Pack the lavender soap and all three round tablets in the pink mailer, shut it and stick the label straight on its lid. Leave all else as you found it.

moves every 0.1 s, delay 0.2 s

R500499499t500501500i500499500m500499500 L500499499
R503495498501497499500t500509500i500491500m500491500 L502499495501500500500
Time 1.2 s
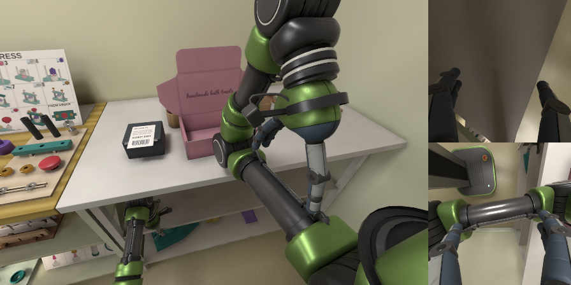C540 R529557302500600500469500595126t500425646i512574647m488574647e514582344 L435701354497588548530547417126t500575645i512426647m488426647e440656257

R507488495501493497500t500512500i500488500m500488500 L504499489
R514480495502488495500t500511499i500489499m500489499 L507499478503500501500
R521473496503483492500t500510499i500491499m500491499 L509499467504499501500
R529470502503480489500t500507501i500495501m500495501 L511499456506497502500
R534469508502479487500t500503500i500497500m500497500 L512499446506495501500t500499500i500501500m500501500
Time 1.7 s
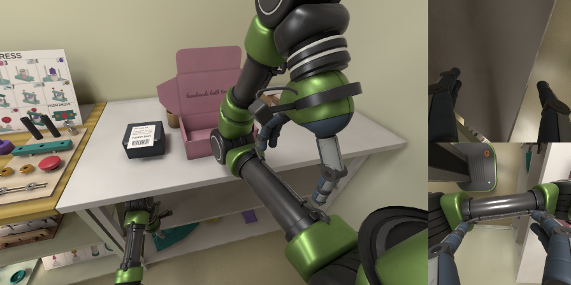C540 R532553301503600501461500592105t500438646i512560647m488560647e512578343 L436701350497587550530548418126t500575645i512426647m488426647e440658253

R538471515501479486500t500508501i500494501m500494501 L509497438507492501500t500491500i500509500m500509500
R541473521500479486500t500516500i500487500m500487500 L504495434507489500500t500488500i500512500m500512500
R543475527499479485500t500503500i500498500m500498500 L495493437507484500500t500489500i500511500m500511500
R544476532498479485500t500493499i500504499m500504499 L486492443507481499500t500489500i500511500m500511500
R544476536496479485500 L476490451506479498500t500489500i500511500m500511500
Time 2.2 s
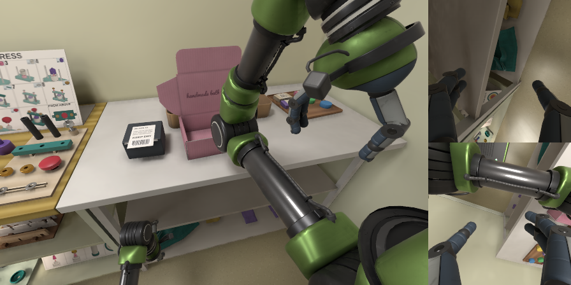C540 R547541306519598506436508577079t500453646i512549647m488549647e513568344 L440700327490582557537556426112t500565646i512436647m488436647e443663228

R545477539495479485500 L469489458506478498500t500489500i500511500m500511500
R546477540495479486500i500502500m500502500 L464488465505477498500t500489500i500511500m500511500
R546479542495479486500 L460487470505477498500t500498500i500502500m500502500
R545480543494479487500 L456486473504477498500t500488500i500509500m500509500
R544483545494479487500 L453485476504477498500t500499500i500501500m500501500
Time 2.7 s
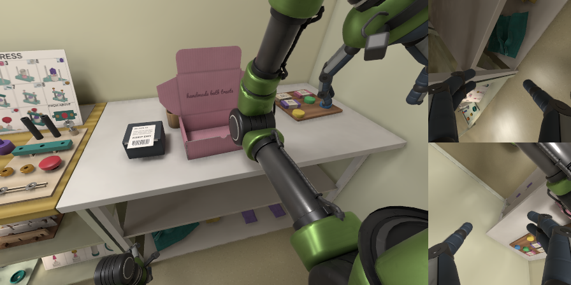C540 R566531322536593508420527554095t500443645i512555647m488555647e524567348 L428696309474577558558560446079t500549646i512452647m488452647e446661204

R541487546494478488500 L450484477504477498500t500489499i500509500m500509500
R538492548495477489500 L448483478504477498500t500501500i500500499m500500499
R534498549496477490500 L445481477503477499500t500502500
R530503550496476491500 L444480476503477499500t500504500i500498500m500498500
R524508550497476492500 L446480475504478499500i500499500m500499500
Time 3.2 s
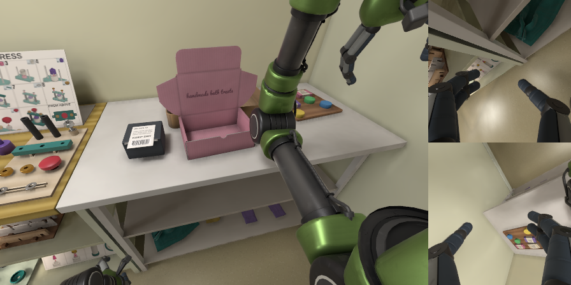C540 R582525339547587512414543527095t500443645i512556647m488556647e539568351 L410690300461575553573560468066t500541646i512458647m488458647e454659200

R519513550498476493500 L449482475504480500500
R513514544499479494500 L457484478504484500500
R508514535500483496500 L467487482502488501500
R504510522500488497500 L479492487501492500500
L489496493
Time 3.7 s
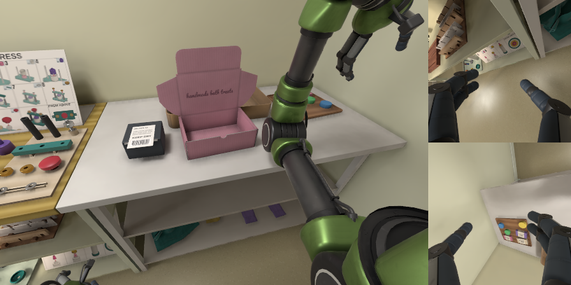C540 R592529362551582525416554494095t500443645i512556647m488556647e549577351 L386682289447574542580560496072t500545646i512456646m488456646e458660207

L496498497501498500500
R500500499
hold
hold
hold
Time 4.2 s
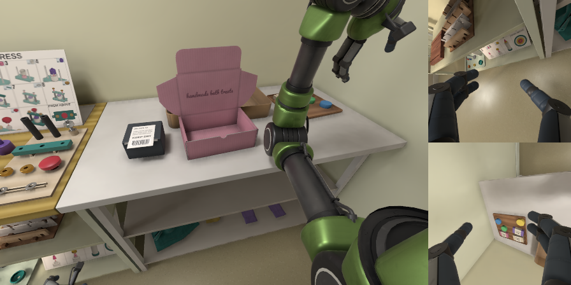C540 R593531366550581530418555487095t500443645i512556647m488556647e551581351 L382680287445573540580560501072t500545646i512456646m488456646e458661210

hold
hold
R500498498
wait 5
R499496498e499497500 L500497499e499497500
R499492498e499493500 L500493499e499493500
R499487498e499489500 L500488499e499488500
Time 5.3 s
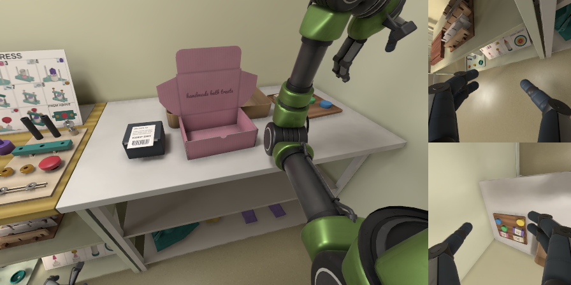C540 R593531366550581530418555488095t500443645i512556647m488556647e551580351 L382680287445573540580560501072t500545646i512456646m488456646e458661210

R500484499e500485500 L500484499e499484500
R500480499e500481500 L500480499e499480500
R500476499e500477500 L500476500e499477500
R500472499e500473500 L499472500e498475501
R500468498e500470500 L499469500e497474502
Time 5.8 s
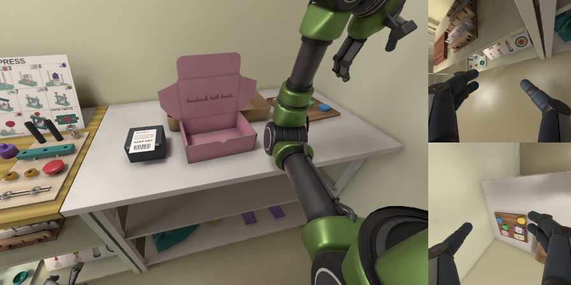C540 R593530366550581530418555487095t500443645i512556647m488556647e551580351 L382680286445573540580560501072t500545646i512456646m488456646e458661210

R500468498e500469500 L500468499e498474502
R500469498e500470500 L500469499e498474501
R500472499e500473500 L500472499e499474500
R500473499e500474500 L500473499e499474500
R500473499e499474500 L500474499e499474500
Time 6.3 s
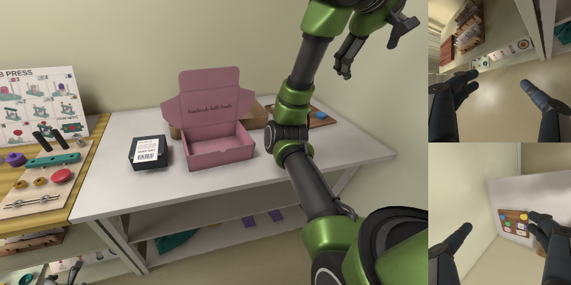C540 R593529366550581530418555487095t500443645i512556647m488556647e551580351 L382678287445573540580560501072t500545646i512456646m488456646e457662210

R500474499e499475500 L500475499e500474500
R500473499e499474500 L500474499e499474500
R499474499e499475500 L500475499e499474500
R499474498e499475500 L500475499e499474500
R499473498e499474500 L500473499e499474500
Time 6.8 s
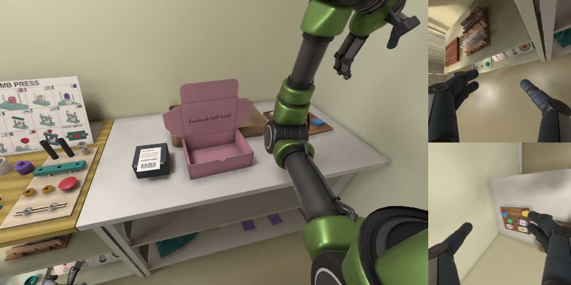C540 R593529366550581530418555488095t500443645i512556647m488556647e551580351 L382678286445573540580560501072t500545646i512456646m488456646e457662210

R500473498e500474500 L500473499e499474500
R500473499e500474500 L500473499e499474500
R500473499e500475500 L500474500e499474500
R500473499e500475500 L500474500e499474500
R500473498e500475500 L500474500e499474500
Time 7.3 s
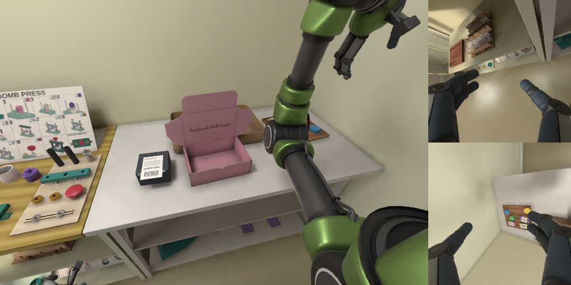C540 R593529366550581530418555487095t500443645i512556647m488556647e551579351 L382678286445573540580560501072t500545646i512456646m488456646e458661210

R500474498e500475500 L499474499e499474500
R500474498e500475500 L499474499e499474500
R500474499e500475500 L500474499e499473500
R500472499e499473500 L500472499e499473500
R500472498e499473500 L500472499e499473500
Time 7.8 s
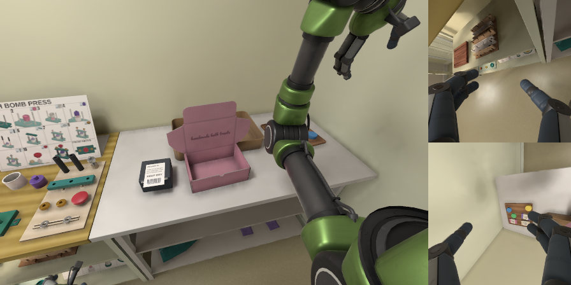C540 R593529366550581530418555487095t500443645i512556647m488556647e551579351 L382678287445573540580560501072t500545646i512456646m488456646e457661210

R500472498e499473500 L500473499e499473500
R499473498e499474500 L500474499e499473500
R499472499e499473500 L500473499e499473500
R499473499e499474500 L500473499e499473500
R500472498e500473500 L500472499e499473500
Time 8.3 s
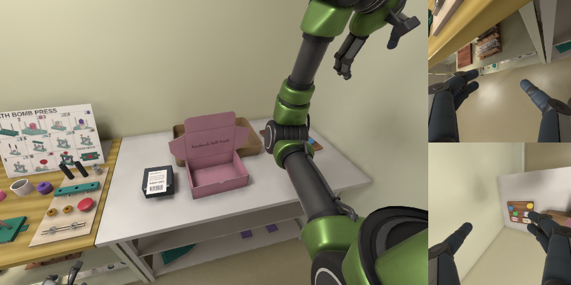C540 R593529366550581530418555488095t500443645i512556647m488556647e551579351 L382678286445573540580560501072t500545646i512456646m488456646e457661210

R500472498e500473500 L500472499e499473500
R500471498e500472500 L500472499e499473500
R500471498e500473500 L500472499e499473500
R500472499e500473500 L499473499e499473500
R500472499e500473500 L499473499e499473500
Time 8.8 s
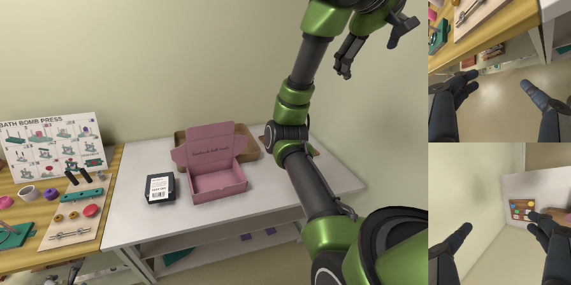C540 R593529366550581530418555487095t500443645i512556647m488556647e551580351 L382678286445573540580560501072t500545646i512456646m488456646e457662210

R500473499e500474500 L499474499e499473500
R500472498e499473500 L500472499e499473500
R500473498e499474500 L500473499e499473500
R499472498e499473500 L500472499e499473500
R499472498e499474500 L500473499e499473500
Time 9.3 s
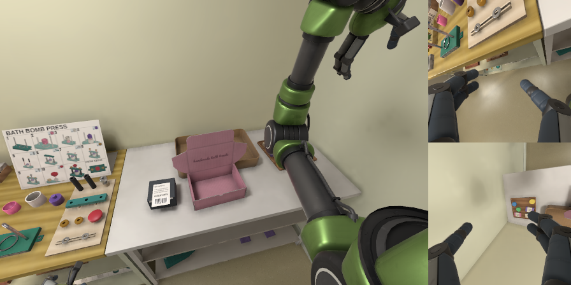C540 R593529366550581530418555487095t500443645i512556647m488556647e551580351 L382678286445573540580560501072t500545646i512456646m488456646e458662210

R499473498e499474500 L500473499e499473500
R500475498e500476500 L500475499e500473499
R500478498e500479499 L500478499e501473498
R500482498e500483499 L500483499e501476498
R500486499 L500487499e500483499
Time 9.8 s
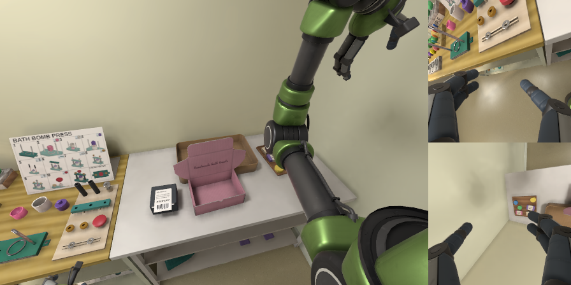C540 R593529366550581530418555487095t500443645i512556647m488556647e551580351 L382679286445573540580560501072t500545646i512456646m488456646e458662210

R500491499 L500491499e499490500
R500494499
hold
hold
hold
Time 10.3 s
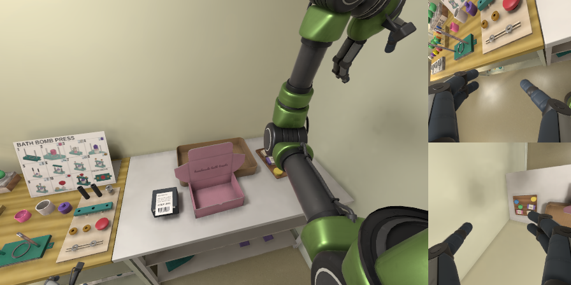C540 R593531366550581530418555488095t500443645i512556647m488556647e551581351 L382680287445573540580560501072t500545646i512456646m488456646e458661209

hold
B501496500
B505486501
B510473503
B515460504
L505498503499500501500 B518449505
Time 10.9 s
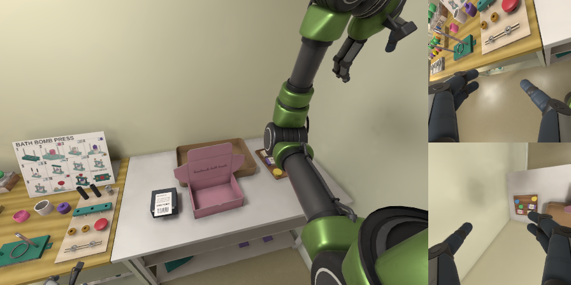C539 R593530366550581530418556488095t500443645i512556647m488556647e552581351 L383681287445573541580560501072t500545646i512456646m488456646e459661210

B520442505
B521440506
B521442505
B519448505
B516456504
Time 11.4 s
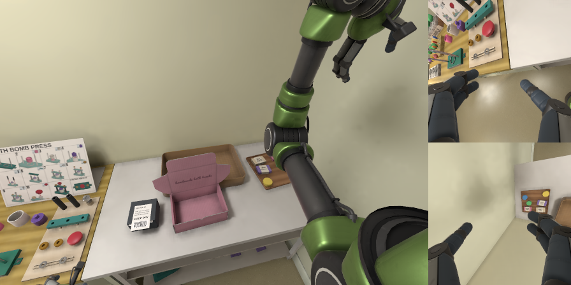C540 R593531366550582529417555487095t500443645i512556647m488556647e548581348 L382680286444573540580560501072t500545646i512456646m488456646e454661207

B512467503
B507480502
L498500497
hold
hold
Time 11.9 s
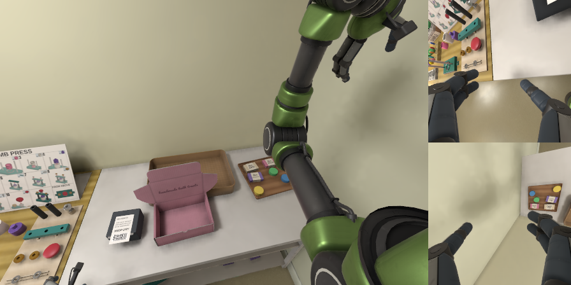C540 R592531365550582529417555487095t500443645i512556647m488556647e548580349 L381680285444573540580561501072t500545646i512456646m488456646e456660208

hold
hold
hold
hold
hold
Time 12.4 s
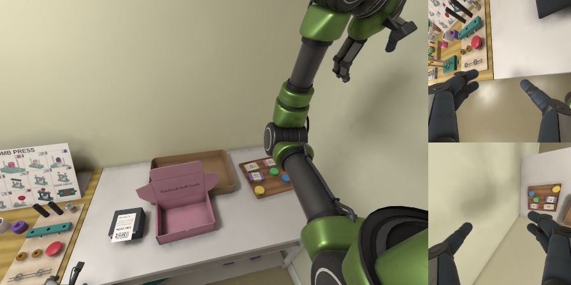C540 R593530366550581530418555488095t500443645i512556647m488556647e551581351 L382680287445573540580560501072t500545646i512456646m488456646e458661210

hold
hold
hold
hold
hold
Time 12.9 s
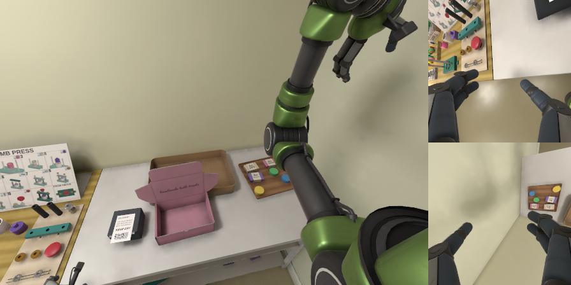C540 R593530366550581530418555488095t500443645i512556647m488556647e551580351 L382680286444573540580560501072t500545646i512456646m488456646e458661209

R499514507503499495500t500507500i500493500m500493500 L501498502501500499500t500495500i500505500m500505500
R498529516505497490500t500512500i500488500m500488500 L503496505503501497500
R495546525508496485500t500512500i500488500m500488500 L505493511505502495500t500495500i500505500m500505500
R494556531510495482500t500501500i500499500m500499500 L507491517507502493500t500494499i500505500m500505500
R493562532511494480500t500508500i500494500m500494500 L509488522509502492500t500499500i500501500m500501500
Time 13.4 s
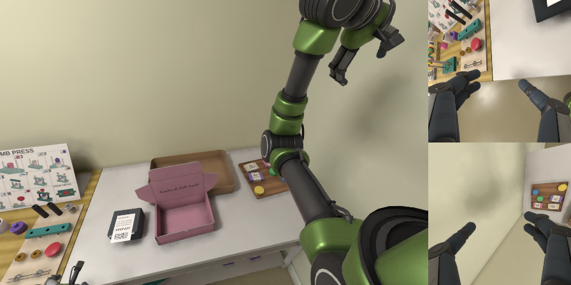C540 R593536369555577533421561488079t500452645i512547647m488547647e549586350 L383679288446573541581559502064t500541646i512460646m488460646e457661210

R494565531512493479500t500504500i500496500m500496500 L510486526511503490500
R494566529511493479500t500505500i500495500m500495500 L511485527511503490500
R494567528511492479500t500506500i500495500m500495500 L511485527512504489500
R493568527509490480500t500515498i500489499m500489499 L511485527512504489500
R494569526508488480500t500504500i500497500m500497500 L511485527512503489500
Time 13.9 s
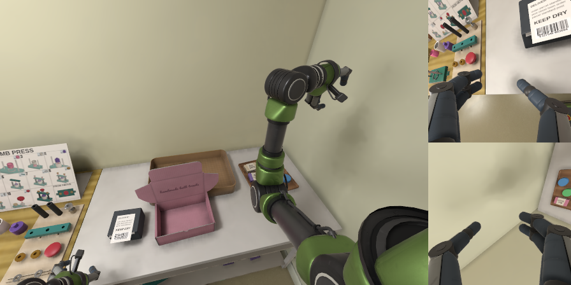C540 R591561383570553549443582493065t500459645i512541647m488541647e544625332 L387674298457573553588548506060t500539646i512462646m488462646e453662213

R494569524506486481500t500495500i500502500m500502500 L511485528511503489500
R494570522505485482500t500492501 L511485528511503489500
R493570520503482483500 L511485528512504489500
R493570518501481484500 L511485527512504489500
R493569515498479486500 L511485527512503489500
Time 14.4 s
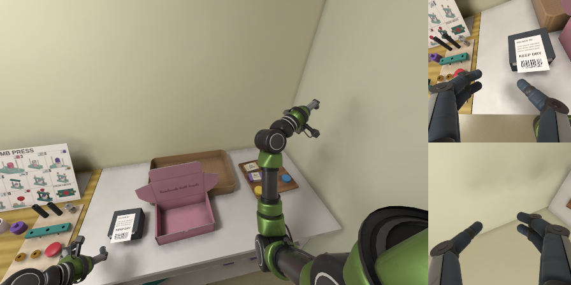C540 R589589394571527565469595495060t500461645i512538646m488538646e546652301 L392668310471570566594532508060t500539646i512462646m488462646e448663218

R492567513496478488500 L511485527511503489500
R492564511494478489500 L511485527511503489500
R492563511492478491500 L511485527511504490500
R491561511490478493500 L510486526511503490500
R491558511488478494500 L509487524511503491500
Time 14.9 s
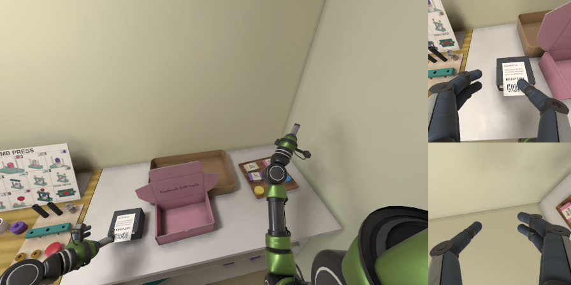C540 R585617401553518583491598485061t500460646i512539646m488539646e549661276 L397662322485562577599515507060t500539646i512462646m488462646e444663223

R490555510486479496500 L508489520509502492500
R490552510484480497500 L507490517508502493500
R489549510483482498500 L505492512506502495500
R489547510481483499500 L504494508504501496500
R488544511480484500500 L502497504
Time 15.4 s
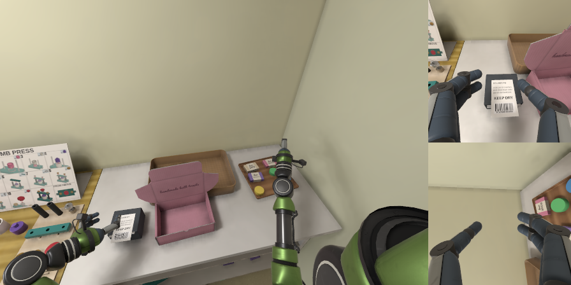C540 R580641406528531591506594466061t500460646i512539646m488539646e550662268 L401657332494552585600503505060t500539646i512462646m488462646e441663226

R488542510478486501500 L501498502501500499500
R487538510478488501500
R487535509477489501500
R488533509476491501500
R489531508476493501500
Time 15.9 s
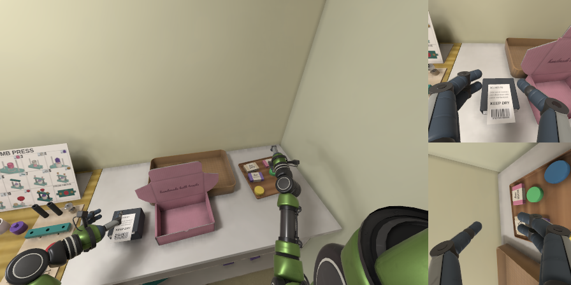C540 R575658411511554583514582445061t500460646i512539646m488539646e552662272 L401656334496550586600500504060t500539646i512462646m488462646e440663227

R490530508475496501500
R491528507475498501500
R491526507475500501500
R491525507475501500500
R491524507475502499500
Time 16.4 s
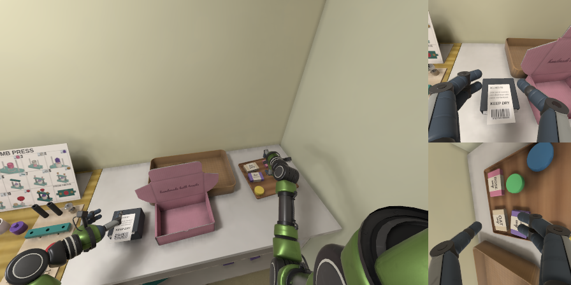C540 R570673414503581558519556420061t500460646i512539646m488539646e554659284 L401656334496550587600500504060t500539646i512462646m488462646e440663227

R490523506475503498500
R489522505475504498500
R488521503476505497500
R489518502479505497500
R490514500483504497500
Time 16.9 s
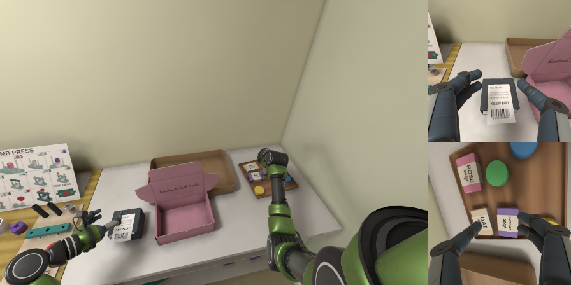C540 R567683416505596529517527405061t500460646i512539646m488539646e554652300 L401656334496550587600500504060t500539646i512462646m488462646e440663227

R493508499489502498500
R496503499
hold
hold
hold
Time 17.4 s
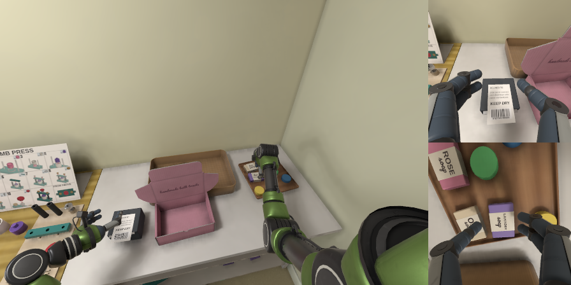C540 R563689416510599506513504401061t500460646i512539646m488539646e553646310 L401656334496550587600500504060t500539646i512462646m488462646e440663226

L500500499
hold
L500500498
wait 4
R500507497499500499500
R499515496498501499500
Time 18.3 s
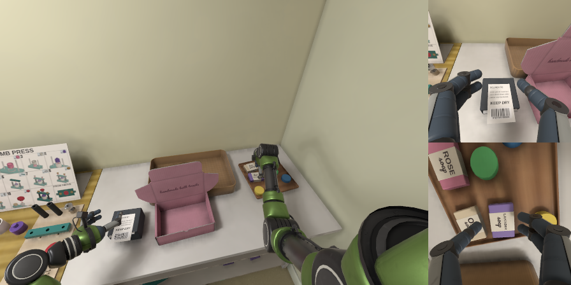C540 R563689416510599506513504401061t500460646i512539646m488539646e553646310 L401656333496550587600500504060t500539646i512462646m488462646e440663226

R499523496
R499525497t500504500i500496500m500496500
R500522498t500507500i500493500m500493500
R500517499t500505499i500496500m500496500
R500510499t500503500i500498500m500498500
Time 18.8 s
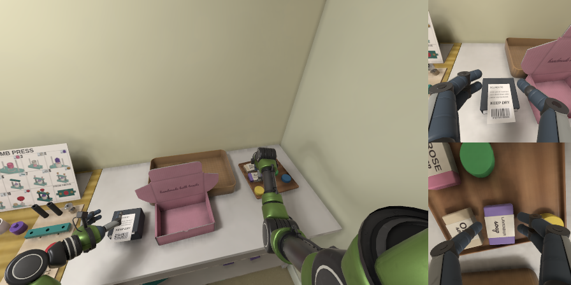C540 R563696416511599504512502401060t500461646i512538646m488538646e552646310 L402656333496550587600500504060t500539646i512462646m488462646e440663226

hold
Rt500507499i500495499m500495499
Rt500513497i500490498m500490498
Rt500516496i500488498m500488498
Ri500488498m500488498
R500495499i500487498m500487498
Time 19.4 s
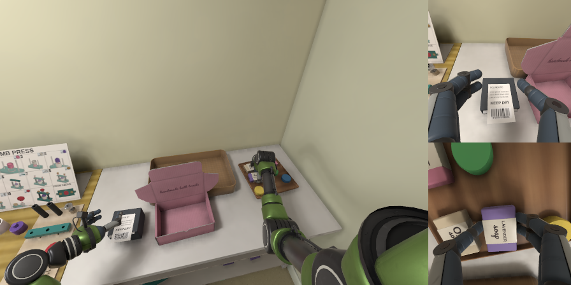C540 R563700415511599504512502401049t500467645i512533646m488533646e552647309 L401656333496550587600500504060t500539646i512462646m488462646e440663226

R500487499
R496475494500497500500
R490463486500492499500
R482458475500487499500
R476459466499482498500
R470465459499478498500
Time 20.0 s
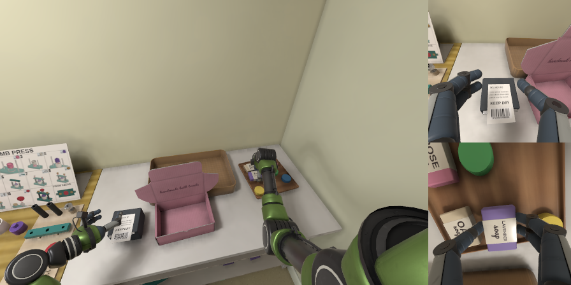C540 R562696415510599504514502401049t500467645i512533646m488533646e552647308 L401656333496550586600500504060t500539646i512462646m488462646e440663226

R467469456499476497500
R466472455499476497500
R465473456498476497500
R465474457498476498500
R463474457498475498500
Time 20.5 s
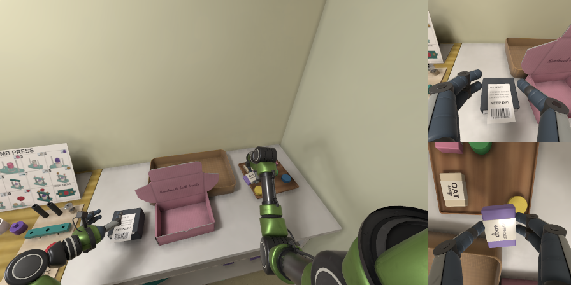C540 R550680399513599507543501410049t500467645i512533646m488533646e549654297 L402656333496550587600500504060t500539646i512462646m488462646e440663226

R462474458498475498500
R460475458498475498500
R459477460498476498500
R457481462498476498500
R455485465499476498500
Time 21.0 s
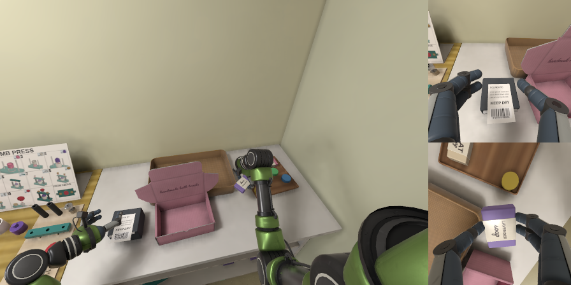C540 R535669382514599510572497430049t500467645i512533646m488533646e546657289 L401656333496550587600500504060t500539646i512462646m488462646e440663226

R453490468501476498500
R452496470502476498500
R451503474504476498500
R451509478506477498500
R450516481507477498500
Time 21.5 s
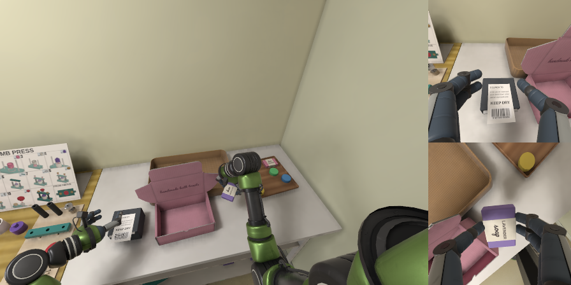C540 R518664369513598514589494455049t500467645i512533646m488533646e542659284 L402656334496550587600500504060t500539646i512462646m488462646e440663226

R449520483508477498500
R449524484508477499500
R449526486507477499500
R448528487506477500500
R448527487504477500500
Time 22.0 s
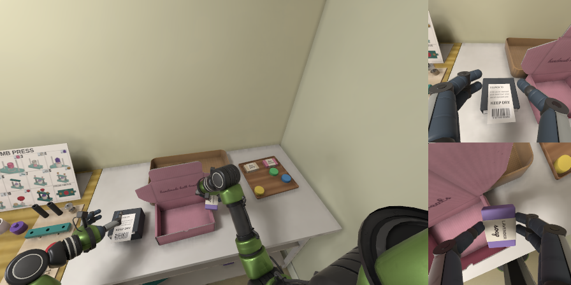C540 R495670361510595528599493490049t500467645i512533646m488533646e539660276 L402656334496550587600500504060t500539646i512462646m488462646e440663227

R448526487501477500500
R450522487497477500500
R452518486492477500500
R456515486489479500500
R460512486486480500500
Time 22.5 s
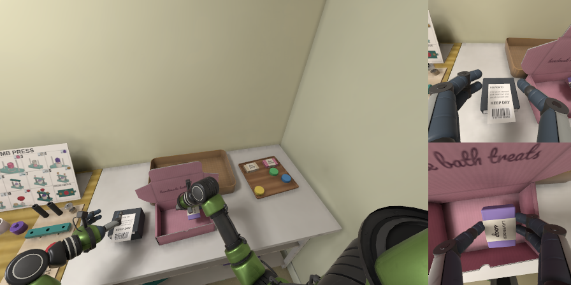C540 R473681356500594534597492522049t500467645i512533646m488533646e536660275 L402656334496550587600500504060t500539646i512462646m488462646e440663227

R465515487485482500500
R469521488485483500500
R476528490488487500500
R486532493492492500500
R494530496t500507499i500494499m500494499
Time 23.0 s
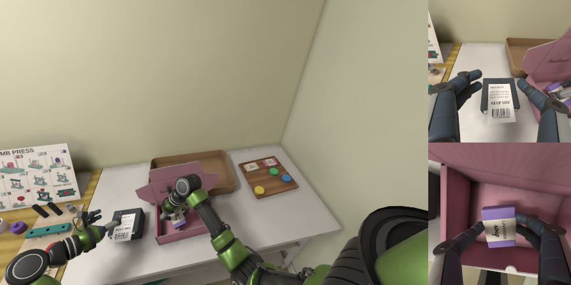C540 R456689350494599515587498550049t500467645i512533646m488533646e527656285 L402656334496550587600500504060t500539646i512462646m488462646e440663227

R499525498t500499500i500499500m500499500
R501516499t500499500i500501500m500501500
R501509499t500498500i500503500m500503500
Rt500497500i500504500m500504500
Ri500504500m500504500
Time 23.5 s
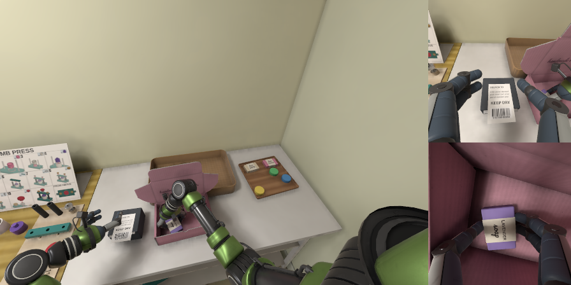C540 R452700348493599507583502556052t500465645i512534646m488534646e525655287 L402656333496550587600500504060t500539646i512462646m488462646e440663226

Rt500497500
hold
R501498500m500504501
R501491500
R502481500
R506465499501501501500m500501500
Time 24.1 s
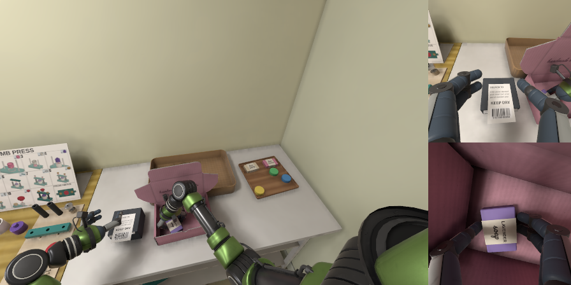C540 R452701348493599508583502556059t500462645i512538646m488536646e525655287 L402656334496550587600500504060t500539646i512462646m488462646e440663227

R514454498501502501500
R530452497504506501500m500499499
R546457496506510501500t500497500i500502500m500501499
R559467496507512501500m500502500
R566474497507513501500i500502500
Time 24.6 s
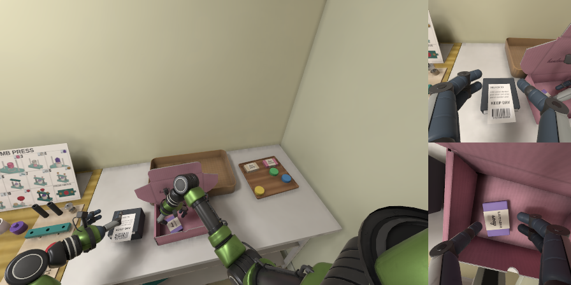C540 R456688348492599509584502554060t500461645i512538646m488539647e526655286 L402656333496550587600500504060t500539646i512462646m488462646e441663226

R570482500507513501500
R571486504506513501500
R571491509505513501500
R569495514503511501500
R568499521502510501500
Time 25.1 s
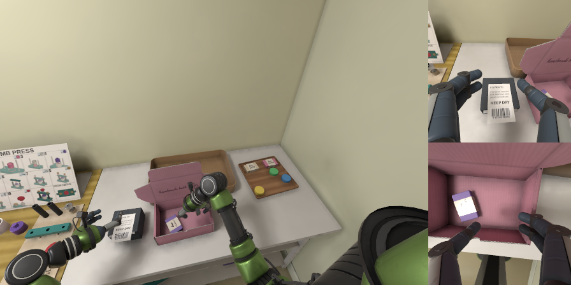C540 R482677348493598521593499538065t500458645i512540646m488541647e539661275 L402656334496550587600500504060t500539646i512462646m488462646e440663227

R566502527500508501500
R564505532499507502500
R561508536497505502500
R560510538497505501500
R559511539497505500500
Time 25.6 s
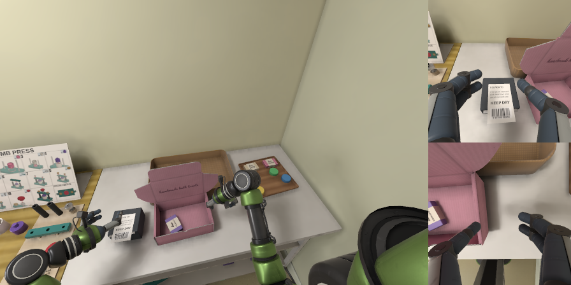C540 R510677357493597524597501525065t500458645i512540646m488541647e545662273 L401656334496550587600500504060t500539646i512462646m488462646e440663227

R559511539498507500500
R559511539498508500500
R559511538499509499500
R560510537500510498500
R560510535501511498500
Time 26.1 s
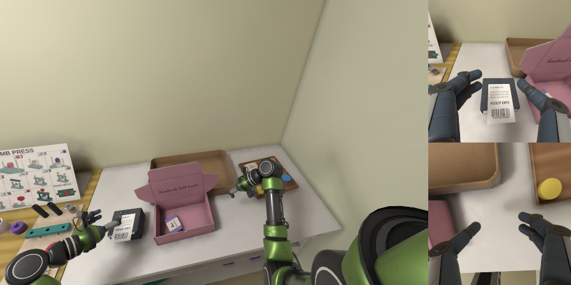C540 R535681373493598520599504516065t500458645i512540646m488541647e550659284 L401656334496550587600500504060t500539646i512462646m488462646e440663227

R561509534502512497500
R561509533503512497500
R562508533503513497500
R562507532503513497500
R562506532504514496500
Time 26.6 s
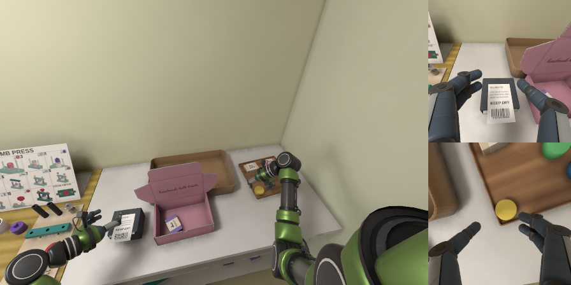C540 R560686388498598521600501501065t500458645i512540646m488541647e558654296 L401656333496550587600500504060t500539646i512462646m488462646e440663226

R562505532504513496500
R561505533504513496500
R558503531504512496500
R552502529504512497500
R542501523504509497500
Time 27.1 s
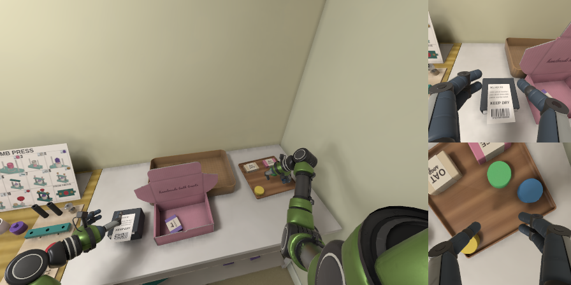C540 R586689402507597525598498482065t500458645i512540646m488541647e568647306 L401656333496550587600500504060t500539646i512462646m488462646e440663226

R530500517503507498500
R517499509
hold
hold
hold
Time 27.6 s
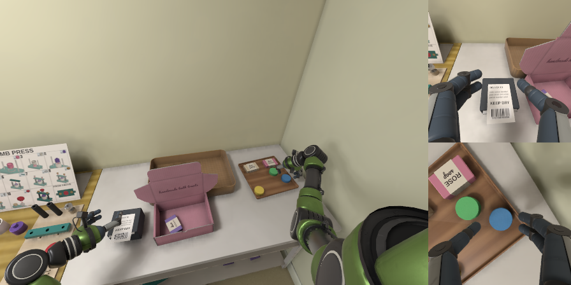C540 R602690412513595527595495470065t500458645i512540646m488541647e575639313 L401656333496550587600500504060t500539646i512462646m488462646e440663226

R499499499
hold
R500502499501502500500
R500507498501506500500
R499514498501508500500
R499522498500507499500
R499524499t500509500i500492500m500492500
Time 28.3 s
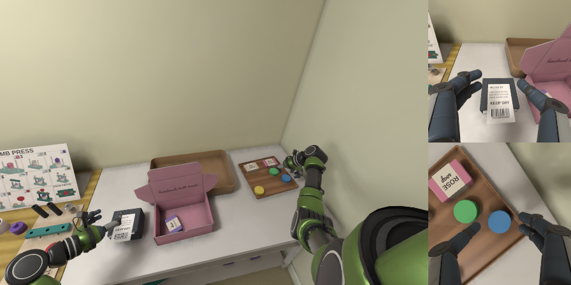C540 R603691412514595528594495467065t500458645i512540646m488541647e575639313 L401656333496550586600500504060t500539646i512462646m488462646e440663226

R500521499500502499500t500512500i500488500m500488500
R500514499t500512500i500488500m500488500
Rt500503500i500497500m500497500
Rt500507499i500495499m500494499
Rt500513497i500491498m500490498
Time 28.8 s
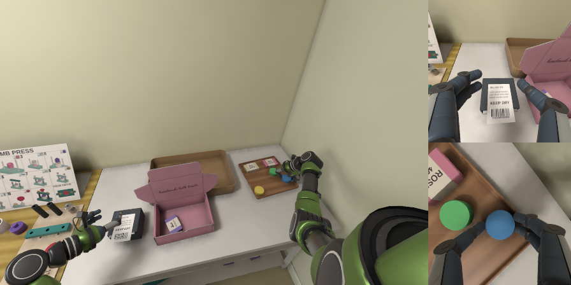C540 R603699412517595527592495461048t500467645i512532646m488533647e574640312 L401656333496550586600500504060t500539646i512462646m488462646e440663226

Rt500515496i500490498m500489497
Rt500516496i500488498m500487497
R500500498t500515496
R499493498
R497484496
R486472491499500500500
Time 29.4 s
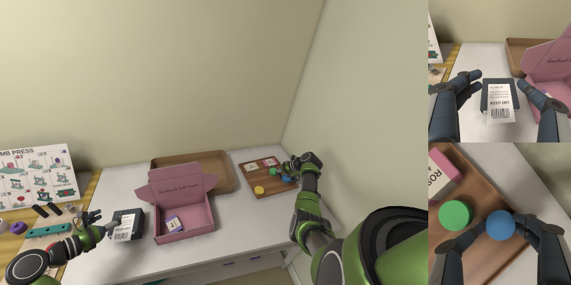C540 R604700413517595527592494461044t500470645i512530646m488531646e574641312 L401656334496550587600500504060t500539646i512462646m488462646e440663226

R473464483498500499500
R458464474497500499500
R447469468496500498500
R441476465495500498500
R439480464495500498500
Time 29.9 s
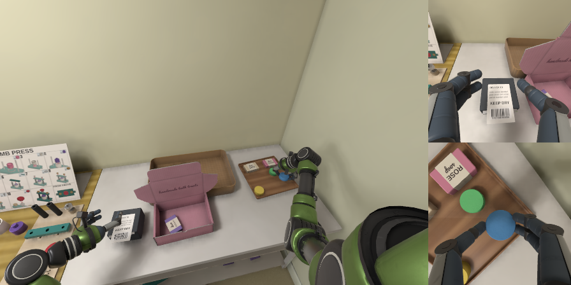C540 R594689407518595525592493461044t500470645i512530646m488531646e569645308 L401656333496550586600500504060t500539646i512462646m488462646e440663226

R438482464495500498500
R438483464495500498500
R437484464495500498500
R437485464495500498500
R437486465496500497500
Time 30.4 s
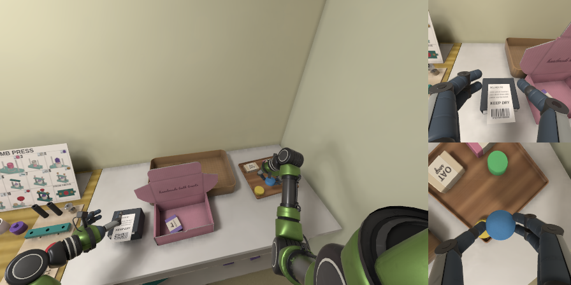C540 R569681392521596519592487462044t500470645i512530646m488531646e558654297 L401656333496550586600500504060t500539646i512462646m488462646e440663226

R437487466496500497500
R436488466
R436488467497501498500
R435490467498501498500
R435491467499502498500
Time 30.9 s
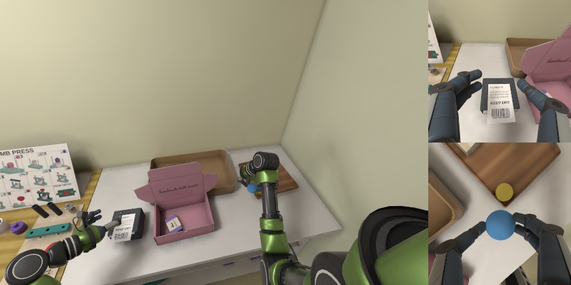C540 R543675379525596514591482463044t500470645i512530646m488531646e548658288 L402656333496550586600500504060t500539646i512462646m488462646e440663226

R435493467500502498500
R436494466502502499500
R436497466503502500500
R436500466505502501500
R435505470506502503500
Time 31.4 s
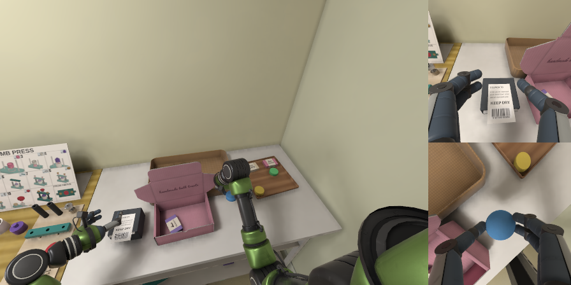C540 R516672365529595513589478460044t500470645i512530646m488531646e541659281 L402656334496550586600500504060t500539646i512462646m488462646e440663226

R435510474506502504500
R434516483506502505500
R434521490506502505500
R434526498505501505500
R437530502505501506500
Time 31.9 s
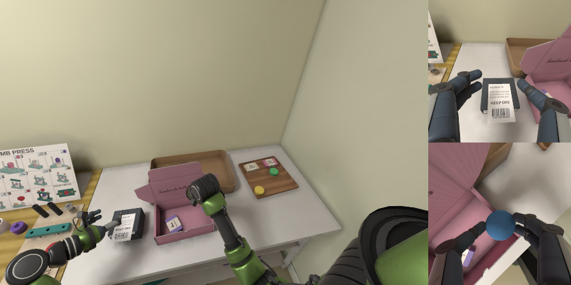C540 R489676355526595520589485456044t500470645i512530646m488531646e536660275 L402656334496550587600500504060t500539646i512462646m488462646e440663227

R445536505504500506500
R457541505504500505500
R472541504
R486539502t500511498i500491498m500490498
R495531501t500504499i500497499m500497499
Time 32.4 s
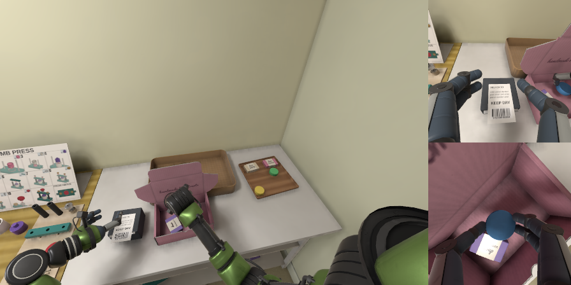C540 R465690356520595525589493454044t500470645i512530646m488531646e530659276 L402656334496550587600500504060t500539646i512462646m488462646e440663227

R500523500t500499500i500501500m500501500
R501513500t500498500i500502500m500502500
Rt500497500i500503500m500503500
Rt500496500i500504500m500504500
Rt500494500i500506500m500505500
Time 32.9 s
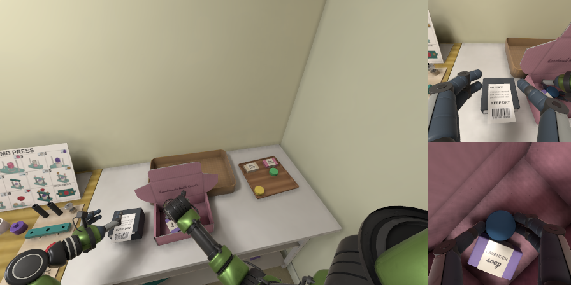C540 R462701357519595526589495454048t500467645i512532646m488533646e529659275 L402656334496550587600500504060t500539646i512462646m488462646e440663227

Rt500494500i500504500m500506500
Rt500494501m500506501
R501496499t500495501m500505501
R501489499
R503475499m500501500
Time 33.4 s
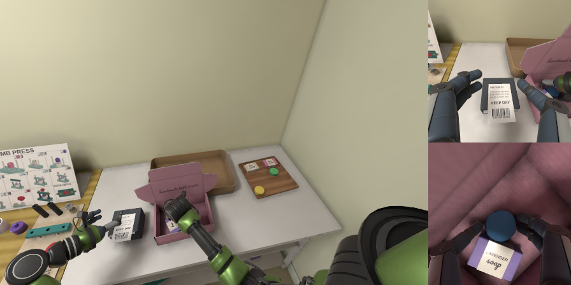C540 R462701357519595526589495454059t500462645i512537646m488538646e530659275 L402656334496550587600500504060t500539646i512462646m488462646e440663227

R506459499t500501500m500498500
R516450496501500498500t500502500m500497500
R531451491502500496500
R547460489502500494500t500499500i500503500m500501500
R559469490502500493500
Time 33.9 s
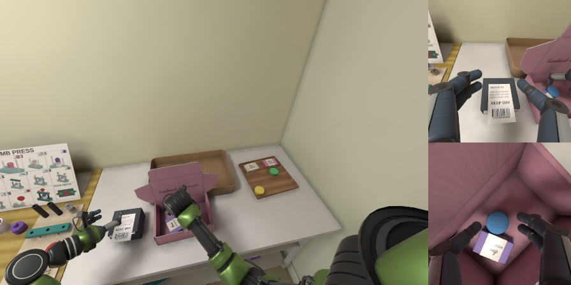C540 R465688356519594527589495454061t500460646i512537646m488539647e529659276 L402656334496550587600500504060t500539646i512462646m488462646e440663227

R566478496501499493500
R568484503499498494500
R568490512497497496500
R567493520496496498500
R565496527495495499500
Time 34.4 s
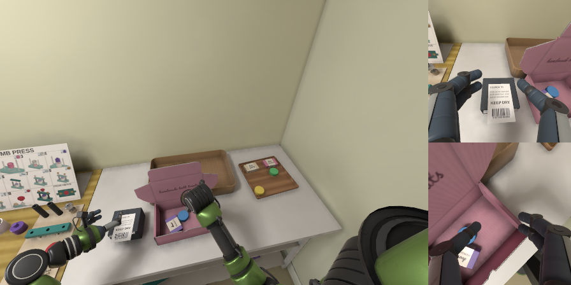C540 R489677355527592528589488456064t500459646i512540646m488540647e537661270 L402656334496550587600500504060t500539646i512462646m488462646e440663227

R563498531494495500500
R561500535493495501500
R559501538493496501500
R558503540494496501500
R557504541495497502500
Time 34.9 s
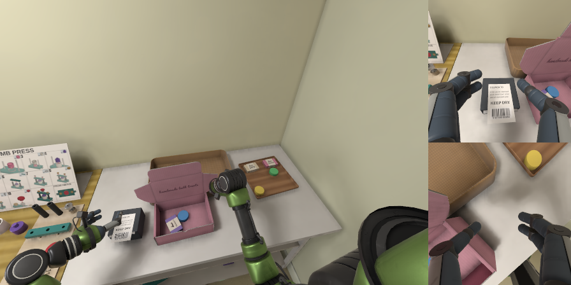C540 R516676366525594522592484463064t500459646i512540646m488540647e542661274 L401656334496550587600500504060t500539646i512462646m488462646e440663227

R556507541
R556508542498500502500
R555510542499501502500
R555511542501502502500
R554512541502503502500
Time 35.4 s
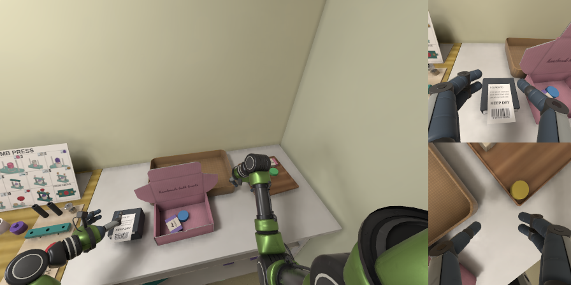C540 R539679384522596517593485467064t500459646i512540646m488540647e546658288 L401656333496550587600500504060t500539646i512462646m488462646e440663226

R554512541503504502500
R554512541504505502500
R554512542505505502500
R554512542505506502500
R553511542505506501500
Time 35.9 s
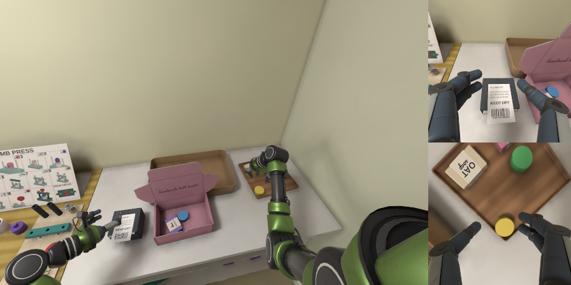C540 R561684401519596518592489462064t500459646i512540646m488540647e554652301 L401656333496550587600500504060t500539646i512462646m488462646e440663226

R551510540505505501500
R548509538505504501500
R541507532505504501500
R532504525
R521502516
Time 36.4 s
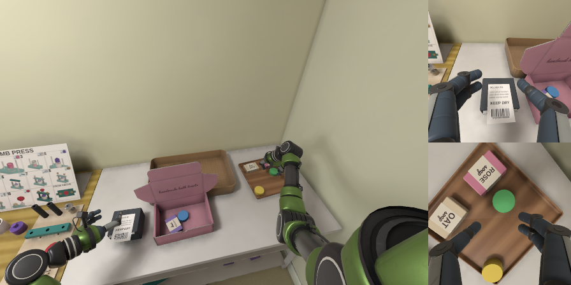C540 R581689417518596522589493456064t500459646i512540646m488540647e564642313 L401656333496550587600500504060t500539646i512462646m488462646e440663226

hold
hold
hold
hold
hold
hold
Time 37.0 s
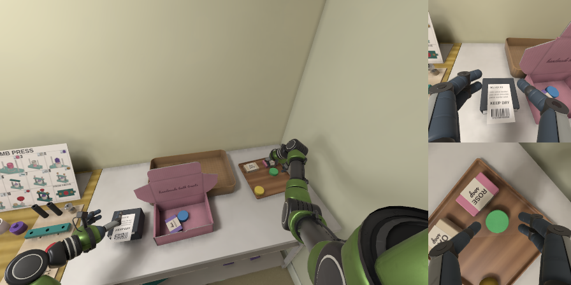C540 R590690424518595525588495453064t500459646i512540646m488540647e568636320 L401656333496550587600500504060t500539646i512462646m488462646e440663226

hold
R498506500501501500500
R497512501
R496520500
R498522500t500504500i500496500m500496500
R499521499t500512500i500488500m500488500
R500515499t500512500i500488500m500488500
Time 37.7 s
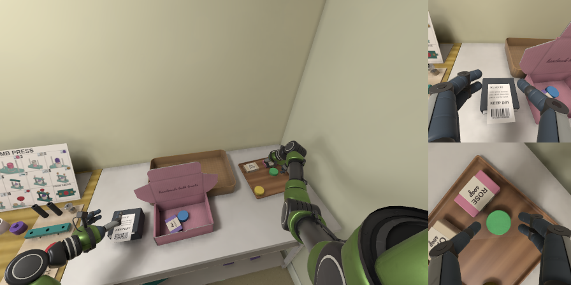C540 R589694425519595525588495453064t500459646i512540646m488540647e568636320 L401656333496550587600500504060t500539646i512462646m488462646e440663226

R500508499t500503500i500498500m500498500
R499503498t500505498i500497499m500496498
Rt500511496i500493498m500491497
Rt500514496i500489498m500489497
Rm500489498
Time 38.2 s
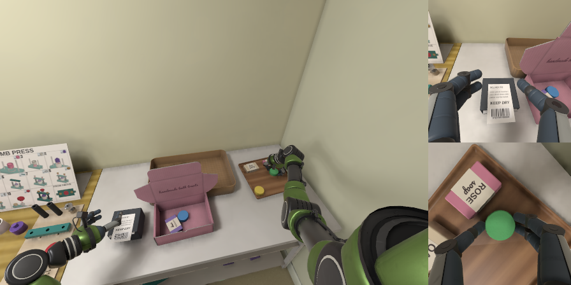C540 R589700425519595525588495452047t500468645i512532646m488532647e568635321 L401656333496550587600500504060t500539646i512462646m488462646e440663226

Rt500514497i500488498m500487498
R500495498
R499488498
R494477493
R483467485500499499500
R470464474
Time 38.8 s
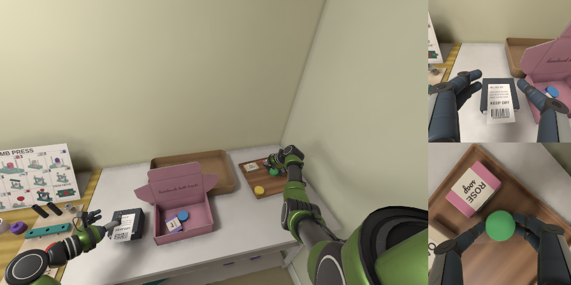C540 R589698425519595525588495453044t500469644i512530646m488531646e568636320 L401656333496550586600500504060t500539646i512462646m488462646e440663226

R459467463499499499500
R451473457498500499500
R448478454498500499500
R446481454498499499500
R446483454498499499500
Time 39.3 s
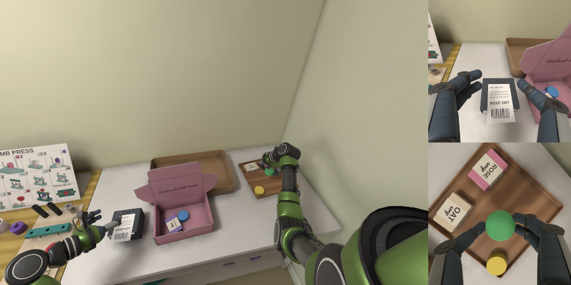C540 R575686413520595525588494453044t500469644i512530646m488531646e561646309 L401656333496550587600500504060t500539646i512462646m488462646e440663226

R446484454498499499500
R446485454498500499500
R445485454498499499500
R444486455498499499500
R444487456
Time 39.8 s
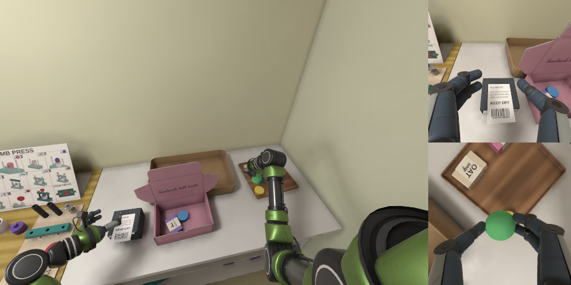C540 R553679394521595523589491454044t500469644i512530646m488531646e552655294 L401656333496550586600500504060t500539646i512462646m488462646e440663226

R443488457499500499500
R442489458
R441491459500500499500
R439493461
R438496464501500499500
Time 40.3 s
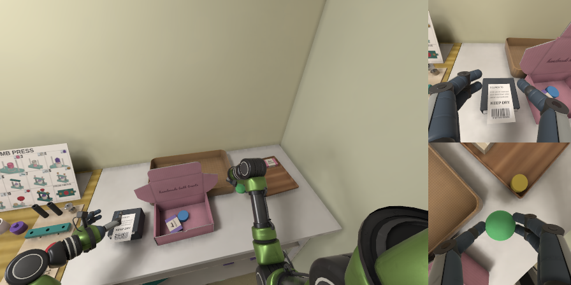C540 R532675378523595522589489455044t500469644i512530646m488531646e545659282 L402656334496550587600500504060t500539646i512462646m488462646e440663226

R437499467502500499500
R436503469502500499500
R434506472503500499500
R434510476503500500500
R436517484503501501500
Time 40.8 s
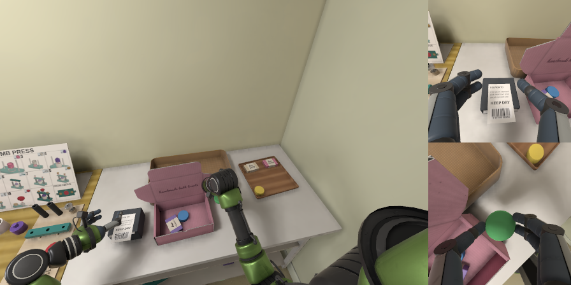C540 R503674363525594524588488455044t500469644i512530646m488531646e540661275 L402656334496550587600500504060t500539646i512462646m488462646e440663227

R440526494502501504500
R453536505501501505500
R471544513500500506500
R487547514499500505500
R497545510
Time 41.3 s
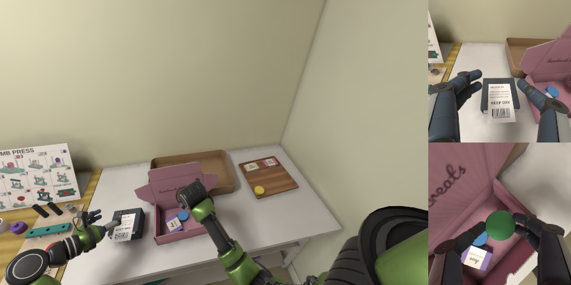C540 R478683359523594526588492453044t500469644i512530646m488531646e534660275 L402656334496550587600500504060t500539646i512462646m488462646e440663227

R502537505500500503500t500507499i500494499m500494499
R502528501t500499500i500499500m500499500
R502517500t500499500i500501500m500501500
R501509499t500498500i500503500m500503500
Rt500497500i500504500m500504500
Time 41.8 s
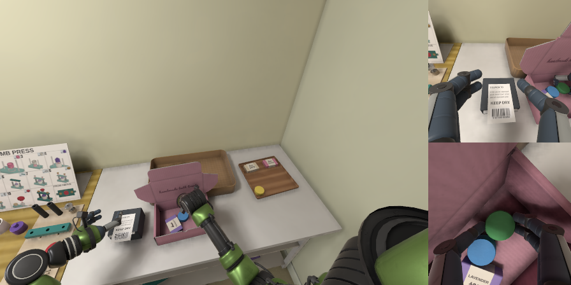C540 R476700363519595525588495453047t500467645i512531646m488531647e535660274 L402656334496550587600500504060t500539646i512462646m488462646e440663227

Rt500495500i500506500m500505500
hold
Ri500503500m500505500
R501498499
R501492500m500504500
R501482499
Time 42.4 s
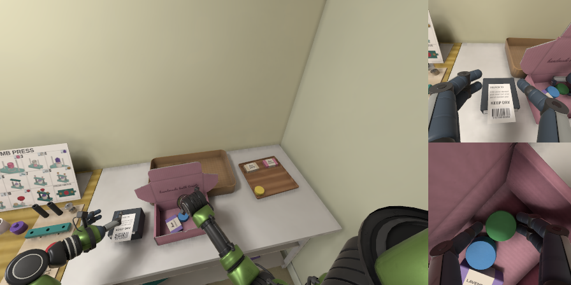C540 R476701363519595526588495453057t500462645i512537646m488536646e535660274 L402656334496550587600500504060t500539646i512462646m488462646e440663227

R500465498t500499501m500500501
R500452492499499500500m500499500
R502450478497498500500
R508455466494496500500t500497500i500503500m500502500
R526464472492494499500
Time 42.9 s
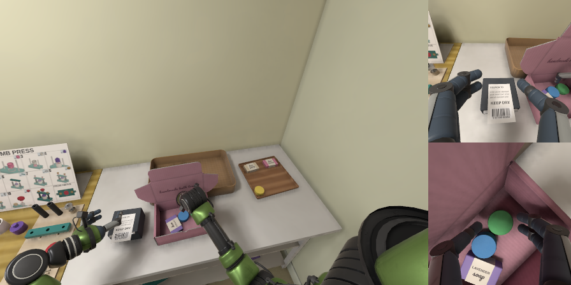C540 R476692362518595526588495454060t500461645i512537646m488539647e534660274 L402656334496550587600500504060t500539646i512462646m488462646e440663227

R544471489492491498500t500498500m500502500
R559479509493489497500
R564485522495488497500
R565491528496488498500
R564496531497489499500
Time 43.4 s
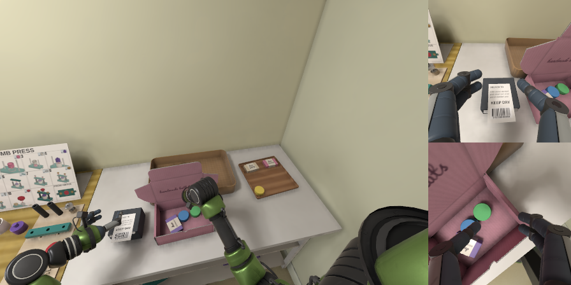C540 R487677355518597519592490463065t500458646i512540646m488540647e537661274 L402656334496550587600500504060t500539646i512462646m488462646e440663227

R564502531498488500500
R564507530498488501500
R563512530499487502500
R562515530499487502500
R562518530500487503500
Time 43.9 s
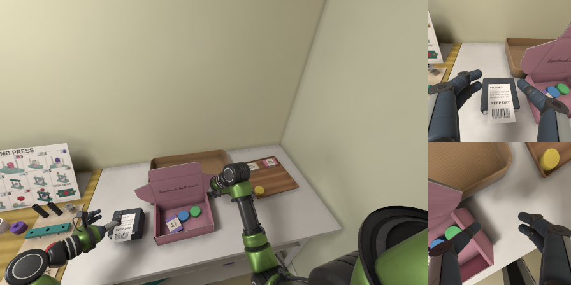C540 R511676366516597517597488478065t500458646i512540646m488540647e542660280 L402656334496550587600500504060t500539646i512462646m488462646e440663227

R561518531500488503500
R561519531500488503500
R560518531501488503500
R557516529501488503500
R552514527502490503500
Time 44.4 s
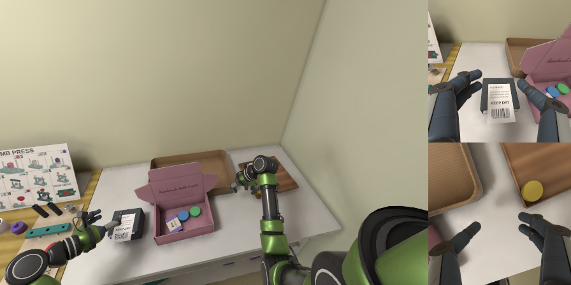C540 R539683380508598519600493498065t500458646i512540646m488540647e549658288 L401656334496550587600500504060t500539646i512462646m488462646e440663227

R542510522502492502500
R531507516501494501500
R517503509
hold
R502499500
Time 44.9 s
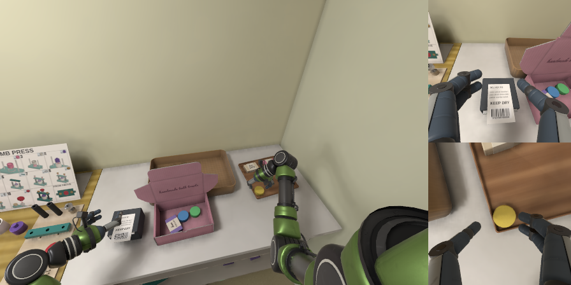C540 R558689390501598521599497511065t500458646i512540646m488540647e557653299 L401656333496550587600500504060t500539646i512462646m488462646e440663226

hold
R500499499
hold
hold
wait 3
R499507499501500500500
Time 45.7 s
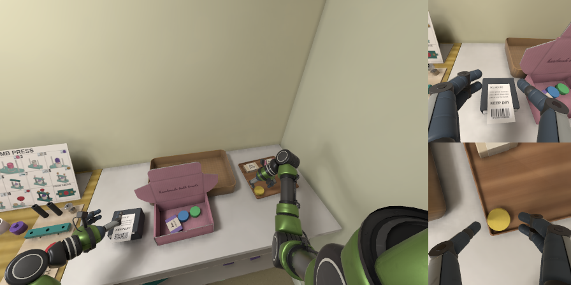C540 R561690392501598521599496514065t500458646i512540646m488540647e558652300 L401656333496550587600500504060t500539646i512462646m488462646e440663226

R499514499
R499522499501501501500
R500525499t500504500i500496500m500496500
R500523498t500512500i500488500m500488500
R500517498500500500500t500512500i500488500m500488500
R500509498t500502500i500498500m500498500
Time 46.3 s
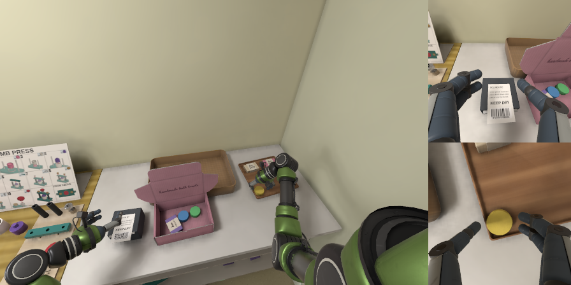C540 R561696392500598521599497513063t500459646i512539646m488540647e558652299 L401656333496550587600500504060t500539646i512462646m488462646e440663226

Rt500506498i500496499m500495499
R500503499t500512497i500491498m500491498
Rt500515496i500488497m500488497
Ri500489498
R501502499t500515497i500489498m500488498
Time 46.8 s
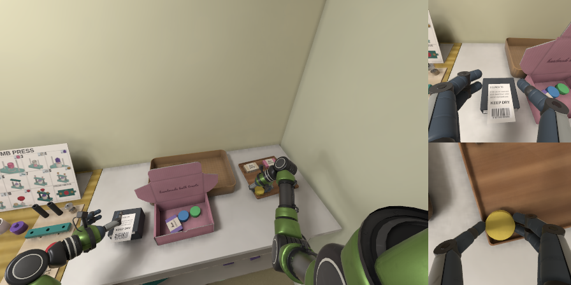C540 R561700392500598522599497513046t500468645i512530646m488531646e558653299 L402656334496550587600500504060t500539646i512462646m488462646e440663227

R501498499
R501490499
R495479496
R485467490
R470462481
R457465473501499500500
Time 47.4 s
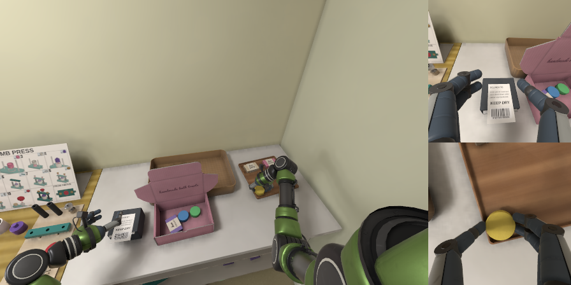C540 R561699392500598521599497513044t500469645i512530646m488531646e558653299 L401656334496550586600500504060t500539646i512462646m488462646e440663226

R448471467
R444477465
R443480464
R442483464500499500500
R442484464
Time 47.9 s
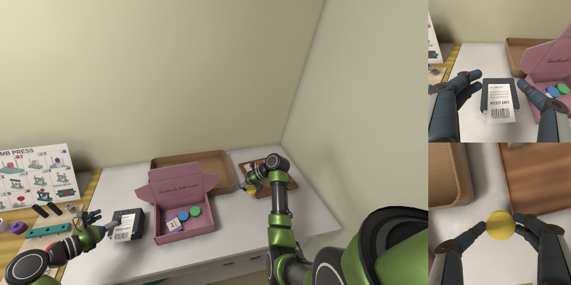C540 R544684382500597522599497514044t500470645i512530646m488531647e552657290 L402656333496550587600500504060t500539646i512462646m488462646e440663227

R441485464500498499500
R440486465500498499500
R439487466499497499500
R438489468499497498500
R438490470498498498500
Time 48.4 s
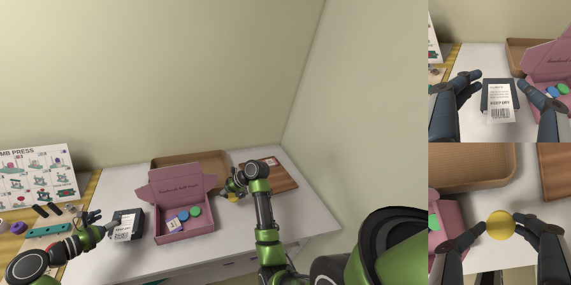C540 R519678368501597523599495515044t500470645i512530646m488531647e545660280 L401656334496550587600500504060t500539646i512462646m488462646e440663227

R437494471498498498500
R437498472498498499500
R440510474499497500500
R447525475500497503500
R459539479501497504500
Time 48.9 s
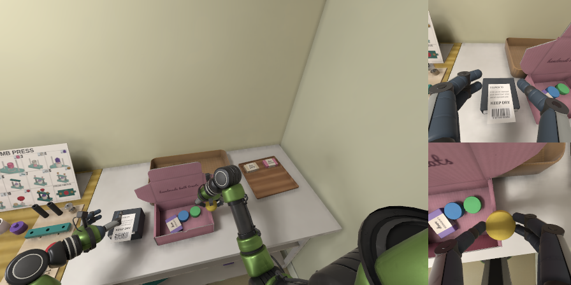C540 R493675355504598521598492518044t500470645i512530646m488531647e539660278 L402656334496550586600500504060t500539646i512462646m488462646e440663227

R473548484501498505500
R486550490
R494545495501499503500
R498537498t500507499i500494499m500493499
R500527499t500499500i500499500m500499500
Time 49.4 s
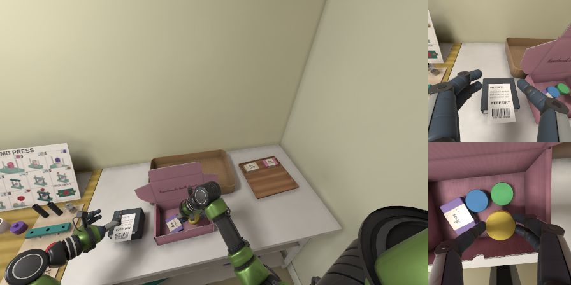C540 R477690348500598521598496522044t500470645i512530646m488531647e539661271 L402656334496550587600500504060t500539646i512462646m488462646e440663227

R501517499t500499500i500501500m500502500
R501508499t500498500i500503500m500503500
Rt500497500i500504500m500504500
Rt500495500i500506500m500504500
hold
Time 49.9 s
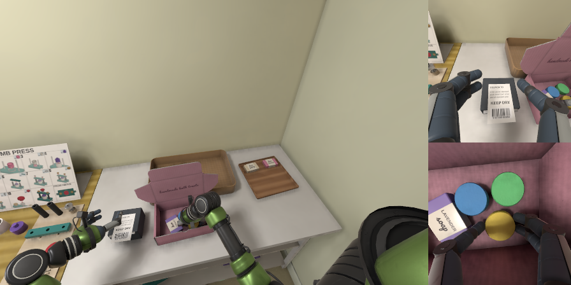C540 R476701347498598522597497522048t500467645i512532646m488533647e541662268 L402656334496550587600500504060t500539646i512462646m488462646e440663227

hold
hold
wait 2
R502499500
hold
hold
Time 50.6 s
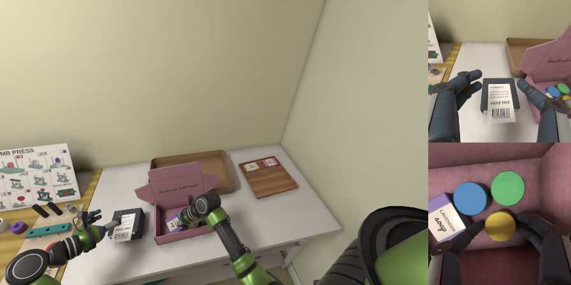C540 R476701347498598522597497522058t500462645i512537646m488537647e541662268 L402656334496550587600500504060t500539646i512462646m488462646e440663227

R501499499
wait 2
R500492499 L506500505502503500500
R501482499 L513502512504506500500
R501466500 L524504524507511499500
R502454501502499501500 L532506534509515499500
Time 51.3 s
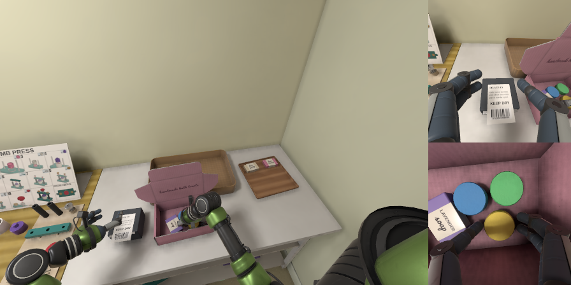C540 R476700347498598522597497522058t500462645i512537646m488537647e541662268 L402656334498549587600500503060t500539646i512462646m488462646e440663227

R504449505507496504500 L539507539511518499500
R508452508512494507500t500499500m500501500 L540507540512518499500
R511462510515492510500 L533505539509514499500
R514472512517491511500 L524502538
R517481514518490511500 L514500532
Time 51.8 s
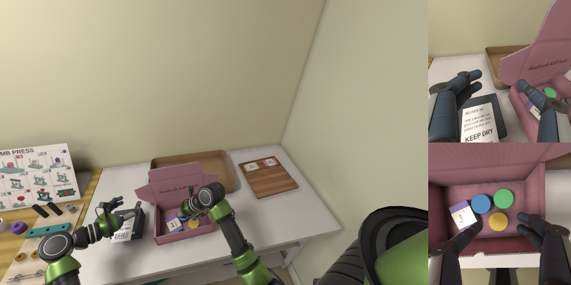C540 R478682349492595530596500526058t500462645i512537646m488537647e541662270 L416659349518537591598500481060t500539646i512462646m488462646e437662232

R521487516519490510500 L508499524501501500500
R524490519519490510500 L504499514
R526490521520491510500
R527488522520491510500
R526484523520491509500
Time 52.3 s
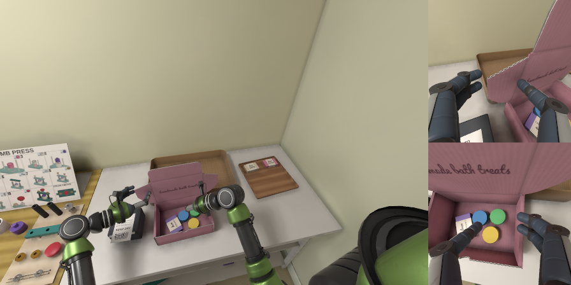C540 R485675356473582550591505541059t500462645i512537646m488538647e546663262 L421659360522534591597500476060t500539646i512462646m488462646e434661240

R525481521519491509500
R525479518519491509500
R526480514519491510500
R527480512519491510500
R526482512519491510500
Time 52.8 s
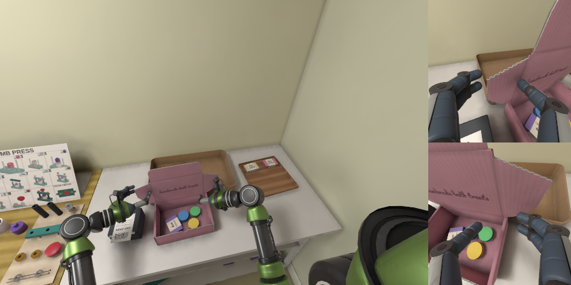C540 R495667366455561565584504554059t500462645i512537646m488538647e548663259 L421659361522534591597500476060t500539646i512462646m488462646e433661241

R522483515518492510500
R509488520514494508500
R496492525509496505500
R488496524505498502500
R488498518
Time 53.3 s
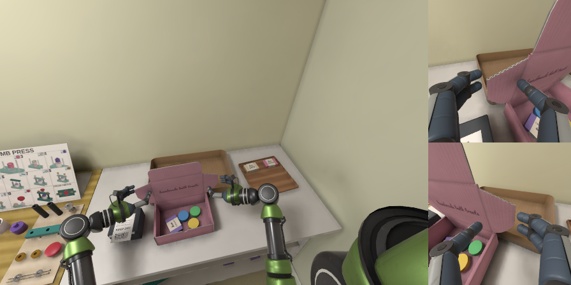C540 R502660373440537571577501564059t500462645i512537646m488538647e548663260 L421659361522534591597500476060t500539646i512462646m488462646e433661241

R492499510
hold
hold
hold
hold
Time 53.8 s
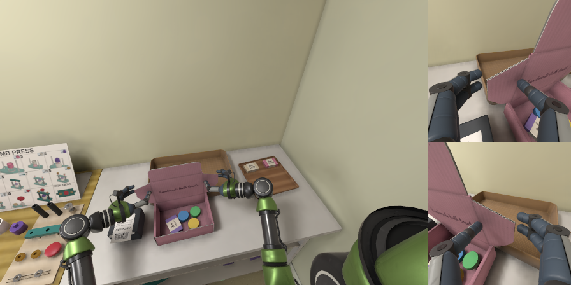C540 R499659379439534572576500565059t500462645i512537646m488538647e548662266 L421659360522534591597500477060t500539646i512462646m488462646e433661240

hold
R495499499 L504500501
R490500499 L508500503500499500500
R487500496499506500500 L513500502499493500500
R487500493499513499500 L515499500499487500500
R491499491499516499500 L513499496498484500500
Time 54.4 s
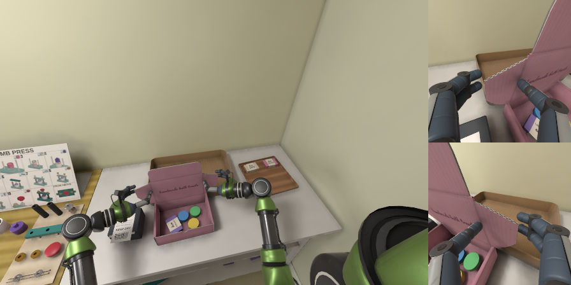C540 R497660379439534572576500565059t500462645i512537646m488538647e548662267 L423660361522534592597500477060t500539646i512462646m488462646e434661240

R495497491499515499500 L510498495499485500500
R497498492499514500500 L506498495499486500500
R497499494498514499500t500504501i500496501 L505499496498486500500m500501500
R496500493498517499500t500505501m500499500 L506500495497483500500
R496499492497521498500i500499500m500499500 L508499494496479500500
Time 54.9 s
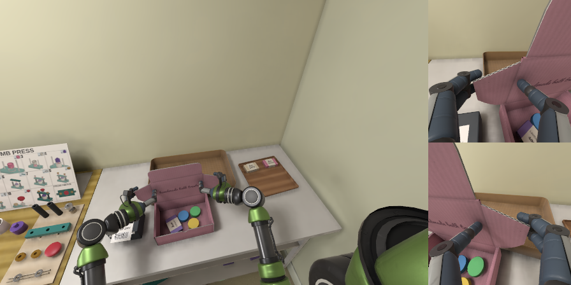C540 R494660377456537582588500548060t500462645i512537646m488540647e548663258 L426659361503536593600500497061t500539646i512462646m488460647e439662233

R495499490496524499500t500505500 L509499493496476500500m500503500
R495499489495525499500t500505500m500499500 L510498493495476499500m500504500
R493499490494524499500t500506500m500499500 L511499494494476498500
R491498490492523499500t500506500m500499500 L513498495493477497500m500505500
R488498490490522500500t500506500 L516498496491477496500m500505500
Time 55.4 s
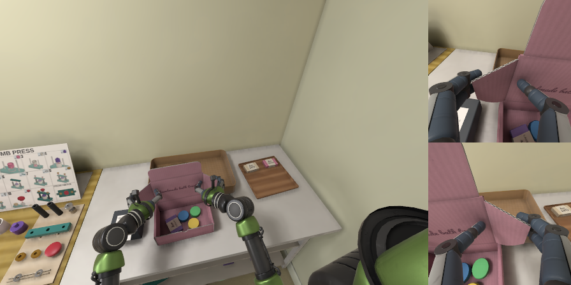C540 R493660374483542589598500519054t500468646i512537647m488541647e550663252 L429660359475542587596500527061t500539646i512462646m488460647e443663226

R486497488489521500500t500506500m500499500 L518498496490479495500
R484497487487515500500t500506500i500499500m500500499 L520498496489485493500m500506500
R484497487486507501500t500506500 L520498496488493492500t500496500i500504500m500502500
R486498490486500501500t500506500 L518498497488500493500t500488500i500512500m500500499
R490499492487497501500t500506500m500499500 L514498498489504494500t500488500i500512500m500499500
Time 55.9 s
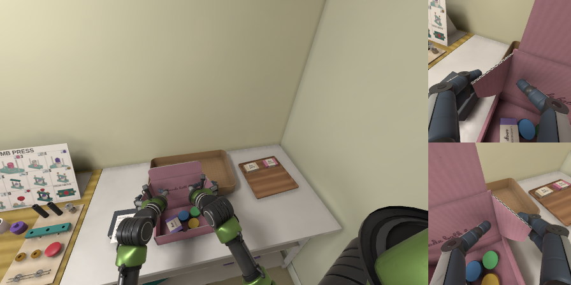C540 R489660370506554584600500493046t500476646i512537647m488542647e549663256 L434660357456554572586500552061t500539646i512462646m488460647e443663228

R495499494488495500500t500506500m500499501 L509499497490506494500t500500499i500499500m500503500
R499499494489494500500t500506500m500499501 L504499495490506494500t500501499i500499500m500507500
R502499494489493500500t500501499i500499500 L501499494490507495500t500496498i500503499m500511499
R502499494489493500500t500504498i500495500m500494500 L500499494491507495500t500491497i500507498m500512498
R502499495491494500500t500508496i500491499m500490499 L500499495492506496500t500493498
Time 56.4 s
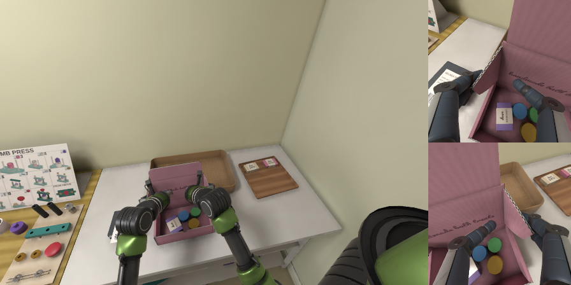C540 R485660366503568573600500496039t500485646i512537647m488545647e544663263 L439660355464568564587500549051t500532645i512467647m488459647e443662235

R501499496493495500500t500511495i500489498m500488499 L500499496494504497500t500491498i500509498m500513498
Rm500491499 Lt500492499i500508499m500512499
Rt500507498i500490499m500491499 L501499498498501499500t500493499i500508499m500511499
Rt500505499i500491499m500493499 Lt500494499i500507499m500510498
R500499499t500502501i500493499m500496499 Lt500499501i500504500m500506499
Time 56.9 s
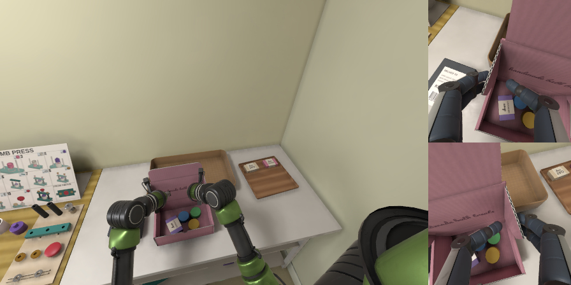C540 R485660365497577564600500504019t500497640i512530646m488535646e543662266 L439660354473576559591500542025t500518642i512478645m488473646e442661239

Rt500501501i500494499m500497500 L500499499t500500501i500503500
Rt500502500i500494499m500497500 Lt500509504i500496503m500499502
Rt500505498i500491498m500494499 Li500495502
Rt500505499 Li500495502
Ri500491498m500495499 Li500498500
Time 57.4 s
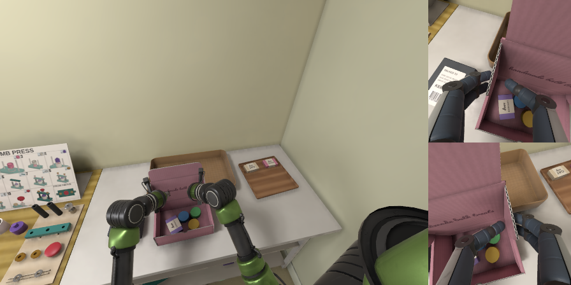C540 R486660365497577564600500504009t500501641i512526646m488529646e542662267 L439660354473577558591500542025t500520644i512479646m488476646e442661240

Rt500503500i500492499m500496500 Li500500499
Rt500503500i500492499m500496500 Li500501500m500503500
Ri500492498 Li500501500m500504500
Rt500504499i500491498m500496499
Ri500490498m500496499 Lm500505499
Rt500504498m500495499
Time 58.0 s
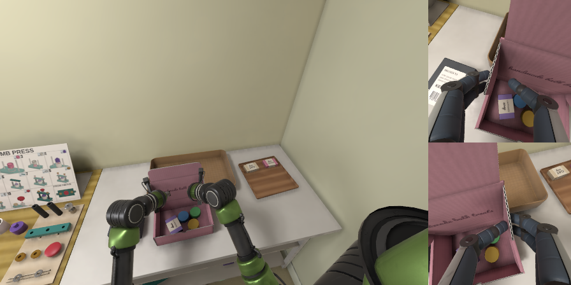C540 R486660365497577564600500504000t500506641i512522646m488524645e542662267 L439660354473577558591500542031t500523646i512477647m488475648e442661240

Rt500504498
Ri500489497 Lm500504499
hold
Rt500505498 Lm500504499
hold
R499501497503499501500m500495499 L502501497503501501500m500504498
R499503492507498502500 L505503493508502502500
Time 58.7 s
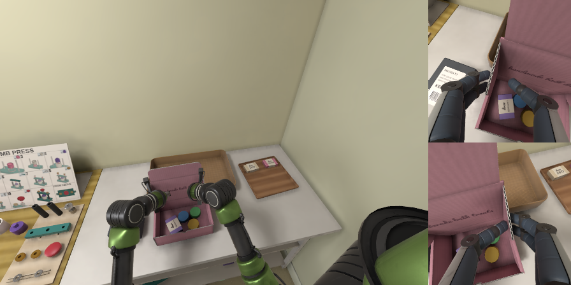C540 R486660365498577564600500504000t500507641i512521646m488523645e542662267 L439660354473577558591500542030t500523646i512477647m488476647e442661240

R499507486512497503500 L508507488513504503500
R499510481517496504500 L511509484517505504500
R500512479520495504500 L511511482519506505500
R502514480521495504500 L508513482520506506500
R503515481521495503500 L506515482521506506500m500503500
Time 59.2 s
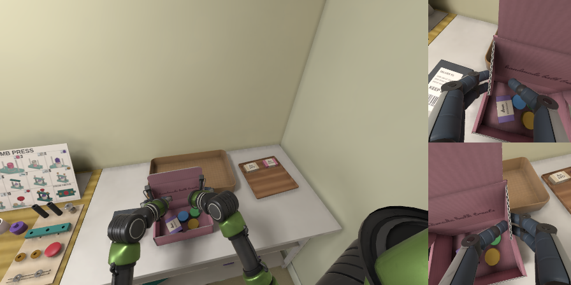C540 R485662361493567574600502508000t500507642i512522647m488523646e547663258 L442662351474567570593498537029t500524646i512477647m488478646e443663230

R503517482522495503500t500505497i500487496m500497499 L504516482521506506500
R504518482522495503500 L502517482520505506500m500502500
R507520483522495503500 L499519482520505507500
R509520485521495502500 L496519484519505507500i500503499m500501500
R510519487519496502500 L494519485518504507500
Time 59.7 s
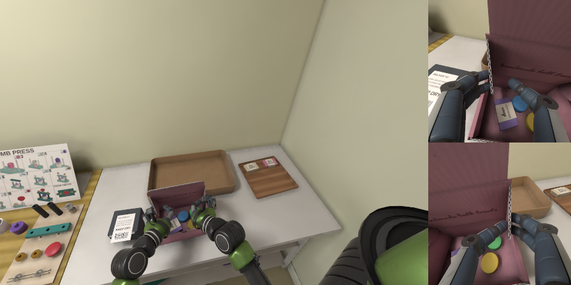C540 R486667355485542590599503516000t500507642i512523647m488522645e560660240 L444668344476541588596496528029t500524646i512475647m488479646e443661208

R510518490518497501500 L493517488517504507500
R510517492516498501500 L492515490515503506500m500500501
R508516493515498501500 L492514491514502505500m500500501
R505514494513499502500 L492513492513501504500m500500499
R504513495511500502500 L493511493512500503500i500500501m500501499
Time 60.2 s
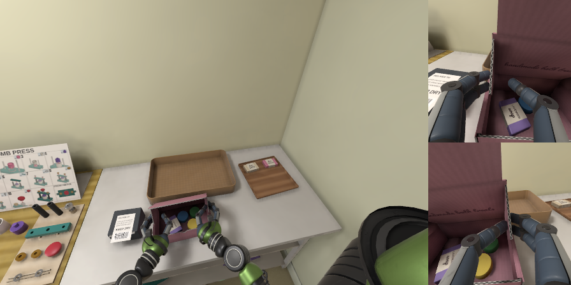C540 R489673351479519596598501521000t500507642i512522647m488523645e567657230 L442674340478519596597499522029t500524646i512477646m488478647e446659197

R503512496509501502500 L494509495510500503500m500499500
R503509497507501501500 L495505497i500499500
R503506498t500507496 L497503498
hold
L500500499501500500500
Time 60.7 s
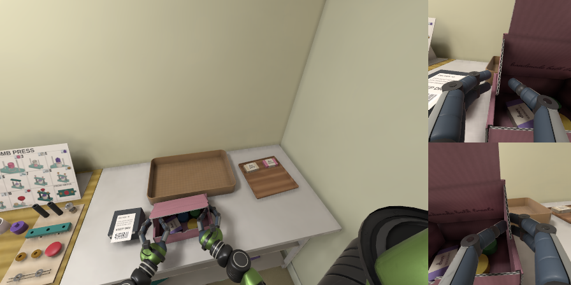C540 R490677349478502597598500522000t500506642i512521647m488522645e568656229 L439678337479502598598500522029t500524646i512477647m488478647e448658196

hold
hold
hold
L502499494498500500500
L504498487496501499500
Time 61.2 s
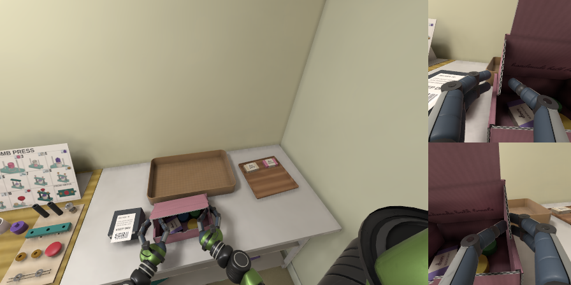C540 R490677349478501598598500522000t500506642i512521647m488522645e568656230 L439678337479501598598500521029t500524646i512477646m488477647e448658196

L508495478491502496500
L510492473487504494500
L512490474483504492500
L512489479480505492500
L513488486479505491500
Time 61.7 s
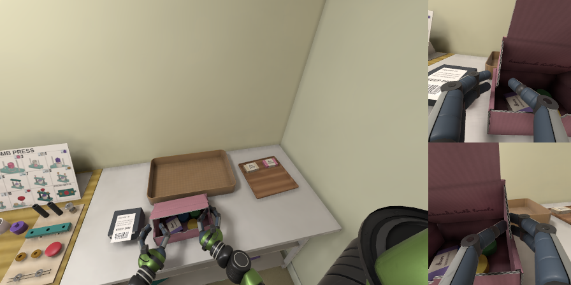C540 R491677349478501598598500522000t500506642i512521647m488522645e568656229 L441677330482513597598497519029t500524646i512477646m488477647e449656190

L512487490478505491500
Rt500508495m500498500 L513487492478505491500
L514486494478505491500
L515486495478505491500
L516485496478505491500
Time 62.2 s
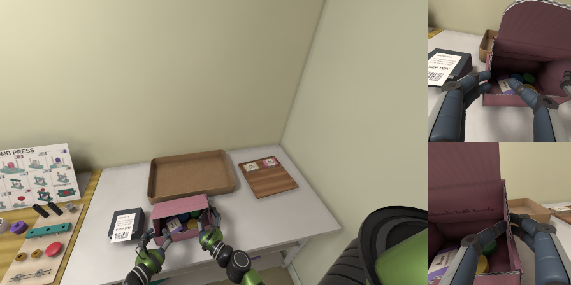C540 R491677349478501598598500522000t500506642i512521647m488523646e568656230 L447673324492543590599490513029t500524646i512477646m488477647e450655187

L517484496478505491500
L519482496478505491500
L521480496478505490500
L523477495478505491500
L526474495478505491500
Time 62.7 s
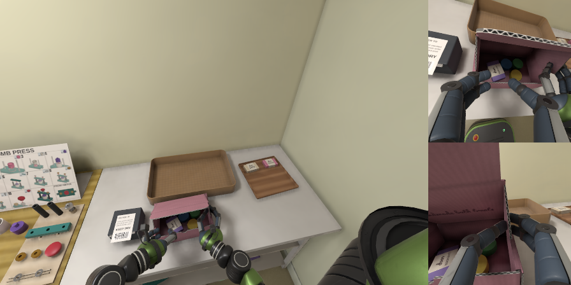C540 R491677349478501598598500522000t500506642i512521647m488523646e568656230 L453668322504566575598482511029t500524646i512477646m488477647e447659197

L529470495478505491500
L533464497478505491500
L534458500479505491500
L529453509481504492500
L522453519483504492500
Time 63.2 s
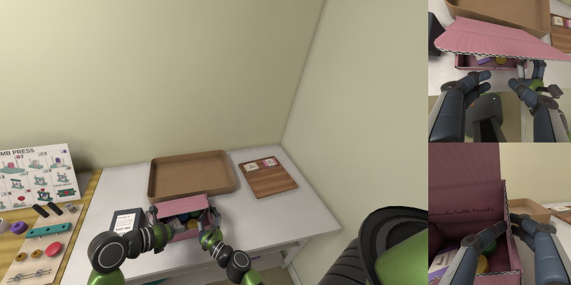C540 R491677349478501598598500522000t500506642i512521647m488523646e568656229 L466655320519586548595472511029t500524646i512477646m488477647e443663219

L510462527487503494500
L502475529491502496500
L497493524495501498500
L497508516499500499500
L500518502505500501500
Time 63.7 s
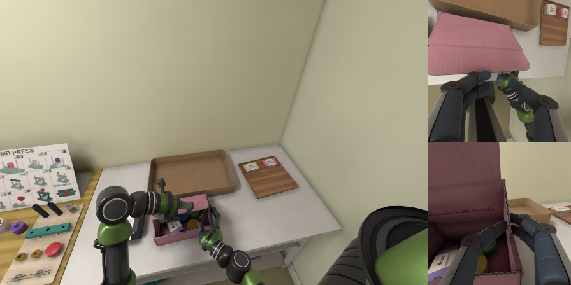C540 R491677349478501598598500522000t500506642i512521647m488523646e568656229 L472640328529592528593467513029t500524646i512477646m488477647e442659250

L503523491510500503500
L504524484517500504500m500499500
L505525482521500505500
L504526483523500505500
L503527485524500505500
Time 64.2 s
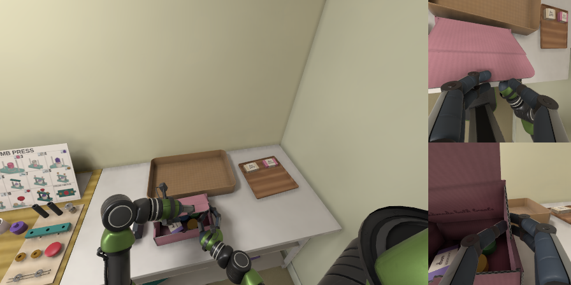C540 R491678349478502598598500522000t500506642i512521647m488523646e568656229 L473647328527589538594468509029t500524646i512478646m488477647e442661244

R500500499501500500500 L502529488524500505500i500497502
R500500499502500500500 L502530490524500505500
R500501498503500500500 L501531492524499506500i500495503
R500502498504500500500 L501531495524500506500
R500503498504500500500 L500531498524500506500i500494503
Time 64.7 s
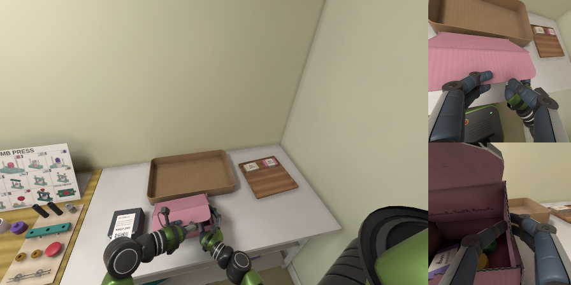C540 R491678349478501598598500522000t500506642i512521647m488523646e568656229 L473658324521572566596473499028t500524646i512480645m488477646e443662214

R500503498504500501500 L500530500523500505500i500493503
R500503498t500508494i500488496m500498500 L499527502520500504500i500492503
R500502498502500500500 L498522503515500503500
L498514503509500502500i500491503
Li500490503
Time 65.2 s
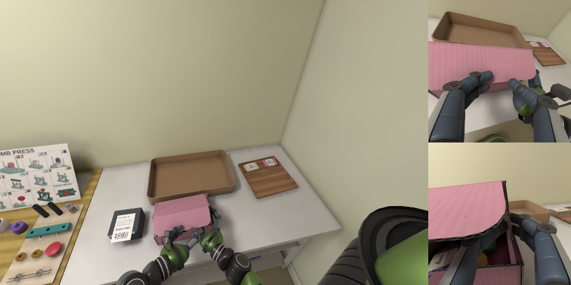C540 R491679349478496598598501522000t500507641i512521647m488523646e567657230 L473667324516550585598481493028t500524646i512480646m488476647e440658193

L500503502m500501500
Lm500501500
Li500491502
Li500491502m500501500
R502500500t500504498i500494499m500499500
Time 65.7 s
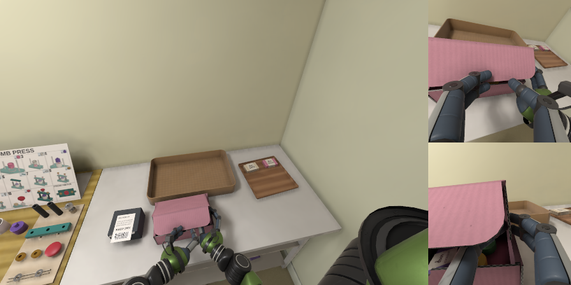C540 R491680348478495598598500522000t500506641i512521646m488523646e567657230 L473670324515543589598484491029t500524646i512478647m488477647e440657191

R505500500t500501500i500500501m500500501 Li500490501
R506500501t500499500i500502500m500502500
Rt500498500i500503500m500503500
Rt500497499i500504499m500505499 Li500494501
Rt500487501i500508500m500508500 Li500496501m500499500
Rt500478501i500506500
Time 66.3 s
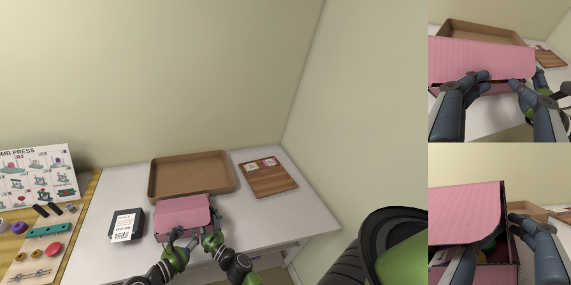C540 R492680349478495598598500522004t500503642i512523647m488524646e567656229 L473670324515543589598484491031t500524646i512474647m488478647e440657191

Rt500477502i500502500m500503500 Li500498501
Rt500485502i500498500m500498500
Ri500495500m500495500 L500501501500500500500i500499500
Rt500498501i500495500m500494500 Li500499500
Ri500496500m500494501 Li500501500
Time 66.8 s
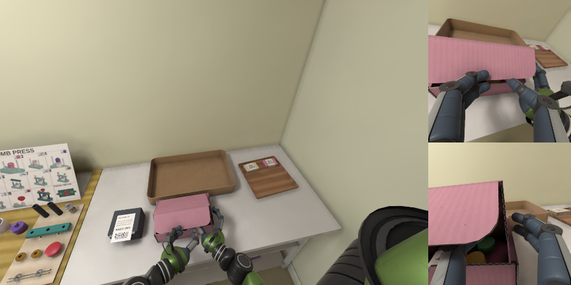C540 R492680349478495598598500522033t500480644i512529647m488531646e567656229 L473670324515543589598484491031t500524646i512473647m488477647e440657191

Rm500496500
hold
R501500496 L500500500i500501500
R503500489 Li500502500
R508500479
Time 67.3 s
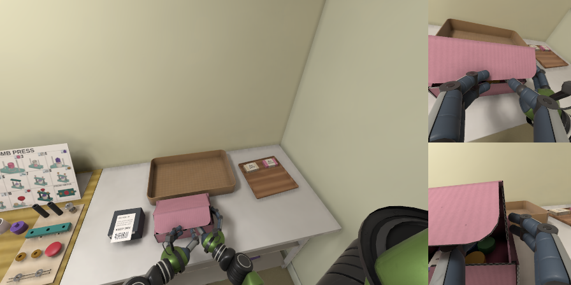C540 R492680349478495598598500522030t500476645i512523647m488523647e567656229 L473670324515543589598484491031t500524646i512474647m488477647e440657191

R514500468499501500500 Li500502500
R522501464495503499500t500504500i500495500m500496500 Li500502500
R531504467489507498500
R533504477485508498500t500505500i500495500m500496500
R528504488485508498500t500505500i500495500m500496500
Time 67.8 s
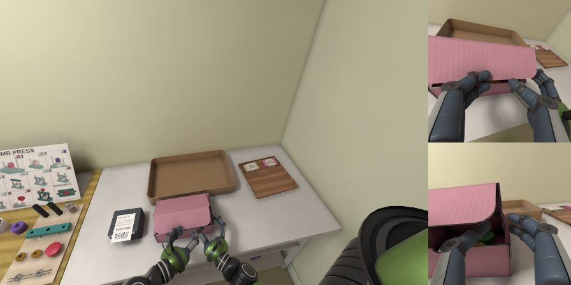C540 R495680341479496598598500521029t500476645i512523647m488523646e573653224 L473670324515543589598484491030t500524646i512476647m488477647e440657191

R520501497487506498500t500504500i500495500m500496500
R514499502490505499500t500505500i500495500m500496500
R510497504491503499500t500505500i500495500m500496500
R509497505491503499500t500505500i500495500m500496500
R508495506490503499500t500505500i500495500m500496500
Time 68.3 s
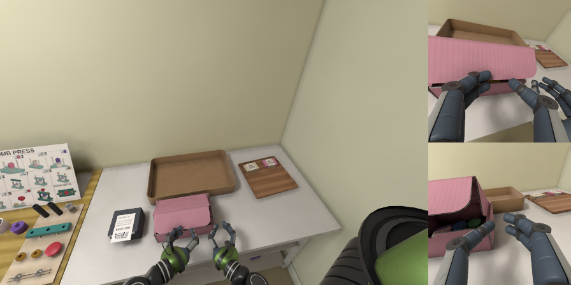C540 R507681334489516598599500511014t500484645i512514647m488516646e579647215 L473670324515543589598484491029t500524646i512478646m488477647e440657191

R508494508489503499500t500505500i500494500m500495500 Li500499501
R507490512486502499500t500505500i500494500m500495500
R508486517482502499500t500504500m500495500
R508482522478503498500m500495500
R507479527476503498500t500501500m500499500
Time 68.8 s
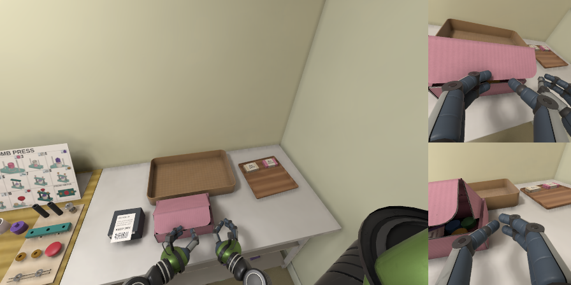C540 R510679337492530595600500508000t500492645i512506647m488510646e575647212 L473670324515543589598484491029t500524646i512478647m488477647e440657191

R503477531475503498500t500504498i500496498m500498499 Li500498500
R500476535475502499500t500508496i500493496m500495497
R495476538474502499500t500513494i500490495m500491496
R491477541474501499500t500506498i500495498m500497499
R485479543474500498500t500501500i500498499m500501500
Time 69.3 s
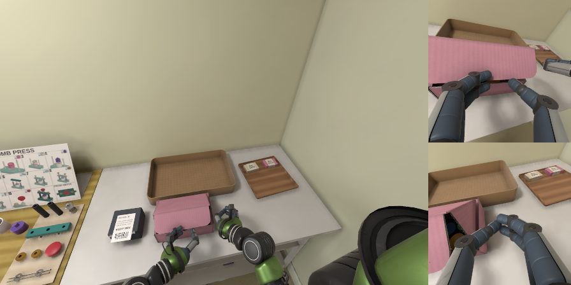C540 R512671348496559581600501505000t500496645i512504646m488506646e560656224 L473670324515543589598484491029t500524646i512478646m488477647e440657191

R478482544474499498500i500498499 Li500497501
R467486543475498498500i500498499
R455492539476496498500m500499500
R445500532479494498500
R437509522482493498500
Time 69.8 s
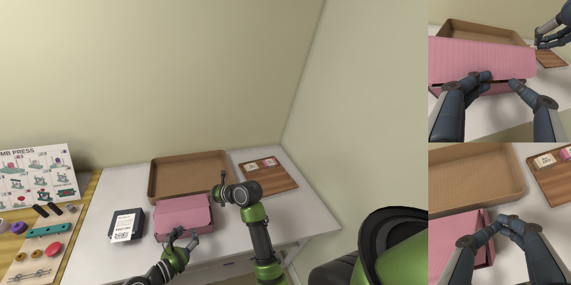C540 R505664365497584554600500505000t500496645i512504646m488506646e546663265 L473670324515543589598484491029t500524646i512478646m488477647e440657191

R435516513485492499500 Li500496502
R435520506488492499500
R442520502491492499500t500501499
R453518500493493499500
R468513499496495500500
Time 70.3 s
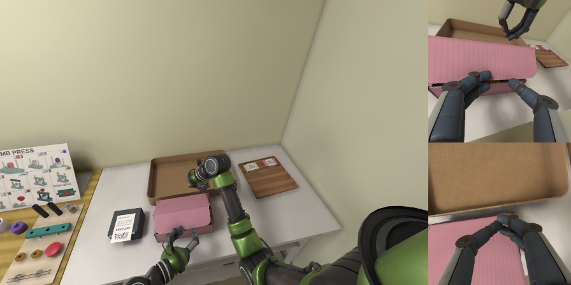C540 R480668374496595530599500514000t500496645i512504646m488506646e533655290 L473670324515543589598484491029t500524646i512478647m488477647e440657190

R483507499 Li500495501
hold
hold
hold
R501500499500500500500
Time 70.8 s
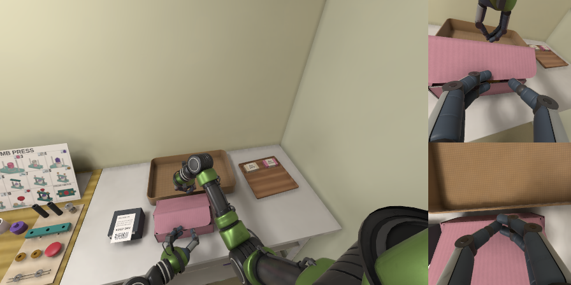C540 R467673374495597524598500520000t500496644i512504646m488506646e527652295 L473670324515543589598484491029t500524646i512478647m488477647e440657190

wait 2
Li500495501
R500500500
Li500495500
Li500495500
hold
Li500495501
hold
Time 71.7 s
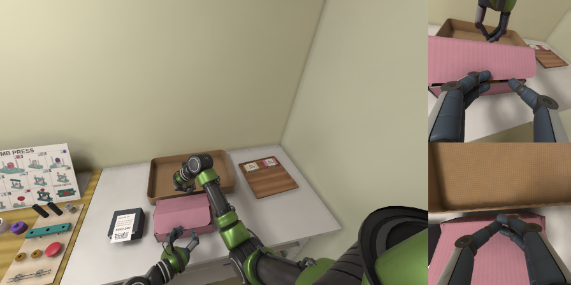C540 R467674374495597524598500520000t500496644i512504646m488506646e527652295 L473670324515543589598484491030t500524646i512477646m488477647e440657190

R500500498
R498503494500501500500
R496507489 Li500495502
R495509486500502500500
R495508487500502500500 L500501500
R497506491 L500503503
R498504494 L500505506502501500500i500496501
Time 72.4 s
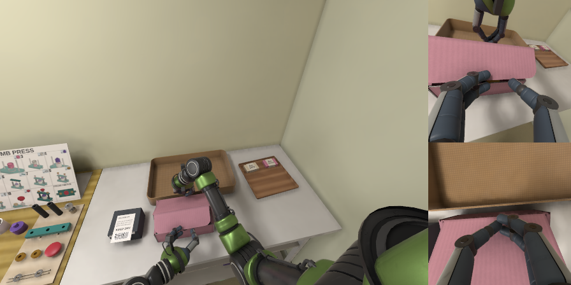C540 R466676371496597524598500519000t500496644i512504646m488506646e527653293 L473670324515543589598484491030t500524646i512476647m488477647e440657190

L499509510507502501500i500497501
L498513512511502502500
L497514515510502502500m500501500
L497512516506502501500i500499501
L497507515499503500500
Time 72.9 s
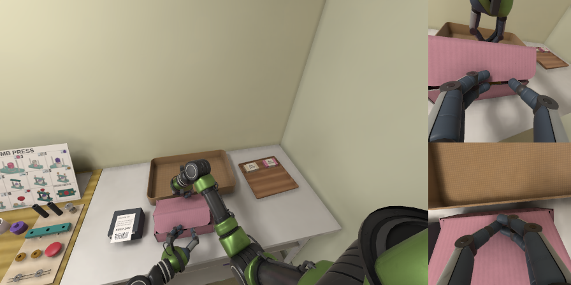C540 R465677370496597524598500518000t500496644i512504646m488507646e527654291 L473674327516537592598486489031t500524646i512475647m488477647e441657191

L498503512493502499500
L498500508i500499501
L499499504495501499500i500499501
hold
Li500499501
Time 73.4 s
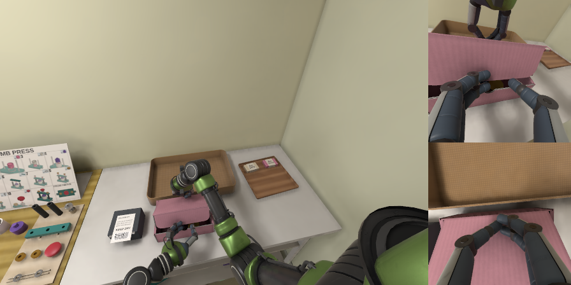C540 R465677370496597524598500518000t500496644i512504646m488507646e527654291 L472677331518540590598486487030t500524646i512476647m488477647e442659197

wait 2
L501502500499500500500
R501504496 L501504500498500500500
R501505496 L502507499494500499500
R501506495 L501509499490500498500
R501506495 L501510499487501497500
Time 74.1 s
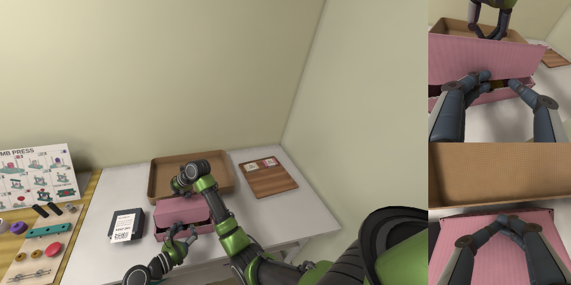C540 R465677370496597524598500518000t500496644i512504646m488507646e527654291 L472677331518541589598485487030t500524646i512477647m488477647e443659198

R500506495 L501510499486501497500
R500506495 L501511499486500497500i500499500
R500507495 L501510499488500498500
R501508495 L501508495491500499500
R501509495 L502503491
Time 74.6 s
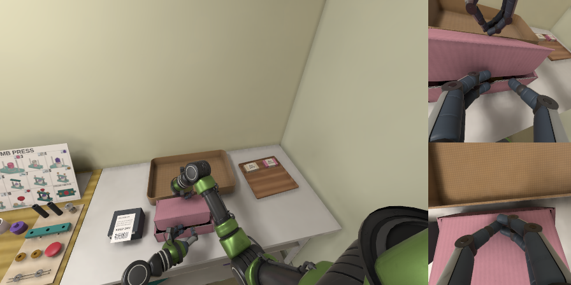C540 R465678369496597524598500518000t500496644i512504646m488507646e528655290 L472682331520555581597480489030t500524646i512477647m488477647e443660201

R500510495 L501497485
R500511495 L500493480
R500511496 L496490477
R500512497 L492487477i500501500
R500511498 L488485480
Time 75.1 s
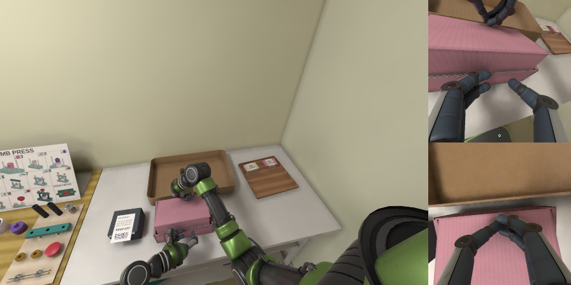C540 R465680368496597524598500518000t500496644i512504646m488505644e528655289 L472683326521561577597478491030t500524646i512476647m488477647e443660199

R500510499 L487485483
R500508499 L488487488
L490491492
R500507499 L494495496
R500506499 L496498498
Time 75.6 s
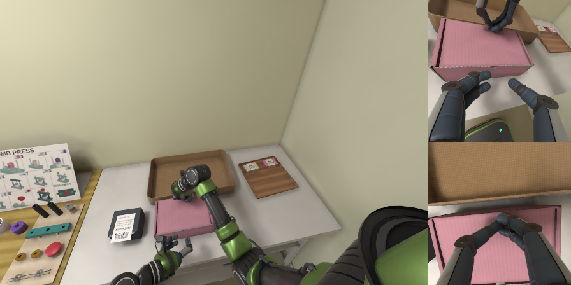C540 R465682368496597524598500518000t500496644i512504646m488505645e528655289 L468678319521561577597478491029t500524646i512477647m488477647e445657192

R500501499
R500495499
R500485499
R500475499
R501471499
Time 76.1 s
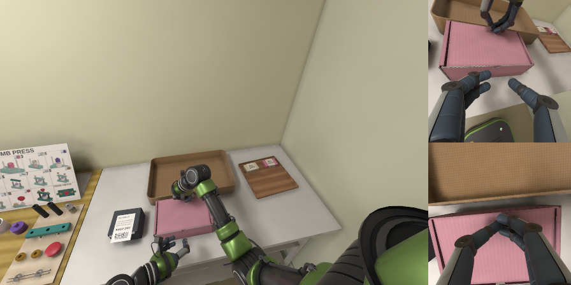C540 R465682368496597523598500518000t500496644i512504646m488505645e528655289 L466676318521561577597478491029t500524646i512477647m488477647e446657191

R501475499
R501485499
hold
hold
hold
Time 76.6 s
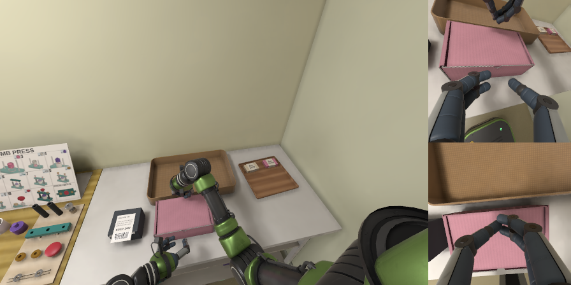C540 R465673368496597524598500518000t500496644i512504646m488506646e527654291 L466676317521561577597478491029t500524646i512477647m488477647e447657191

hold
L494500499501502505500t500495500i500505500m500505500
L486500499502505511500
L478500499503507518500t500497499i500502499m500502499
L474499499504508521500t500493498i500505499m500505499
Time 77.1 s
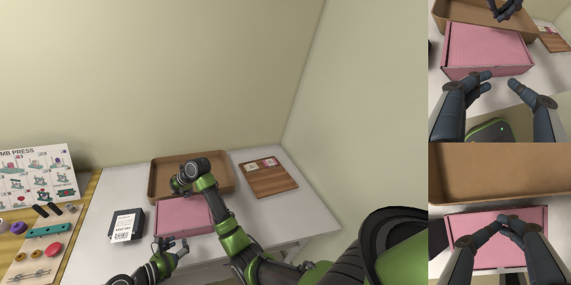C540 R465672367496597524598500518000t500496644i512504646m488506646e527654291 L466676317521561577597479491027t500523646i512478647m488478647e447657191

L472499499504509523500t500499500i500501500m500501500
L471500498504509523500
L471499498503509524500
L470499498503509524500
L470498499503509524500
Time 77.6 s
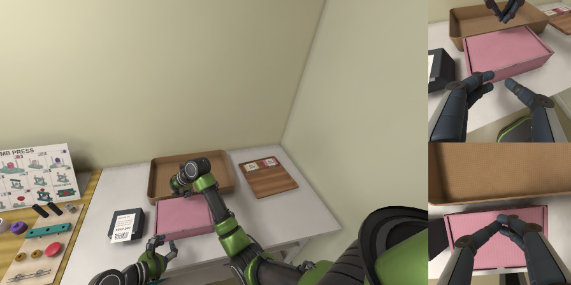C540 R465673367496597524598500518000t500496644i512504646m488506646e527654291 L455676317512561578597508479018t500517645i512483646m488483646e450658195

L470499499503510523500
L470498499503510523500
L470498499503510523500
L470498499503509523500
L471498500502509523500
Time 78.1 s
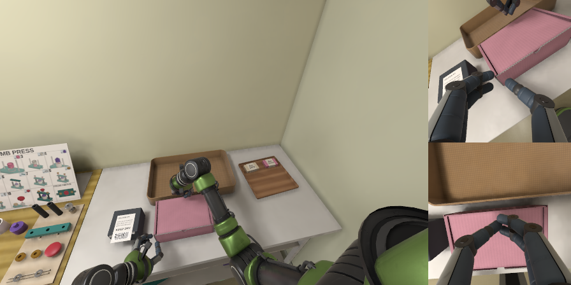C540 R465673367496597524598500518000t500496644i512504646m488506646e527654291 L441676317502559580584543466018t500518645i512483646m488482646e451659199

L472498500502509524500
L472498500502509524500
L472498500502509524500
L471498499502510523500
L471498499502510523500
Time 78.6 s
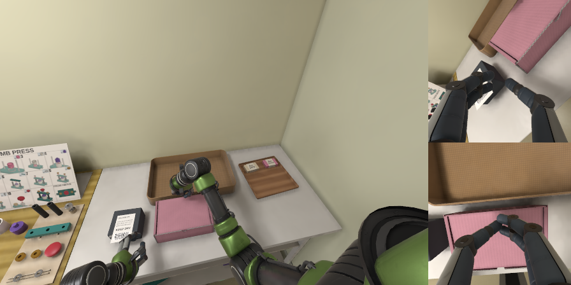C540 R465673367496597524598500518000t500496644i512504646m488506646e527654291 L430675317495556583562567459018t500518645i512483646m488482646e451660202

L470498497503510523500
L468498496503509524500
L467498495503509523500
L470498494502508521500
L475498494502507517500
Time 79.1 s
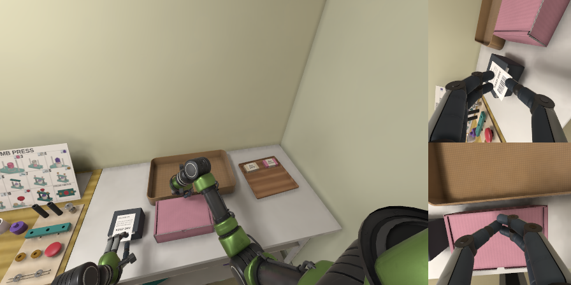C540 R465673367496597524598500518000t500496644i512504646m488506646e527654291 L416674317489549586527585455018t500518645i512483646m488482646e453660203

L484498496
hold
L498499499
hold
hold
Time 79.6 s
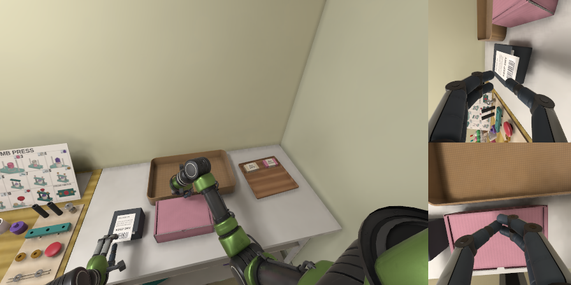C540 R465673367496597524598500518000t500496644i512504646m488506646e527654291 L407674316487545588508589455018t500518645i512483646m488482646e455660204

hold
hold
L502499499
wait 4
L500504501500500501500
L499510503
L499517505
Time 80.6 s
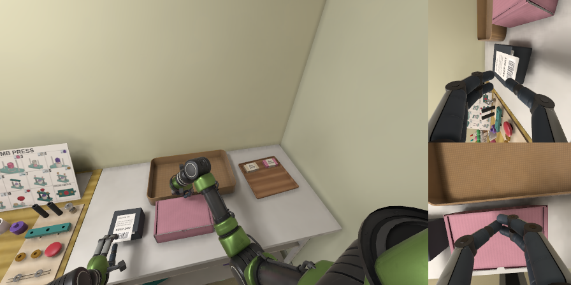C540 R465673367496597524598500518000t500496644i512504646m488506646e527654291 L408674316487545588508589455018t500518645i512483646m488482646e455660203

L499521506500500501500
L500522506
L500522506
L500519506
L499515508
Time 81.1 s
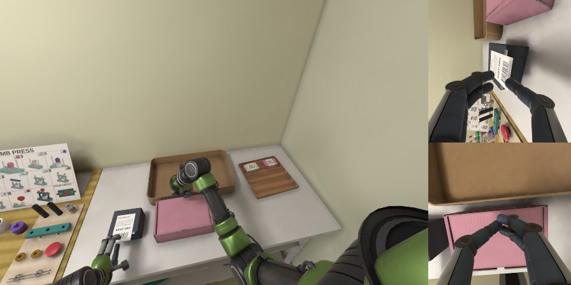C540 R465673367496597524598500518000t500496644i512504646m488506646e527654291 L407679318486545588507589455018t500518645i512483646m488482646e455660203

L499509511
L498505513
L498502515
L498500514t500496500i500504500m500504500
L499497510t500495500i500505500
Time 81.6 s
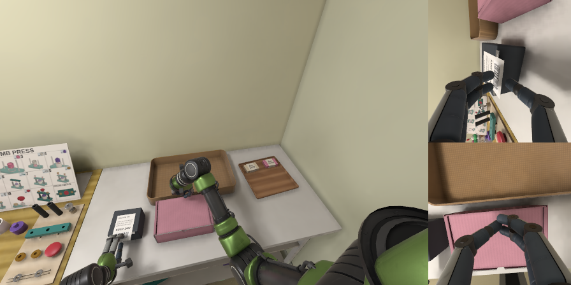C540 R465673367496597524598500518000t500496644i512504646m488506646e527654291 L407687322486545588506589455018t500518645i512483646m488482646e453661205

L500494504t500495500i500505500m500505500
L500492500t500495500i500505500m500505500
L501492498t500495500i500505500m500505500
Lt500495500i500505500m500505500
Lt500495500i500505500m500505500
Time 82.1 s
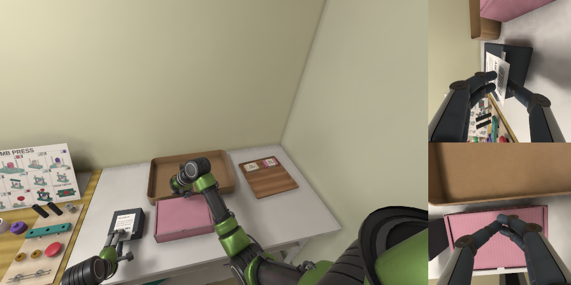C540 R465673367496597524598500518000t500496644i512504646m488506646e527654291 L406686326486545588507589455009t500513645i512487647m488487646e451661209

L500498499t500496500i500505500m500505500
Lt500499499i500501499m500501499
Lt500495497i500503498m500502498
Lt500492495i500505497m500504497
Lt500491496m500505498
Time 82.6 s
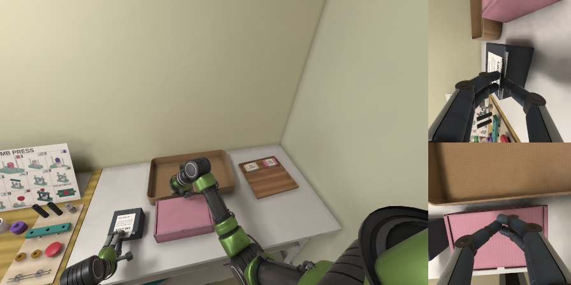C540 R465673367496597524598500518000t500496644i512504646m488506646e527654291 L406684326486545588507589455000t500508646i512493647m488493647e451661209

L501499499t500493497i500505498
hold
hold
L501492498t500494498
L501484496t500495498i500504498m500504499
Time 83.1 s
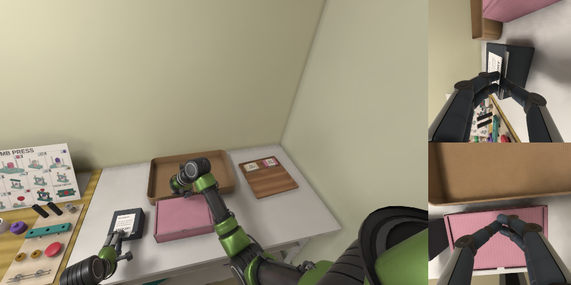C540 R465673367496597524598500518000t500496644i512504646m488506646e527654291 L406684326486545588507589455000t500507645i512493646m488493646e451661209

L502470494m500503499
L503459491
L505446491t500496498
L510440492501500500500i500503499
L524447501502500501500
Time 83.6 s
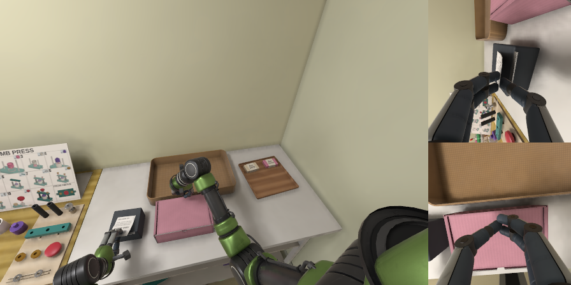C540 R465673367496597524598500518000t500496644i512504646m488506646e527654291 L406678324486545588507589455000t500507645i512493646m488493646e450661209

L539463511503500501500
L552485522504500501500
L558503527505500501500
L563511529506500501500
L565510528507500501500
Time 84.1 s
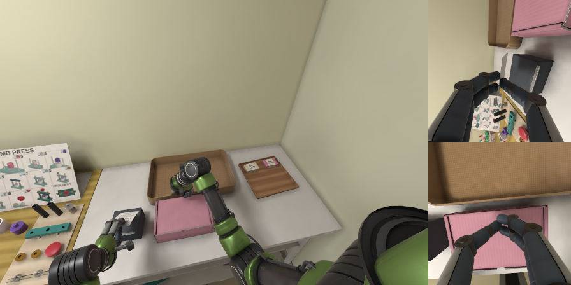C540 R465673367496597524598500518000t500496644i512504646m488506646e527654291 L417658326485543589506590458000t500507645i512493646m488493646e447662213

L565508527507500501500
L564507526508500501500
L560505526507500500500
L557502525507500500500
R500498497501501498500t500498500i500501500m500503500 L552501523506500500500
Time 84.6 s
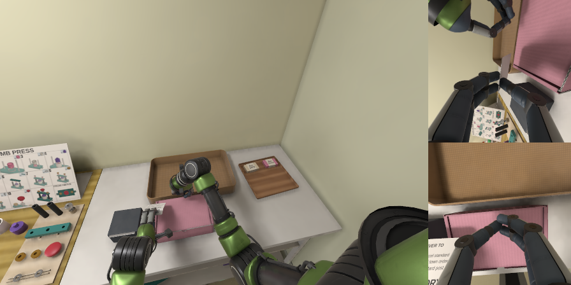C540 R465673367496597524598500518000t500496644i512504646m488506646e527654291 L443662338484534592505594466000t500507645i512493646m488493646e442662215

R499496494502502495500t500491501i500509500m500508501 L546503520505499501500
R498495492502502492500t500486501i500513500m500512501 L533513515
R498495492502502492500t500488501i500512501 L521523508502500500500
Ri500507500 L510529501498500499500
L504528496494500498500
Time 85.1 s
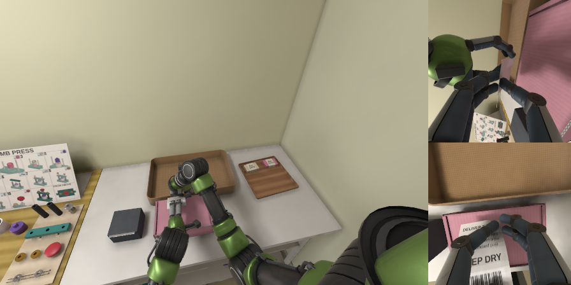C540 R465672366499597525599496517002t500491645i512508646m488510646e526654290 L462663347482527595504596473000t500507645i512493646m488493646e443663224

R500498498500500499500 L502523493488500497500
Ri500501500 L502518492483500497500
L502512493480501496500
L501508495481501497500
L501504496487501497500
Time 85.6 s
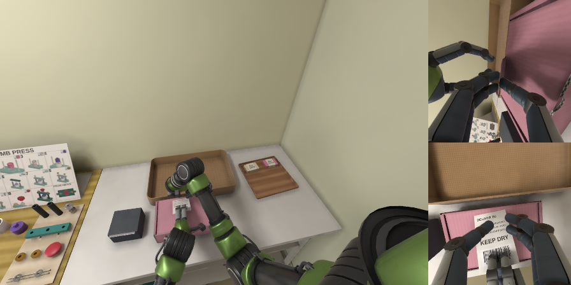C540 R465671365506596526598490515020t500481646i512518646m488518647e524654290 L466675347482537591507593464000t500507645i512493646m488493646e444663225

L500501498493500499500
hold
Lt500497499
hold
hold
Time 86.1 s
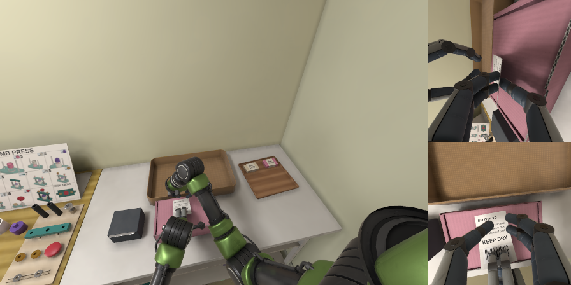C540 R465671365506596526598490515020t500481646i512518646m488518647e524653290 L466677345485553584509585448000t500507645i512493646m488493646e446662231

R499505498 L501500499500502500500
R498512497 L501500499500503500500
R496520495 L501500499500505500500
R495525494 L501499499500505500500t500498499i500503499m500502499
R495526494 Lt500499500i500501500m500501500
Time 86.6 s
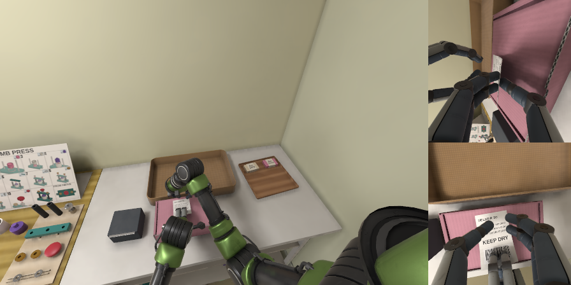C540 R465672365506596526598490515020t500481646i512518646m488518647e524654290 L466677345486553584508585448000t500507645i512493646m488493646e446662231

R497523496 Lt500501500i500499500m500499500
R499518498 Lt500502500i500498500m500498500
R500513499 Lt500504500i500496500m500496500
Lt500504500i500495500m500495500
R502509499t500497501 L500499498t500507500i500495500m500495500
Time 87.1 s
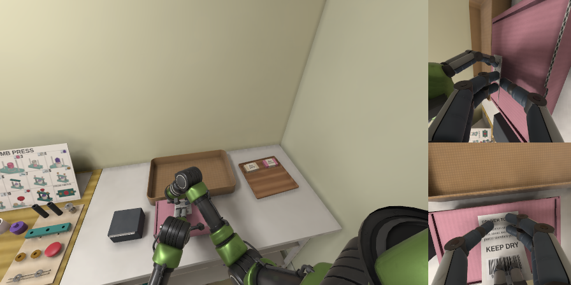C540 R463682363506596526598490515019t500482645i512518646m488518647e526655287 L467677346489553584506585447000t500508645i512492646m488492646e446662231

L501499497t500506500i500496500m500496500
Rt500496502 L501498496t500505500
L501498495t500503499
Rt500495502 L501498494
L501498493t500499499
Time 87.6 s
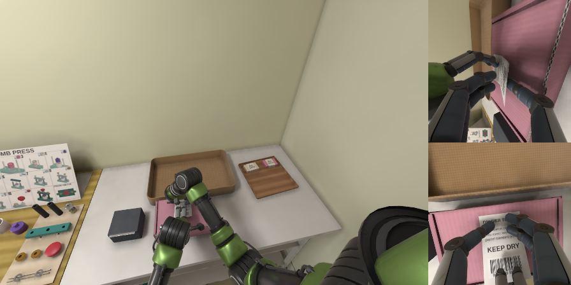C540 R462682364505596526598491515018t500483644i512518646m488519646e526655287 L467677345489553584506585448015t500518646i512486646m488486646e445663231

Rt500494503 L502498492t500497499
Lt500495499
Rt500493503 L502498493
Rm500499500 Lt500494498
Rt500492503 L501498494
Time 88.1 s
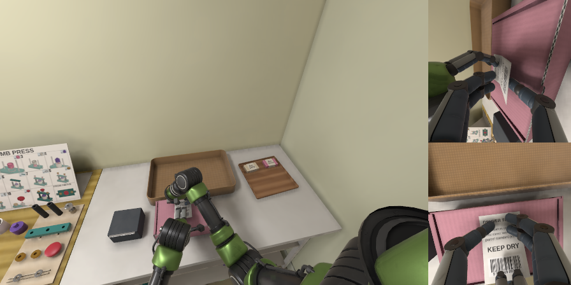C540 R462682363505596526598491515018t500483644i512518646m488518646e526655287 L467677344489552585506585448018t500520646i512485646m488485646e445663230

Rt500491504m500499501 Lt500495498
L501499494t500495498
hold
R502509500t500490503 L502498495t500495498
Rt500490503
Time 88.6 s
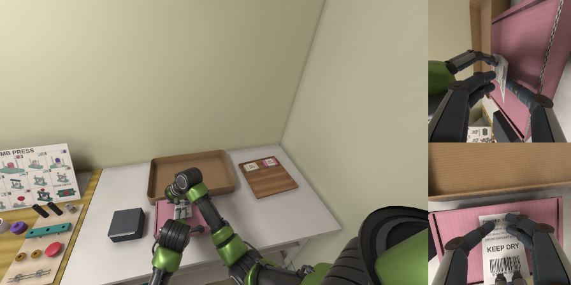C540 R462682363504596526598491515018t500483645i512518646m488518647e526655287 L467677343489553584506585448015t500517646i512485646m488485646e445663229

Rt500489503 L502498496t500496498
L502498495
Lt500497498
Rt500489504 L502499494
Rt500488504m500501500 L502499493
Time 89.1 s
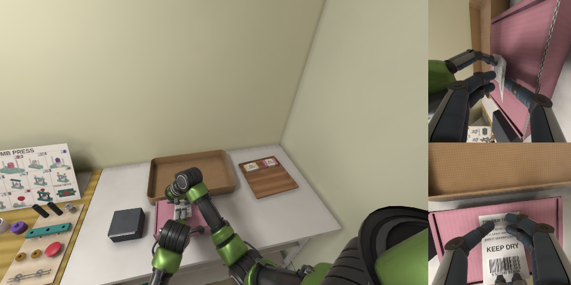C540 R462682364504596526598491515018t500483645i512518646m488517647e526655287 L467677343489553584506585448013t500515646i512485646m488485646e445663229

L503499490
L503498487t500497498
Rt500487504m500501500 L504498483
Rm500501500 L504498481t500497498
Rt500487504 L503498486t500501500
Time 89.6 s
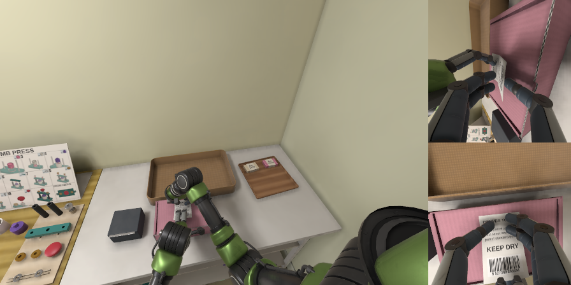C540 R462682363504597526598492516018t500483645i512518646m488517647e526655287 L467677341489552584506585448014t500516646i512485646m488485646e444663227

Rt500487504 Lt500502501
Rt500487503
Lt500501501
Rt500486503 Lt500501501
hold
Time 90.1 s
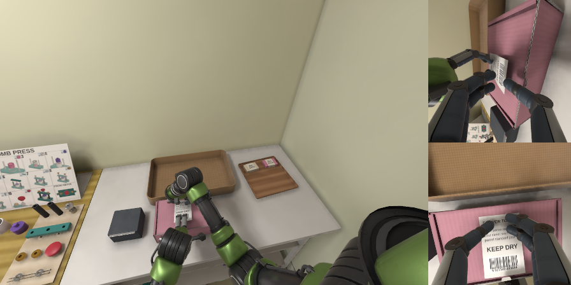C540 R462682364504596526598492515019t500482646i512518646m488518647e526656287 L468676337489553584506585448013t500515645i512485646m488485646e443663225

hold
hold
L498501501
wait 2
L499501501
Rt500486504
hold
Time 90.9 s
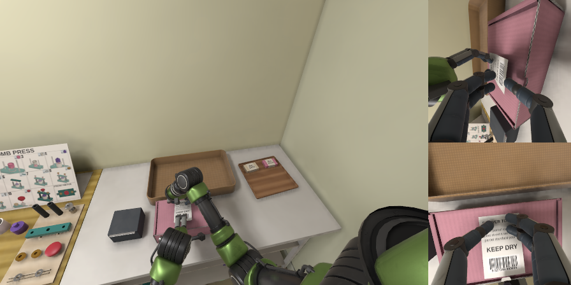C540 R462682364504596526598492515020t500481645i512518646m488518647e526656287 L468677337489553584506585448014t500516646i512485646m488485646e443663225

hold
R501501499 L498499494t500508500i500492500m500492500
R502494496500501498500 L496497486
R503490484 L492495474
R504491472 L489493465
R505498471t500501499 L488492460
R504507478t500510497 L490492462
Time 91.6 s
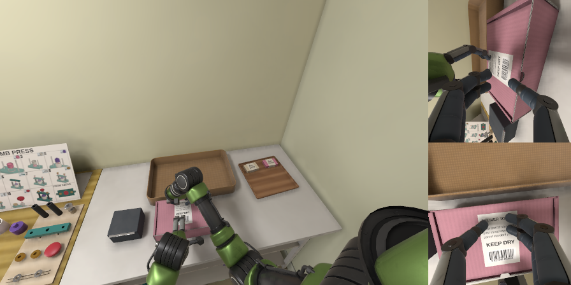C540 R464680361506596526598490515032t500469649i512518646m488518647e526656285 L466676331489553584506585447029t500524646i512478647m488478646e442663220

R503512489t500511497 L492494471
R501512496t500508498 L495497480
R501508499t500504499 L497499490
R502506500499500499500t500503499 L499500495
R503500499
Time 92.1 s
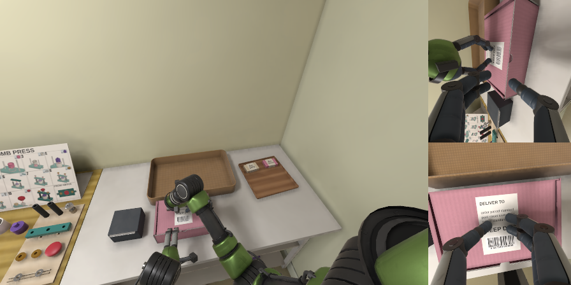C540 R464682355505596526598490515022t500479646i512518646m488518647e529658281 L463673319489553584506585448030t500524646i512477647m488477646e437661209

R504493496t500502500
R505489484
R506489472
R505499471t500499500
R504508479t500499500
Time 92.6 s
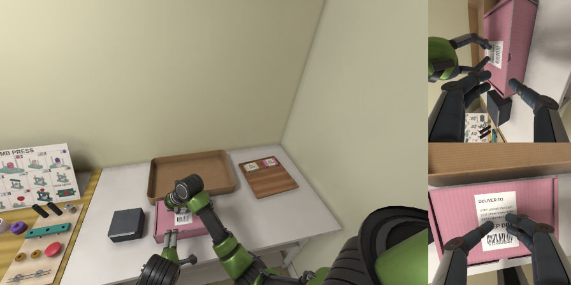C540 R465680352506596525598490515020t500482645i512518646m488518647e530658280 L462673318489553584506585447030t500524646i512477647m488477646e436661207

R502513489
R501512496
hold
hold
Rt500499501
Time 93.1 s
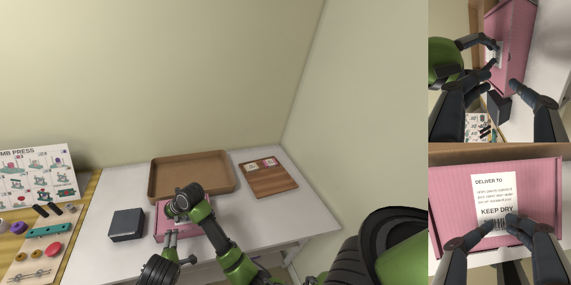C540 R466682346506596526598490515020t500481645i512518646m488518647e533660275 L462673319489553584506585447030t500524646i512477647m488477646e436661207

Rt500498502
hold
Rt500497502
hold
hold
Rt500496502 L501499499
hold
R502505500
Rt500495502 L501499499
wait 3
R502499500t500503501i500496501m500495500
R503492499t500494500i500504500m500503500
R507480497t500486500i500511500m500510500
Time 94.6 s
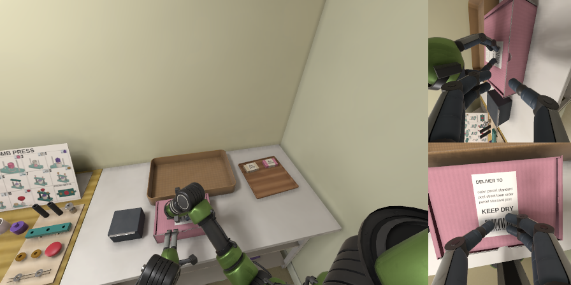C540 R466682346505596526598491515019t500482645i512518646m488518647e533660275 L463673318489553584506585447030t500524646i512477647m488477646e436661208

R512468494m500511500
R525463488t500493500i500507500
R537466481t500499500
R546469477t500501500
R548471477 L501500499
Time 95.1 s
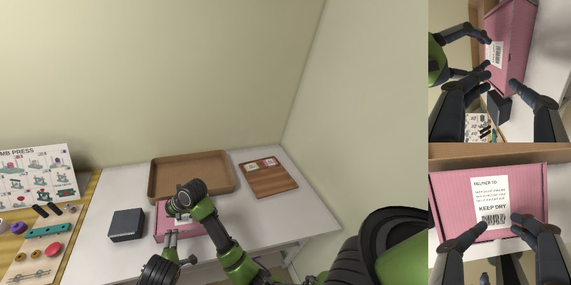C540 R470674344506596526598490515040t500470646i512527647m488527647e533660275 L463673318489553584506585447030t500524646i512477647m488477646e436661207

R544473479
R538477482
R528482486
R520487490
R511492494
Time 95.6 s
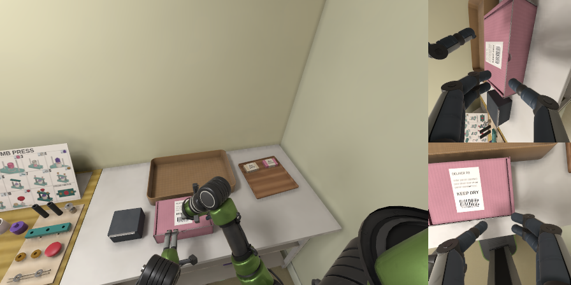C540 R487662335506596526598490515040t500470646i512528647m488528647e540662269 L462673318489553584506585447030t500524646i512477647m488477646e436661207

hold
R502498498
hold
hold
hold
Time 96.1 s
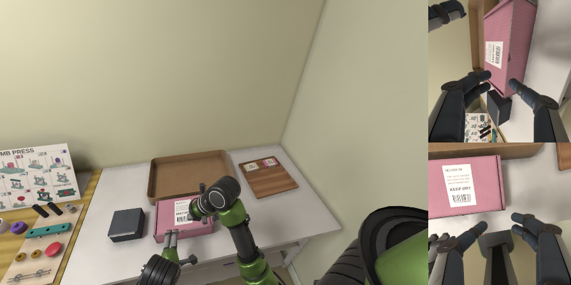C540 R492659333506596526598490515040t500470646i512528647m488528647e541662268 L463673318489553584506585447030t500524646i512477647m488477646e436661207

hold
hold
hold
hold
hold
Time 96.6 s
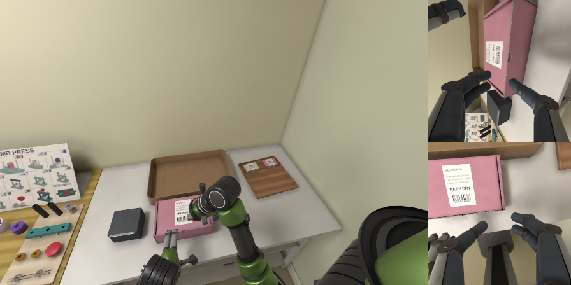C540 R493659333506596526598489515040t500470646i512528647m488528647e541662268 L463673318489553584506585447030t500524646i512477647m488477646e436661207

hold
hold
hold
hold
hold
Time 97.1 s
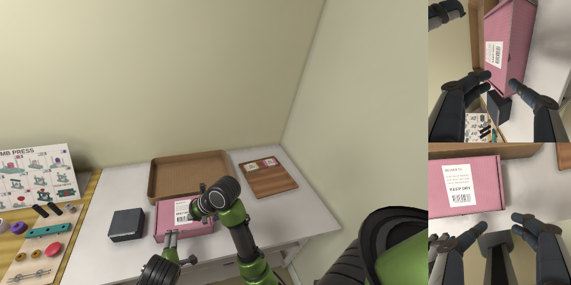C540 R493659333507596526598489515040t500470646i512528647m488528647e541662268 L463673318489553584506585447030t500524646i512477647m488477646e436661207

done
